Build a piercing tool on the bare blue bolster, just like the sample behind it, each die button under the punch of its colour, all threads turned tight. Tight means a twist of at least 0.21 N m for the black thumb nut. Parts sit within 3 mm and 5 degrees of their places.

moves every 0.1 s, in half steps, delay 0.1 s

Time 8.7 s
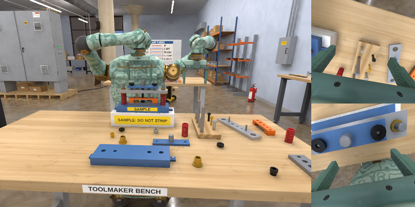C516 R478536500501600500400501504110e406489500 L557541507501600499600499496110e591484571

hold
R500494502 L500494502e489482508
R501478504e498470514 L501480504e472450517
R499462506498500500500e498448525 L499462504498500500500e465426520
R499450504e498442527 L499450504e466420518
R498446502e500444524 L500446502e489444506
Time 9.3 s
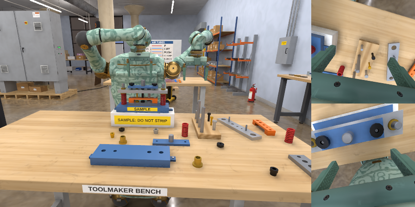C516 R478528501501600499400501504110e406480504 L556533508500600499600499496110e584470575

R500454498e499452520 L500454500e492448503
R502460498e501456516 L500460498e486442502
R500464500e500458514 L500462498e478434502
R500474500e500462510 L500472498e485442496
R500490498502500500500e499480504 L500488498500500500500
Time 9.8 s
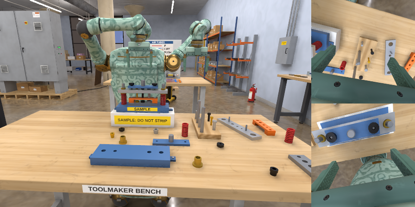C516 R478517501501600499400501504110e406467509 L556523507501600499600499496110e580454575

hold
R500500498
hold
hold
R478498502498504500500
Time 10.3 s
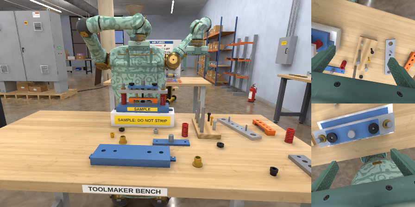C516 R478517500501600500400501504110e406467509 L556522507500600499600500496110e581454574

R451498498498508500500
R422498497500512500500
R404498498500516500500
R396498499500518500500
R396498497500518500500
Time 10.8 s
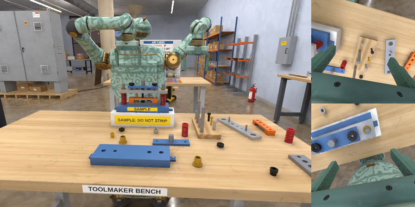C516 R457517500501600499401501516110e385468512 L556522507500600499600500496110e581454574

R396498497500518502500
R398500499500516502500
R416500498500514502500
R441498500500510502500
R469498499500506502500
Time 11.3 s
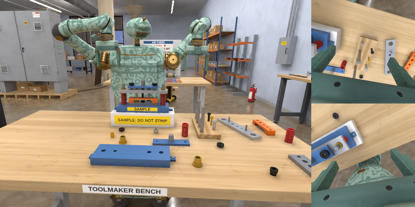C516 R433517499501600499404501529110e365472522 L556522507500600499600500496110e581454574

hold
hold
hold
hold
L500500500
L501500496496500501500
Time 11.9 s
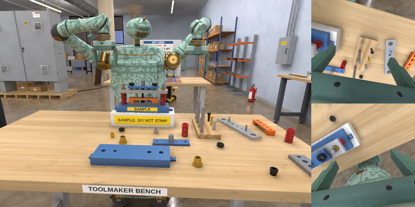C516 R432517499500600499405501530110e364472522 L556522507500600499600500496110e581454574

L504500487490498502500
L507502479487498504500
L506502473481498507500
L506500464475498508500e522524512
L507498456471500509500e525528514
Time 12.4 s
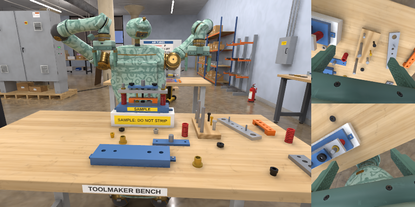C516 R432517499500600499405501530110e364472522 L558523500496599484600504497110e585458576

L506496450467500510500e531536513
L505492442462500513500e535544512
L501486435456502513500e537550512
L494478430450504514500e538558508
L488468427446508517500e539564504
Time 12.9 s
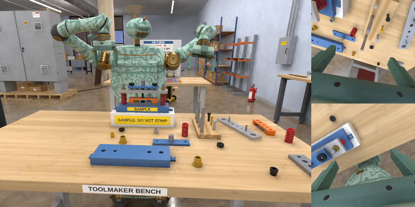C516 R432517499500600499405501530110e364472522 L559520483484585449599514492110e595471578

L482456428444510517500
L472444430438514518500
L461430436434518519500
L452416445432520519500
L444406459430524520500
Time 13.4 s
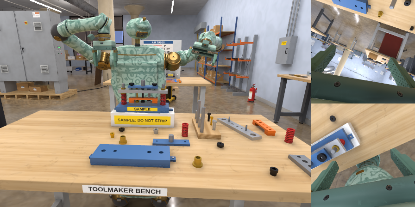C516 R432517499500600499405501530110e364472522 L551504465463541417593520468110e604490575

L435396476428528518500
L435394497430530516500
L432392517429532514500
L431398536431534510500
L430410552432536505500
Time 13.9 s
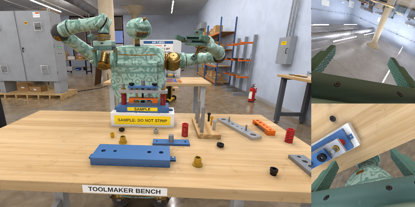C516 R432517499500600499405501530110e364472522 L532477465437480425577498436110e607505564

L430424566433540501500
Re500502500 L426442581436544494500e495532446
L426466591441544488500e492518451
L418482607438550480500e491508445
L422512602445550475500
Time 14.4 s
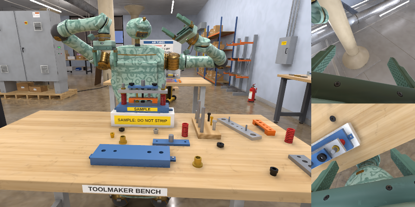C516 R432517499500600499405500530110e364472522 L512463487413456476545452425110e606512550

L429536597450548468500
L438558591455546461500e481492446
L447574586456544455500e482480452
L458590574459542448500
L471600556462536443500
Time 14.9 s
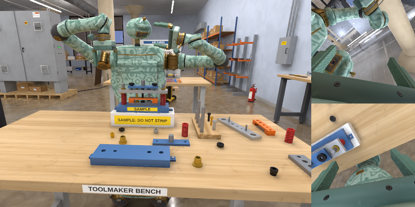C516 R432517499500600499405500530110e364472522 L495480511404493528490416446110e601510537

L484604537465532439500e478472455
L497600521469526438500e477466459
L510598509471520436500e476462464
L519590495471512436500e477462469
L527580481471506438500e478460475
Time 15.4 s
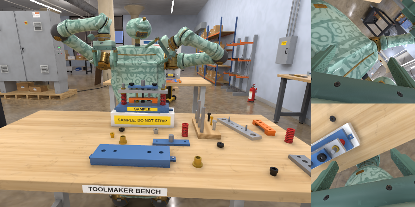C516 R432517499500600499405500530110e364472522 L495507515427555541434429477110e595502526

L534566472474502441500
L537552467477498445500
L539542465477494447500
L540532463478492451500
L538520463479490457500
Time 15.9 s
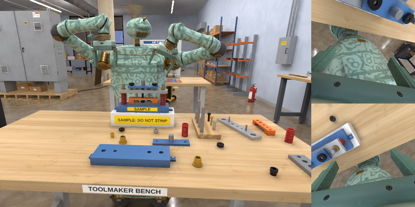C516 R432517499500600499405500530110e364472522 L505521506464590524407466486110e589492521

L537512465479488461500
L533506468480488465500
L528500473483488472500
L525498478486490476500
L521496482488492480500e489486496
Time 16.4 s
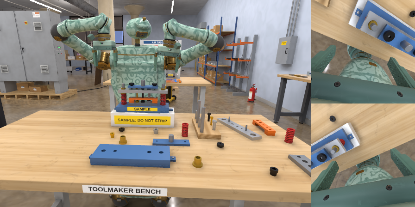C516 R432517499500600499405501530110e364472522 L514523498492599506403493478110e585484521

L516496485489492486500
L511496490492494491500
L505498495495498495500
L502498500
L500498502500500498500
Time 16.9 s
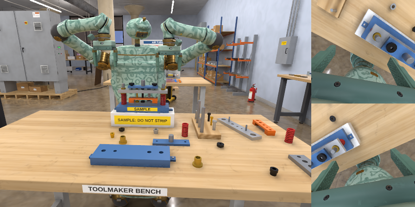C516 R432517499500600499405501530110e364472522 L517523495500600500403500474110e584482520

hold
L500500500
L502500500500500500460
L518504499500500500460
L538510498500498502460
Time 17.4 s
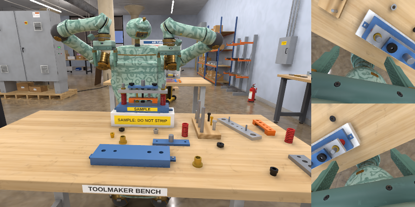C516 R432517499500600499405501530110e364472522 L518523495500600500403500474070e585482521

L558538496500498502462
L570570496
L574588494
L570592494498498500500
L568592495
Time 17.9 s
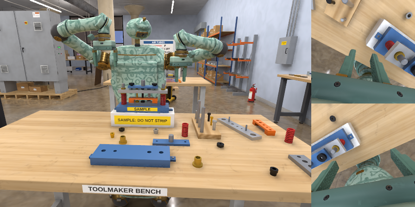C516 R432517499500600499405501530110e364472522 L537542493499600500404499473032e598496533

L568592495
L568592495
L568592495500498500500
L558576496
L540552497
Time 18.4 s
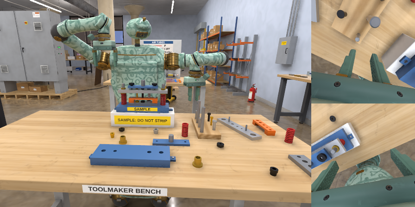C516 R432517499500600499405501530110e364472522 L555566492499600500404499472032e604509545

L522528498
hold
hold
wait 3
L498498500
hold
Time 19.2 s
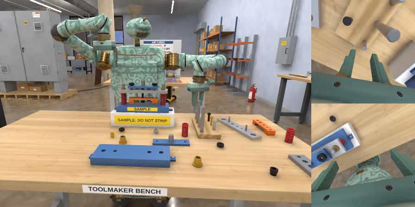C516 R432517499500600499405501530110e364472522 L558570491499600500404499471032e605510547

hold
L499516496498500498500
L499534494
L499548496498500500500
L500554498
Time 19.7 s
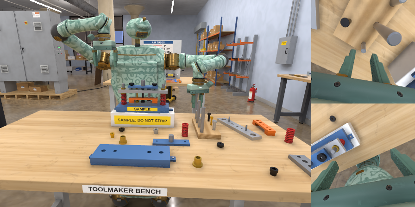C516 R432517499500600499405501530110e364472522 L558575490500600499404500471032e604511546

L500540500
L500518502
hold
hold
hold
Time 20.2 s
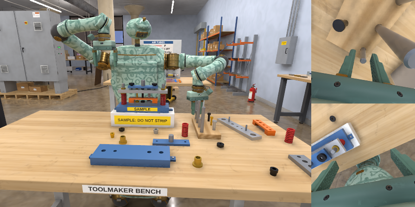C516 R432517499500600499405501530110e364472522 L558582491500600498404499471032e604512545

L500498500500500500468
hold
L498500500
hold
L500490500
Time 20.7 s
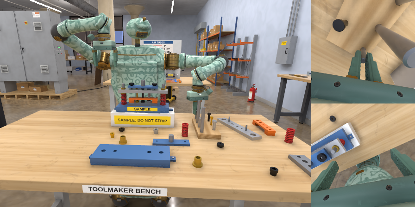C516 R432517499500600499405501530110e364472522 L558582490500600498404499471011e604512545

L500474500
L500448502
L500424502e503480508
L498408500e503474504
L498398500
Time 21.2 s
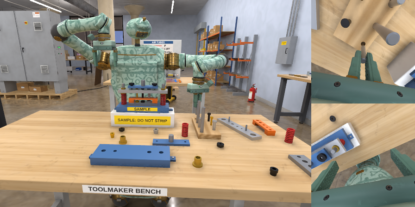C516 R432517499500600499405501530110e364472522 L558566490500600498404499471011e605509547

L498394502
L500394500
L500404500
L498422500
L498448500
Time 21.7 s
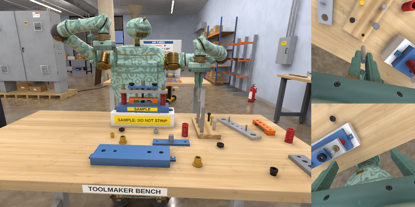C516 R432517499500600499405501530110e364472522 L558540491500600498404499471011e604502545

L498474500
L500494502
hold
hold
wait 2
L500498500 B503500493
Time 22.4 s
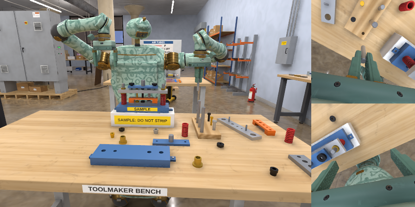C516 R432517499500600499405501530110e364472522 L558537491500600498404499471011e603501545

B508501482
R498500498 B514502471
B519502461
B522502454
B523502451
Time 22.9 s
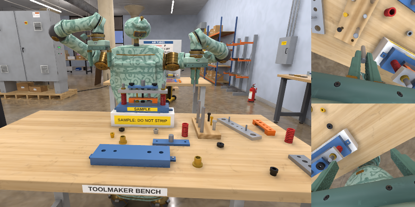C516 R423517496500600499408500540110e359472526 L548537475499600498402499481011e600501528

B524502450
B524503451
B520502458
B516501466
B511501477
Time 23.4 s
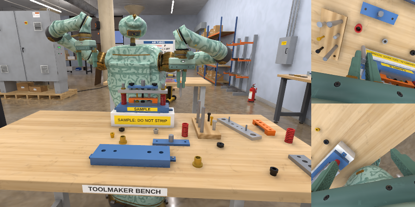C516 R407518493500600499417501556110e349472535 L525537449499600499400499500011e585501488

B505501488
hold
hold
hold
hold
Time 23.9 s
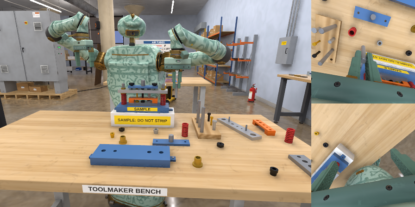C516 R405517494500600499419501558110e348472537 L523537447499600498400499502011e583501485

hold
hold
L482492487500486500500
L461488470500472500500
L439510453500458500500
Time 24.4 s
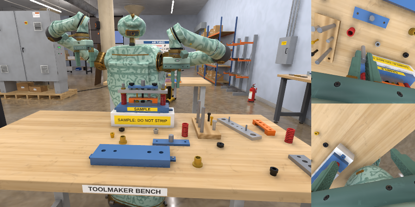C516 R406517494500600499419500558110e348472537 L519536444499600499400499491011e579499481

L425538442498448500500
L421550438498442500500
L421550438498442502500
L421548438498442502500
L419550439498440500500
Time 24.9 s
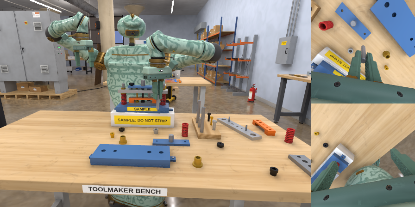C516 R405517494500600499419500558110e348472537 L497548427500600500418499442011e560500464

L418552437498440500500
L420552436498442502500
L420550436498442502500
L420550436496442501500
L421552438496442501500
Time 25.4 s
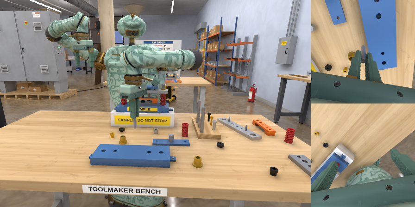C516 R405517493500600499419500558110e348472537 L475563410499600500462500408011e534509453

L425552440498444500500
L446546456498460500500
L467538473496476501500
L486522488496488501500
L497506496498496500500
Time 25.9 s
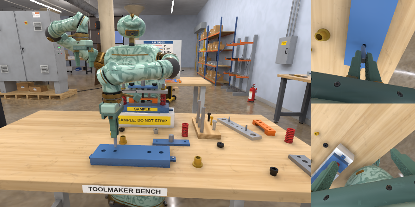C516 R405517493500600499419500558110e348472537 L462574400499600499494499400011e514516451

hold
hold
hold
L500502500
L500506500
L500508500
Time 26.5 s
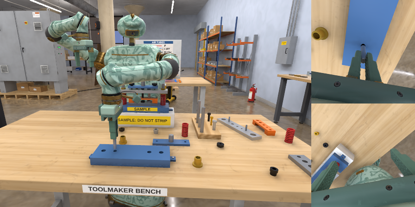C516 R405517494500600499419501558110e348472537 L462575400499600499494499400011e514516451

L500508500
L500508500
L500506502
L500508502
L502508502
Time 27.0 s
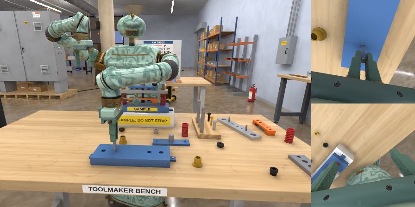C516 R405517494500600499419501558110e348472537 L462577400499600499494499400011e514518451

L500510500
L500508500
L500508502
L500508502
L500508500
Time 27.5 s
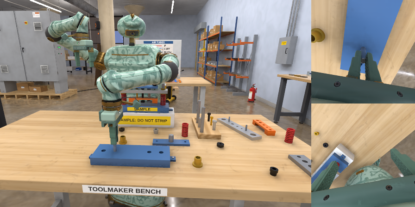C516 R405517493500600499419501558110e348472537 L462580400499600499494499400011e513519452

L500508500
L500508502
L500508502
hold
hold
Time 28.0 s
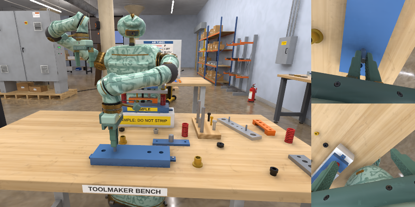C516 R405517494500600499419501558110e348472537 L462582400499600499494499400011e513521452

L500502500500500500515
hold
hold
hold
L502492502
L505466505500502500500
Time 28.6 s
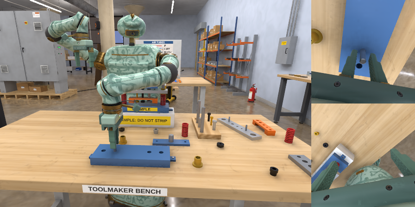C516 R405517494500600499419501558110e348472537 L462583400499600499494499400026e513520452

L514442510500506500500
L548442531500522500500
L582458553500538500500
L600470564502546500500
L605478570502550500509
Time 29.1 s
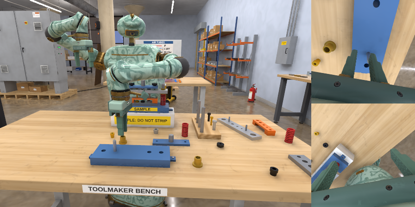C516 R405517493500600499419501558110e348472537 L474570408499600498474497404026e537513453

L601484570502550500500
L603482570502550500500
L605482570504550499500
L605482570504550497500
L603484570502550498500
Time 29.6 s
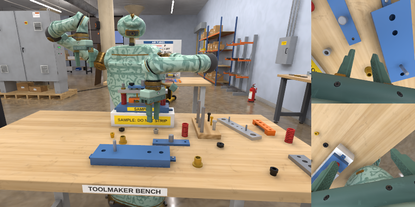C516 R405517494500600499419501558110e348472537 L503566426499600498433498426035e567509468

L603484570502552500500
L603484568502550500500
L605484568502550498500
L605484570502550498500
L603492568502550500500
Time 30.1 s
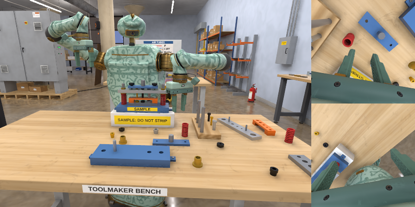C516 R405517493500600499419501558110e348472537 L531561445499600498406498465035e589512495

L600518566502548500500
Re500500500 L589542560502544498500e531528610
L568544545502534498500e518524582
L546536531502522498500
L523520514500510498500
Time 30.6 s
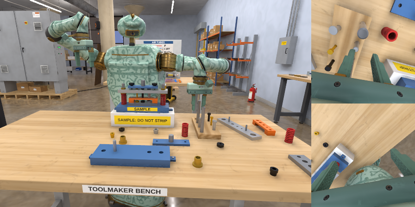C516 R406517494500600499419501558110e348472537 L554568460499600499400500503035e597518520

L507506505
L500500502500500500500
hold
L500502500
L500516498
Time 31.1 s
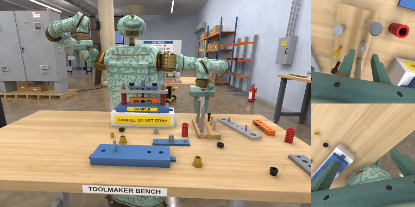C516 R405517494500600499419501558110e348472537 L556570461500600498400500506035e597518522

L500532498
L500546500
L500554502
L500538502
L500514500500500500465
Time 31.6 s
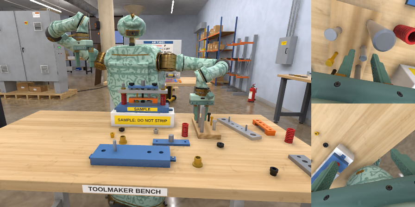C516 R405517494500600499419501558110e348472537 L556582461500600499400500506035e597518521

L500504500
hold
hold
L500494500
L500470500
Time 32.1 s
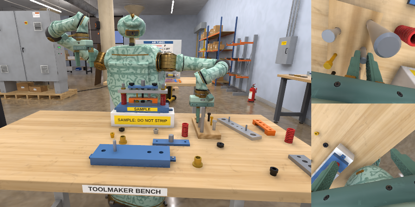C516 R405517494500600499419501558110e348472537 L556582461500600499400500506014e597518520

L498440498500498500500e500500502
L488412490500492500500e499500484
L476394478500484500500
L466394465502476500500
L454408455502468500500
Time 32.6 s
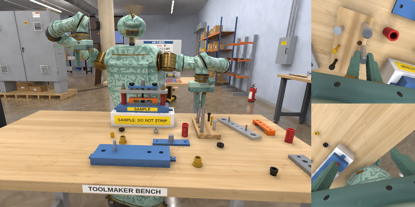C516 R405517494500600499419500558110e348472537 L552559456500600499400500494014e596515513

L437442438500456500500
L424482423500446500500
L419508418500442500500
L419520418498440500500
L417526418498440500500
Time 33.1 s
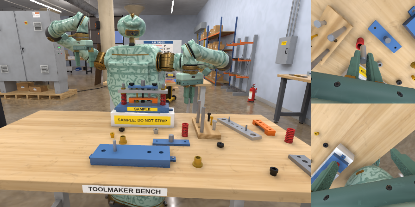C516 R405517493500600499419500558110e348472537 L532554436500600500415500447014e584509485

L419526418498442500500
L417526417496440501500e426500423
L419526418496442501500e419502428
L419526418498442500500
L420528420498442500500
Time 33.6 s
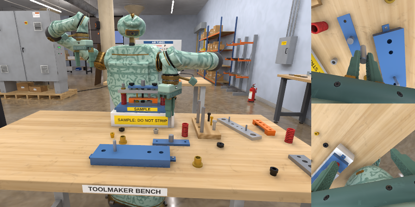C516 R405517494500600499419500558110e348472537 L509561414500600500456500410014e562510464

L420532420498442500500
L429538427498448500500
L451544451496464501500
L478544477496482501500
L495528493
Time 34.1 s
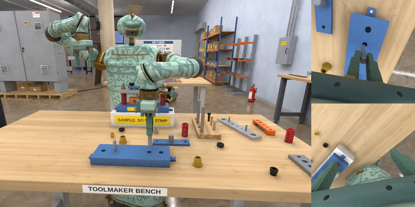C516 R405517493500600499419501558110e348472537 L494573398500600500494499400014e541516454

hold
hold
hold
L502500502
L502504500
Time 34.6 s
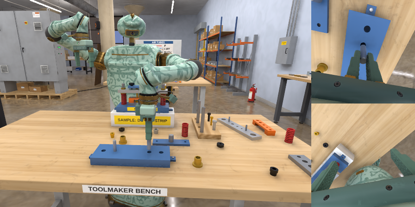C516 R405517493500600499419501558110e348472537 L494574398499600499494499400014e541517454

L500506500
L498508500
L500508502
L500508502
L500508502
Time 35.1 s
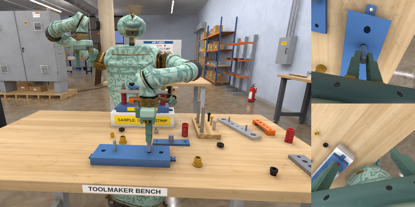C516 R405517493500600499419501558110e348472537 L494577398499600499494499400014e541518454

L500508500
L500508500
L500510500
L500508500
L500508500
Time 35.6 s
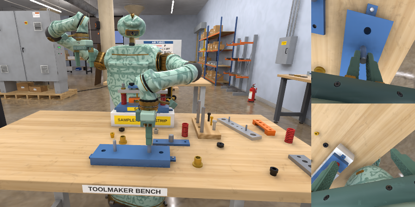C516 R405517493500600499419501558110e348472537 L494579398499600499494499400014e540520454

L500508500
L500508500
L500508500
L500510500
hold
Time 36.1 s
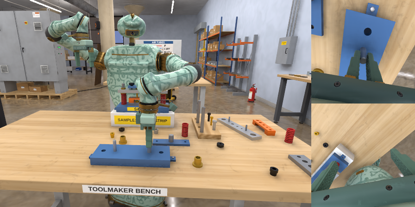C516 R405517494500600499419501558110e348472537 L494582398499600499494499400014e540521454

L500502500
hold
hold
L500500500500500500515
hold
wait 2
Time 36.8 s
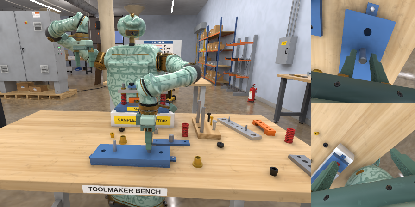C516 R405517493500600499419501558110e348472537 L494583398499600499494499400029e540521454

L500492502
L500482502
L500466502
L500446502
L500440500
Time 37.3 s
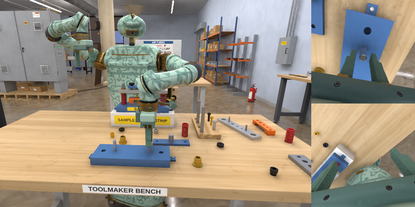C516 R405517493500600499419501558110e348472537 L494577398499600499494499400029e541518454

L500448502
L500466502
L500484500
L500496500
hold
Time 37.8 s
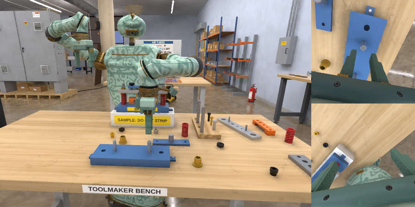C516 R405517494500600499419501558110e348472537 L494567398499600499494499400029e541513454

hold
B499501498
B497506493
B494513487
B490519481
B487524474
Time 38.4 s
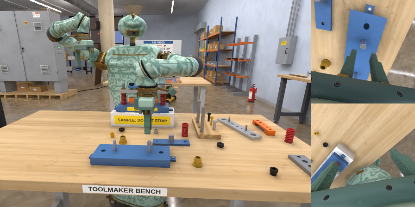C516 R407517496500600499420501560110e353472542 L493568398499600499491499400029e542514452

B484529469
B482535463
B481538460
B479541457
B478543455
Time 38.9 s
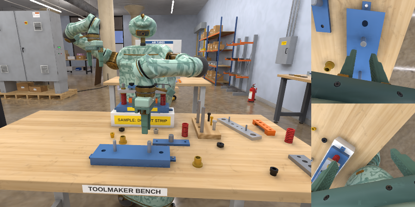C516 R419517507500600499429501571110e372472561 L491568398499600499478499403029e547514445

B478544455
B478543455
B478542455
B479540458
B481537462
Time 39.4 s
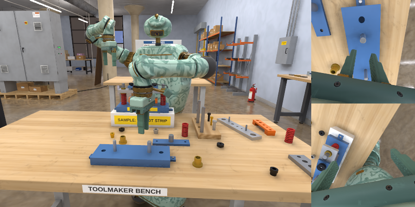C516 R436517518500600499442501582110e399472579 L488567399499600499461499408029e551514435

B483532466
B486527472
B489522477
B492515483
B495508491
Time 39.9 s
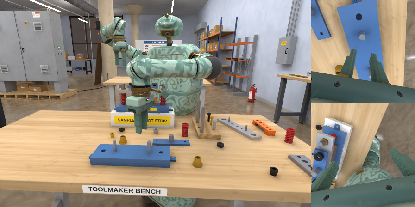C516 R448517524500600499452500588110e416472588 L486568399499600500451499413029e553514430

hold
hold
hold
hold
hold
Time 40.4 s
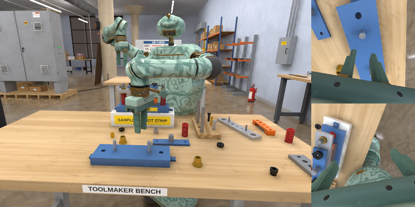C516 R449517524500600499453501588110e417472589 L486568399499600500450499413029e553514429

hold
hold
L524484498500506500540
L552472495500512500540
L585484490500518500540
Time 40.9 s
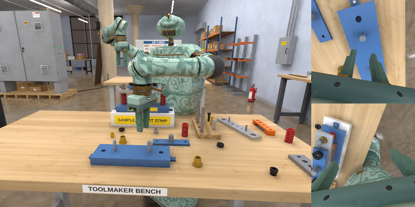C516 R449517524500600499453501588110e417472588 L491564399499600499447499415029e559512428

L611504485500524500540
L621514486500526500540
L621516486502526500539
L623516485502526500500
L621516486500526498500
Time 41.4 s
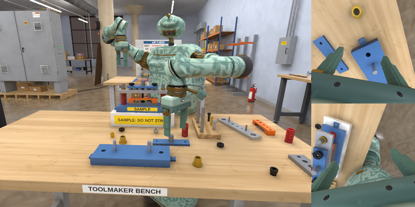C516 R449517524500600499453501588110e417472589 L523567395498600499428498431080e587512431

L621516486500526498500
L619514486502526498500
L621514486502526500500
L623516485500526500500
L621516486500526500500
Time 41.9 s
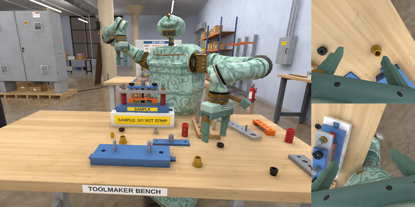C516 R449517524500600499453501588110e417472589 L557572390499600499413499451080e610513441

L619514486500526498500
L617514486500526498500
L619514486500526500500
L621516486500526500500
L619516486498526500500
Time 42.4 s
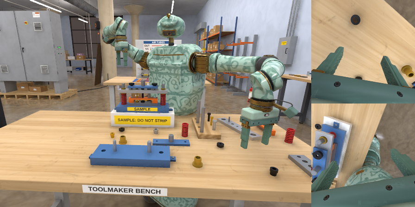C516 R449517524500600499453501588110e417472589 L587576387499600499404499472080e621513450

L621514484498528498500e522502523
L621514484500528498500e514506512
L619516486500526500500
L613514487500524500500
L594510490500520498500
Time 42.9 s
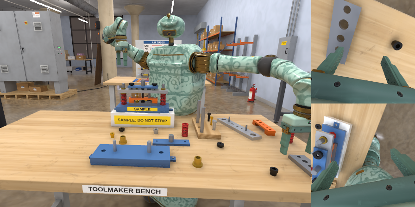C516 R449517525500600499453501588110e417472589 L624581382499600499400499499080e626513454

L563506491498514498500
L530504495498508498500
hold
hold
L500498500
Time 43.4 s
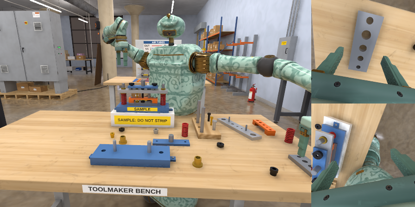C516 R449517525500600499453501588110e417472589 L632582381500600499400500506080e625513453

L500502500
L500516498
L500532498
L500540498
L500540500
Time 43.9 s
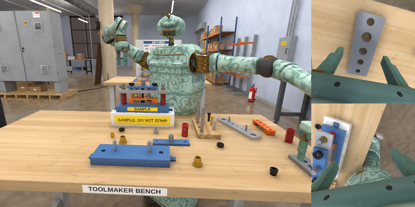C516 R449517524500600499453501588110e417472588 L632588381501600499400501506080e623514451

L500534500
L500526500
L500516502
L500508502500500500460
L500504500500500500460
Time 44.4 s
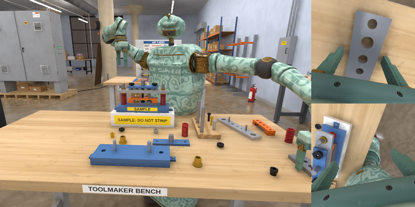C516 R449517524500600499453501588110e417472588 L632595381501600499400501506059e621515449

L500500500500500500460
L500500500500500500490
L496496501500500500490
L478478502500494500490
L452456506500486500500
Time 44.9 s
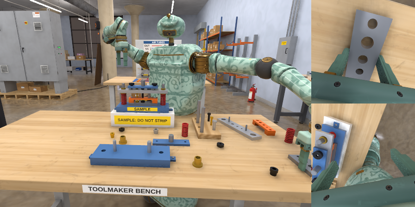C516 R449517524500600499453500588110e417472588 L630594381501600499400501504056e622515450

L417448512500476500500
L387452515498468500500
L373460515500464502500
L369468516500462502500
L369474516500462500500
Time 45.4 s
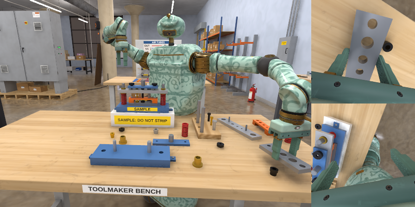C516 R449517524500600499453500588110e417472588 L601584384500600499403500474056e624512452

L367474516500462502500
L371474517500464502500
L369474518500464500500
L369474518500462500500
L369476516500462502500e440500455
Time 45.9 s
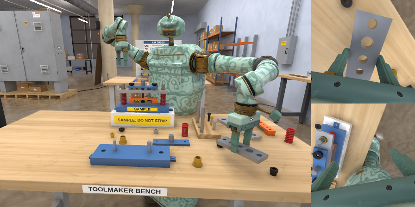C516 R449517524500600499453500588110e417472588 L565578388500600499419499441056e613514443

L371476516500464502500e430492455
L371472516500464500500
L371474517500464500500
L371476517498462502500
L371478517498462502500
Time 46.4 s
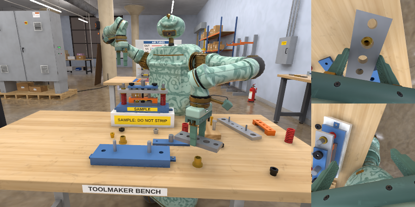C516 R449517524500600499453500588110e417472588 L529573392499600499445499416056e590513431

L373480517500464500500
L371484517500464500500
L371488517500464502500
L369490518498462502500
L379492514498464500500
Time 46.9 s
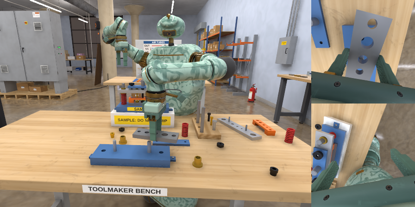C516 R449517524500600499453500588110e417472588 L493571397499600500479500402056e559514428

L405502512498474500500
L439510508498482502500
L474506504
L496498501
L504494499500500500500
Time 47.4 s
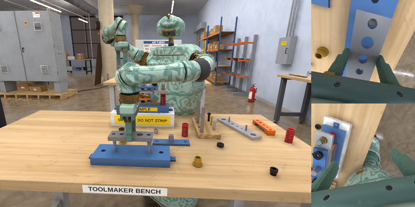C516 R449517524500600499453500588110e417472588 L477574399499600499494499400056e543516432

hold
hold
hold
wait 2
L504492501
hold
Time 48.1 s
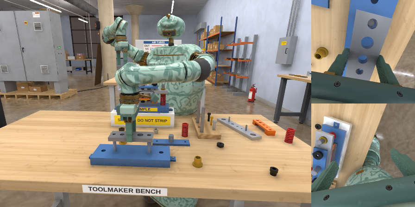C516 R449517524500600499453500588110e417472588 L478574399499600499494499400056e543516432

hold
hold
hold
L498496502
L498500502
L500504502
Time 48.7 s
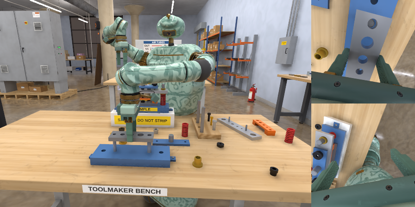C516 R449517524500600499453500588110e417472588 L478574399499600499494499400056e543516432

L500504502
L500502502
L500502502
L500504502
L502504502
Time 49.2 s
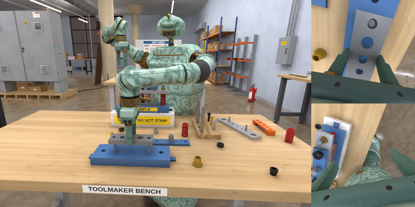C516 R449517524500600499453500588110e417472588 L477577399499600499494499400056e543518432

L502504502
L500502502
L500502502
L500504502
L502504502
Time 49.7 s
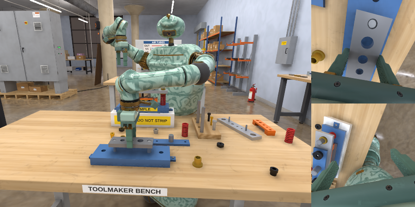C516 R449517524500600499453500588110e417472588 L478580399499600499494499400056e542519432

L502504502
L500502502
L500504502
L500504502
L502502502
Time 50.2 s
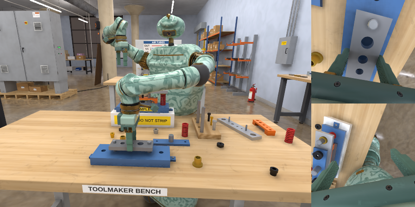C516 R449517524500600499453501588110e417472588 L478583399499600500494499400056e542521432

L502502502
L500504502
L500504502
L500504502
L502504502
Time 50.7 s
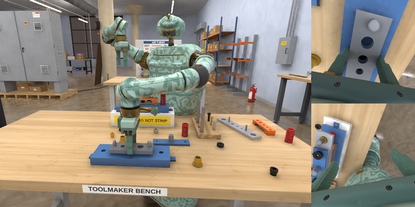C516 R449517524500600499453500588110e417472588 L478586399499600499494499400056e542523433

L502502502
hold
hold
hold
L500502500500500500514
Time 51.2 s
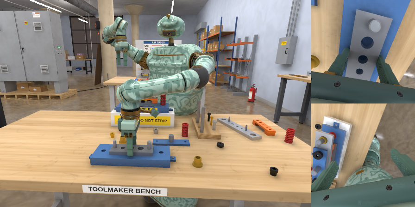C516 R449517524500600499453501588110e417472588 L478587399499600499494499400056e542523433

hold
hold
L502500502
L510486500
L522460496500502500500
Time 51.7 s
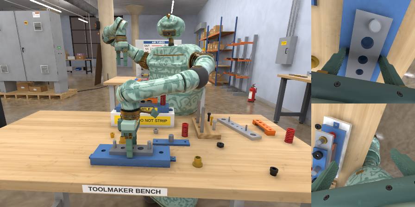C516 R449517524500600499453501588110e417472588 L478587399499600499494499400070e543523432

L551454491500504500500
L592472483500508500500
L618490478502510500500
L626500477502510500500
L624502477502510500500
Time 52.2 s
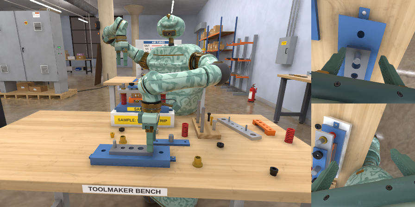C516 R449517524500600499453501588110e417472588 L499580394499600499488499401070e561519428

L624502477502510500500
L626504477502510500477
L626504477500510498500
L626504477500512498500
L622504478502512500500
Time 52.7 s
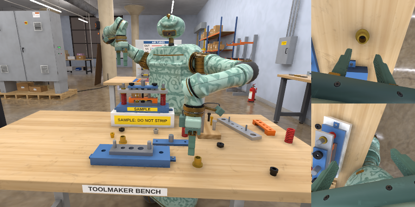C516 R449517524500600499453501588110e417472588 L537581387499600499476498403047e594517433

L622502478502510500500
L622502478500510498500
L622502478500510498500
L622502478500510500500
L622504478500510500500
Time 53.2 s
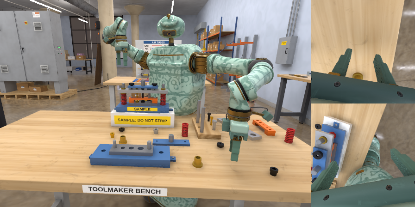C516 R449517524500600499453501588110e417472589 L571582381499600499467499406047e611515441

L622504476498510500500
L608502480500508498500
L579500485500506498500
L545500490
L518500497
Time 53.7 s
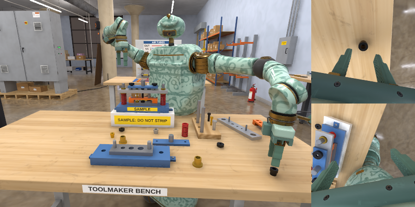C516 R449517524500600499453501588110e417472589 L596583376500600499460499408047e616514445

L504498501
hold
hold
hold
L498500500
L496500499
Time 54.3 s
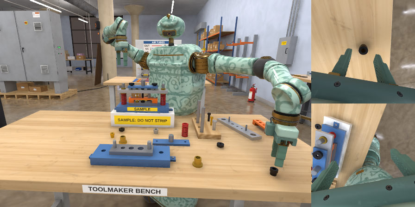C516 R449517524500600499453501588110e417472588 L596583376500600499460499408047e616514445

hold
hold
hold
L500528502
L500552502
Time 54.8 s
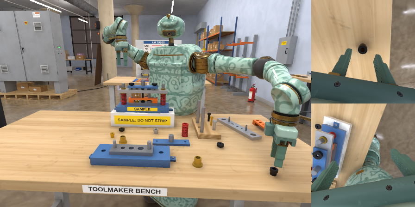C516 R449517525500600499453501588110e417472588 L596586376500600499461499408047e615515444

L500542502
L500522502
hold
hold
hold
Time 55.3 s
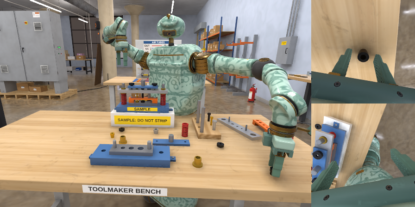C516 R449517525500600499453501588110e417472588 L596592376500600499461499408047e614516444

L500500500500500500460
L500500500500500500460
L500498500500500500471
hold
L500490500
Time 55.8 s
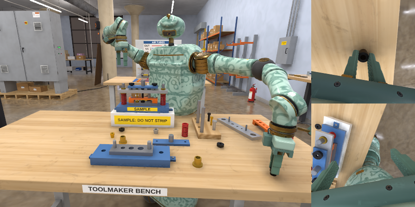C516 R449517524500600499453501588110e417472588 L596592376500600499461499408021e614516443

L500476500
L502460502
L500450502
L500460502
L500480500
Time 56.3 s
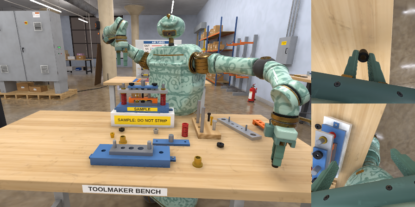C516 R449517525500600499453501588110e417472588 L596582376500600499461499408021e616514445

hold
hold
hold
B501499502
B504493507
B508486513
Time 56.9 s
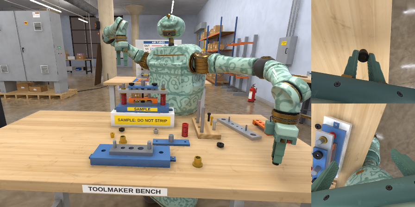C516 R449517524500600499452500588110e415472588 L597582376500600499461499408021e616514446

B513479520
B518472528
B521467534
B524463538
B527458541
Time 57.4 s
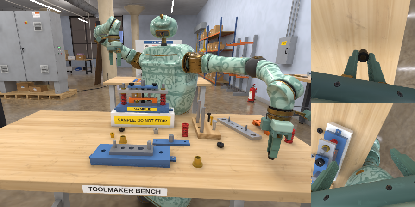C516 R436517519500600499444500583110e395472578 L598582387500600499470499404021e610514459

B529455545
B530454546
B530453546
B530455546
B528457544
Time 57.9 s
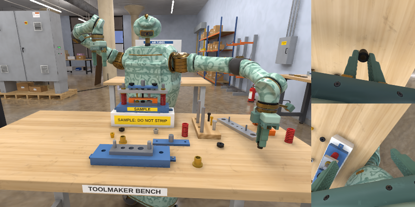C516 R416517508500600499430501572110e365472558 L598582405500600499487499401021e597514479

B526459540
B523464536
B520469531
B515476524
B511482518
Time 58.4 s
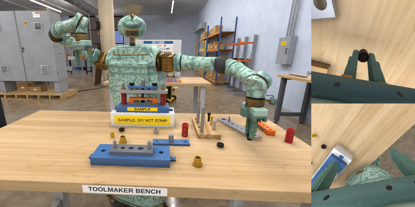C516 R401517496500600499421501561110e345472540 L596582419501600499501499400021e586514492

B507489510
hold
hold
L502500502
hold
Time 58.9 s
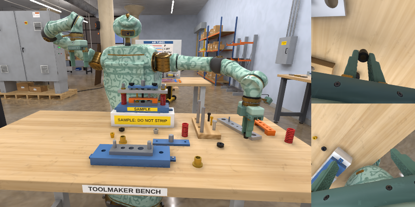C516 R399517493500600499419501559110e342472537 L595582422501600499504499400021e584514493

hold
hold
hold
L479478497
L450460492
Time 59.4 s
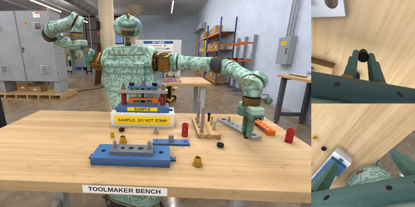C516 R399517493500600499419500559110e342472537 L595582422501600499504499400021e584514493

L416466486500502500500
L389480480500504500500
L379488478496504501500
L379490478494504501500
L375490478492504501500
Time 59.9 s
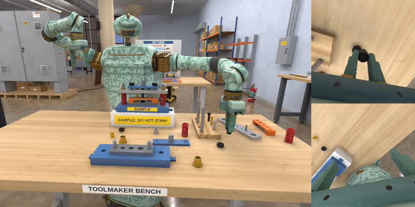C516 R399517493500600499419500559110e342472537 L568575417501600497502497400021e581514489

L379490478492502501500
L376488476492502503500
L376488476492504501500
L376490476492504501500e457500446
L376488476490502502500e450502445
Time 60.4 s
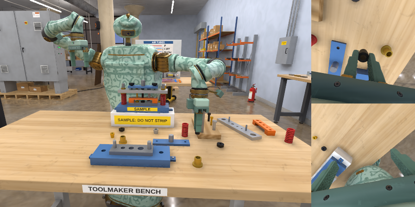C516 R399517493500600499419500559110e342472537 L534572410500599490499490401021e572516475

L378486476490502502500e442504443
L379490480492504501500e434504442
L376490476492504499500e426506443
L376496476490504500500
L381512477490504502500
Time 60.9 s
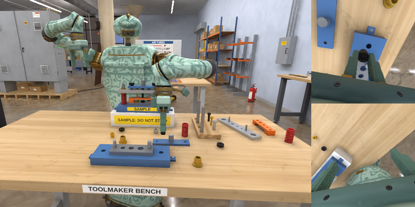C516 R399517493500600499419500559110e342472537 L500570403499598482496482402021e552518460

L391530480492502501500
L420540485494502501500
L452540492
L481522497
L496506501
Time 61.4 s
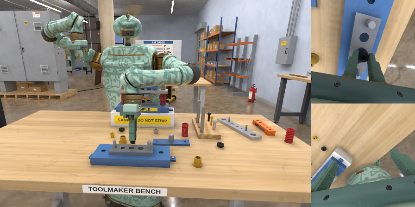C516 R399517493500600499419500559110e342472537 L477578399498597477494477403021e538523454

hold
hold
L502500502
L502504502
L500506500
L500508500
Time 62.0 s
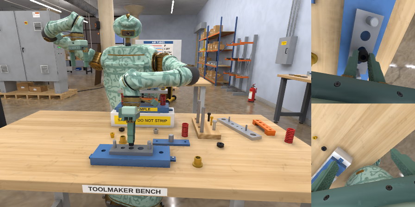C516 R399517493500600499419501559110e342472537 L477579399498597477494477403021e537524454

L500508502
L500508502
L500508502
hold
L500502502
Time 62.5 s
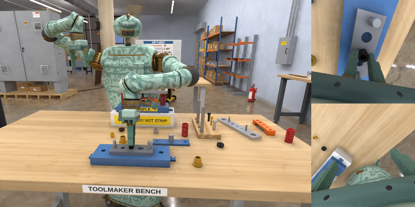C516 R399517493500600499419501559110e342472537 L477581399498597477494477403021e537525454

hold
L500500502
L500502502504500499500
L500504500508500499500
L500506500516500497500
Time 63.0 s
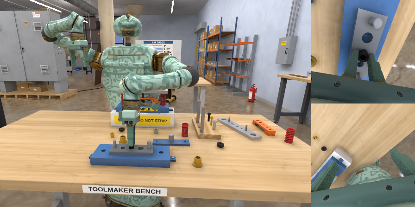C516 R399517493500600499419501559110e342472537 L477582399498598479494479402020e536525454

L502504500522500498500
L500504498522500500500
L500506498518500499500
L500506500512500500500
L500504500506500499500
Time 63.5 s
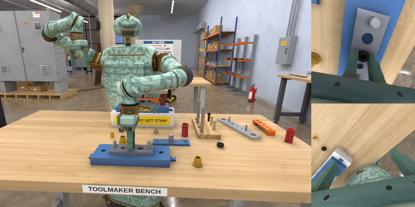C516 R399517493500600499419501559110e342472537 L477584399500600497494497400020e529524452

hold
hold
L500502500500500500517
hold
hold
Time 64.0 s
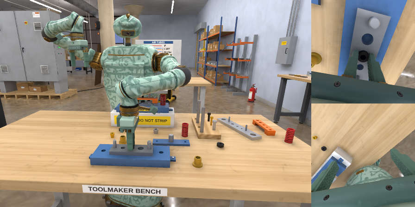C516 R399517494500600499419501559110e342472537 L477585399500600499494499400036e528524451

hold
L500498502
L497476507
L490452516500504500500
L474446541500510500500
L459456568500514500507
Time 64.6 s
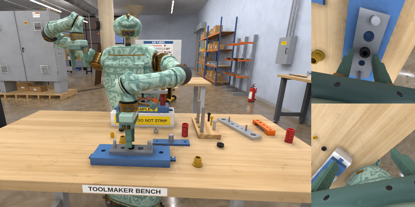C516 R399517493500600499419501559110e342472537 L475578401500600499492499400037e529520451

L447480584500518500500
L444506588502520502500
L444522590502522502500
L444526588502520500500
L444528590502520500500
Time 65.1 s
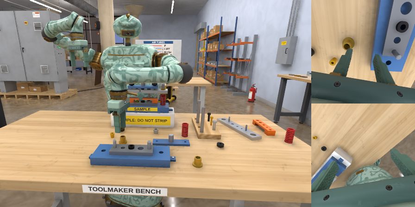C516 R399517493500600499419501559110e342472537 L461577424499600499474498403044e528523451

L445528586500520500500
L457524570500516500500
L470516550502510502500
L484508527502506502500
hold
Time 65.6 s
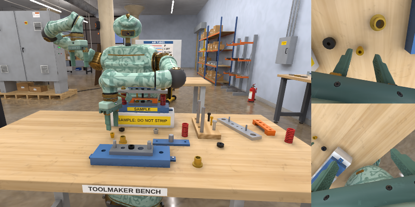C516 R399517493500600499419501559110e342472537 L449583443499600499461499408044e521527451

hold
hold
L500526500
L500550500
L500544502
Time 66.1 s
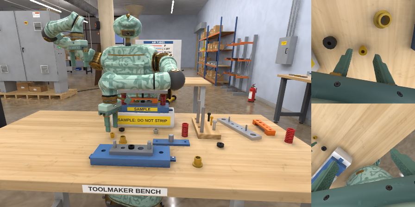C516 R399517493500600499419501559110e342472537 L448589443499600500460499408044e521530452

L500520502500500500460
L500508502500500500460
L500502500500500500470
hold
L502496498
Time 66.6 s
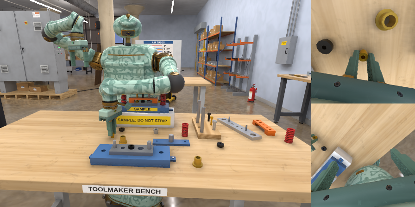C516 R399517494500600499419501559110e342472537 L448592443499600500460500408018e521532452

L508474487500496500500
L517448469498492500500
L532440438490486502500
L544444410480478501500
L551450392476474502500
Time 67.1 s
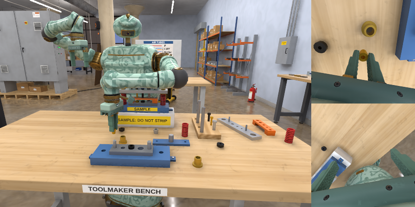C516 R399517494500600499419501559110e342472537 L455580429498600492471492405018e527524451

L553460390476474504500
L555470390477474506500
L551482394479476506500
L536508427487484504500
L518532463494492501500
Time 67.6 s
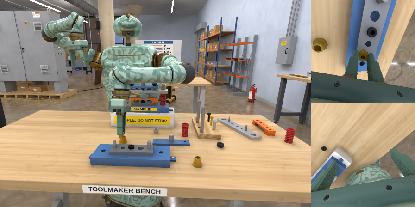C516 R399517493500600499419501559110e342472537 L469574402498597474492474404018e533522452

L508526485496496501500
hold
hold
hold
L500502502
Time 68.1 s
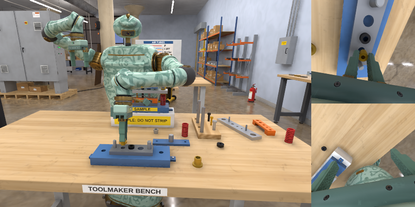C516 R399517493500600499419501559110e342472537 L470578400498596473494473404018e533524453

L498504502
L498506500
L498508500
L500508502
L500508502
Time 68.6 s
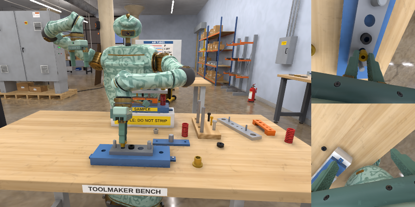C516 R399517493500600499419501559110e342472537 L469580400498596473494473404018e533525453

L500508500
L500504502
L500502502
hold
L500502502
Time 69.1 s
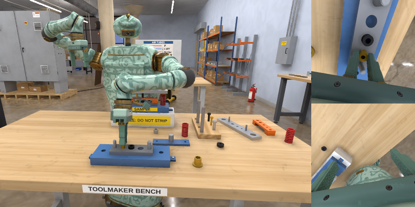C516 R399517493500600499419501559110e342472537 L469581400498596473494473404018e533526453

L500502502504500501500
L500504502512500500500
L500506500518500499500
L500504498522500498500
L500504498524500498500
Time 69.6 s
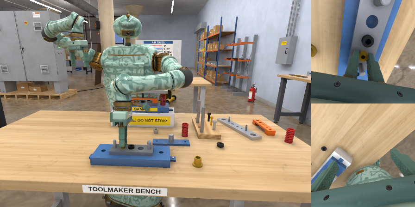C516 R399517493500600499419501559110e342472537 L469583400498599485494485401018e528525452

L500504498524500498500
L500504498518500499500
L500504500508500499500
L502504500502500500500
hold
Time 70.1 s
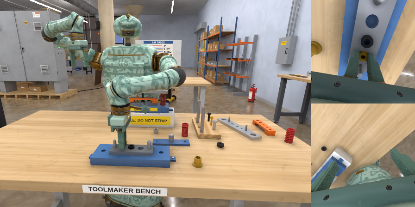C516 R399517494500600499419501559110e342472537 L469584399499600499494499400018e522525451

hold
hold
L500500500
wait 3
L500500500500500500516
hold
hold
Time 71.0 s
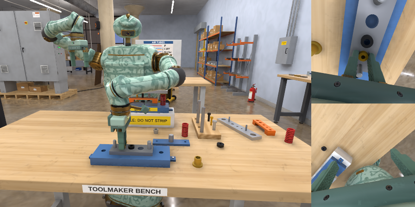C516 R399517493500600499419501559110e342472537 L469584399499600499494499400034e521525451

hold
L505488505
L511466518
L521456541500504500500
L540466572500508500500
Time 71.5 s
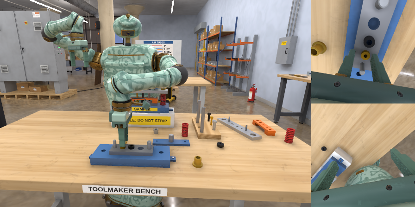C516 R399517493500600499419501559110e342472537 L472579403499600498493498400034e528522451

L555480598502508500517
L561486609502508500500
L561488611502510500500
L559490610502510500500
L559490610504510499500
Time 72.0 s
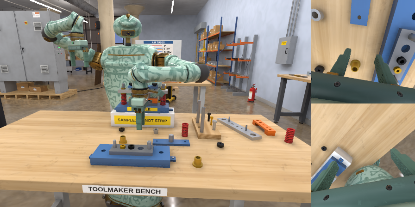C516 R399517493500600499419501559110e342472537 L487574431499600498484497401051e554521461

L561490609504510499500
L556492602502510500500
L541494578502506500500
L527496550504504499500
L512498524
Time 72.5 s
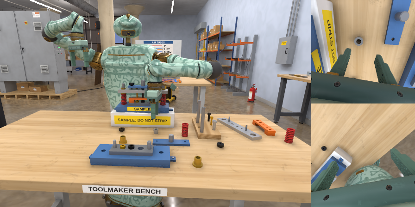C516 R399517494500600499419501559110e342472537 L499572454498600498477498403051e570519474

hold
hold
hold
L500526502
L500552500
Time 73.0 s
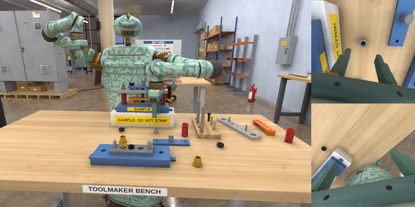C516 R399517494500600499419501559110e342472537 L500575455499600499477499403051e570519474

L500564500
L500562500
L500552502
L500538502
L500524502
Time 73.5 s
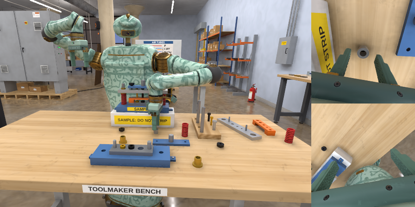C516 R399517493500600499419501559110e342472537 L500590455499600500477499403051e570525474

L500514502498500500460
L500506502498500500460
L500502500500500500460
L502500500500500500475
L500494498
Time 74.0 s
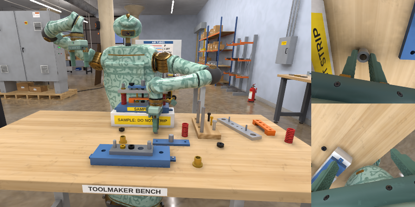C516 R399517494500600499419501559110e342472537 L500592455499600499477499403024e570526475

L496472488
L491448471500498500500
L483446436502494500500e473480470
L475456401500490498500e456484457
L471462385492488499500e450490456
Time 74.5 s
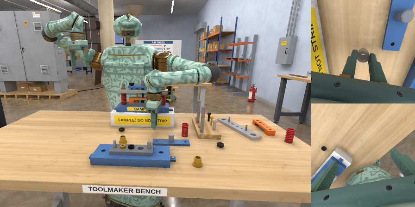C516 R399517494500600499419501559110e342472537 L496581441499600500481499402024e564522468

L470464381484490501500e451490460
L470464383482490501500
L470464381482490503500
L470476379480490503500
L473492389480490503500
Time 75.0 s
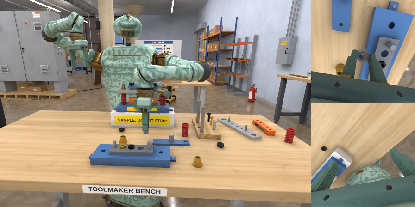C516 R399517493500600499419501559110e342472537 L488573409498599486491486401024e549520458

L484518428
L493538473494498499500
L499530494
hold
hold
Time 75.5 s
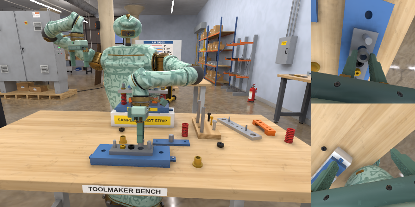C516 R399517493500600499419501559110e342472537 L486578399499598480494480402024e543523456

hold
hold
hold
L503500504
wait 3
L498502500
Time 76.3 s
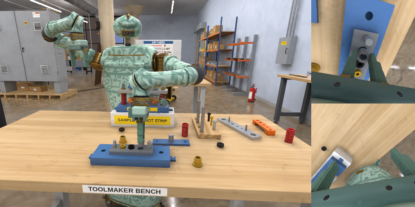C516 R399517493500600499419501559110e342472537 L486578399499598480494480402024e543523456

L498506498
L498508498
L500506500
L500506502
L500508502
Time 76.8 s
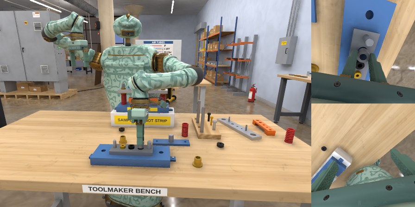C516 R399517493500600499419501559110e342472537 L486580399499598480494480402024e543524456

L500506500
L500502502
L501502504
hold
L501502504502500500500
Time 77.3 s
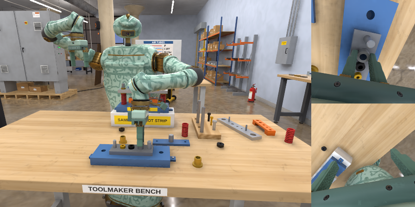C516 R399517493500600499419501559110e342472537 L486581399499598480494480402024e543525456

L501504504506500501500
L500506502512500500500
L500506500518500499500
L500506500520500499500
L500506500518500499500
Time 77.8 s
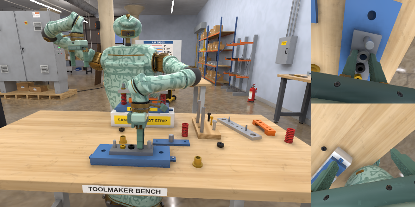C516 R399517493500600499419501559110e342472537 L486583399499600492494492401024e538525454

L500504500514500500500
L500504500
L500504500502500500500
hold
hold
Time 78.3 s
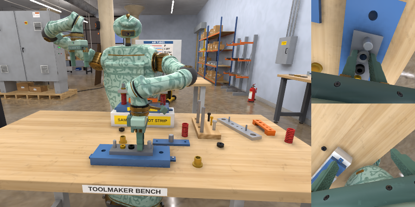C516 R399517494500600499419501559110e342472537 L486584399499600499494499400024e535524453

hold
L500500500
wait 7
L500498500500500500516
hold
hold
L500500502
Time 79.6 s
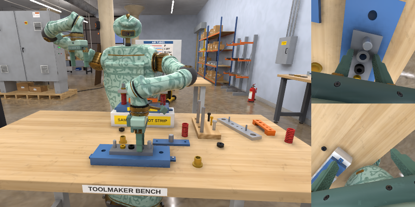C516 R399517493500600499419501559110e342472537 L486584398499600499494499400040e535524453

L502492502
L509468505500502500500
L522446511500506500500
L557446527500516500500
L590460542500526500520
L608482549500530500500
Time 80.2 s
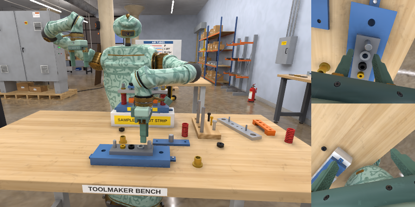C516 R399517493500600499419501559110e342472537 L495574402499600498485498401040e548518457

L612496552502532500500
L612502552502534500500
L614504552502534500500
L612504552502532500500
L614504552502532500500
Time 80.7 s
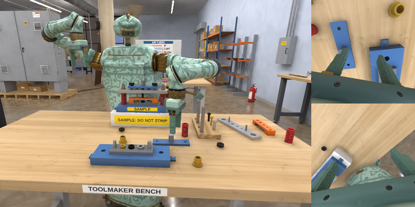C516 R399517493500600499419501559110e342472537 L522573415499600498458498409060e569516472

L612504552502532500500
L614504552500532498500
L612504552500532498500
L612504552502534500500
L612504552502532500500
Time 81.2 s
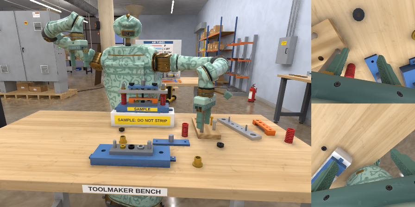C516 R399517493500600499419501559110e342472537 L557575430500600498430498429060e587513500

L612504552500532500500
L610504551500532500500e518494570
L612504550500532498500
L612506550500532498500
L612506552502534500500
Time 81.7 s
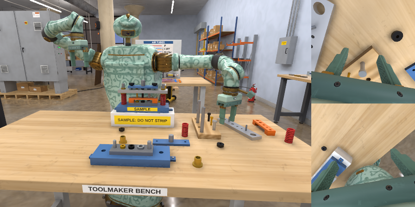C516 R399517494500600499419501559110e342472537 L588576444500600498411499454060e591509518

L610504551500534500500
L610504551500532498500
L612506552500532498500e501498518
L612506550500532498500e501508508
L612506550500532500500
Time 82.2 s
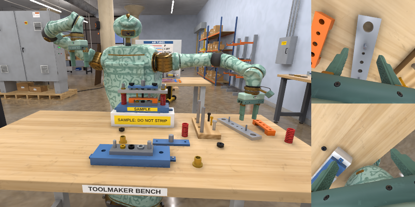C516 R399517494500600499419501559110e342472537 L619578459500600499401500483060e591508525

L605504547500532498500
L581502537500524498500
L553502524500516498500
L526502512
L507500503
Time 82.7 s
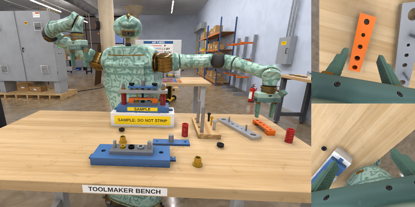C516 R399517493500600499419501559110e342472537 L641579469501600499400501506060e591509521

hold
hold
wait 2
L500500498
hold
hold
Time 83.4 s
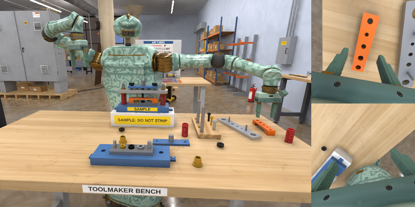C516 R399517493500600499419501559110e342472537 L642579469501600499400501506060e591509521

hold
L500518500500502500500
L500538500
L500546500
L500544500
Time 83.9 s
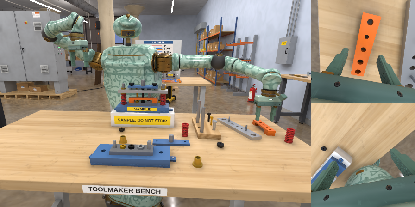C516 R399517493500600499419501559110e342472537 L642586469501600499400501506060e591512519

L500536500
L500524500
L500516500
L500510502
L500504502
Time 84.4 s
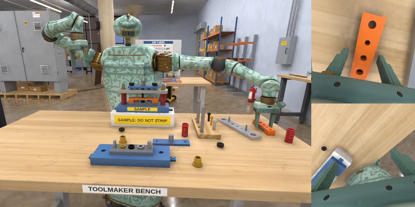C516 R399517493500600499419501559110e342472537 L642593469502600499400502507060e591514516

hold
hold
L500500500500500500460
L500500502500500500460
L500500500500500500460
L500498500500500500464
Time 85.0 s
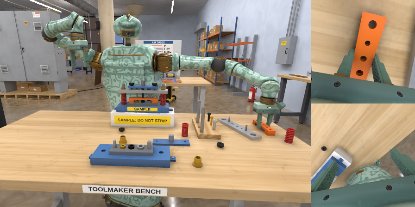C516 R399517493500600499419501559110e342472537 L642593469502600499400502507036e591515516

hold
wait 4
L498498502
hold
L500496502
hold
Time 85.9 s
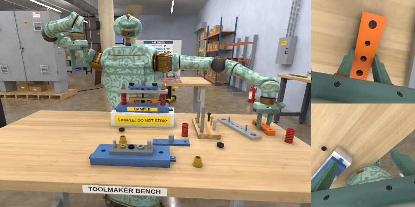C516 R399517493500600499419501559110e342472537 L642593469502600499400502507036e591514517

hold
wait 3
Le498484490
Le497476484
L498498502e499478484
Le498482488
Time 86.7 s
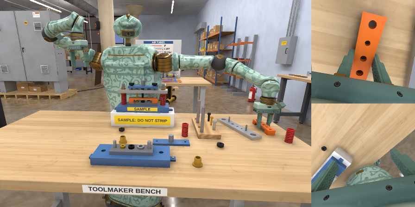C516 R399517493500600499419501559110e342472537 L642593469502600499400502507036e590510514

L500498502e500488486
Le497486484
L500498502500498500500
hold
hold
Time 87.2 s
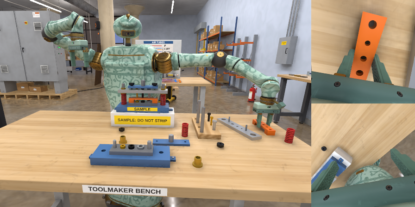C516 R399517493500600499419501559110e342472537 L642593469501600499400502506036e590508511

hold
Le503508508
Le505516515
Le505518515
L500498500e504520513
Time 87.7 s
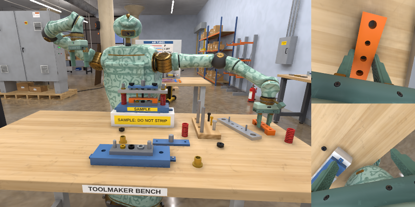C516 R399517494500600499419500559110e342472537 L642593469501600499400501506036e590510514

Le502518514
Le504522512
Le502524514
L500498500e502524512
Le502524510
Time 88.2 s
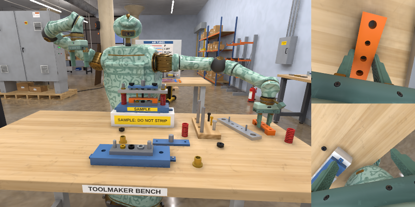C516 R399517493500600499419501559110e342472537 L642593469501600499400501506036e591517518

L500498498500502500500e501522508
Le501514504
hold
hold
hold
L485472494500504500500
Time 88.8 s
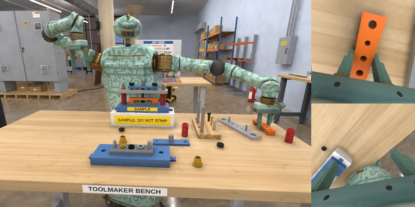C516 R399517493500600499419501559110e342472537 L642593469501600499400501507036e591520519

L465448486500510500500
L435440474500518500500e504478536
L409446463500524500500e503484530
L395452457500528500500e503484516
L393454455502530502500
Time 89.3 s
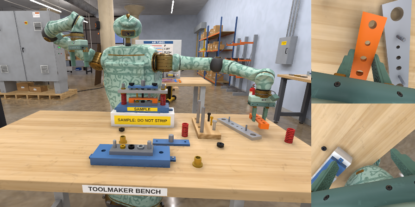C516 R399517494500600499419500559110e342472537 L626580462502600499402502522036e592514527

L393456453500530502500
L391456453500528502500
L391454455500528502500e498492474
L391456455500530502500e497500460
L391456453500530502500
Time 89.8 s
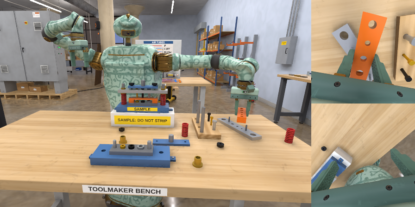C516 R399518493500600499419500559110e342472537 L597568449502600499412502547036e591511521

L391454453500530502500
L393456457500530502500
L393456453500530502500
L391458453500530502500
L393464455500530500500
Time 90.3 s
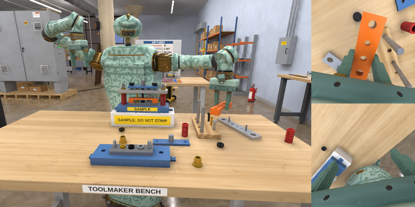C516 R399517493500600499419500559110e342472537 L567556436500600499429501570036e588510503

L391474453500530500500
L387488452500532500500
L389506454500530500500
L391516453498530502500
L393524455498530502500e443508428
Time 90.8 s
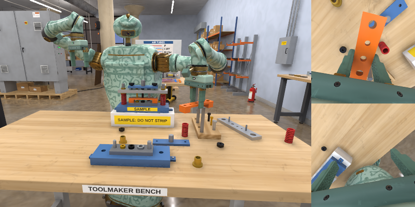C516 R399517493500600499419500559110e342472537 L536554423500600500452501588036e575514479

L391528455500530500500
L391526453500530500500
L391526453498530502500
L391528453498530502500
L391530453498530500500
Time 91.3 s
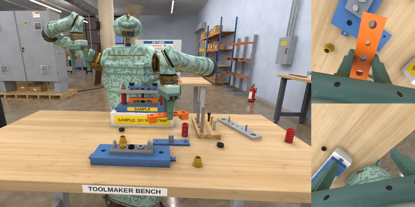C516 R399517493500600499419500559110e342472537 L505561410500600500479500598036e553517460

L393530453498530500500
L397530456498528500500
L421530466498522500500
L454530479496514501500
L482518489
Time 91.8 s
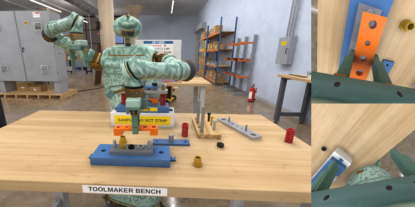C516 R399517493500600499419501559110e342472537 L479570399500600500504500600036e529519451

L497504496498502502500
hold
L502498502500500500500
hold
L500502502
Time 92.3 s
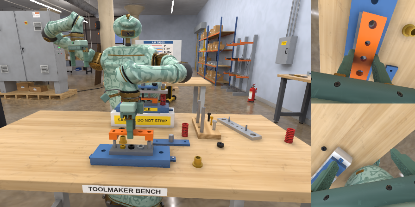C516 R399517493500600499419501559110e342472537 L478572398500600499506501600036e529520451

L500506502
L500508502
L500508502
L500508502
L500508502
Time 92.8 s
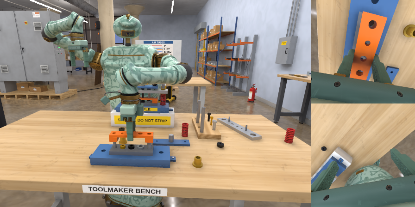C516 R399517493500600499419501559110e342472537 L478574399500600499506501600036e529521451

L500508502
L500508500
L500508500
L500508500
L502510502
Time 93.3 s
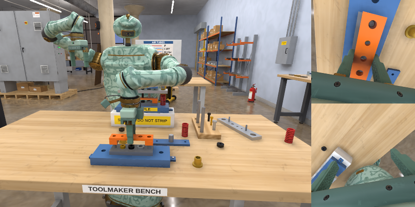C516 R399517493500600499419501559110e342472537 L478577399500600499506501600036e529523451

L502510502
L500508500
L500508500
L500508500
L500508500
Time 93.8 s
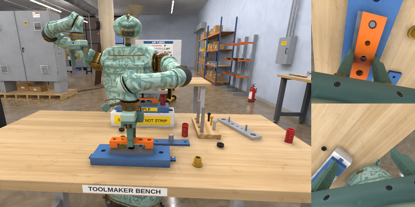C516 R399517493500600499419501559110e342472537 L478581399500600499506501600036e529524451

L500510500
L500510500
hold
hold
hold
L500502500500500500514
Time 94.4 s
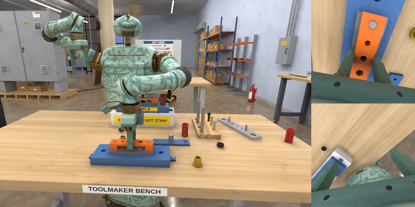C516 R399517494500600499419501559110e342472537 L478582399499600499506501600036e528525452

hold
hold
hold
L503482506
L508454509
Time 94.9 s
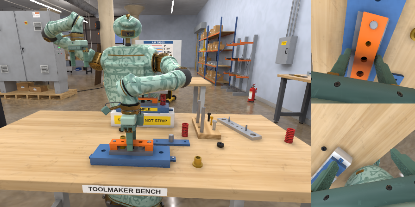C516 R399517493500600499419501559110e342472537 L478583398499600499506501600050e528526452

L527442526
L556448554e581486523
L577462574500500500486
L585470583
L585476585
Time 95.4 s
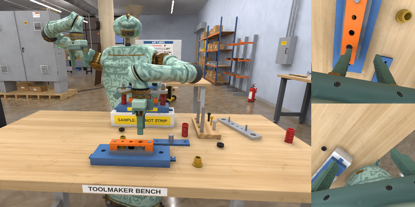C516 R399517493500600499419501559110e342472537 L491570411499600498506502600036e551520459

L583476583
L583476583
L585476585
L585476585
L585476585
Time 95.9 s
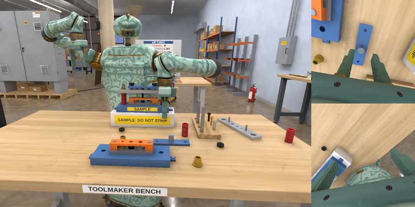C516 R399517493500600499419501559110e342472537 L514563434499600498506502600036e575515479

L585476585
L585476585
L585476585
L585476583
L585476583e524482634
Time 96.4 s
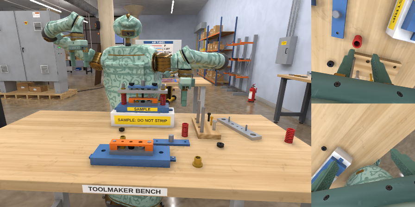C516 R399517493500600499419501559110e342472537 L537557456499600498506502600036e590508512

L585476585e511486638
L573480573e500488622
L554484554
L532490533
L514496514
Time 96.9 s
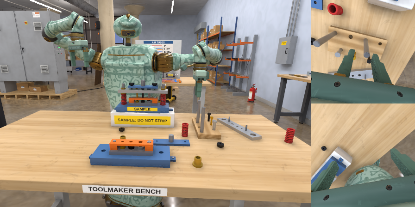C516 R399517494500600499419501559110e342472537 L556551475499600498506502600036e590505540

hold
hold
hold
hold
L500520500
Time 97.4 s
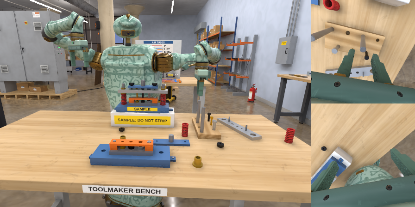C516 R399517494500600499419501559110e342472537 L557551476500600498506502600036e590505541

L500542500
L500550500
L500550502e500514500
L500542500e502516502
L500532500
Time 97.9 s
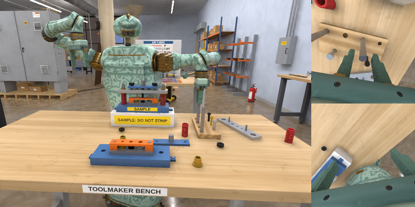C516 R399517494500600499419501559110e342472537 L557564476500600499506501600036e590508541

L500520500
L500512502500500500464
hold
hold
hold
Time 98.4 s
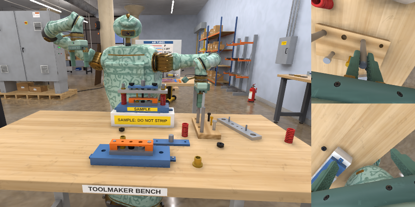C516 R399517493500600499419501559110e342472537 L557567476500600498506502600015e590508541

L500494500
L498468500
L493438495
L466430477e506496450
L434438454
L412458434
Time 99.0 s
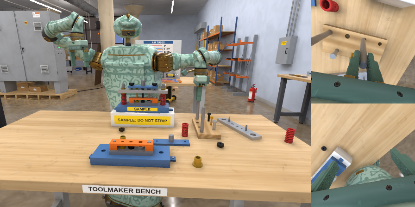C516 R399517494500600499419501559110e342472537 L552555472500600498506502600015e591507530

L401478427
L396484426
L396486426
L397486428
L394484426
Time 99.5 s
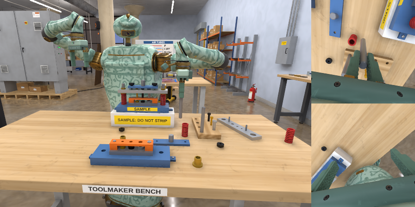C516 R399517493500600499419500559110e342472537 L524549452500600500506500600015e581512488

L396484426e416512386
L399486428e409498402
L398484426
L399484428
L399484428
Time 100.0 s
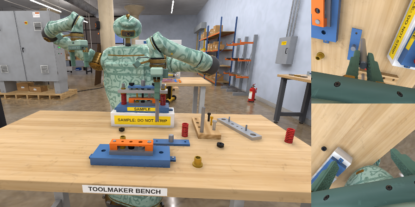C516 R399517493500600499419500559110e342472537 L495545432499600500506500600015e555512461

L398484426e394472449
L396484424
L398486426
L398490426
L403500429
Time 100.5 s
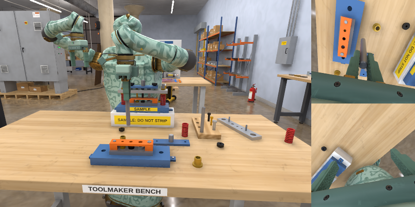C516 R399517493500600499419500559110e342472537 L470542414500600501506499600015e529507451

L421538440
L446574456
L474578476
L494560491
L504532497
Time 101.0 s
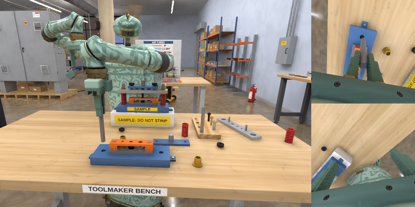C516 R399517493500600499419500559110e342472537 L451557401500600500506500600015e504512450

hold
hold
hold
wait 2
L502498500
hold
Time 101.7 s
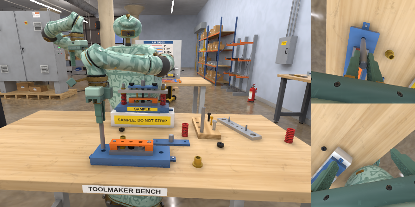C516 R399517493500600499419501559110e342472537 L451559400499600499506501600015e504513450

L502498502
hold
hold
hold
L498500502
L499504504
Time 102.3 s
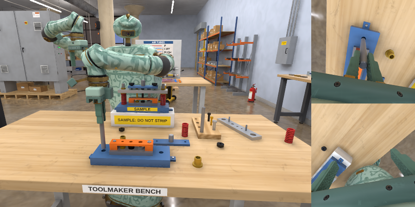C516 R399517493500600499419501559110e342472537 L451560400499600499506501600015e505513450

L500508502
L502508500
L500508502
L500508502
L500508502
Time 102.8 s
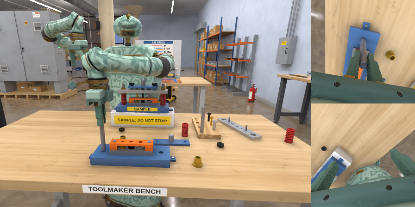C516 R399517493500600499419501559110e342472537 L451562400499600499506501600015e505515450

L500510502
L500510502
L500508500
L500506500
L500508502
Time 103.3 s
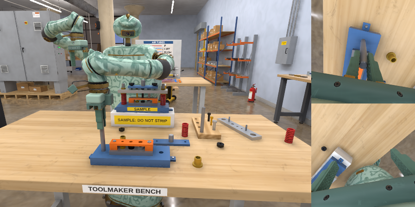C516 R399517493500600499419501559110e342472537 L451565400499600499506501600015e505517450

L500510502
L502508502
hold
hold
hold
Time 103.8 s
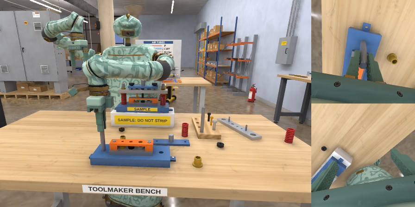C516 R399517493500600499419501559110e342472537 L451567400499600499506501600015e505518450

L500502500500500500515
hold
hold
hold
L500480502e496498499
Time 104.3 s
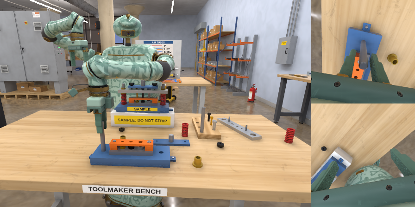C516 R399517493500600499419501559110e342472537 L451568400499600499506501600030e505518450

L500450502
L518432509
L551430524
L583448537
L605476545502500500500
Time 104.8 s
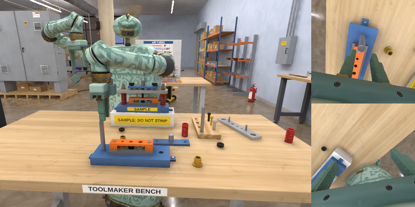C516 R399517493500600499419501559110e342472537 L458553404499600498506502600030e518511449

L616494550502500500506
L616500552
L619500555
L616500554
L618500553
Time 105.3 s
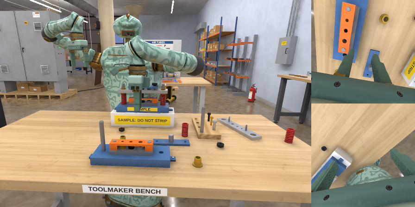C516 R399517493500600499419501559110e342472537 L489552417498600498506503600036e552513459

L616500554
L616500554
L618500553
L619500555
L616498554
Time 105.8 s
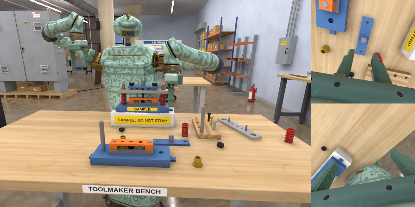C516 R399517493500600499419501559110e342472537 L521552431499600498506502600036e577512482

L616498552
L618500553
L603500548
L577500536502500498500
L546500523
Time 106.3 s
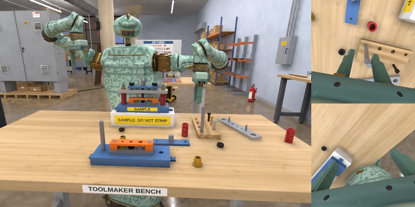C516 R399517494500600499419501559110e342472537 L551551444499600498506502600036e589510507

L520500509
hold
hold
L500500502
L500510502
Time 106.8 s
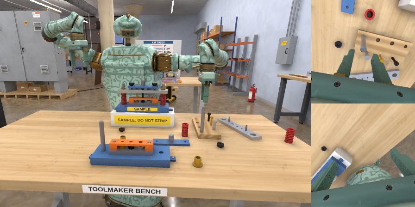C516 R399517493500600499419501559110e342472537 L555551446500600499506501600036e589510509

L500530502
L500548502
L500554500
L500548500
L500536502
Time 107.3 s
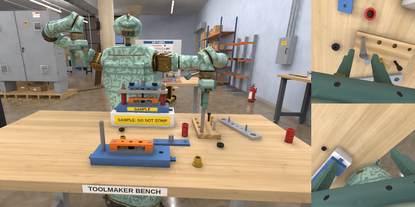C516 R399517493500600499419501559110e342472537 L555562446500600499506501600036e590511510

L498526502
L500516500
L500508500500500500464
hold
hold
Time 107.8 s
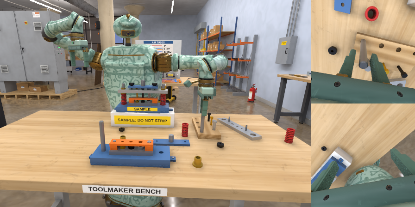C516 R399517493500600499419501559110e342472537 L555568446500600499506501600015e590511510

hold
L500482500
L500450500
L481432483
L452434455
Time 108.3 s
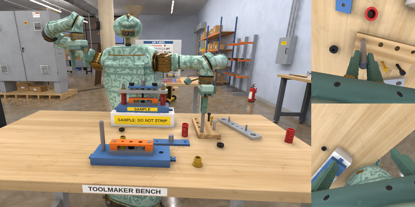C516 R399517493500600499419500559110e342472537 L555561445500600499506501600015e589510508

L427450427
L413476413
L408490412
L406490412e430504398
L406490410
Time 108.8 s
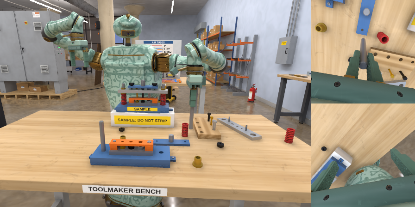C516 R399517493500600499419500559110e342472537 L533552424500600500506500600015e574513478

L406490408
L408498410
L410506410
L430522431
L464540465
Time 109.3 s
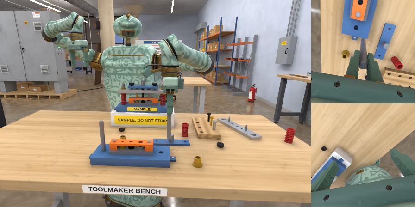C516 R399517493500600499419500559110e342472537 L508553400500600500506500600015e548512457

L492540489
L502518500
hold
hold
hold
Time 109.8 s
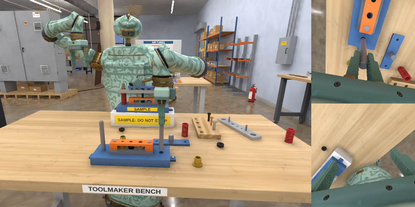C516 R399517493500600499419501559110e342472537 L505559397500600499506501600015e546515457

L502500500
L502504500
L500506500
L500506502
L500508502
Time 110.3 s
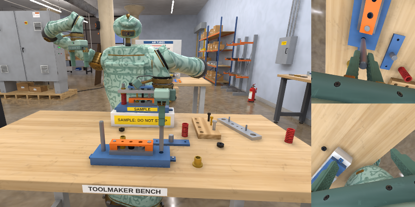C516 R399517493500600499419501559110e342472537 L505561397500600499506501600015e547516457

L500508502
L500506502
L500506502
L500508500
L500508500
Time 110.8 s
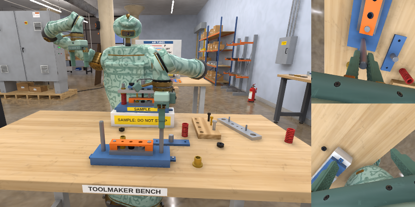C516 R399517493500600499419501559110e342472537 L505563397500600499506501600015e547517457

L500508502
L500508502
L500506500
L500506500
L500508500
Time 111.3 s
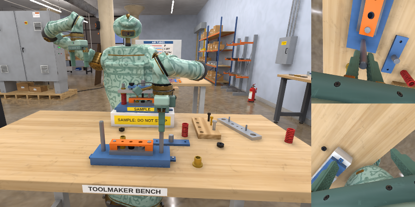C516 R399517493500600499419501559110e342472537 L505566397500600499506501600015e547519457

L500508502
L500504502
hold
L500500500
hold
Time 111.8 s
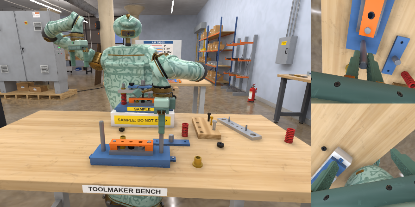C516 R399517494500600499419501559110e342472537 L505568397500600499506501600015e547519457

hold
L500498500
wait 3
L500500502500500500515
hold
hold
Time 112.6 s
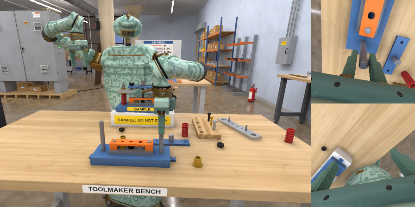C516 R399517493500600499419501559110e342472537 L505568397500600500506500600031e547519457

L500498500
L500488500
L502462502
L508438513
L518422534
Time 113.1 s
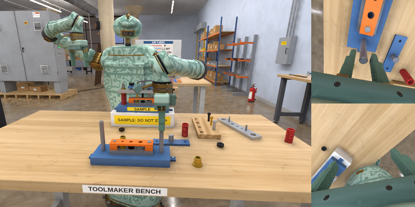C516 R399517493500600499419501559110e342472537 L506560398500600499506501600030e548515457

L531432554
L545472576
L554514590500500500524
L556540594
L554548590
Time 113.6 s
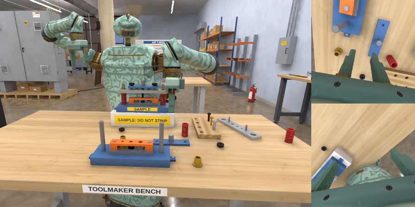C516 R399517493500600499419501559110e342472537 L518556418500600498506502600054e567514471

L554550592
L554550592
L554552592
L548546583
L535534563
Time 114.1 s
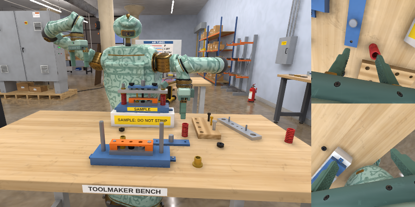C516 R399517494500600499419501559110e342472537 L532570442500600498506502600054e584513494

L521522541
L511510518
hold
hold
hold
hold
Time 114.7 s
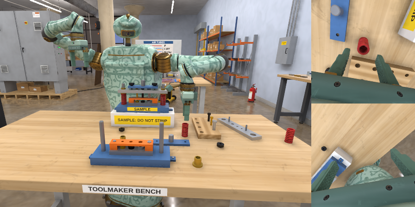C516 R399517493500600499419501559110e342472537 L535573447500600499506501600054e586511499

hold
L498500500
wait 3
L500516502
L500534500
L500548500
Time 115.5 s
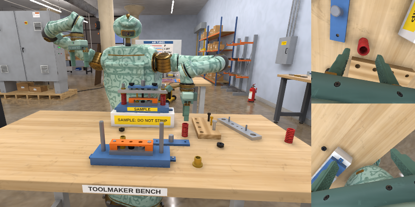C516 R399517494500600499419501559110e342472537 L535575447500600499506501600054e586512498

L500552500
L500538502
L500516502500500500460
L500504502500500500460
L500500500500500500460
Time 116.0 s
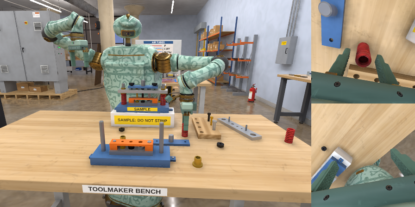C516 R399517493500600499419501559110e342472537 L535585447500600499506501600029e585513497

hold
L498494498
L487474492
L471450483
L442440469
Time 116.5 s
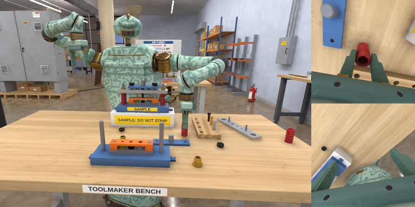C516 R399517493500600499419500559110e342472537 L533581446500600499506501600029e584514494

L417440455
L406446449
L404450447
L402452445e423500414
L402454445
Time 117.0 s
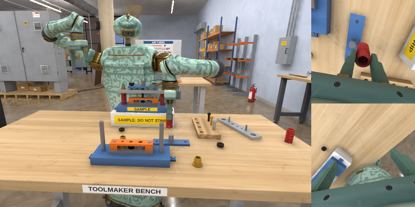C516 R399517493500600499419500559110e342472537 L509566433500600500506500600029e567518471

L402454445
L402456447
L402456445
L404456445
L402454445
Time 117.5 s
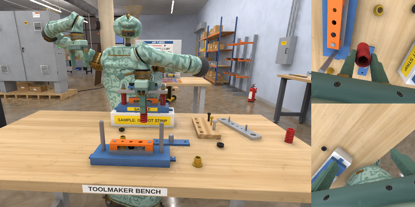C516 R399517493500600499419500559110e342472537 L482554418500600500506500600029e540512454

L402456445
L402460445
L406466447
L424486458
L450504470
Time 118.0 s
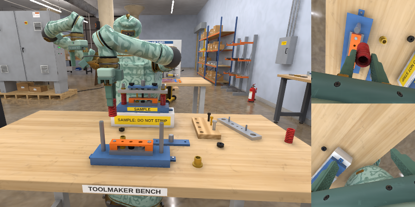C516 R399517493500600499419500559110e342472537 L456543403500600501506499600029e507503450

L477506484
hold
hold
L502500500
hold
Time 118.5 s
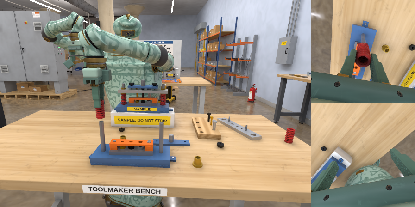C516 R399517493500600499419501559110e342472537 L451545400500600499506501600029e502503451

hold
L500506502
L500516502
L500524502
L500534502
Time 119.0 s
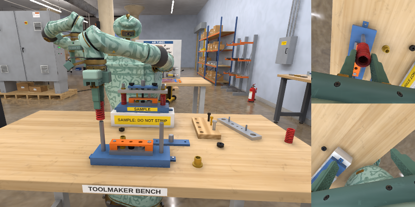C516 R399517493500600499419501559110e342472537 L451547400500600499506501600029e502505450

L500548502
L500560502
L500566502
L500568500e504550501
L502568500
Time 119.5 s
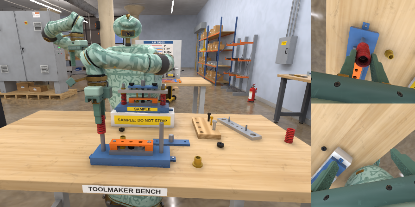C516 R399517493500600499419501559110e342472537 L451563400500600500506500600029e504516450

L500564502
L500548502
L500528502
L500514502
L500508502
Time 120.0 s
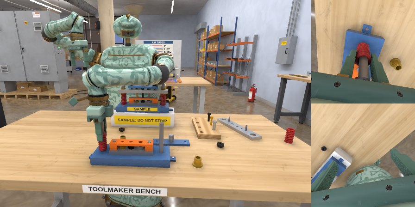C516 R399517493500600499419501559110e342472537 L451577400500600500506500600029e504523450

hold
hold
L500500500500500502515
hold
hold
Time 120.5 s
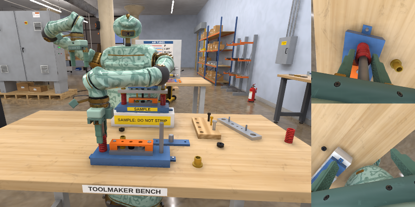C516 R399517493500600499419501559110e342472537 L451577400499600500506500600044e504523450

hold
L500496502
L500482502
L502464502
L502442502
L500424502
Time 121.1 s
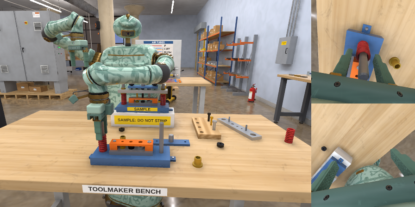C516 R399517493500600499419501559110e342472537 L451570400499600499506501600044e505519450

L500412500
L500410500
L500420502
L500440502500500498500
L500466502
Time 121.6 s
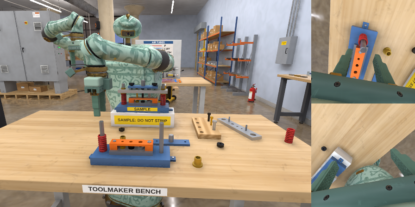C516 R399517493500600499419501559110e342472537 L451549400499600499506501600044e503505450

hold
hold
hold
B499503500
B496511500
B493522500
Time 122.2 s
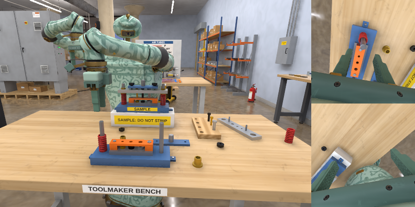C516 R399518493500600499419501559110e345472537 L451547400500600499506501600044e505504450

B490533500
B488539500
B487540500
B488538500
B490531500
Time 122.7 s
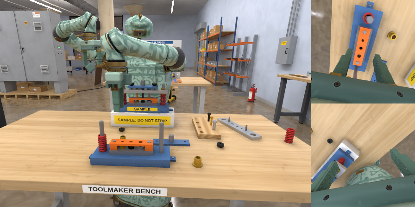C516 R420517492500600499419500559110e365472536 L472547399500600499506501600044e526504449

B493521500
B497510500
hold
hold
hold
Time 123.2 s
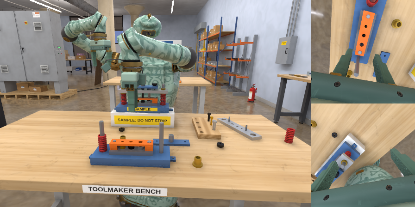C516 R428517492500600499419501559110e371472536 L479547399500600499506501600044e532505449

hold
hold
hold
L523484506500498500510
L553474511500496500500
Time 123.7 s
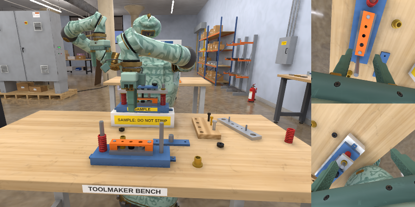C516 R428517492500600499419501559110e371472536 L480547399500600499506501600044e534504449

L586488516500492500500
L609508522500490500500
L618518525500490500500
L620520527502488500500
L622522526502488500500
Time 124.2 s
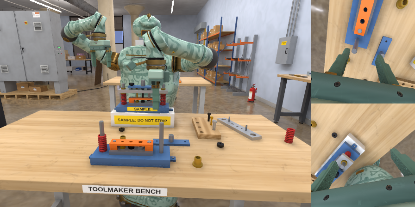C516 R428517492500600499419501559110e371472536 L506547404499600498498502600054e565507451

L620522527502490500500
L620520527502490500500
L620520525502490500500e587520550
L620522525502490500500
L620522525502488500500
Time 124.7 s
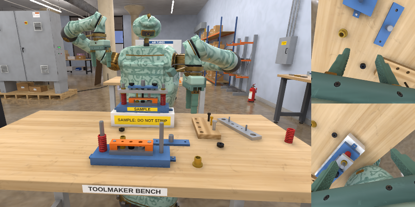C516 R428517492500600499419501559110e371472536 L539553410499600498488502599054e591512465

L618520525502488500500
L618520525500490498500
L620520525500490498500
L618518525500490500500
L620520525502488500500
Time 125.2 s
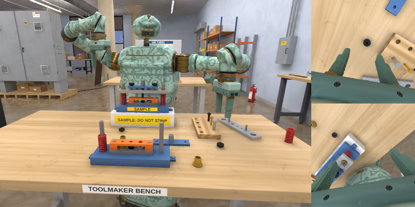C516 R428517492500600499419501559110e371472536 L572559417499600498478502598054e608513483

L618520525502488498500
L618520525500490498500
L616520525500490500500
L618520525500488500500
L617520523500490498500
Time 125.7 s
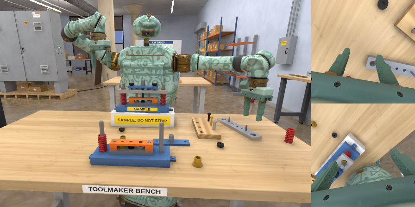C516 R428517492500600499419501559110e371472536 L605565424500600499468501595054e615512497

L618520525500490498500
L618520525500488500500
L620520525500488498500
L613520522500490498500
L588514518500494498500
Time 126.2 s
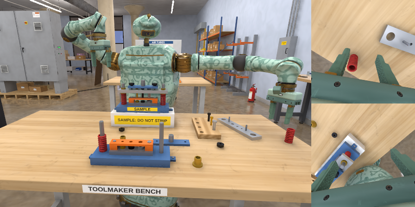C516 R428517492500600499419501559110e371472536 L638570431500600499458501591054e616512500

L561510512500496498500
L529504505500496498500
L508500501
hold
hold
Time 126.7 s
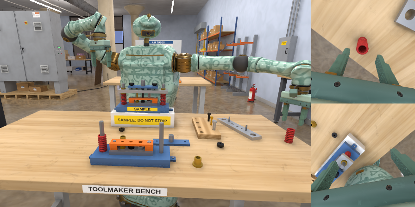C516 R428517492500600499419501559110e371472536 L649572433501600499455501589054e615512498

L500516498
L501534496
L500550498
L500554500
L500538500
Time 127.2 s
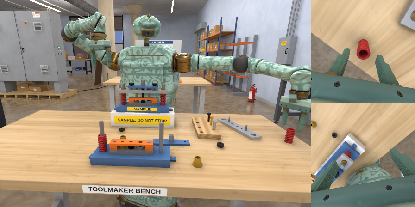C516 R428517492500600499419501559110e371472536 L649581432501600499455501589054e614514496

L500516500498500500460
L500504502498500500460
L500500502500500500460
L500500502500500500470
L496496501
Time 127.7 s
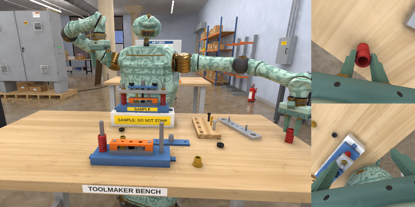C516 R428517492500600499419501559110e371472536 L649585432501600499455502589030e614514495

L479476495500502500500
L458454489500506500500
Re500500500 L422450483500508500500e507496519
L392458475500510502500
L380464471500512502500
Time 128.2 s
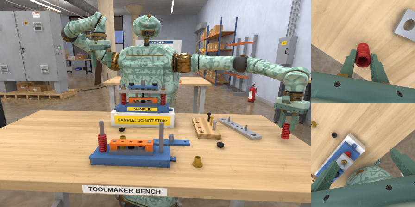C516 R428517492500600499419500559110e371472536 L636576429501600498459502591030e616513500

L380468473502514502500
L378468472500514502500
L378468472500512500500
L378468472500512500500
L380468471500512502500
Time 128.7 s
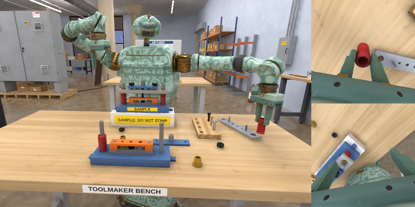C516 R428517492500600499419500559110e371472536 L603567421501600498471502596030e613513492

L380466471500512502500
L380466471500514502500e463498435
L378466472500514500500e454490431
L382466473500512500500e448490432
L382468473500512500500
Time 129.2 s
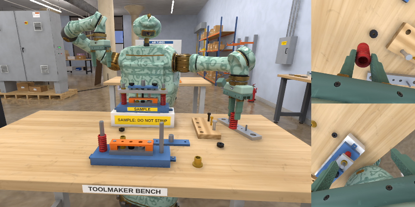C516 R428517492500600499419500559110e371472536 L569558413500600499483501598030e602512475

L382468471500512502500
L380466471500514502500
L380466473498514500500
L380466473498512500500
L382466473500512500500
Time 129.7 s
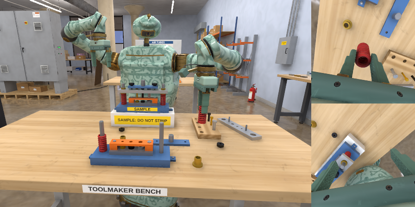C516 R428517492500600499419500559110e371472536 L536550405500600499495501600030e581508458

L380468471500514500500
L384472473498512500500
L410488481498510500500
L439502486498506502500
L472506492498504502500
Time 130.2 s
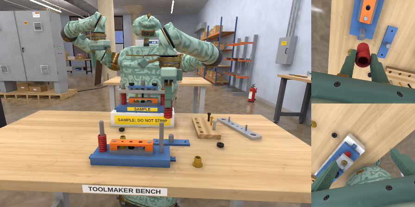C516 R428517492500600499419501559110e371472536 L507544398500600499506500600030e555503449

hold
hold
hold
hold
hold
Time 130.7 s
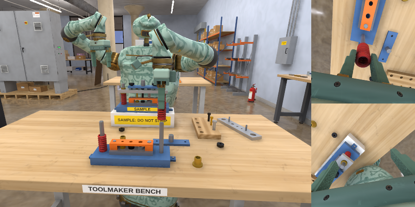C516 R428517492500600499419501559110e371472536 L505545397499600499507501600030e555504449

hold
L502498502
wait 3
L500506500
L498514500
L498524500
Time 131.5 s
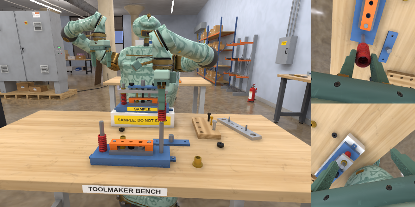C516 R428517492500600499419501559110e371472536 L505546397499600499507501600030e555505449

L500532502
L500548502
L500560502
L500566502
L500566500e505548503
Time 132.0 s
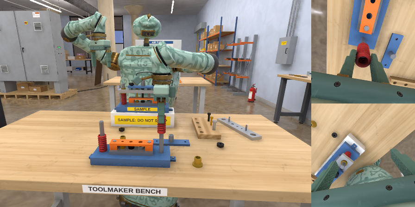C516 R428517492500600499419501559110e371472536 L505561397499600499507501600030e556513449

L500568502e503550504
L500564502e500538502
L500546500
L500530500
L500516502
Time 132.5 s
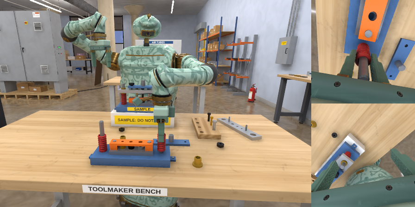C516 R428517492500600499419501559110e371472536 L505576397499600499507501600030e556522449

L500508502
hold
hold
L500500502500500500515
hold
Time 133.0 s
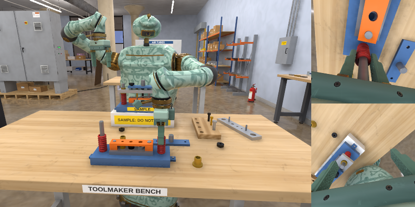C516 R428517492500600499419501559110e371472536 L505577397499600499507501600044e556523449

hold
hold
L500494502
L500470502
L500440500
L504412499
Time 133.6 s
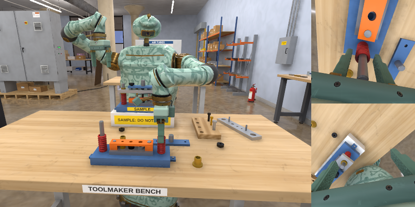C516 R428517492500600499419501559110e371472536 L505571397499600499507501600045e557519449

L514402498
L545442488
L576496481500500500505
L587544477
L584570478
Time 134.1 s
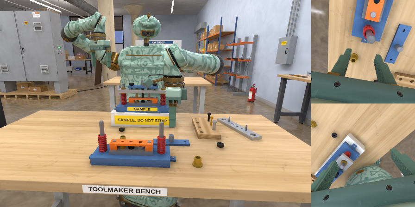C516 R428517492500600499419501559110e371472536 L516560394499600498507502600050e562512450

L578580481
L574576484
L560560486
L543540491500498500500
L520520497
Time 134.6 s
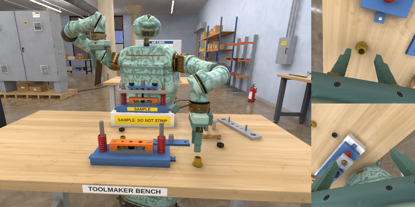C516 R428517492500600499419501559110e371472536 L537580389499600499506501600050e571522454

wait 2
L500498500
hold
L500502500
L500512500
L500526502
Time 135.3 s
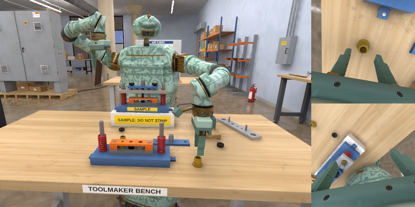C516 R428517492500600499419501559110e371472536 L537582389499600499506501600050e571523454

L500540500
L500548500
L500534502
L500514502500500500460
L500502500500500500460
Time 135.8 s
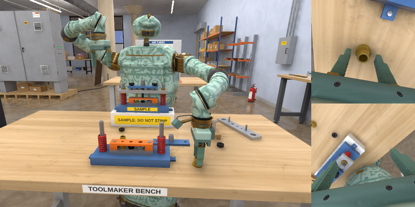C516 R428517492500600499419501559110e371472536 L537592389499600499506501600050e570527454

L500500500498500500460
L500498502498500498476
L500496502
L500478500500500500500e500498500
L500456500
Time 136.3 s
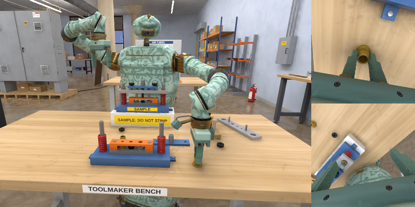C516 R428517492500600499419501559110e371472536 L537592389500600498506502600024e570527454

L500428502
L500404502
L500390502
L500384502
L500382500
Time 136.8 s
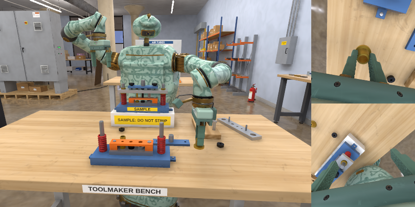C516 R428517492500600499419500559110e371472536 L537568389500600498506502600024e572514454

L500384500
L498402502
L498422502
L500456502
hold
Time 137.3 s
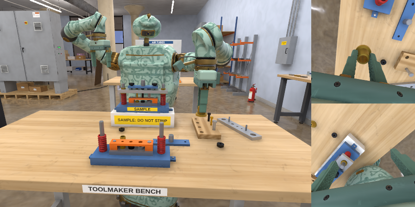C516 R428517492500600499419501559110e371472536 L537542389500600498506502600024e569502453

hold
hold
hold
B502492500
L500498500 B507478500
B511465500
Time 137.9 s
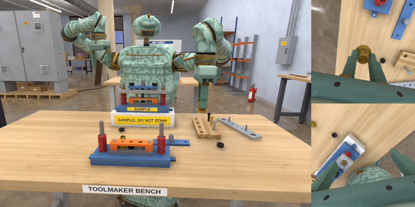C516 R426517492500600499419500559110e367472536 L536542389499600499506501600024e565502454

B514455499
B516451499
B516450500
B514454500
B511464500
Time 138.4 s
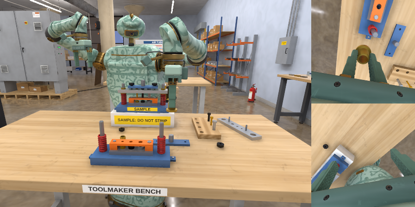C516 R398517494500600499420501559110e340472538 L508542390500600499506501600024e538502455

B507477499
B503491499
hold
hold
hold
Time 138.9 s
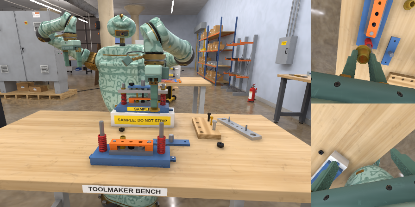C516 R391517494500600499420500559110e334472538 L500542391500600499506502600024e531502455

hold
hold
hold
L510496511
L518500521
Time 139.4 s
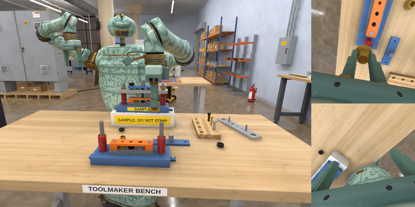C516 R390517494500600499420500560110e334472538 L499542391500600499506501600024e533502456

L525522526
L527546526
L521548519
L512534512
L503516508
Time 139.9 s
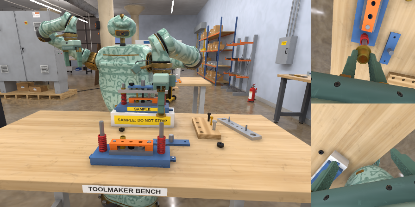C516 R390517494500600499420501560110e334472538 L505550397500600498506502600024e542507459

hold
hold
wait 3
L498498502
hold
hold
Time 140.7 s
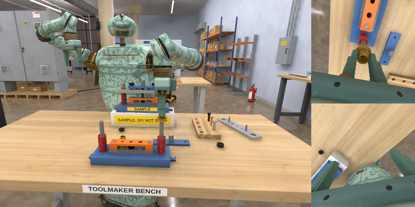C516 R390517494500600499420501560110e334472538 L505552397500600498506502600024e543508460

hold
L500500500
L498504500
L498506502
L500508502
L500510500
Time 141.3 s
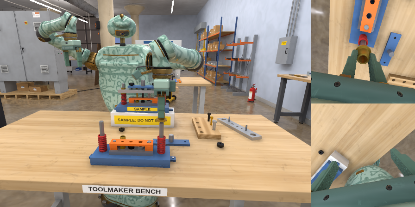C516 R390517494500600499420501560110e334472538 L505553397500600499506502600024e543509460

L500510500
L500508502
L500508502
L500510502502500502500
L500510502
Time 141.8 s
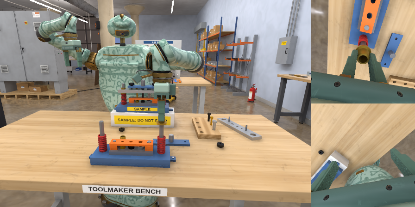C516 R390517494500600499420501560110e334472538 L505556397500600499506501600024e543510460

L500508500500500500500
L500508500
L500510502
L500510502
L500510502
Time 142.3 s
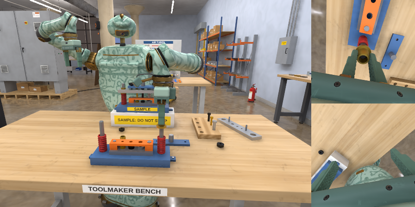C516 R390517494500600499420501560110e334472538 L505559397499600499506501600024e543512460

L500508502
L500508502
L500510500
L500510500
L500510502
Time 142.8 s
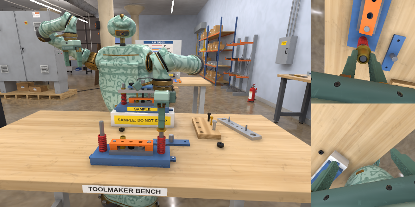C516 R390517494500600499420501560110e334472538 L505562397499600499506501600024e543513460

L500508502
L500508502
L498508502
L498510500
L500510500
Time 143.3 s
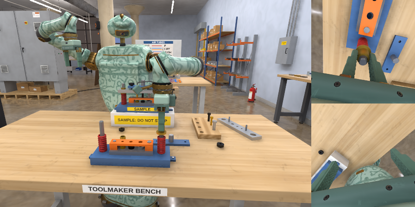C516 R390517494500600499420501560110e334472538 L505565397499600499506501600024e543514460

L500508502
L500508502
L500510502
L500506502
hold
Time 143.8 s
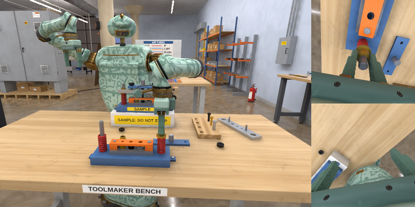C516 R390517494500600499420501560110e334472538 L505568397499600499506501600024e543516460

L500500500
hold
hold
L500500502500500500515
hold
L500500500
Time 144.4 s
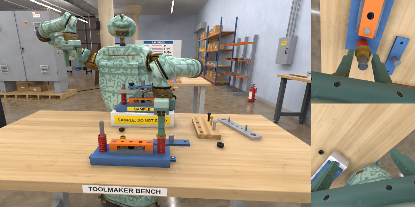C516 R390517494500600499420501560110e334472538 L505568397499600499506501600039e543516460

hold
L500484502
L500456502
L489434510
L471426523
L452450538500500500510
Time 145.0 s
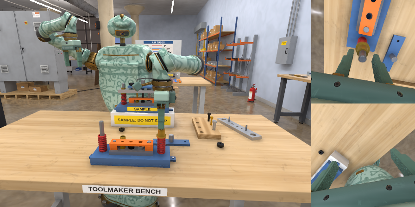C516 R390517494500600499420500560110e334472538 L504560398499600499506501600039e543512460

L432498554
L425538561
L427556561
L427562559
L427562559e476546490
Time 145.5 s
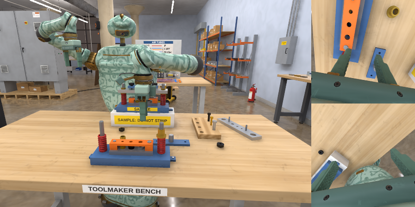C516 R390517494500600499420500560110e334472538 L484563413499600499506501600049e541516459

L427560559500500500500
L429562559
L438554551
L454540538
L473522523
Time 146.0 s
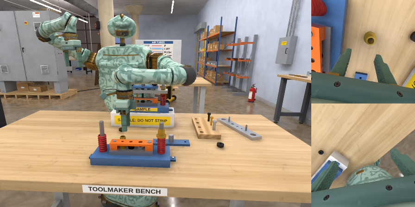C516 R390517494500600499420501560110e334472538 L467578427500600499506501600049e534525456

L488508512
hold
hold
L502500500
hold
hold
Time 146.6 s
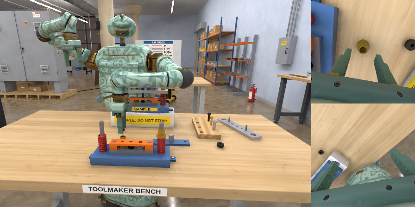C516 R390517494500600499420501560110e334472538 L463581430499600499506501600049e532527456

L502500500
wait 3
L500532502
L500562502
L500552500
L500524500500500500460
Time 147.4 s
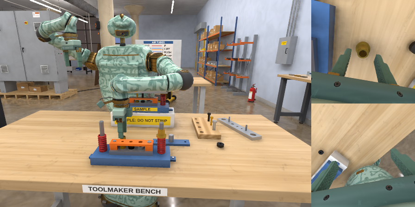C516 R390517494500600499420501560110e334472538 L463590430499600500506501600049e531532457

L500508502500500500460
L498500502498500502460
hold
L500494498500500500500
L499468492
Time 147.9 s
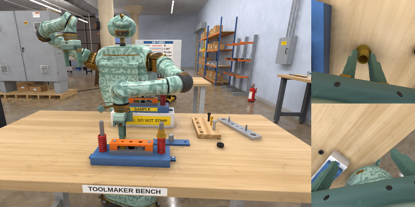C516 R390517494500600499420501560110e334472538 L463592430499600499506501600024e531532457

L493436483
L484408466
L478394451
L476390441
L474392440
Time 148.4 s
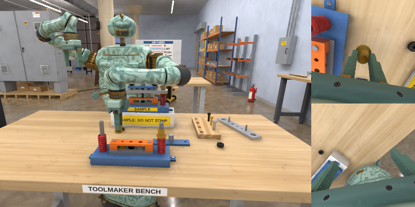C516 R390517494500600499420500560110e334472538 L460570421499600499506501600024e524518452

L470400432
L469418424
L470460432
L477498447
L489508471
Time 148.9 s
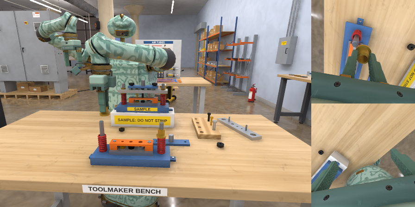C516 R390517494500600499420500560110e334472538 L452551403499600500506500600024e505506450

hold
hold
hold
hold
hold
hold
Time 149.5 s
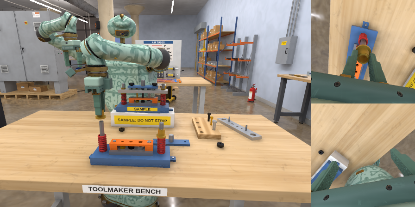C516 R390517494500600499420501560110e334472538 L451551400499600499506501600024e504506450

L500500502
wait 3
L500500502
L500504502
L500508502
L502508500
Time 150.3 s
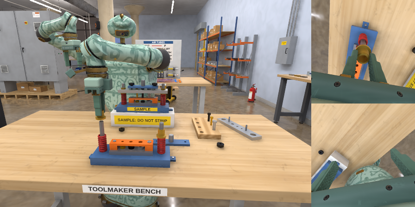C516 R390517494500600499420501560110e334472538 L451553400499600499506501600024e504507450

L502508500
L500508502
L500510502
L500510502e502514500
L500508500
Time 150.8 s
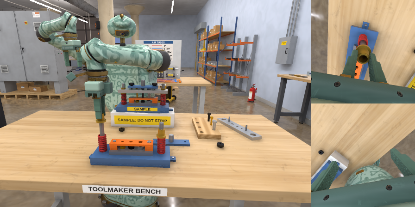C516 R390517494500600499420501560110e334472538 L451556400499600499506501600024e505509450

L500508500
L500508502
L500510502
L500510502
L500510502
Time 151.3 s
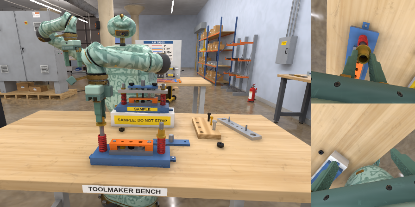C516 R390517494500600499420501560110e334472538 L451559400499600499506501600024e505511450

L500508500
L500508500
L500508502
L500508502
L500508502
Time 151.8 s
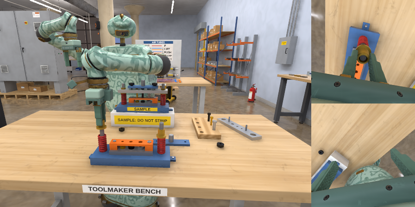C516 R390517494500600499420501560110e334472538 L451562400499600499506501600024e505513450

L500510502
L500510502
L500510500
L500508500
L500508502
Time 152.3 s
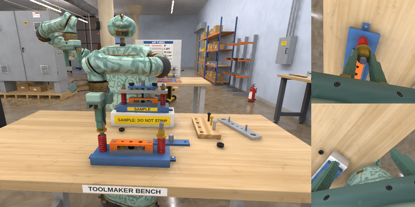C516 R390517494500600499420501560110e334472538 L451565400499600499506501600024e505514450

L500508502
L500508502
L500510502
L500510502
L500506502
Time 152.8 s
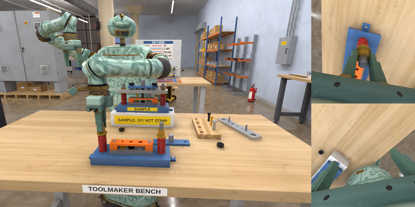C516 R390517494500600499420501560110e334472538 L451568400499600499506501600024e505516450

hold
L500500500
hold
hold
L500502500500500500515
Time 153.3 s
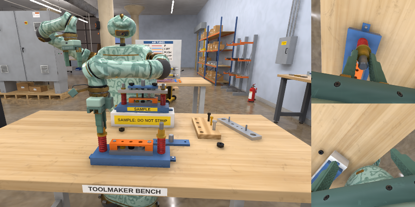C516 R390517494500600499420501560110e334472538 L451568400499600499506501600024e505516450

hold
hold
L500498502
L513488508500496500500
L535472516500488500500
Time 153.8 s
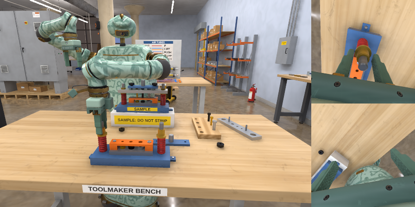C516 R390517494500600499420501560110e334472538 L452568401499600499505501600039e506516450

L565472528500476500500
L596488543500466500500
L614504552500460500500
L621508557502458500500e625524544
L619508555502458500540e614518552
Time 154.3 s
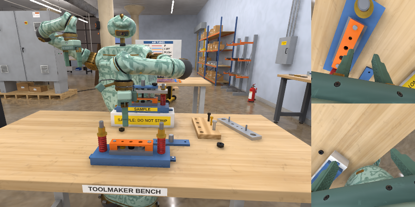C516 R390517494500600499420501560110e334472538 L477565412499600498474502597039e536518456

L621508555502456500540
L619508555504456499530
L621508557504456499500
L621508555502458500500
L621508555502458500500
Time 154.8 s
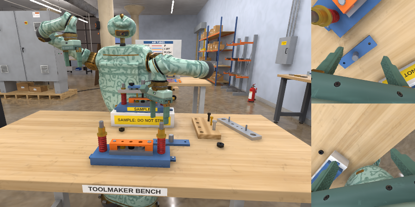C516 R390517494500600499420501560110e334472538 L510567426499600498438501578080e564518477

L621508555502458500500
L621508555502458500500
L621508555502456500500
L618506553500458500500
L619506555500458498500
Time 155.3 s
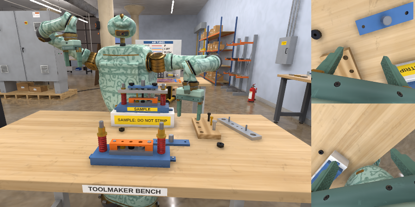C516 R390517494500600499420501560110e334472538 L543570441499600498412500547080e579508505

L617506556502458498500e519478592
L618508553502458500500e512482585
L618508551500458500500e505480576
L618508553500458498500e501486569
L616506554500458500500e500492559
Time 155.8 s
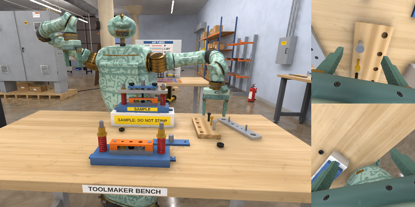C516 R390517494500600499420501560110e334472538 L576572456500600498400500509080e582503528

L618506553500458500500e498496549
L616508552502460498500e498500535
L603506546502464498500
L577504534500472498500
L546502521500484498500
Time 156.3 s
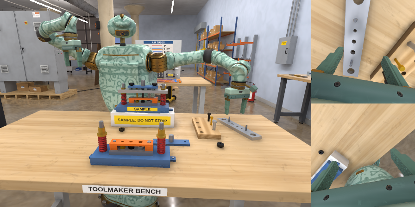C516 R390517494500600499420501560110e334472538 L605574469500600499404500474080e582503537

L518500509
hold
hold
L500500498500500500500
hold
hold
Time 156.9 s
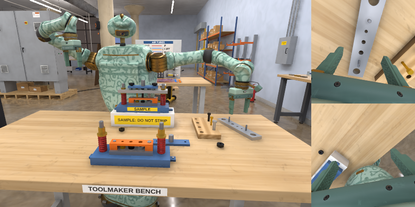C516 R390517494500600499420501560110e334472538 L608574470501600499404500471080e582503537

hold
hold
L498496500
hold
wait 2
L502528500
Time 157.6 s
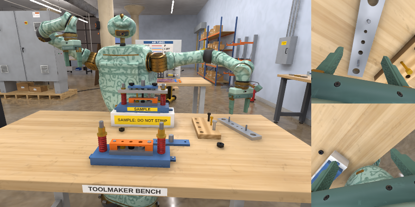C516 R390517494500600499420501560110e334472538 L607574470501600499404500471080e582502537

L502556498
L500568498
L498568500e504532487
L500556502
L500542500
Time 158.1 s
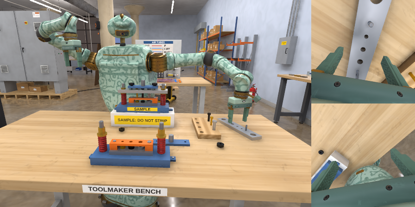C516 R390517494500600499420501560110e334472538 L607589469500600499404500471080e583509533

L500526500
L500516500500500500460
L500506500500500500460
L498500500500500500460
L498498502500500500490
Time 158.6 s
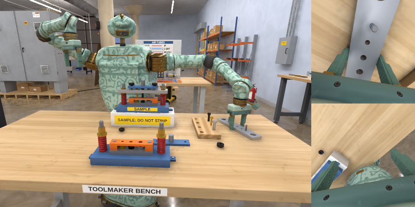C516 R390517494500600499420501560110e334472538 L608595469501600499404500471056e583511532

L496494501500500500490
L487470494500504500490
L471440485500512500500
L444420471498524500500e499476504
L420412459498534500500e498476500
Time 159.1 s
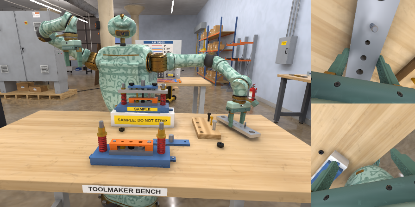C516 R390517494500600499420500560110e334472538 L603587467501600499402500478056e583507533

L407418451498540500500e499482484
L400428446496542501500
L395442443494544499500
L389452440492548499500
L386458438494548499500
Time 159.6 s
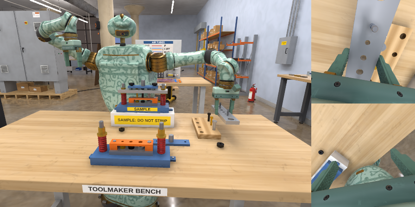C516 R390517494500600499420500560110e334472538 L576569452501600495401501517056e582503525

L387458440494548499500
L389460442494546499500e492522426
L389458440494546499500e486530417
L389458440491548497500
L387462440493548497500
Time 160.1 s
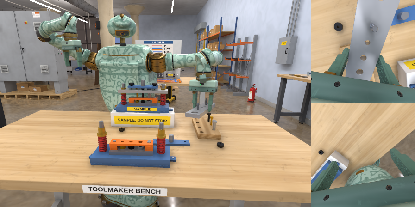C516 R390517494500600499420500560110e334472538 L545558435499600490419505559056e579509502

L387470440493548497500
L386476438491548495500
L386484438491548495500
L384490438493548495500e426516409
L385492440493546493500
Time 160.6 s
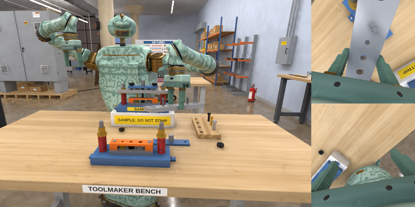C516 R390517494500600499420500560110e334472538 L514553418498599485455513588056e561517474

L385490440491548493500
L385492440493548493500
L391494441493546493500
L417504455493536495500
L444512471495524497500
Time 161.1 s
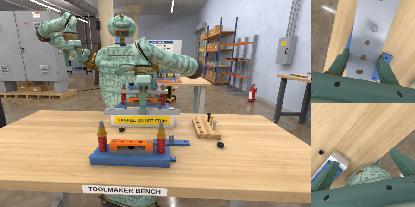C516 R390517494500600499420500560110e334472538 L483552402498598481499519598056e537516457

L475510486498510498500
hold
hold
hold
hold
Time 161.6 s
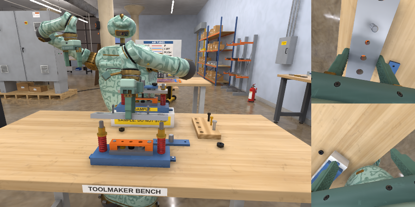C516 R390517494500600499420500560110e334472538 L478555399498598479506521598056e533517455

hold
L503494504
hold
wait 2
L500498502
L501502504
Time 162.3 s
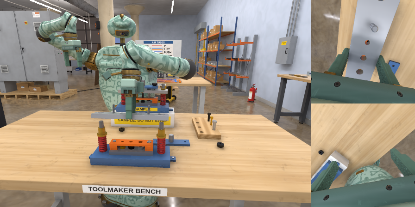C516 R390517494500600499420501560110e334472538 L478555399498598479506521598056e534517455

L501504504500502498500
L500504502
L500504502500500500500
L500504502
L500504502
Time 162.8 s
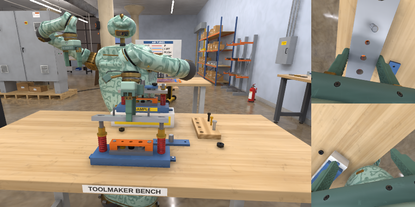C516 R390517494500600499420501560110e334472538 L478557399498598480506520598056e534518456

L500506502
L499506504
L501504504
L500504502
L500504502
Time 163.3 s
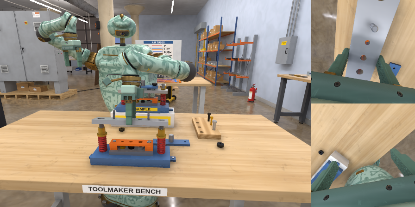C516 R390517494500600499420501560110e334472538 L478560399498598480506520598056e534520456

L500504502
L500504502
L501504504
L501504504
L500502502
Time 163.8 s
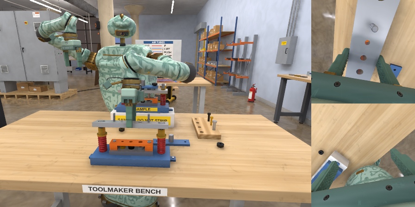C516 R390517494500600499420501560110e334472538 L478563399498598480506520598056e534521456

L498498500
L498496498
L500496498
L500498500500500500500
L500500502
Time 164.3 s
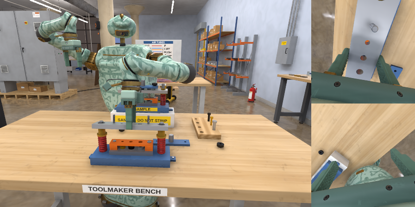C516 R390517494500600499420501560110e334472538 L478564399498598480506520598056e534522456

L500502502506500499500
L500504502514500498500
L500504500516500497500
L500504502516500499500
L500504502514500500500
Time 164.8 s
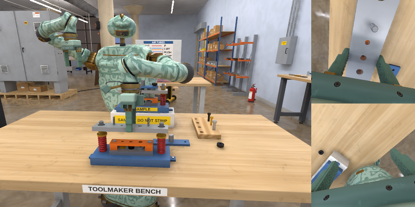C516 R390517494500600499420500560110e334472538 L478566399499600490507510599056e530521454

L500504502510500500500
L500504502508500499500
L501506504506500499500
L500506502
L500504502
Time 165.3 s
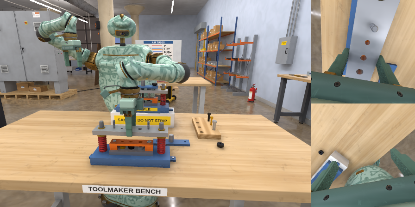C516 R390517494500600499420501560110e334472538 L478569399500600499507501600056e527521453

hold
hold
hold
L500500502502500502514
hold
hold
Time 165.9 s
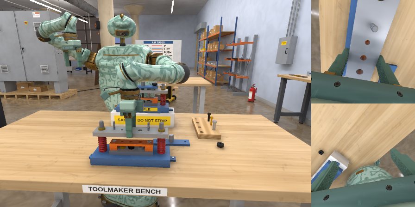C516 R390517494500600499420501560110e334472538 L478570399500600500507500600070e526521453

hold
L503486504
L509456507
L528432520
L556428543
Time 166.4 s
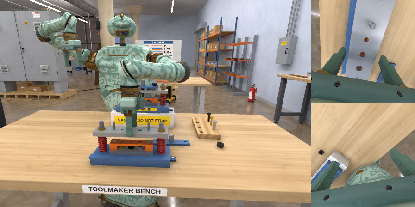C516 R390517494500600499420501560110e334472538 L479564400499600500507500600070e530517454

L583442561500498500465
L597472569e600498552
L604496574
L602514576
L600520577
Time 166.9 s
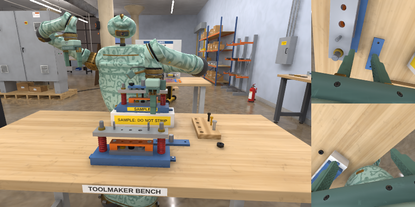C516 R390517494500600499420501560110e334472538 L503555417499600498506502600035e557515470

L602522576
L604522578
L604524576
L602524576
L604522576
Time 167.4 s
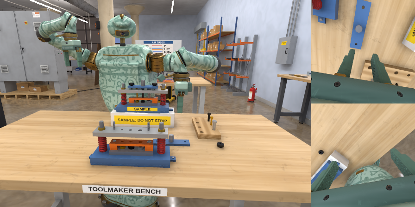C516 R390517494500600499420501560110e334472538 L531561437499600499506501600035e577511499

L602522576500500500500
L602522576e521474616
L602522576e510480608
L599522573e503484601
L588520564e496484584
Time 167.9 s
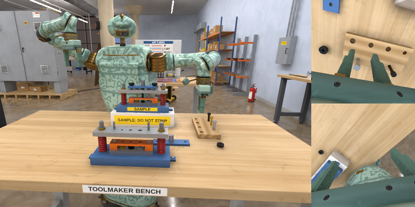C516 R390517494500600499420501560110e334472538 L560568458499600498506502600035e583504530

L567514552e494488560
L542508532e496494535
L518502513e498498512
hold
hold
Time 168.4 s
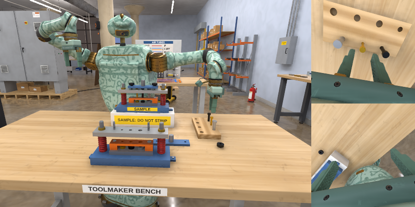C516 R390517494500600499420501560110e334472538 L573571468500600498506502600035e582503539

hold
hold
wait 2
L498500498
hold
hold
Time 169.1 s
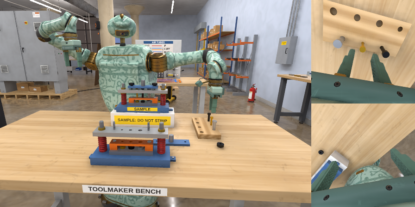C516 R390517494500600499420501560110e334472538 L572571467500600499506501600035e582503539

hold
L500528502
L502552500
L502542500
L500520500500500500465
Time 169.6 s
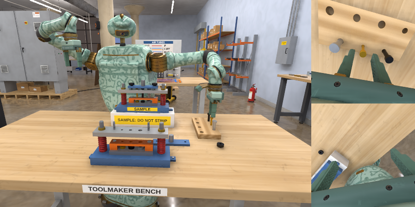C516 R390517494500600499420501560110e334472538 L573579467500600499506501600035e582504537

hold
L498500502
hold
L500494500
L500466500e499498506
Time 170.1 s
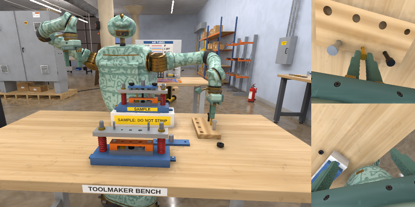C516 R390517494500600499420501560110e334472538 L573579467500600499506501600013e582505537

L493436497
L466426477
L434432456
L411448442e505510422
L397464432
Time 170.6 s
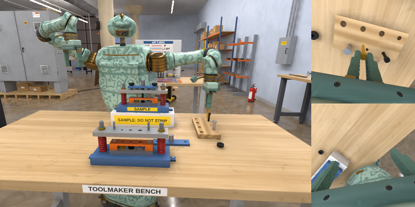C516 R390517494500600499420500560110e334472538 L560562459500600499506501600013e582503528

L395470430
L393472431
L393472431
L393472431
L395472430
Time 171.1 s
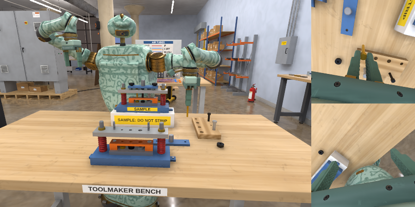C516 R390517494500600499420500560110e334472538 L531554440499600500506501600013e576511496

L393472431
L393472431
L393472431e415498405
L395472432e409474414
L397470432e404464425
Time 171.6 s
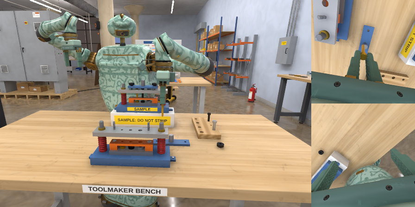C516 R390517494500600499420500560110e334472538 L501547421499600500506500600013e553513466

L395472430e400464438
L395478428e391464445
L397492430
L406508437
L438530458
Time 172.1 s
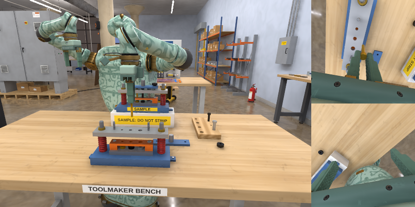C516 R390517494500600499420500560110e334472538 L473543402500600501506499600013e522506452

L475546482
L499532494
L504512499
hold
hold
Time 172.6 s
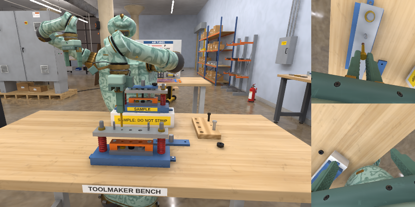C516 R390517494500600499420501560110e334472538 L469550400499600499506501600013e519509451

hold
L502502502
L502506502
L500508500
L500510500
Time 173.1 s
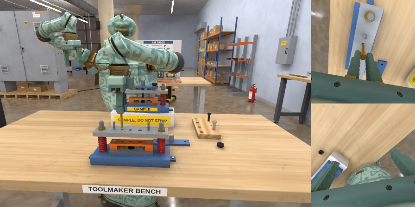C516 R390517494500600499420501560110e334472538 L470551399499600499506501600013e520510451

L500510502
L500510502
L500508500
L500508500
L500510502
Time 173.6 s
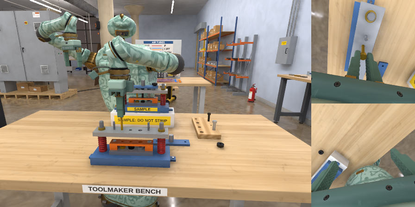C516 R390517494500600499420501560110e334472538 L469554399499600499506501600013e520512451

L500510502
L500510502
L500510502
L500508500
L500508500
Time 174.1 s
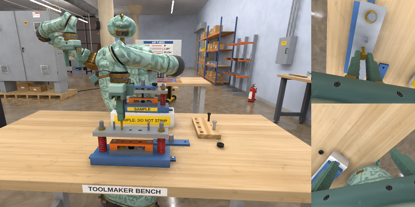C516 R390517494500600499420501560110e334472538 L469557399499600499506501600013e520513451

L500510502
L500510502
L500510500
L500510500
L500508500
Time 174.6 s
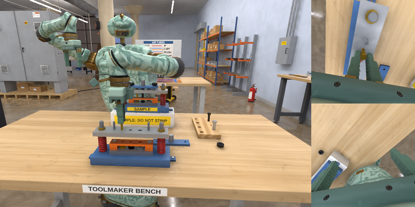C516 R390517494500600499420501560110e334472538 L469560399499600499506501600013e520515451

L500508500
L500510500
L500510500
L500510500
L500510500
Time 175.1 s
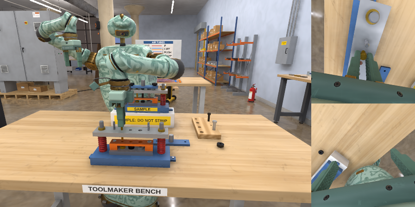C516 R390517494500600499420501560110e334472538 L469563399499600500506501600013e520517451

L500510500
L500510500
L500510500
L500508500
L500504500
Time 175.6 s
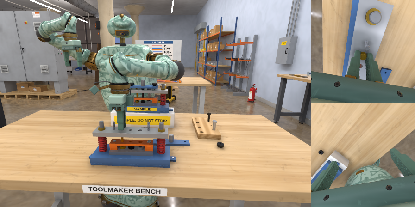C516 R390517494500600499420501560110e334472538 L469566399499600499506501600013e520518451

hold
hold
L500500500500500500516
hold
hold
hold
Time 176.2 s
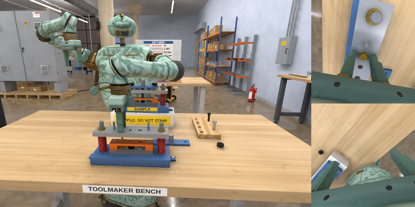C516 R390517494500600499420501560110e334472538 L469566399499600499506501600029e520519451

L503494504
L507470507
L519446517
L552458542e566488517
L584484565500500500509e603508535
L598502577500500500500
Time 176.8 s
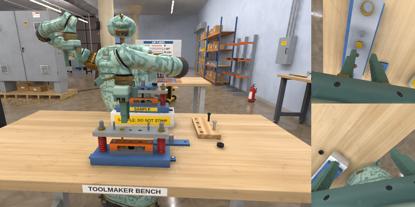C516 R390517494500600499420501560110e334472538 L477558406499600499506501600032e534516456

L599510581
L597514581
L599514581
L599514581
L601512581
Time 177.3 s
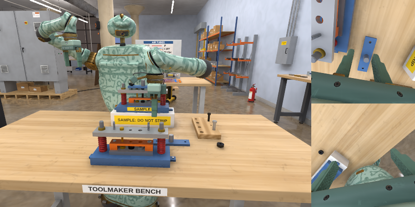C516 R390517494500600499420501560110e334472538 L504561427499600498506502600038e563517476

L601512581
L599512581
L599514581
L599514581
L599512581e529464627
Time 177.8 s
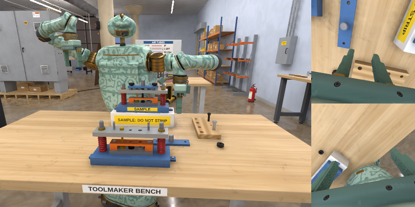C516 R390517494500600499420501560110e334472538 L531565448499600498506502600038e580507508

L599512581e518470631
L596514579e505472625
L596512579e493472619
L598512577e484476610
L594512576e478480597
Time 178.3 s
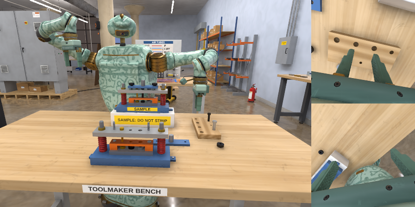C516 R390517494500600499420501560110e334472538 L556568468499600498506502600038e582501536

L575510562e480486572
L552506542e485490545
L526502520e493496519
hold
hold
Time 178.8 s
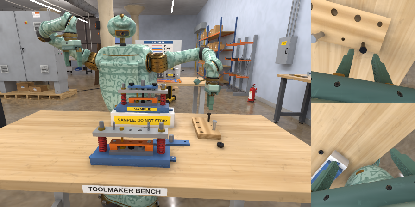C516 R390517494500600499420501560110e334472538 L574571482500600498506502600038e577498554

hold
L500528500
L500552500
L500542500
L500522500500500500462
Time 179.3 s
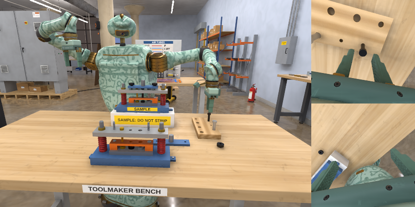C516 R390517494500600499420501560110e334472538 L574578482500600499506501600038e578500552

hold
hold
hold
L500500500
hold
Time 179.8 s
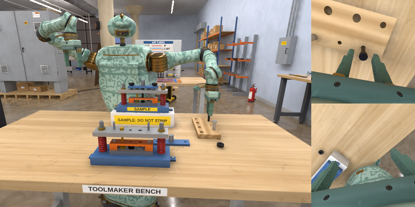C516 R390517494500600499420501560110e334472538 L574579482500600499506501600017e578501551

hold
hold
L500494502
L500468500e496492511
L495440497e493484509
L472428478e500482488
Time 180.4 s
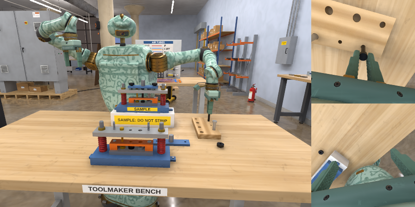C516 R390517494500600499420500560110e334472538 L574575482500600499506501600016e578499553

L448432456500500500500e510486460
L427450437e518498428
L414466425e521510405
L410474422e516518390
L410476422e509524385
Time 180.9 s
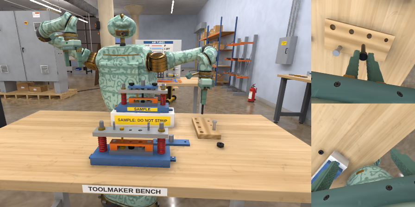C516 R390517494500600499420500560110e334472538 L556560467500600499506501600016e582499532

L410476422e500528380
L412476423e487536376
L410476424
L408474422
L413476425
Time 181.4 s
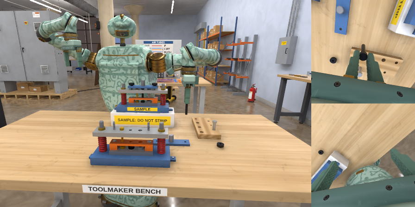C516 R390517494500600499420500560110e334472538 L531554445499600499506501600016e576510497

L412476423e431546380
L412476423e423528393
L410474424e419500406
L410476424e415476415
L412474423e417460431
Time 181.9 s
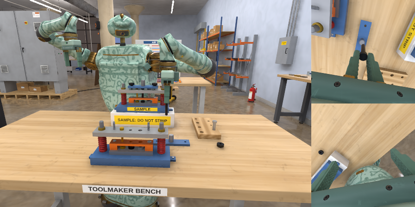C516 R390517494500600499420500560110e334472538 L506547424499600500506500600016e555514468

L412474421e408458436
L412478423
L415494427
L421510430
L450530454
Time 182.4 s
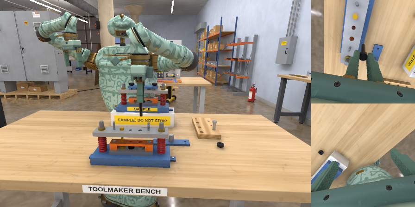C516 R390517494500600499420500560110e334472538 L482543403499600500506500600016e527507453

L483542481
L501530496
hold
hold
hold
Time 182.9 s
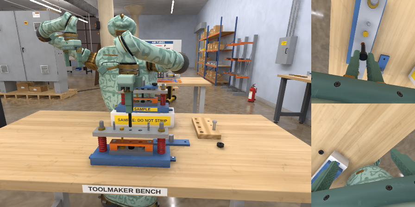C516 R390517494500600499420501559110e334472538 L477549399499600499506501600016e525510452

hold
L502502500
L502506498
L500508500
L500508500
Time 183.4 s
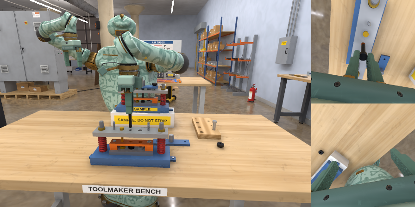C516 R390517494500600499420501560110e334472538 L477551399499600499506501600016e525511452

L500510500
L500510502
L500510502
L500510502
L500510500
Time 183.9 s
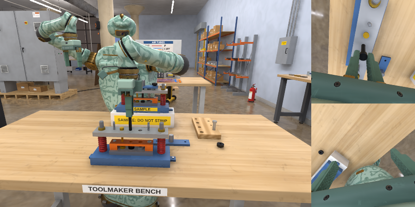C516 R390517494500600499420501560110e334472538 L477554399499600499506501600016e525513452

L500508500
L500508502
L500510502
L500510500
L500510500
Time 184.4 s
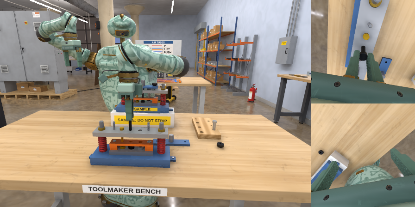C516 R390517494500600499420501560110e334472538 L477557399499600499506501600016e525514452

L500510500
L500510500
L500510500
L500510500
L500510500
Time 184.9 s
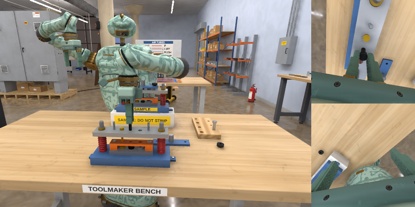C516 R390517494500600499420501560110e334472538 L477560399499600499506501600016e525516453

L502510500
L502508500
L500508500
L500510500
L500510500
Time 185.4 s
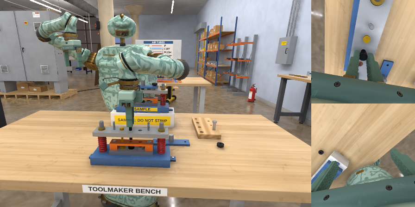C516 R390517494500600499420501560110e334472538 L477563399499600499506501600016e526518453

L500510500
L500510500
L500510500
L500510500
hold
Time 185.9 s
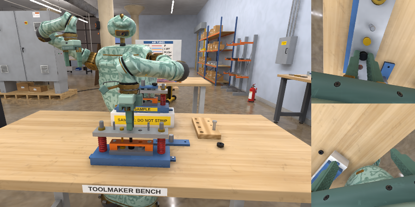C516 R390517494500600499420501560110e334472538 L477566399499600499506501600016e526519453

hold
L500498500
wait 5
L500500500500500500516
hold
hold
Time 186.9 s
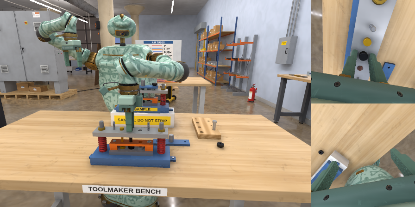C516 R390517494500600499420501560110e334472538 L477566399499600499506501600032e526519453

hold
L505482505
L518454513
L545442527
L581448545
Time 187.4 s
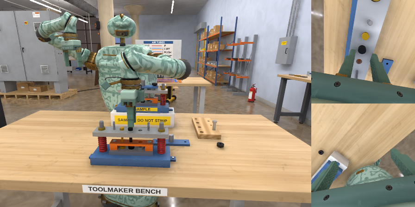C516 R390517494500600499420501560110e334472538 L482558401499600499506501600032e531515454

L603470560500500500509
L610496565
L612514564
L612522566
L610524565
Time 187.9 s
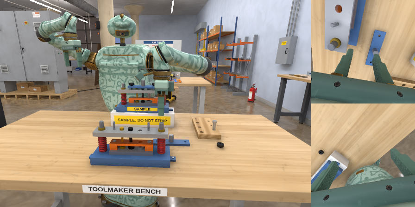C516 R390517494500600499420501560110e334472538 L511557418499600498506502600041e560515472

L612524564
L612524564
L612524564
L610524565
L610524565
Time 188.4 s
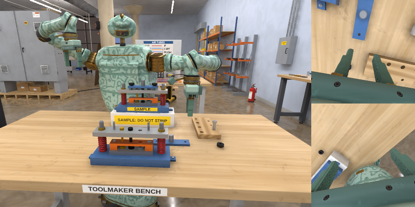C516 R390517494500600499420501560110e334472538 L542564435499600498506502600041e578511500

L612524566
L610524565
L596522555e511486575
L572516541e505494552
L542508523e503500528
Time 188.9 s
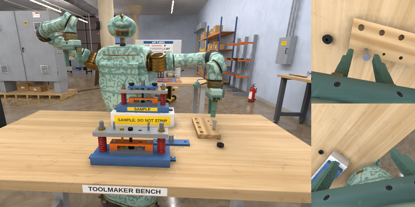C516 R390517494500600499420501560110e334472538 L569570451499600498506502600041e582506523

L518502511e500496512
Le500500500
hold
hold
hold
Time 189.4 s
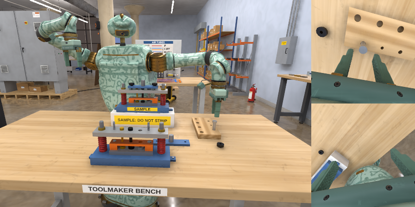C516 R390517494500600499420501560110e334472538 L571571452500600498506502600041e583506524

L500526500
L500552500
L500544500
L500520500500500500460
hold
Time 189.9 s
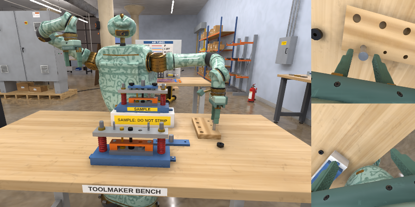C516 R390517494500600499420501560110e334472538 L572579452500600499506501600036e583507523

hold
hold
L500494500
L500466500
L493436497
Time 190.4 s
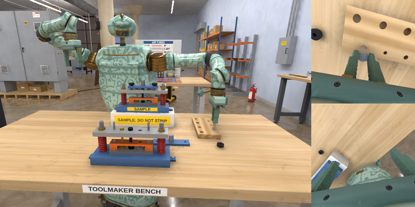C516 R390517494500600499420500560110e334472538 L572577452500600498506502600020e583506523

L466420481
L437422462e496506454
L414436445
L400452436
L394458435
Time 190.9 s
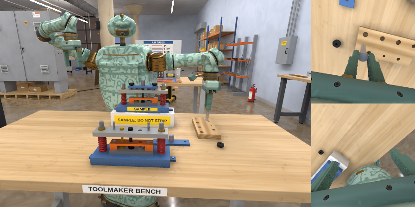C516 R390517494500600499420500560110e334472538 L553558441500600499506501600020e580507509

L396458436
L396456434
L398458434
L396458434
L396458438e426490409
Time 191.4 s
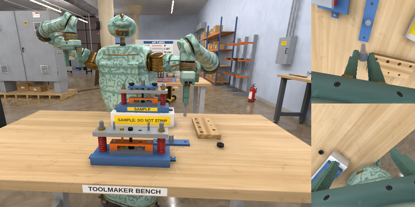C516 R390517494500600499420500560110e334472538 L525547423499600500506500600020e566514479

L396458438e422464420
L398458438e417450431
L400460436e409450438
L400468436e397460440
L412510444e414486458
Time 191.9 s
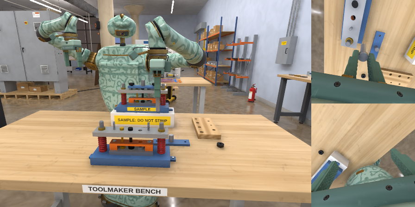C516 R390517494500600499420500560110e334472538 L496536405500600500506500600020e540502459

L429554453e429516465
L461568472498500500500
L488560492
L500536500
hold
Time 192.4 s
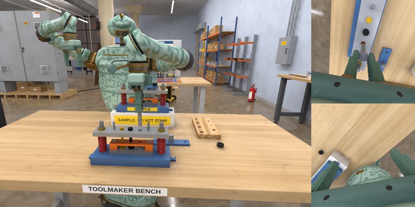C516 R390517494500600499420500559110e334472538 L486550398500600499506501600020e531508454

hold
hold
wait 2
L502498502
L505498503
hold
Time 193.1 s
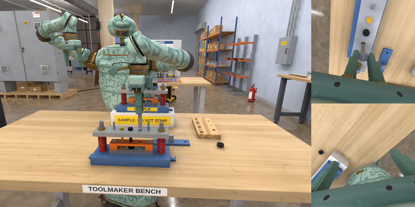C516 R390517494500600499420501560110e334472538 L486550398500600499506501600020e531508455

hold
hold
L500500500
L498504500
L498506500
L498508500
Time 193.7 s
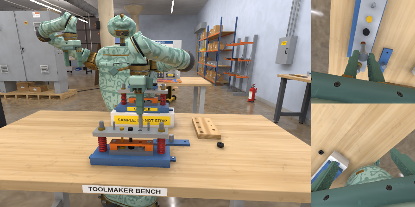C516 R390517494500600499420501560110e334472538 L486551398500600499506501600020e531509454

L500508500
L500508502
L500508502
L500510502
L500512502
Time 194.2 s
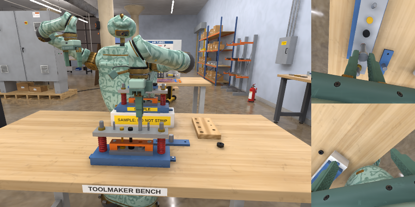C516 R390517494500600499420501560110e334472538 L486553398500600499506501600020e532510454

L500510502
L500508502
L500508502
L500508502
L500510502
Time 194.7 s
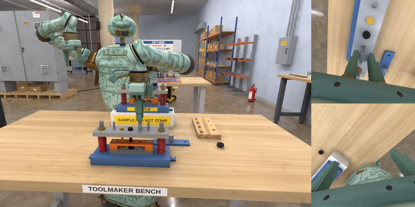C516 R390517494500600499420501560110e334472538 L486556398500600499506501600020e532512455

L502510502
L502508502
L500508502
L500508502
L500510500
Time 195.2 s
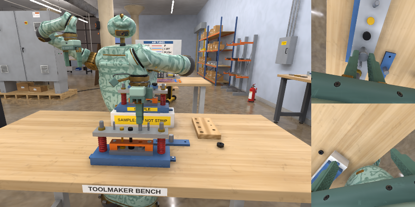C516 R390517494500600499420501560110e334472538 L486559398500600499506501600020e532514455

L500510500
L500508502
L500508502
L500510500
L500510500
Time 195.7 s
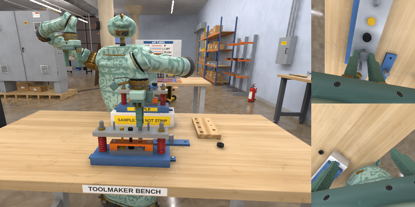C516 R390517494500600499420501560110e334472538 L486562398500600499506501600020e532515455

L500508502
L500508502
L500510502
L500510502
L500508500
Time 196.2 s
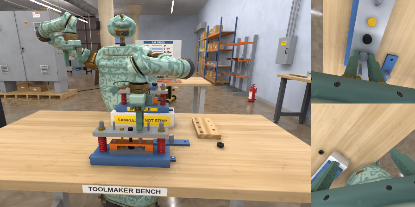C516 R390517494500600499420501560110e334472538 L486566398500600499506501600020e532517455

hold
hold
hold
L500500500
hold
hold
hold
L500498500
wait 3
L500500500500500500515
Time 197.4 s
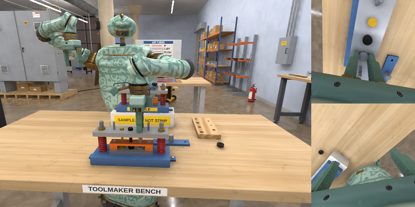C516 R390517494500600499420501560110e334472538 L486566398500600499506501600020e532517455

hold
hold
L500498502
L503492504
L505470505498500500500
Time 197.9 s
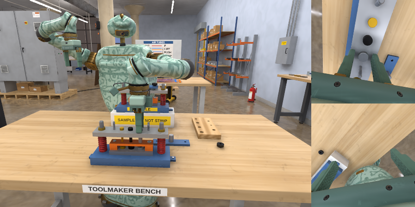C516 R390517494500600499420501560110e334472538 L486566398500600499506501600035e532517455

L512448514
L534438535
L556444554502500500533
L570470567
L575504573
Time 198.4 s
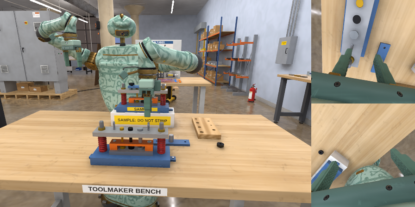C516 R390517494500600499420501560110e334472538 L497553409500600498506502600068e546511462

L570542569
L561566561
L556580558
L549576551
L539560540
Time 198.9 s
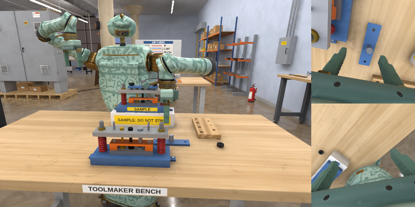C516 R390517494500600499420501560110e334472538 L513570425500600499506501600068e564516477

L527540528
L512520514
L503504504
hold
hold
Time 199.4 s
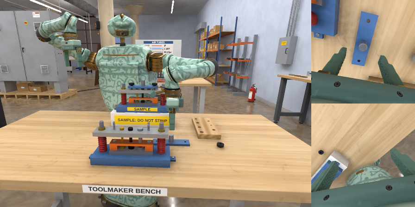C516 R390517494500600499420501560110e334472538 L517575428500600499506501600068e567517481

hold
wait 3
L498526500
L498554500
L500564500
L502562500
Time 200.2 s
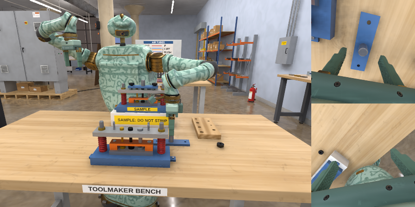C516 R390517494500600499420501560110e334472538 L517585428500600499506501600068e567519480

L500552500498498500500
L500538502
L500526502
L500516502500500500460
L500506500500500500460
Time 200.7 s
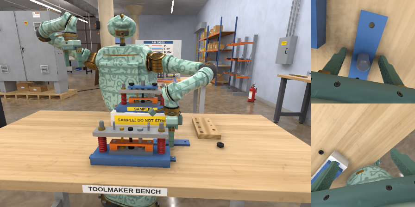C516 R390517494500600499420501560110e334472538 L517595428500600499505501600059e566522480

L500500500500500500460
L500498500500500500490
L500492500500500500490
L493466495498500500490
L482434487
L465404475500500500500
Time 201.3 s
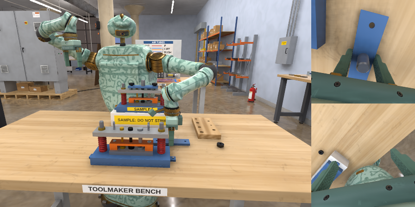C516 R390517494500600499420500560110e334472538 L516591427500600498505502600044e565521479

L449390462
L440390455
L436392454
L431400449
L421412442498502500500
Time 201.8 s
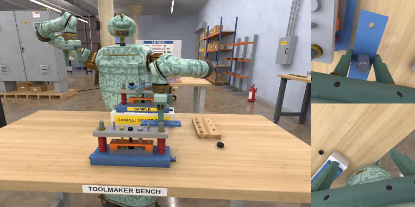C516 R390517494500600499420500560110e334472538 L501564416500600499505501600044e551515465

L410440434
L407466430
L426492445
L450508466
L477506484
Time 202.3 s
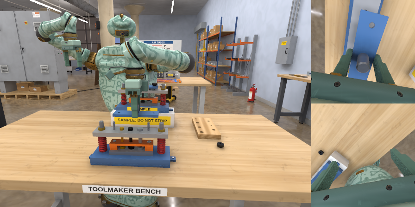C516 R390517494500600499420500560110e334472538 L480554400500600499506501600044e527510453

hold
L500496502
hold
L500496502
L500500502
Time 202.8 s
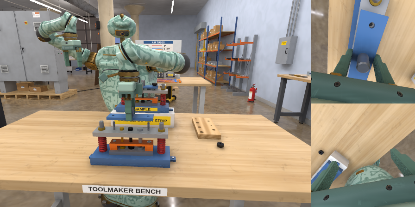C516 R390517494500600499420501560110e334472538 L478555399500600499506501600044e526511453

L500502502
L500504502
L500504502
L500504502
L500504502
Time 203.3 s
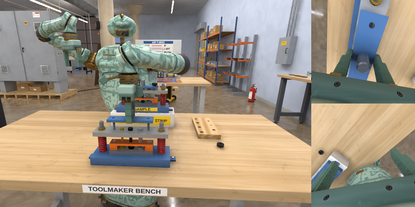C516 R390517494500600499420501560110e334472538 L478558399500600499506501600044e526512453

L501506504
L501506504
L500506502
L500504502
L500504502
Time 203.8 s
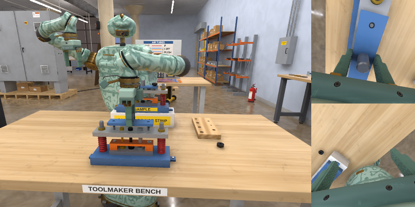C516 R390517494500600499420501560110e334472538 L478561399500600499506501600044e527514453

L500504502
L500504502
L500506502
L500506502
L500504502
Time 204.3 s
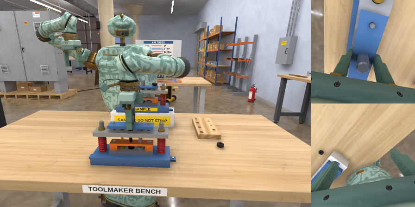C516 R390517494500600499420501560110e334472538 L478564399500600499506501600044e527515453

hold
L500498502
hold
hold
L500494502
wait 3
L500498502500500500514
hold
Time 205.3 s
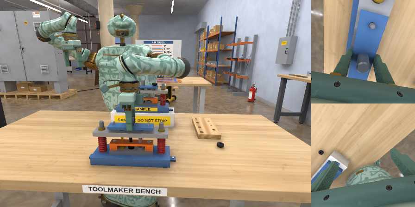C516 R390517494500600499420501560110e334472538 L478564399500600499506501600057e527515453

hold
L500500500
hold
hold
hold
Le502488502
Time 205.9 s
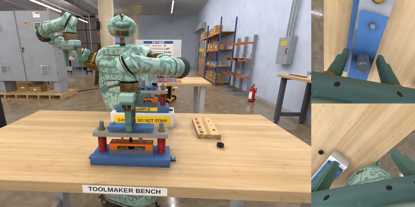C516 R390517494500600499420501560110e334472538 L478564399500600499506501600058e527515453

L500500502e502470500
Le505462503
Le500460502
Le496460501
L502500502e496460503
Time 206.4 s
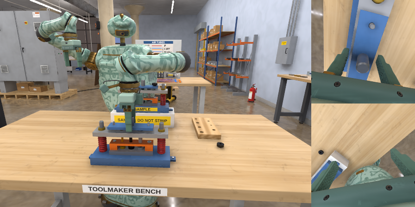C516 R390517494500600499420501560110e334472538 L478564399500600499506501600058e527506453

Le492456503
L500498502e490460504
Le487458504
Le482464503
Le490478502
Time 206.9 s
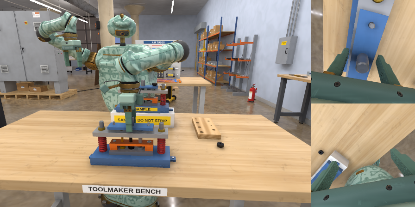C516 R390517494500600499420501560110e334472538 L478564399500600498506502600058e524495454

hold
hold
hold
hold
L502470502
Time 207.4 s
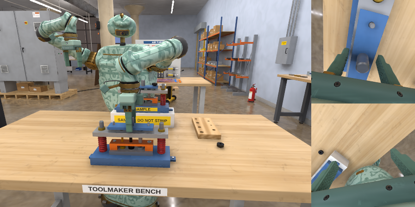C516 R390517494500600499420501560110e334472538 L478564399500600498506502600058e523494454

L501440506502498500500
L493422521502486500500
L487422541500470500495
L479454566500452500500
L472492588500438500500
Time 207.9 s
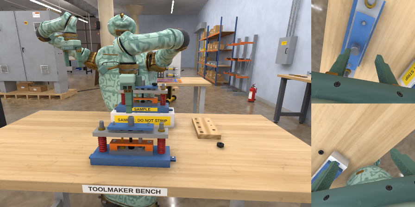C516 R390517494500600499420501560110e334472538 L475547408499600499484501599053e527484459

L469522594500432500500
L467542597502430500500
L467552597502430500500
L467556597500432500500e501514496
L467556597500432502500
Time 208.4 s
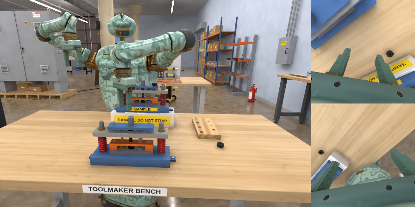C516 R390517494500600499420501560110e334472538 L467557431500600499432501573053e532486460

L466556597502430502500
L466556597502430502500
L469554592500434500500
L474542575500446500500
L483528554502464502500
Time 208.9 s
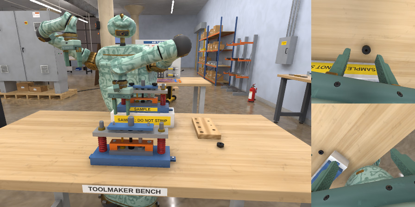C516 R390517494500600499420501560110e334472538 L457573458499600499401499514053e526493455

L492516528502482502500
hold
hold
hold
L500526500
L500554500
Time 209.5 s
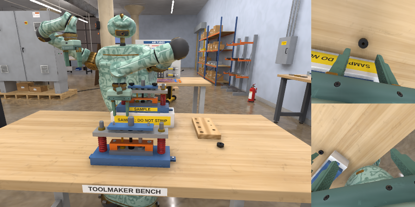C516 R390517494500600499420501560110e334472538 L456575461499600500400499507053e524496454

L500566500
L500564500
L500552502
L500538502e489518496
L500524500
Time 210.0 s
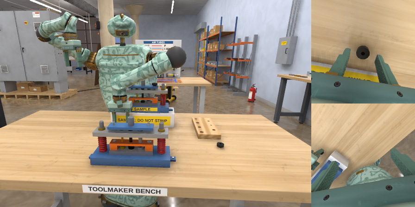C516 R390517494500600499420501560110e334472538 L456592461499600500400499507053e521505452

L500514500498498500460
L500506502498498500460
L500500502500500500460
L500500500500500500490
L500494498500498500490
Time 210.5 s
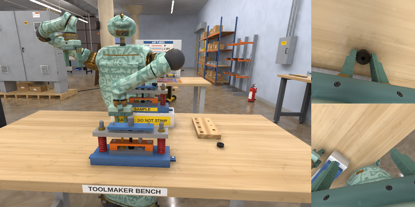C516 R390517494500600499420501560110e334472538 L456595461499600500400499506029e520506451

L502470486500488500490
L503444467500474500500
L506430440500452500500
L509428417500434500500
L509430405500424500500
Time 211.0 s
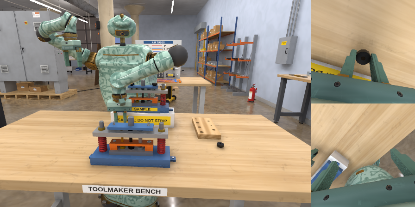C516 R390517494500600499420501560110e334472538 L457583451498600500402498478029e526500454

L510432403500422500500
L509432405500424498500e497472505
L509432407500426498500e486472502
L509432407498424498500e480474501
L509436405498424498500
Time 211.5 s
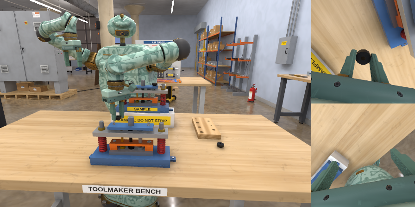C516 R390517494500600499420501560110e334472538 L460564424499600500442499418029e524494455

L509446405500424500500
L509462409498428500500
L508486428498442498500
L504506451498460498500
L502510475498480498500
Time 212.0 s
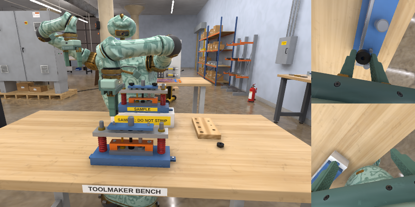C516 R390517494500600499420500560110e334472538 L462554402499600500503500400029e513494453

hold
hold
L500500502500500500500
hold
hold
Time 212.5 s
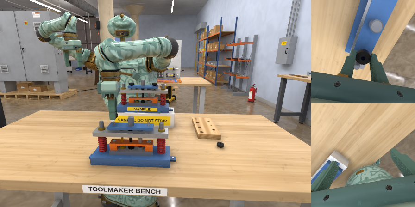C516 R390517494500600499420501560110e334472538 L462555399499600499509499400029e513494452

L500502502
L500506502
L500508502
L500510502
L500510502
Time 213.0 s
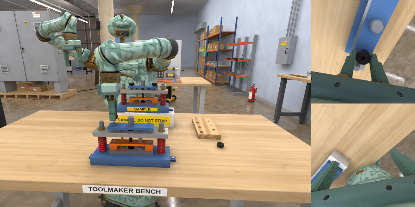C516 R390517494500600499420501560110e334472538 L462556400499600499509499400029e513495452

L500508500
L500508500
L500508502
L500508502
L500508502
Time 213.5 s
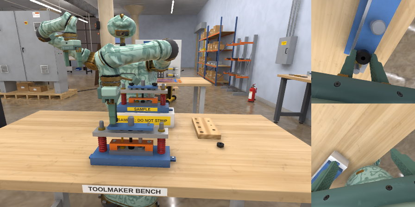C516 R390517494500600499420501560110e334472538 L462559400499600499509499400029e513497452

L500498502
hold
hold
hold
hold
hold
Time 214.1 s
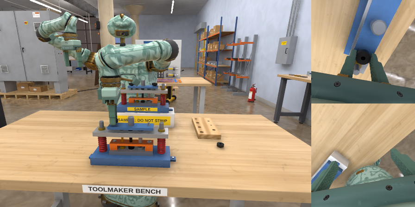C516 R390517494500600499420501560110e334472538 L462560400499600499509499400029e513497452

L500498502500550500500
L500498502500600500500
L500498502500616500500
L500498500500616502500
L500498500500616502500
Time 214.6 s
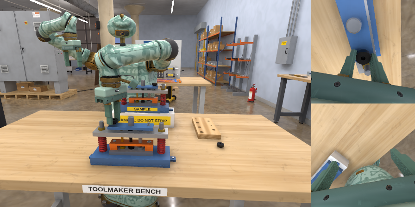C516 R390517494500600499420501560110e334472538 L462560400499600499433499426029e513496452

L500498500498616502500
L500498500498614502500
L500498500500618502500
L500498500500620502500
L500498500498618502500
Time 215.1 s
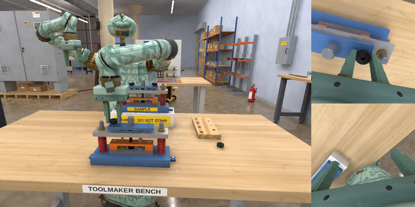C516 R390517494500600499420501560110e334472538 L462560400500600499401500517029e512496452

L500498500498616502500
L500498500500618502500
L498498500500616502500
L498498502500616502500
L498498502500616502500
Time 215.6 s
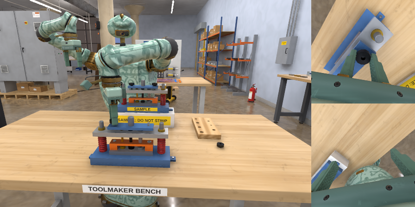C516 R390517494500600499420501560110e334472538 L462560400500600498482501598029e512495452

L498498502502618502500
L498498502502618502500
L498498502500618502500
L498498502500620500500
L498498502502616500500
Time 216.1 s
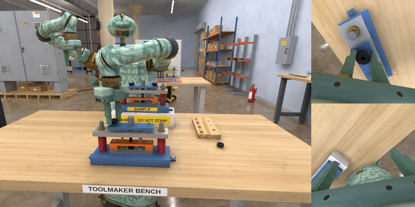C516 R390517494500600499420501560110e334472538 L462560399499600498581502558029e512494452

L498498502502616500500
L500496502500608500500
L500496502500566500500
L500496502500522500500
L500496502500504500500
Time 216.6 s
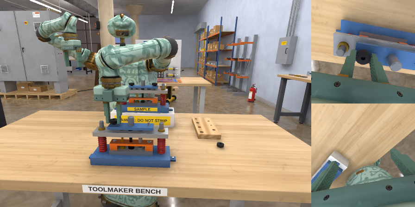C516 R390517494500600499420501560110e334472538 L462560399499600499599501487029e512494452

hold
L500498502500500500510
L500498502500500500509
L500498502
hold
L500498502500492500500
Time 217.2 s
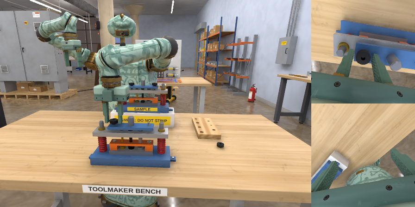C516 R390517494500600499420501560110e334472538 L462560400499600499599501487038e512494452

L500498502500450500500
L500498502500406500500
L500500500500388500500
L500500500500382500500e498496500
L500500502502384500500
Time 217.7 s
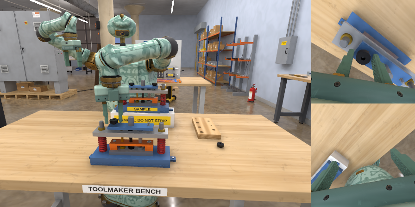C516 R390517494500600499420501560110e334472538 L462559400499600499584502554038e512494452

L500498502500382500500
L502498502500384498500
L502500502500382500500
L500500500500384500500
L500498500500382500500
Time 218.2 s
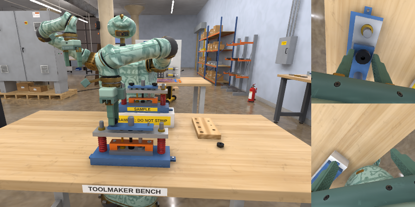C516 R390517494500600499420501560110e334472538 L462560400499600499487501599038e512495452

L498498502500382500500
L500498502500384498500
L500498500500382498500
L500500500500384500500
L500500502500384500500
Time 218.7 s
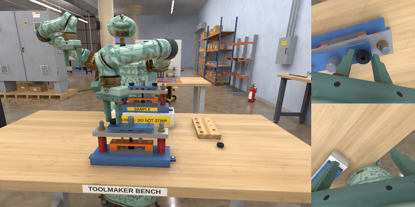C516 R390517494500600499420501560110e334472538 L462559400499600499405500532038e513495452

L500500502500382500500
L500498502500384500500
L500498502500382498500
L500498500500382498500
L500500500500384500500
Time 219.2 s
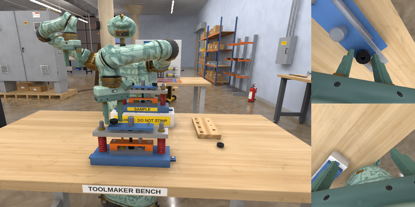C516 R390517494500600499420501560110e334472538 L462559400499600499423499437038e513496452

L500500502500382500500e500500500
L500498502500382500500
L500498502500384500500
L502500500500382500500
L502500500500382500500
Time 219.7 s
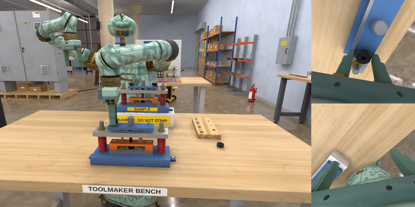C516 R390517494500600499420501560110e334472538 L462559400499600499534499406038e513497452

L500498502500390500500
L500498502500432500500
L500498500500478500500
hold
hold
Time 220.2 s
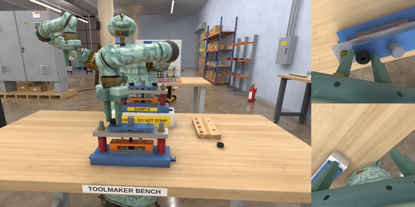C516 R390517494500600499420501560110e334472538 L462559399499600499584500445038e514498452

L500500502500500500462
hold
hold
hold
L500500502500508500500
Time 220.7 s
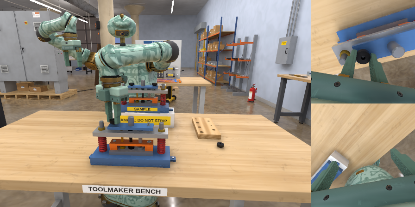C516 R390517494500600499420501560110e334472538 L462559399499600499584500445027e514498452

L500500502500550500500
L500500502500594500500
L500500502500614500500
L500500502500618500500
L500500502500618500500
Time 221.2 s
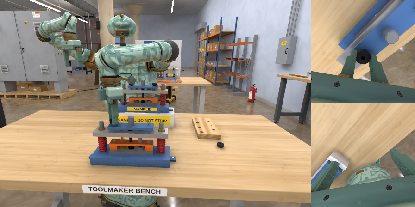C516 R390517494500600499420501560110e334472538 L462559400499600499528499404027e513497452

L500500502500616500500
L500500502500616500500
L500498502500618500500
L500498500500616500500
L500498500500618502500
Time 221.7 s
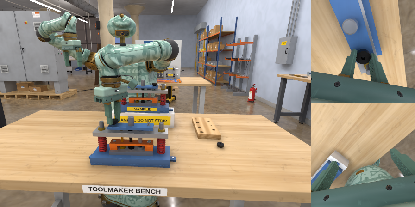C516 R390517494500600499420501560110e334472538 L462559400499600499434498425027e513496452

L500498500500616500500
L500498500500616500500
L500498500500618500500
L500498500500618500500
L500498500500616500500
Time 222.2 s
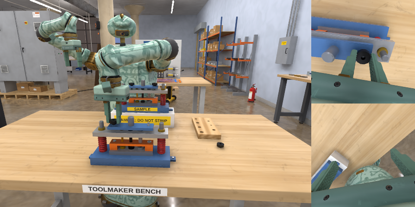C516 R390517494500600499420501560110e334472538 L462560400499600499407500538027e513496452

L500498500500618500500
L500498502500618500500
L500498502500618500500
L498498500500616500500
L498498500500618502500
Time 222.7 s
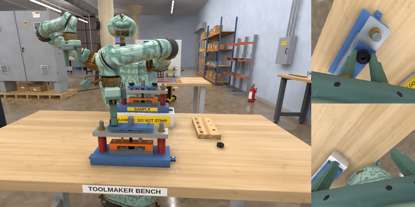C516 R390517494500600499420501560110e334472538 L462560400499600499494501600027e513495452

L498498502500618502500
L498498502500618500500
L500498502500616500500
L500498502500616500500
L500498502500616500500
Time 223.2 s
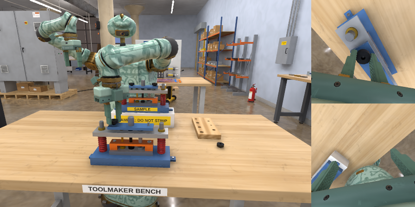C516 R390517494500600499420501560110e334472538 L462560399499600499587501549027e512494452

L500498502502610500500
L500498502502566500500
L500498502500524500500
hold
hold
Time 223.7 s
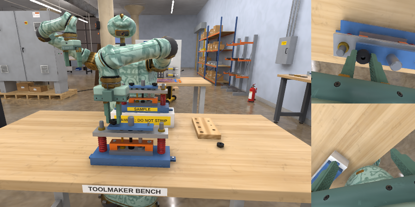C516 R390517494500600499420501560110e334472538 L462560399499600499599500487027e512494452

hold
hold
L501496504
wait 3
L500496502500500500511
hold
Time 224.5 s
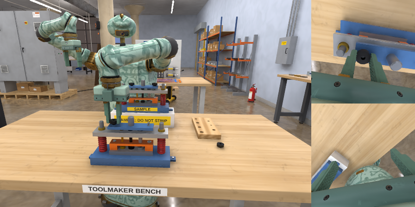C516 R390517494500600499420501560110e334472538 L462560400499600498599501487036e512494452

hold
hold
L500500502502472500500
L500500502502426500500
L500500502500394500500e500494502
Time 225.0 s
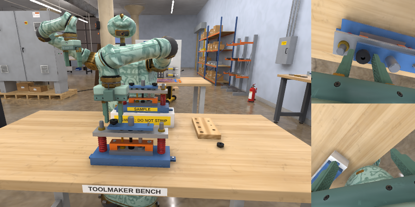C516 R390517494500600499420501560110e334472538 L462559400499600499599501513038e512494452

L502500500500384500500
L500498500500382500500
L500498502500382500500
L502500502500382498500
L500500502500382498500
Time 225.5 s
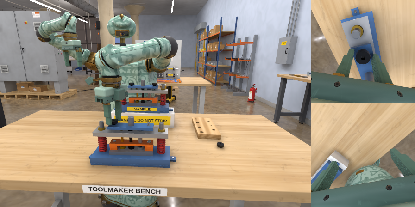C516 R390517494500600499420501560110e334472538 L462559400499600499531501595038e512494452

L500498500500382500500
L500498500500384500500
L500500502500384500500
L500500502500382498500
L500498500500384498500
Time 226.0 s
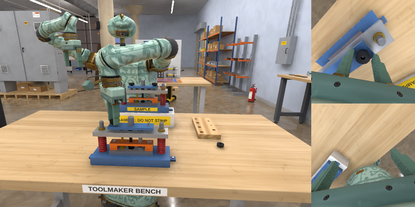C516 R390517494500600499420501560110e334472538 L462560400499600499428500569038e512495452

L500498500500384500500
L500500502500384500500
L500500502500384498500
L500500502500382498500
L500498502500382500500
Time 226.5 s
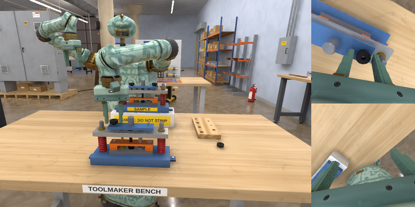C516 R390517494500600499420501560110e334472538 L462560400499600499406499466038e513496452

L500498502500382500500
L500498500500384500500
L500500500500386498500
L500500500500384498500
L500500502500384500500
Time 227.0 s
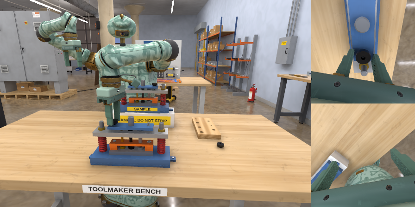C516 R390517494500600499420501560110e334472538 L462560400499600499490499400038e513497452

L502500502500384500500e500498500
L502498502500382500500
L500498500500382500500
L500500502500410500500
L500498502500458500500
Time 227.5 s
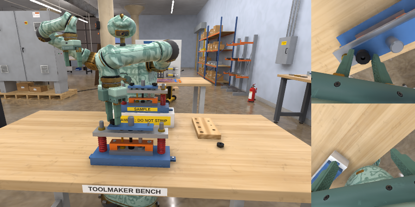C516 R390517494500600499420501560110e334472538 L462560400499600499581500441038e514498452

hold
hold
L500500500500500500500
L500500500
L500500502500500500462
L500498502
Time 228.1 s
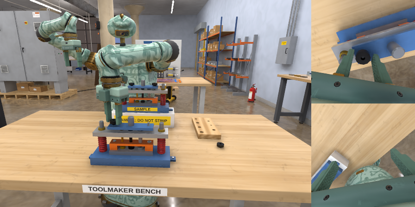C516 R390517494500600499420501560110e334472538 L462560400499600499583500445038e514498452

hold
hold
hold
hold
L500498500500528500500
L500498500500574500500
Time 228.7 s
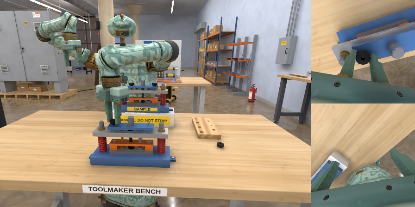C516 R390517494500600499420501560110e334472538 L462560400499600499582500442029e514498452

L500498500500606502500
L500498500500614502500
L500498502500616500500
L498498502500618500500
L498498502500618502500
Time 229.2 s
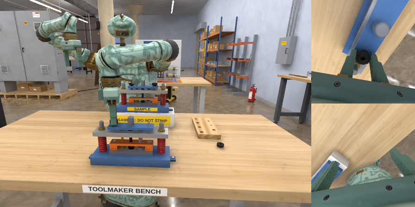C516 R390517494500600499420501560110e334472538 L462560400499600499494499400029e513497452

L498498502500618502500
L500498502500616500500
L500498502500616500500
L500498502500616500500
L500498502500618500500
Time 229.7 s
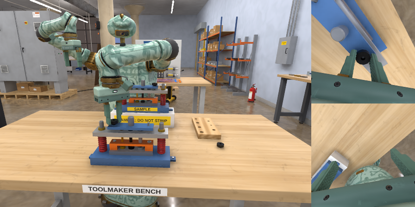C516 R390517494500600499420501560110e334472538 L462560399499600499413499451029e513496452

L500498502500618500500
L501498504500620502500
L501498504500616502500
L500498502500618500500
L500498502500616500500
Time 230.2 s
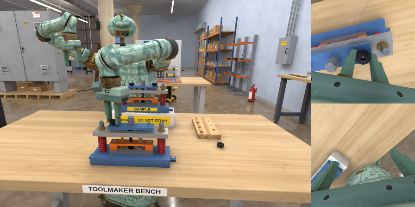C516 R390517494500600499420501560110e334472538 L462560400499600499426500567029e513495452

L500498502500616502500
L502498502500618502500
L502498502500616500500
L502498502500616500500
L502498502500616500500
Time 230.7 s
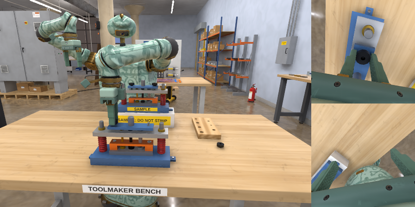C516 R390517494500600499420501560110e334472538 L462560400499600499527502596029e513495452

L502498500500618500500
L502498500500618500500
L502498500500618500500
L502498500500616500500
L500498500500590500500
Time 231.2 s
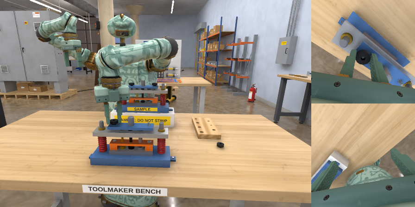C516 R390517494500600499420501560110e334472538 L462560400499600499599501517029e512494452

L500498500500542500500
hold
L500498500500502500500
hold
hold
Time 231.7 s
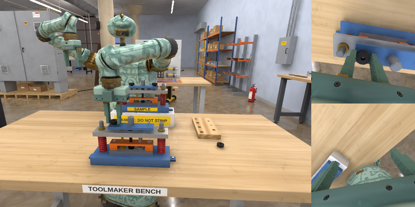C516 R390517494500600499420501560110e334472538 L462560400499600499599501487029e512494452

L500498500500500500510
L500498500500500500509
hold
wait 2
L500498502
L502498502500472500500
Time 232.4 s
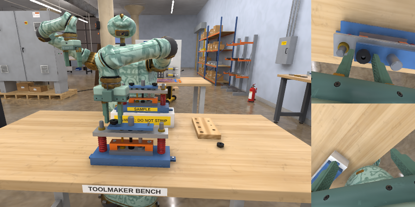C516 R390517494500600499420501560110e334472538 L462560400499600499599501487038e512494452

L502498502500424500500
L500500502500394500500
L500500502500386500500e500496500
L500500500500384498500
L498498500500382498500
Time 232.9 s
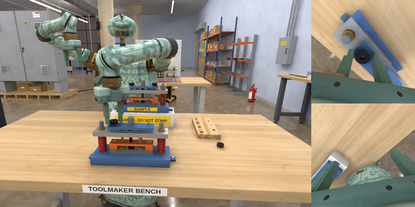C516 R390517494500600499420501560110e334472538 L462560400499600499570501572038e512494452

L500498500500382500500
L502500502500384500500
L502500502500382500500
L500498500500384500500
L498498500500382498500
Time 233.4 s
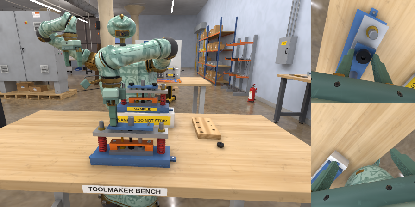C516 R390517494500600499420501560110e334472538 L462560400499600499465500594038e512495452

L500500502500384498500
L500500502500382500500
L500500500500382500500
L500500500500384498500
L500498500500382498500
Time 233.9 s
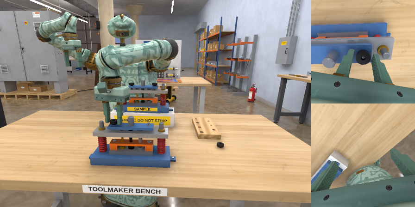C516 R390517494500600499420501560110e334472538 L462560399499600499400499509038e513496452

L500498502500384500500
L500498502500382500500
L500500502500384498500
L500500500500382498500e498496502
L500500500500384500500
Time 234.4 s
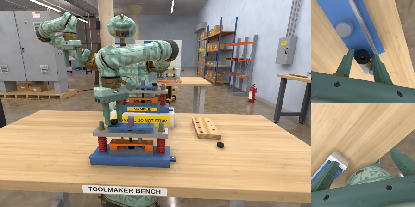C516 R390517494500600499420501560110e334472538 L462560399499600499448499414038e513496452

L500498500500382500500
L502498502500382500500
L502498502500382500500
L500500500500382500500
L498500500500382500500
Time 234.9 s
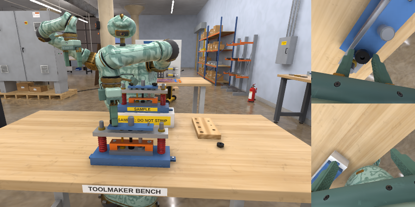C516 R390517494500600499420501560110e334472538 L462560399499600499545499411038e513497452

L500500502500410500500
L500498502502458500500
hold
L500498500500500500500
hold
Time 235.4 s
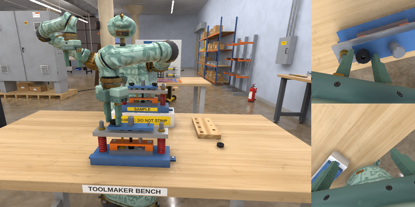C516 R390517494500600499420501560110e334472538 L462560399499600499584500445038e513498452

hold
L500500502500500500462
hold
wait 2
L502498500500508500500
L502498500498550500500
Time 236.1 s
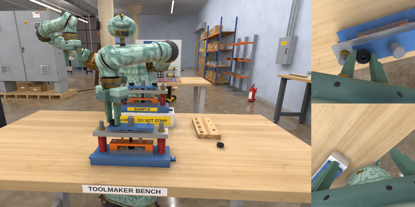C516 R390517494500600499420501560110e334472538 L462560399499600499583500445028e513498452

L500498500498594500500
L502498500500614500500
L502498500500618500500
L502498500500618500500
L502498500498618500500
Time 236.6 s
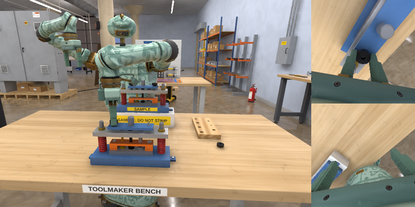C516 R390517494500600499420501560110e334472538 L462560400499600500507500400027e513497452

L502498500498618502500
L502498500500618502500
L502498500500618500500
L500498500498616500500
L500498500498616502500
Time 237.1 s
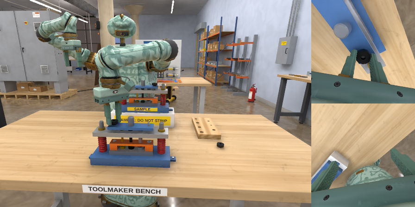C516 R390517494500600499420501560110e334472538 L462560400499600500413499451027e513496452

L500498500498618502500
L500498500498618502500
L500498500500618502500
L500498498500616502500
L500498500500618502500
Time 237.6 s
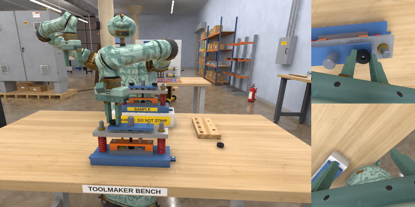C516 R390517494500600499420501560110e334472538 L462560400500600499418500557027e512496452

L500498500500618502500
L498498500500618502500
L498498500500618502500
L498498502500616502500
L498498502500618502500
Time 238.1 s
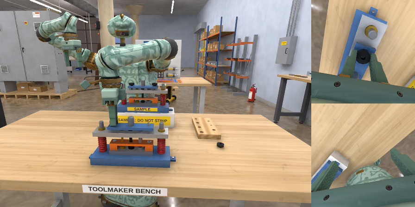C516 R390517494500600499420501559110e334472538 L462560399500600499515501599027e512495452

L498498502500618502500
L498498502500618502500
L498498502502616500500
L498496502502618500500
L500496502500608500500
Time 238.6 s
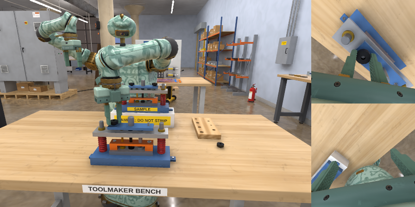C516 R390517494500600499420501560110e334472538 L462560399499600499592501539027e512495452

L500496502500568500500
hold
hold
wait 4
L500494502
hold
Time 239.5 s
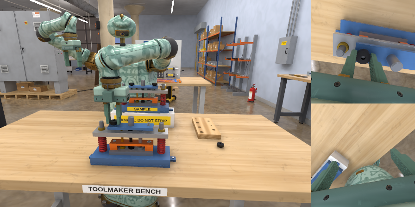C516 R390517494500600499420501560110e334472538 L462560399499600499599501488027e512495452

hold
L500494502500500500511
hold
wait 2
L500502502502476500500
L500502502502430500500
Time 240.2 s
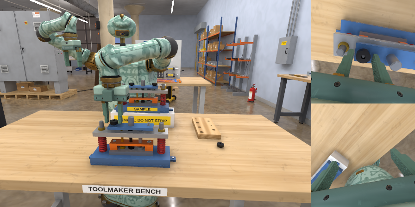C516 R390517494500600499420501560110e334472538 L462560399499600499599501488038e512494452

L500500502500400500500e500498500
L500500502500390500500
L500498502500390500500
L502500500500388498500
L502500500500390498500
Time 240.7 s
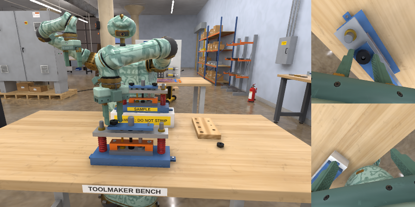C516 R390517494500600499420501560110e334472538 L462560400499600499565501576038e512495452

L500500502500388500500
L500500502500414500500
L500500502500460500500
L500498502498492500500
hold
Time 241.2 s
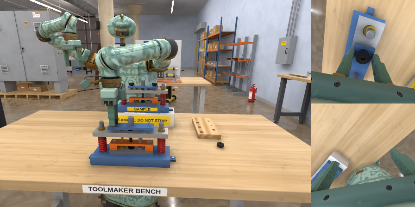C516 R390517494500600499420501560110e334472538 L462560400499600499499501600038e513495452

hold
L500500500500500500462
hold
hold
hold
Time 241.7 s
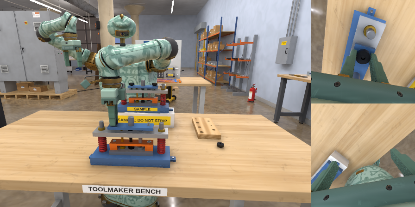C516 R390517494500600499420501560110e334472538 L462560399499600499499501600028e513495452

L500498502500526500500
L500498502500572500500
L500498502500602500500
L500498502500610500500
L500498502500614500500
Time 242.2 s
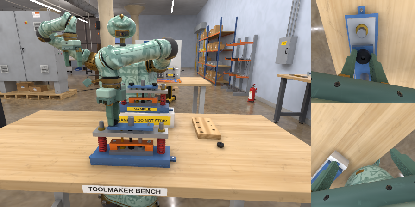C516 R390517494500600499420501560110e334472538 L462560399499600499553502585027e512495452

L500498502500614500500
L500498502500612500500
L500498502500610500500
L500498502500586500500
L500498502500542500500
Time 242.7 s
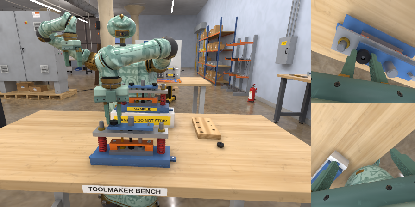C516 R390517494500600499420501560110e334472538 L462560399499600499600501496027e512494452

hold
hold
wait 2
L500498502500500500516
hold
hold
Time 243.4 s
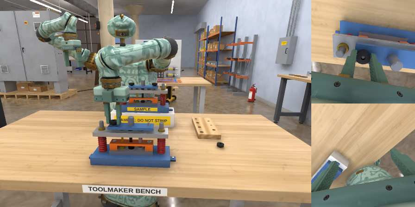C516 R390517494500600499420501560110e334472538 L462560400499600499599500485042e512494452

hold
L500494500500478500500
L500488500500438500500
L502470502500432500500
L505446503500462500500
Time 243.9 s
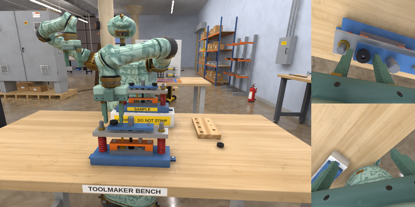C516 R390517494500600499420501560110e334472538 L462558400500600499599501514043e512493453

L521438505500472500500
L553450511500456500500e543464517
L576470516500438500500
L584486518500428500500
L586498518500426500510
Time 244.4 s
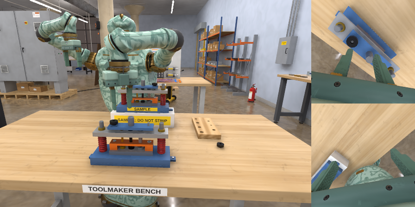C516 R390517494500600499420501560110e334472538 L475546402499600498583502556043e525486457

L584502518500428500500
L584506518502428500500
L584510518502428500500
L584516518502428500500e567530527
L584518516500426498500
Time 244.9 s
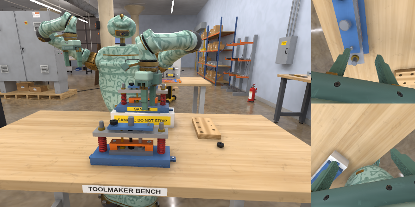C516 R390517494500600499420501560110e334472538 L498548407499600499527502596053e545490465

L584524516500426498500
L584532518500428500500
L584538518500428500500
L582544519502428500500
L582548519502428500500e544544535
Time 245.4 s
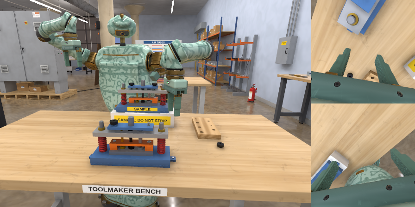C516 R390517494500600499420501560110e334472538 L521557411499600498458501591053e561499475

L584546516500428498500
L586546518500426498500
L582546519500428500500
L584548518500428500500
L582548517500428498500
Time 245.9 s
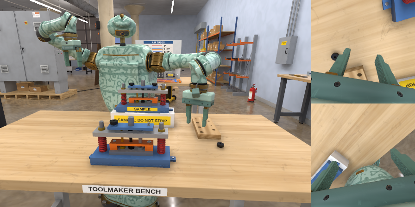C516 R390517494500600499420501560110e334472538 L545570416499600499409500542053e571510486

L582546517500428498500
L584546518500428498500
L574540516500438500500
L555530511500452500500
L532518507500472498500
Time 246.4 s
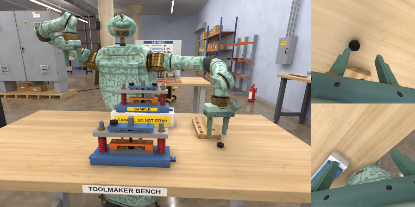C516 R390517494500600499420501560110e334472538 L566583421500600499402499480053e574514492

L513508504500488498500
hold
hold
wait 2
L498500500
hold
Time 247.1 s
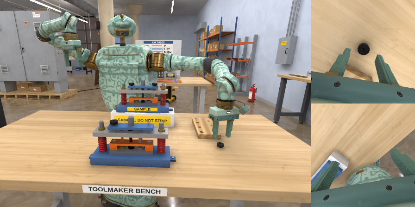C516 R390517494500600499420501560110e334472538 L569585421501600499404500471053e575514493

L498500500
hold
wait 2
L500532500
L500560500
L500548502
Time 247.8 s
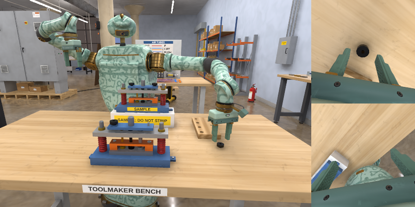C516 R390517494500600499420501560110e334472538 L569591421501600499404500471053e573514490

L500524502500500500460
L500508502498500500460
L500500500498500500468
L500500500
L498496500500498500500
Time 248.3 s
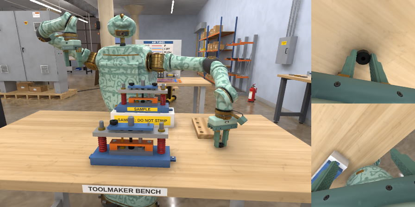C516 R390517494500600499420501560110e334472538 L569594421501600498404500471027e573515490

L485472496500490500500
L468446491500478500500
L438434482500456500500
L413434474502436500500
L399434468502428500500
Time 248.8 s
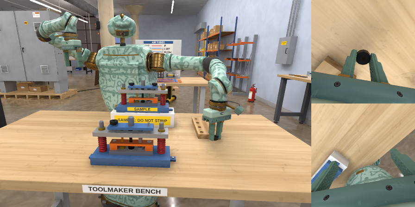C516 R390517494500600499420500560110e334472538 L556581417501600498419499442027e572512487

L399436468500428502500
L400436470500426502500
L400436470500426500500
L400436470500428500500
L398436470500426500500
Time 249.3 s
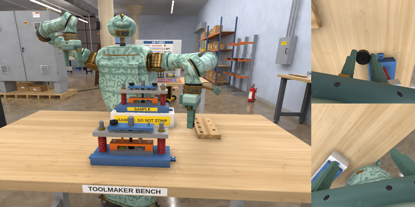C516 R390517494500600499420500560110e334472538 L528564408500600498475499403027e561506474

L400440470500426500500e436468446
L402448470500428502500e433470452
L400464470500426502500e427478453
L404484471500430500500
L423502476498444500500
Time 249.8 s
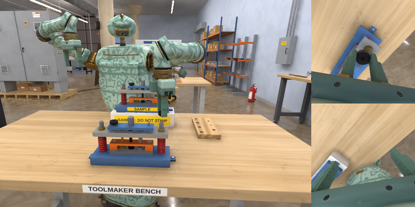C516 R390517494500600499420500560110e334472538 L500553400500600500543500410027e541499460

L449514486498462500500
L477510494498480500500
hold
hold
hold
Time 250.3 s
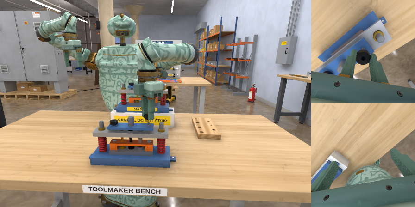C516 R390517494500600499420501560110e334472538 L493555398500600498558499419027e536501457

hold
hold
L502500502
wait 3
L502500500
L502504502
L500508502
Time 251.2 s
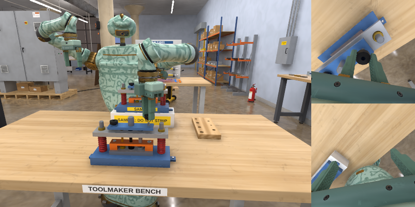C516 R390517494500600499420501560110e334472538 L494555398500600498558499419027e536501457

L500508502
L500508500
L500508500
L500508502
L500510502
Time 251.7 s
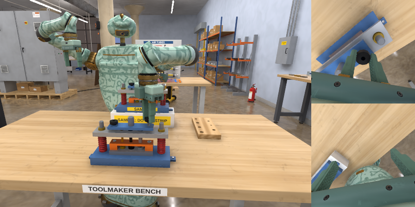C516 R390517494500600499420501560110e334472538 L494558398500600499558499419027e536502457

L500510500
L500508500
L500506500
hold
L500500500500500500500
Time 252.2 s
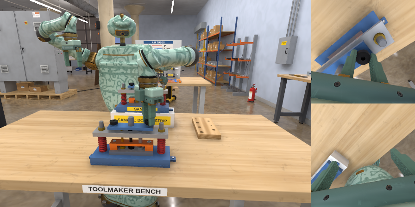C516 R390517495500600499420501560110e334472538 L494560398500600498558498419027e537503457

hold
hold
hold
hold
hold
L500500502502548500500
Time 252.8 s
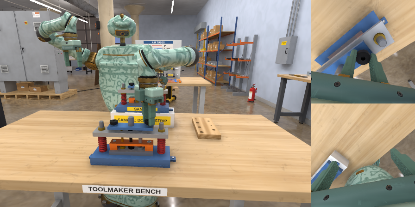C516 R390517494500600499420501560110e334472538 L494560398500600498558498419027e537503457

L500500502502598500500
L500500502502614500500
L500500502502614500500
L500500502502614500500
L500500502500616498500
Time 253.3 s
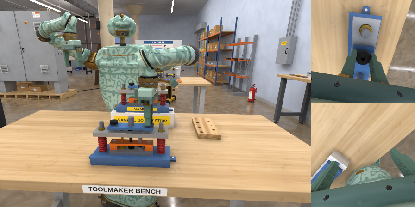C516 R390517494500600499420501560110e334472538 L494560398499600498462498408027e537501457

L500500502500616498500
L502500500502616498500
L502500500500616498500
L500500502500614500500
L502500502500616498500
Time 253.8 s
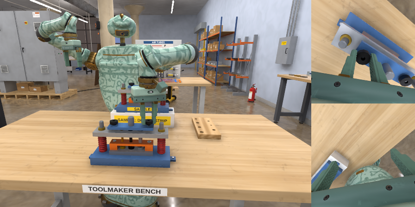C516 R390517494500600499420501560110e334472538 L493560398499600499400499492027e536500457

L502500500500616498500
L502500500500614500500
L502500500500614500500
L502498500500614498500
L502498502498614500500
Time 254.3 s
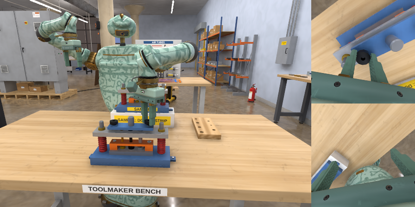C516 R390517494500600499420501560110e334472538 L493560398500600499448501586027e535498457

L502498502500614500500
L502498500500614500500
L502498500500614500500
L502498500500616500500
L502498500500616500500e498490500
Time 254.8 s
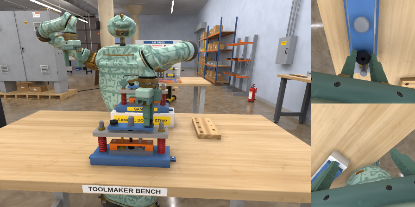C516 R390517494500600499420501560110e334472538 L493560398500600499552501585027e535497458

L502498500500614500500
L502498500500614500500
L502498500500608502500
L502498500500564502500
L502498502500522500500
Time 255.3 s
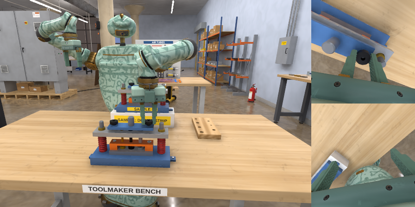C516 R390517494500600499420501560110e334472538 L493560398500600499600500508027e534495458

hold
hold
L502498500500498500511
hold
hold
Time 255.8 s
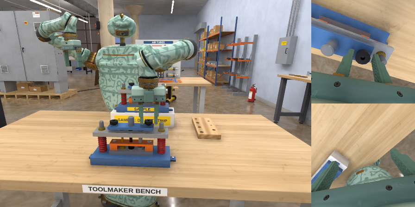C516 R390517494500600499420501559110e334472538 L494560398500600499600500507038e535495458

L498500502
L498500502500492500500
L500498502500450500500
L500498502500406500500
L500500500500386500500
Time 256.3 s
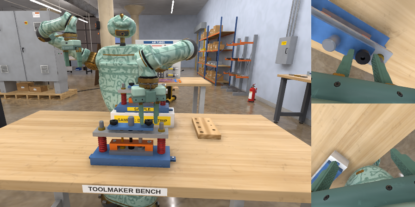C516 R390517494500600499420501560110e334472538 L494560398500600499591501542038e535496458

L500500500500384500500
L500498500498382500500
L500498502498382500500e504496501
L500498502500382500500
L500498500500384500500
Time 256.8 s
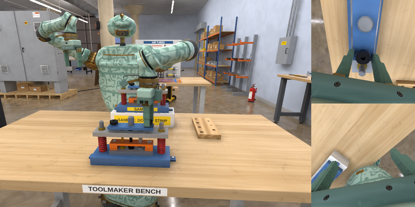C516 R390517494500600499420501560110e334472538 L494560398499600499502501600038e535496458

L500500500500384500500
L500500502500384500500
L500498502500382500500
L500498500500382500500
L500498500500384498500
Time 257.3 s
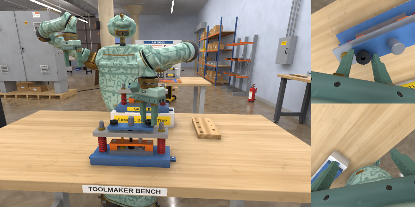C516 R390517494500600499420501560110e334472538 L494560398499600499411500545038e536498457

L500500502500384498500
L500500502500382500500
L500498500498382500500
L500498500500384500500
L500500502500384500500
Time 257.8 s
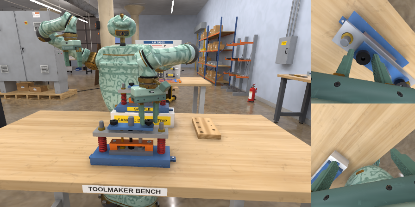C516 R390517494500600499420501560110e334472538 L494560398499600499420499439038e536501457

L500500502500386500500
L500498502500384500500
L500498502500384500500
L500498500500384500500e500502500
L500500500500384500500
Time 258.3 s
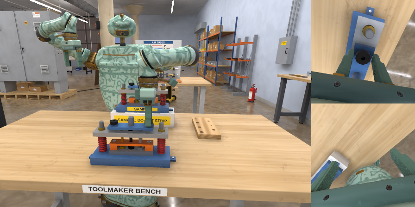C516 R390517494500600499420501560110e334472538 L494560398499600498519499402038e537503457

L500500500500384500500
L500500502500384500500
L500498502500392500500
L500498502500434500500
L500500502500476500500
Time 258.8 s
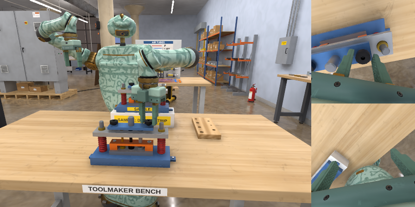C516 R390517494500600499420501560110e334472538 L494560398500600499591499459038e537505457

hold
L500498500
L500498500500502500462
hold
hold
hold
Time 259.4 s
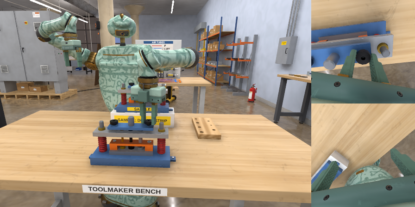C516 R390517494500600499420501560110e334472538 L494560398500600499592500460029e537505457

L500498500500508500500
L500498500500548500500
L500498500500592500500
L500498502500614500500
L500498502500616500500
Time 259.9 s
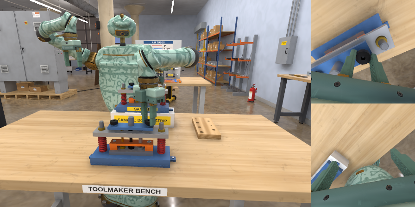C516 R390517494500600499420501560110e334472538 L494560398500600499563499422029e537504457

L500498500500616500500
L500498500500618500500
L500498502500616500500
L502498502500616500500
L502498500500616500500e496484501
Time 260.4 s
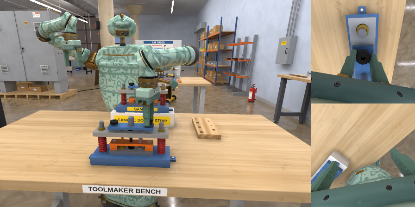C516 R390517494500600499420501560110e334472538 L494560398499600499449498414029e537502457

L500498500500618500500
L500498500500616500500
L500498500500616500500
L500498500500616500500
L500498500500618500500
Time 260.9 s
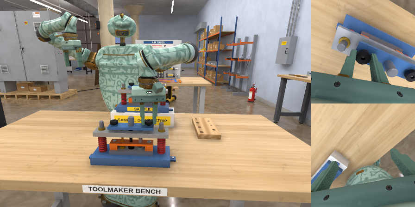C516 R390517494500600499420501560110e334472538 L494560398499600499400499509029e536499457

L500498500500616500500
L500498500498616500500
L500498502498616500500
L500498502500618500500
L500498500500616500500
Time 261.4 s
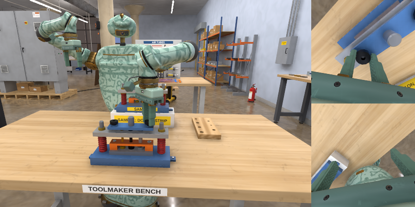C516 R390517494500600499420501560110e334472538 L494560398500600499464501593029e535497458

L500498500500616500500
L500498502500616500500
L500498502500618500500
L500498502500618500500
L500498502500616500500
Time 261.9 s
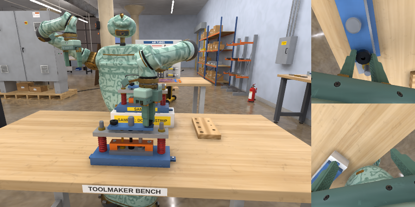C516 R390517494500600499420501560110e334472538 L494560398500600499559501581029e535496458

L500498502500616500500
L500498502500610500500
L500498502500568500500
hold
hold
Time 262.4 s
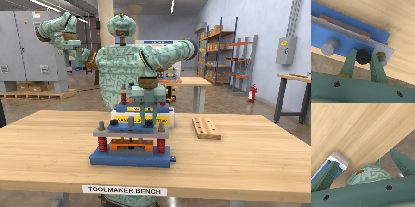C516 R390517494500600499420501560110e334472538 L494560398500600498600500508029e535496458

hold
L500498502500500500510
L500498502500500500509
hold
hold
L500498500500474500500
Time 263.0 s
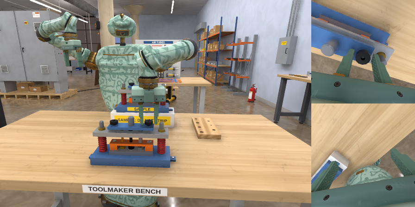C516 R390517494500600499420501560110e334472538 L494560398500600498600500508038e535496458

L500498502500426500500
L500498502500394500500
L500500502500384500500e502500500
L500500500500384500500
L500498500500384500500
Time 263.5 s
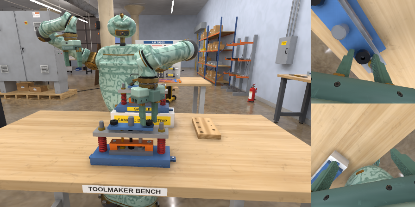C516 R390517494500600499420501560110e334472538 L494560398500600499562501578038e535496458

L500498500500386500500
L500500502498384500500
L500500502498384500500
L500500502500384500500
L500498500500384500500
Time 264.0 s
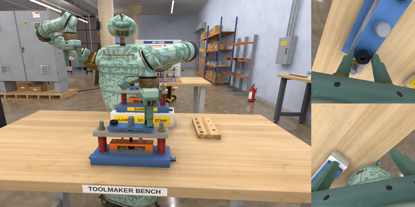C516 R390517494500600499420501560110e334472538 L494560398499600499458501591038e536498458

L500498500500384500500
L500500502500384500500e502500502
L500500502500384500500
L500498500500384500500
L500498500500384498500
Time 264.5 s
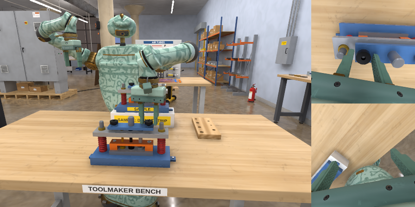C516 R390517494500600499420501560110e334472538 L494560398499600499400499503038e536499457

L500498502500384498500
L500500502500384500500
L500500502500382500500
L500500500500386500500
L500498500500384500500
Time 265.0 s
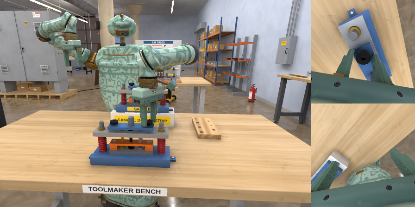C516 R390517494500600499420501560110e334472538 L494560398500600499454499411038e536502457

L500500502500384500500
L500498502500382500500
L500500500500384500500
L500500500500382500500e500502500
L500498500500384500500
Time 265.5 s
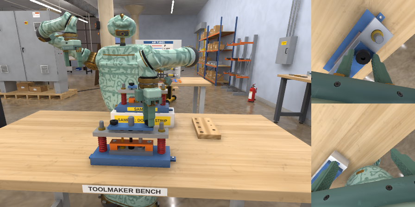C516 R390517494500600499420501560110e334472538 L494560398499600499559499419038e537504457

L500498502500410500500
L500500502500458500500
hold
hold
hold
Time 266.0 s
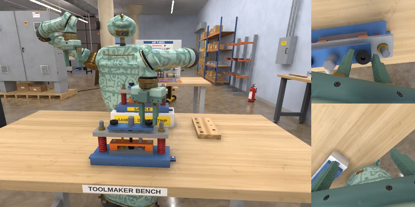C516 R390517494500600499420501560110e334472538 L494560398500600499591500459038e537504457

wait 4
L500498502500500500462
hold
hold
hold
L498498502500526500500
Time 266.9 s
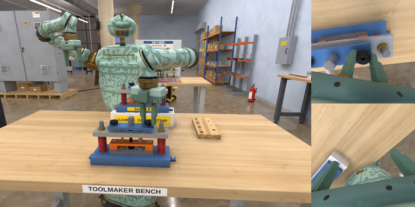C516 R390517494500600499420501560110e334472538 L494560398499600499591500459028e537504457

L498498502500574500500
L500498502500606500500
L500498502500616500500
L500498502500616500500
L500498502500614500500
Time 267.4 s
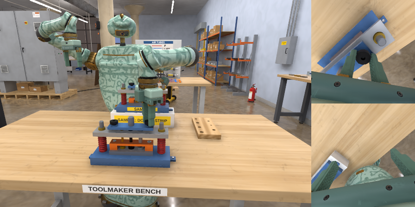C516 R390517494500600499420501560110e334472538 L494560398500600499533499406028e536503457

L500498502500616500500
L500498502500616500500
L500498502500616500500
L500498502500614500500
L500498502500616500500
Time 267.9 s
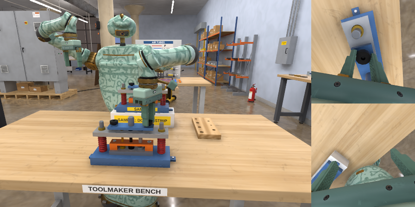C516 R390517494500600499420501560110e334472538 L494560398500600499438499421028e536501457

L500498502500618500500
L500498502500616500500
L500498502500616500500
L500498502500618500500
L500498502500616500500
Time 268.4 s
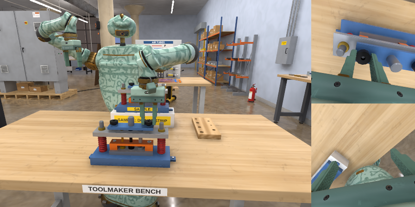C516 R390517494500600499420501560110e334472538 L494560398500600498405500531028e536499458

L498498502500614500500
L498498502500616500500e494486499
L500498502502616500500
L500498502502616500500
L500498502500616500500
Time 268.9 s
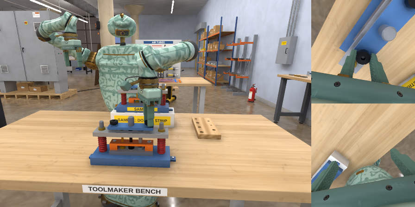C516 R390517494500600499420501560110e334471538 L494560398500600498486502599028e535497458

L498498502500616500500
L498498502500618500500
L498498502500616500500
L500498502502616500500
L500498502502616500500
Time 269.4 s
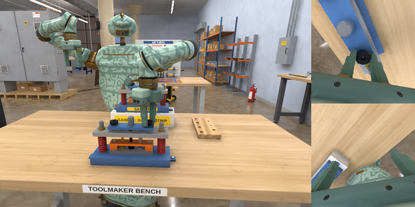C516 R390517494500600499420501560110e334471538 L494560398499600498582501557028e535496458

L500498502500590500500
L498498502500542500500
L500498502500510500500
hold
hold
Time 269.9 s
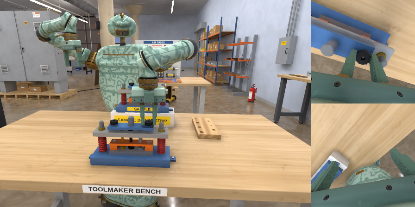C516 R390517494500600499420501560110e334471538 L493560398499600499600501508028e535495458

L500498502500500500510
hold
hold
hold
L500498500500472500500
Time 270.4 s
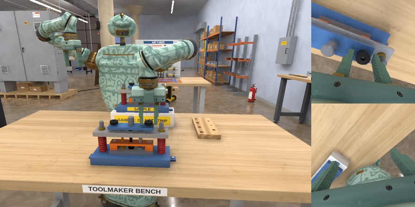C516 R390517494500600499420501560110e334471538 L494560398499600499600501508038e535495458

L500498502500426500500
L500500502500396500500
L500500500500386500500
L500498500500384500500
L500498502500384500500
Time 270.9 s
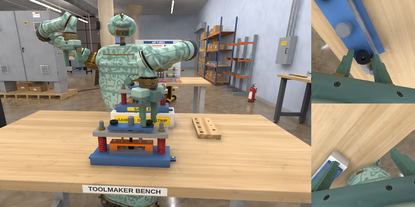C516 R390517494500600499420501560110e334471538 L493560398499600499554501584038e535497458

L500500502500384500500
L500500502500384500500
L500498500500384498500e500498502
L500498500500382498500
L500498500500384500500
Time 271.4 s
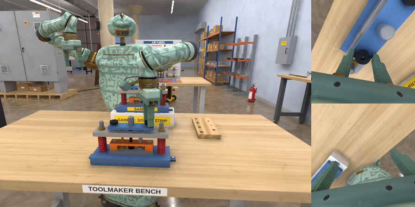C516 R390517494500600499420501560110e334472538 L493560398500600499448501586038e535497457

L500500502500382500500
L500500502498384500500
L500500502498384500500
L500498500500384500500
L500498500500386500500
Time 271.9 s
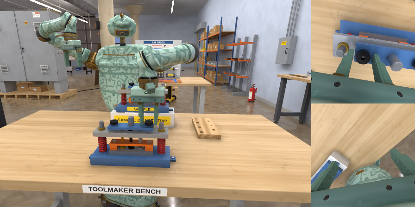C516 R390517494500600499420501560110e334472538 L493560398499600498400499491038e536500457

L500500502500386500500
L500500502500384500500
L500500502500382500500e497502496
L500500500500384500500
L500498500500384500500
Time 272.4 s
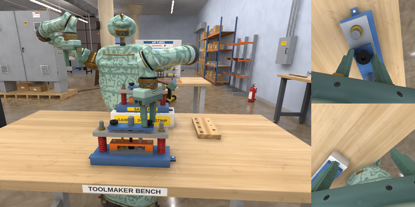C516 R390517494500600499420501560110e334472538 L493560398500600498464498407038e536501457

L500498502500384500500
L500500502500384500500
L500500502500384500500
L500498500500384500500
L500498500500386502500
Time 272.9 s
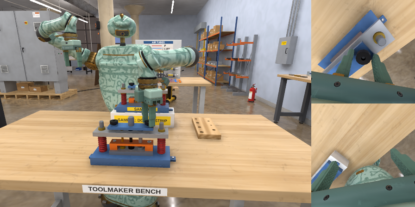C516 R390517494500600499420501560110e334472538 L493560398500600498568499427038e537504457

L500500502500412500500
L500500502500456500500
hold
hold
L500498500500502500462
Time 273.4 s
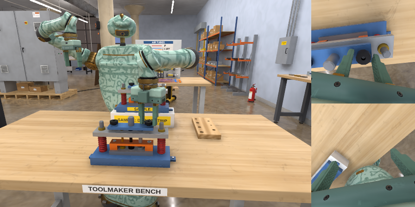C516 R390517494500600499420501560110e334472538 L493560398500600499592500460038e537505457

hold
hold
hold
L500500502500508500500
L500500502500550500500
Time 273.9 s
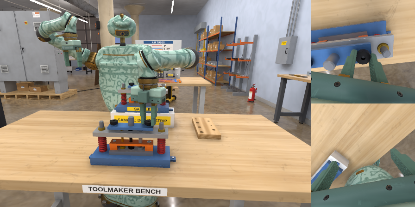C516 R390517494500600499420501560110e334472538 L493560398500600499590500457027e537505457

L500500502500594500500
L500500502500610500500e498486500
L500500502500614500500
L500500502500616500500
L500500502500616500500
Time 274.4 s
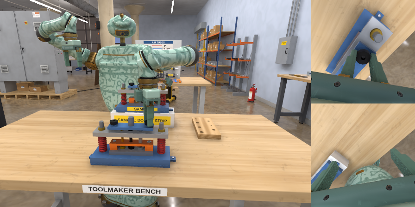C516 R390517494500600499420501560110e334472538 L493560398499600498511499401027e536502457

L500500502500616500500
L500500502500614500500
L500500502500616500500
L500500502500618500500
L500498500500618500500
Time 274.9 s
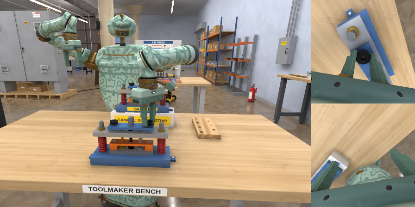C516 R390517494500600499420501560110e334472538 L493560398499600499422499437027e536501457

L500498500500614500500
L500498500500614500500
L500498502500616500500
L500498502500618500500
L500498500500616500500
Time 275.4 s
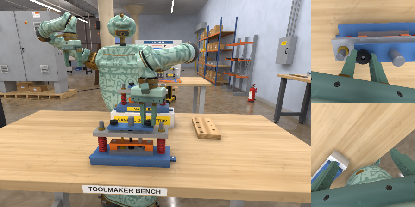C516 R390517494500600499420501560110e334472538 L494560398499600499414500551027e536499458

L500498500500618500500
L500498502500618500500
L498498502500616500500e498488502
L498498502500616500500
L498498502500616500500
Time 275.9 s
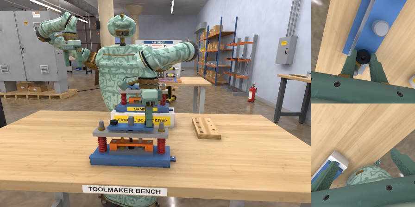C516 R390517494500600499420500560110e334472538 L494560398500600499508501600027e535497458

L498498502500616500500
L500498502500616500500
L500498502500618500500
L498498502500616500500
L498498502500608500500
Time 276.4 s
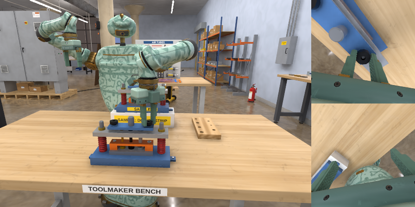C516 R390517494500600499420501560110e334472538 L493560398500600498593501538027e535496458

L500498502502568500500
L500498502502524500500
hold
hold
L500498502500500500511
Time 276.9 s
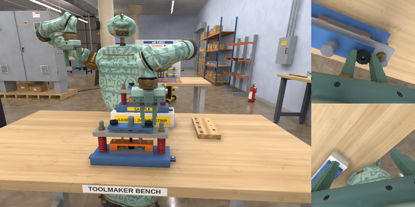C516 R390517494500600499420501560110e334472538 L493560398500600498600500508027e535496458

hold
hold
hold
L500500502500492500500
L500500502500452500500
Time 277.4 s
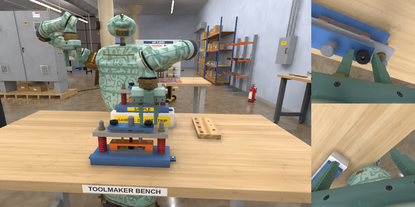C516 R390517494500600499420501560110e334472538 L493560398500600498599500510038e535496458

L500498502500410500500
L500498500500392500500
L500500500500388500500
L500500502500388500500e500496498
L500498502500390500500
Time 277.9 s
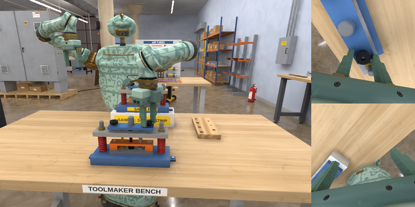C516 R390517494500600499420501560110e334472538 L493561398500600499548501588038e535496458

L500498500498388500500
L500500500500388500500
L500498502500388500500
L500498502500388500500
L500500500500390500500
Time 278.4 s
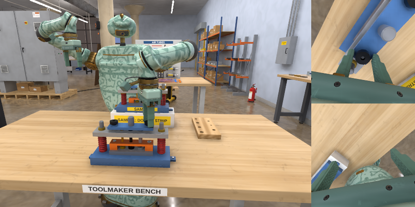C516 R390517494500600499420501560110e334472538 L493560398499600499446501584038e535497458

L500500500500388500500
L500498502500386498500
L500500502500388498500
L500500502498390500500
L500498500498388500500
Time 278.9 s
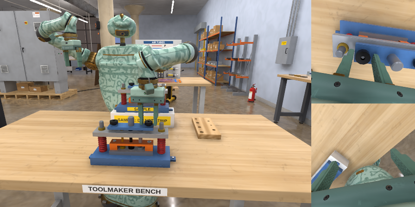C516 R390517494500600499420501560110e334472538 L493561398500600498400499494038e536499457

L500498500500388500500
L500500502500390500500
L500500502500390500500
L500498502500386500500
L500498500500388500500
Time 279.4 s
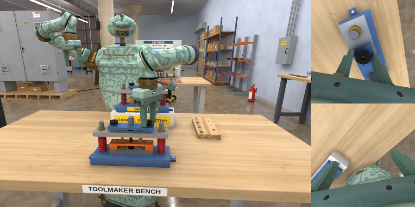C516 R390517494500600499420501560110e334472538 L493560398500600498458498409038e536502457

L500500500500390500500e498500498
L500500500500388500500
L500498502500396500500
L500498502500438500500
L500500502500478500500
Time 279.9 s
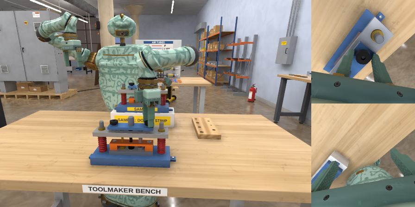C516 R390517494500600499420501560110e334472538 L493561398500600499546499411038e537503457

hold
hold
L500498500500500500462
hold
hold
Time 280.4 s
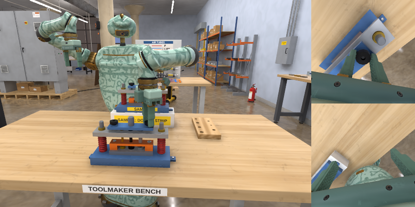C516 R390517494500600499420501560110e334472538 L493561398500600499547499412029e536503457

hold
L500498502500508500500
L500498502500542500500
L500498502500578500500
L500498502500592500500
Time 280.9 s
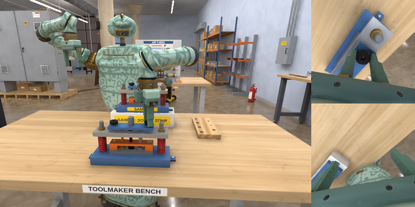C516 R390517494500600499420501560110e334472538 L493561398500600498518499402029e536502457

L500498502500596500500
L500498502500596500500
L500498502500596500500
L500498502500596500500
L500498502500596500500
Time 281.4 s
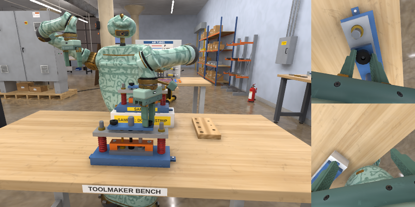C516 R390517494500600499420501560110e334472538 L493561398500600498433498426029e536501457

L500498502500596500500
L500498500500596500500
L500498500500596500500
L500498502500596500500
L500498502500596500500
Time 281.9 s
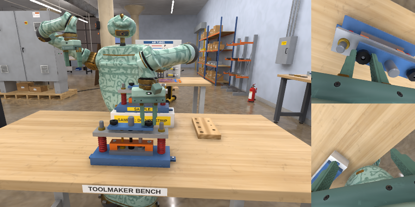C516 R390517494500600499420501560110e334472538 L493561398499600498400499509029e536500458

L500498500500592500500
L500498500500572500500
L500498502500552500500
L500498502500540500500
L500498502500538500500
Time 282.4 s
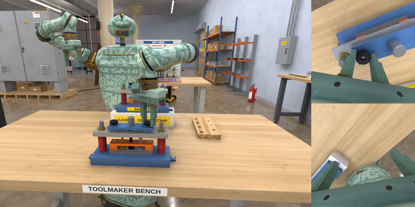C516 R390517494500600499420501560110e334472538 L494561398499600498425500566029e536499458

L500498502500538500500
L500498500500538500500
L500498502500538500500
L500498502500540500500
L500498502500540500500
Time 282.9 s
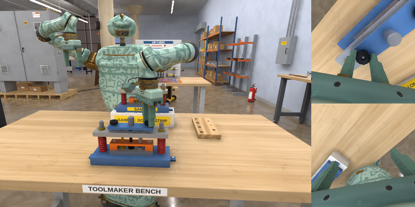C516 R390517494500600499420501560110e334472538 L494561398499600499454501589029e536498458

L498498502500538500500
L498498502500528500500
L498498502500518500500
L500498502500516500500
L500498502500516500500
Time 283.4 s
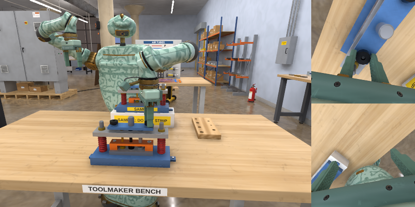C516 R390517494500600499420501560110e334472538 L494561398499600499476501597029e536498458

L500498502500514500500
L498498502500514500500
L498498502500514500500
L498498502500514500500
L500498502500516500500
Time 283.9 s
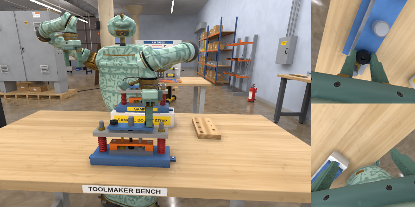C516 R390517494500600499420500560110e334472538 L494561398499600498488501599029e536498458

L500498502500496500500
hold
hold
hold
hold
L500498502500498500514
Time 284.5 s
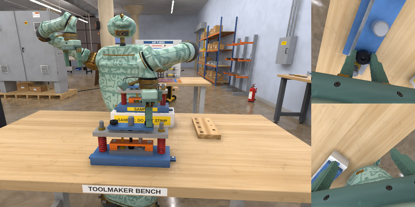C516 R390517494500600499420501560110e334472538 L493561398499600498487501599029e536498458

hold
hold
hold
L498488500
L496462501500494500500
L486440502500478500500
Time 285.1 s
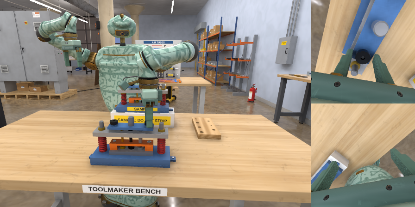C516 R390517494500600499420500560110e334472538 L493559398499600499485501599043e535496458

L464438504500448500500
L446450503500422500500
L440474502500414500500
L438490502500410500500
L438498504500408500500
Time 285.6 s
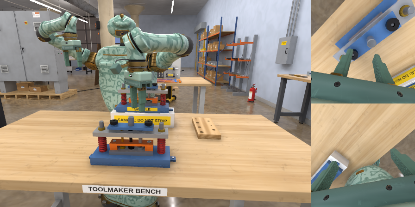C516 R390517494500600499420501560110e334472538 L483547398499600498437501578043e528492456

L438500504500410500500
L438504504500410500500
L444520503500418500500
L460558505500440500500
L476574502500464500500
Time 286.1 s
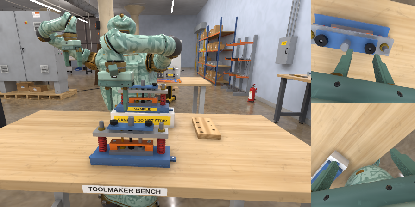C516 R390517494500600499420501560110e334472538 L464550399499600499400499499043e515497452

L490552502500484500500
L498522502
L500506502
hold
hold
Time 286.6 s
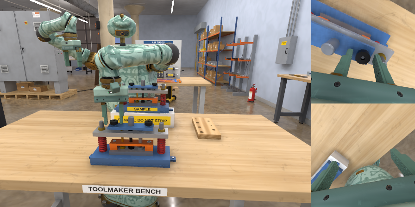C516 R390517494500600499420501560110e334472538 L462560399500600499401499487043e514501451

L500500500500502500460
L500500502500506500460
L500498502498510500471
L500498502500516500500
L500498502500526500500
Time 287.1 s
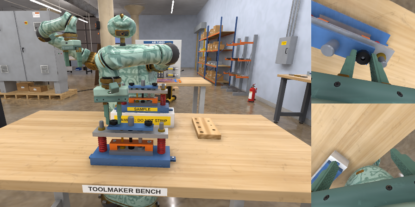C516 R390517494500600499420501560110e334472538 L462560399500600498400499493029e514501451

L500498502500534500500
L500498500500528500500
L500500500500518500500
L500500502500514500500
L500500502500514500500
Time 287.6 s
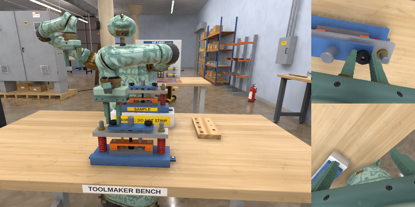C516 R390517494500600499420501560110e334472538 L462560399499600499401500515027e514500451

L500500502500514500500
L500500502500514500500
L500500500500514500500
L500500500500514500500
L500500500500514500500
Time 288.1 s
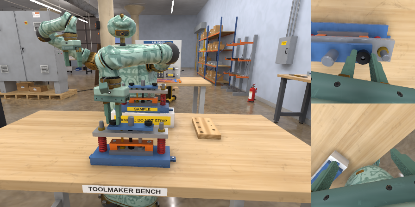C516 R390517494500600499420501560110e334472538 L462560399499600499404500527027e514500451

L502500502500514500500
L502500502500516500500
L500500500500516500500
L500500500500514500500
L500500500500514500500
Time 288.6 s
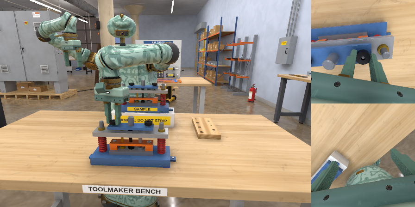C516 R390517494500600499420501560110e334472538 L462560399499600499408500539027e514500451

L502500502500514500500
L502500502500516500500
L502500500500516500500
L500498502500498500500
hold
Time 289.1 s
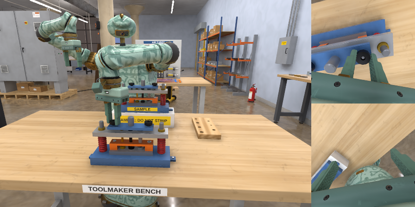C516 R390517494500600499420501560110e334472538 L462560399499600499413500549027e514500451

hold
hold
hold
L502498502500498500516
hold
hold
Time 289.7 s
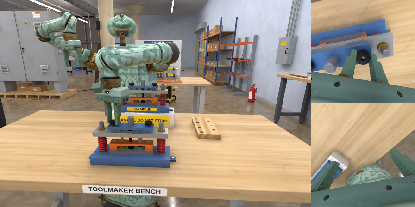C516 R390517494500600499420501560110e334472538 L462560399499600499411500546043e514500451

hold
L498496500
L498482500
L500464502
L504442510
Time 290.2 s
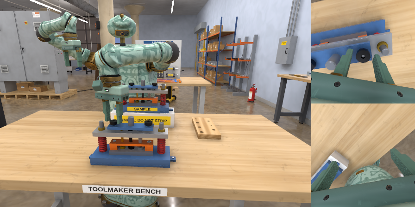C516 R390517494500600499420501560110e334472538 L462556399499600499411500546043e514498452

L507424519
L512418535
L514422548500498500537
L516434548
L513450538502500500500
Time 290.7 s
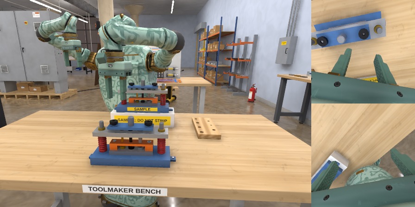C516 R390517494500600499420501560110e334472538 L465536409499600498411500545079e522486456

L508474521
hold
L500498502
hold
hold
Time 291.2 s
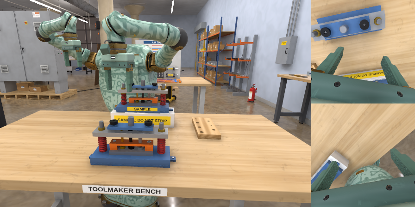C516 R390517494500600499420501560110e334472538 L466533411499600499411500546080e523485457

hold
L500500500
hold
hold
hold
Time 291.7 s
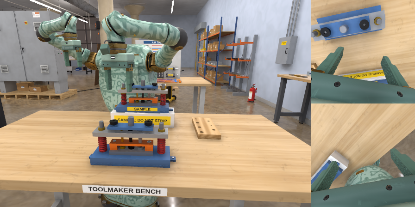C516 R390517494500600499420501560110e334472538 L466533411499600499411500546080e523485457

hold
hold
hold
hold
hold
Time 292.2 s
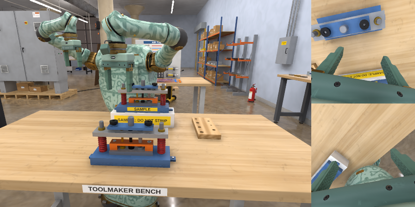C516 R390517494500600499420501560110e334472538 L466533411499600499411500546080e523485457

done
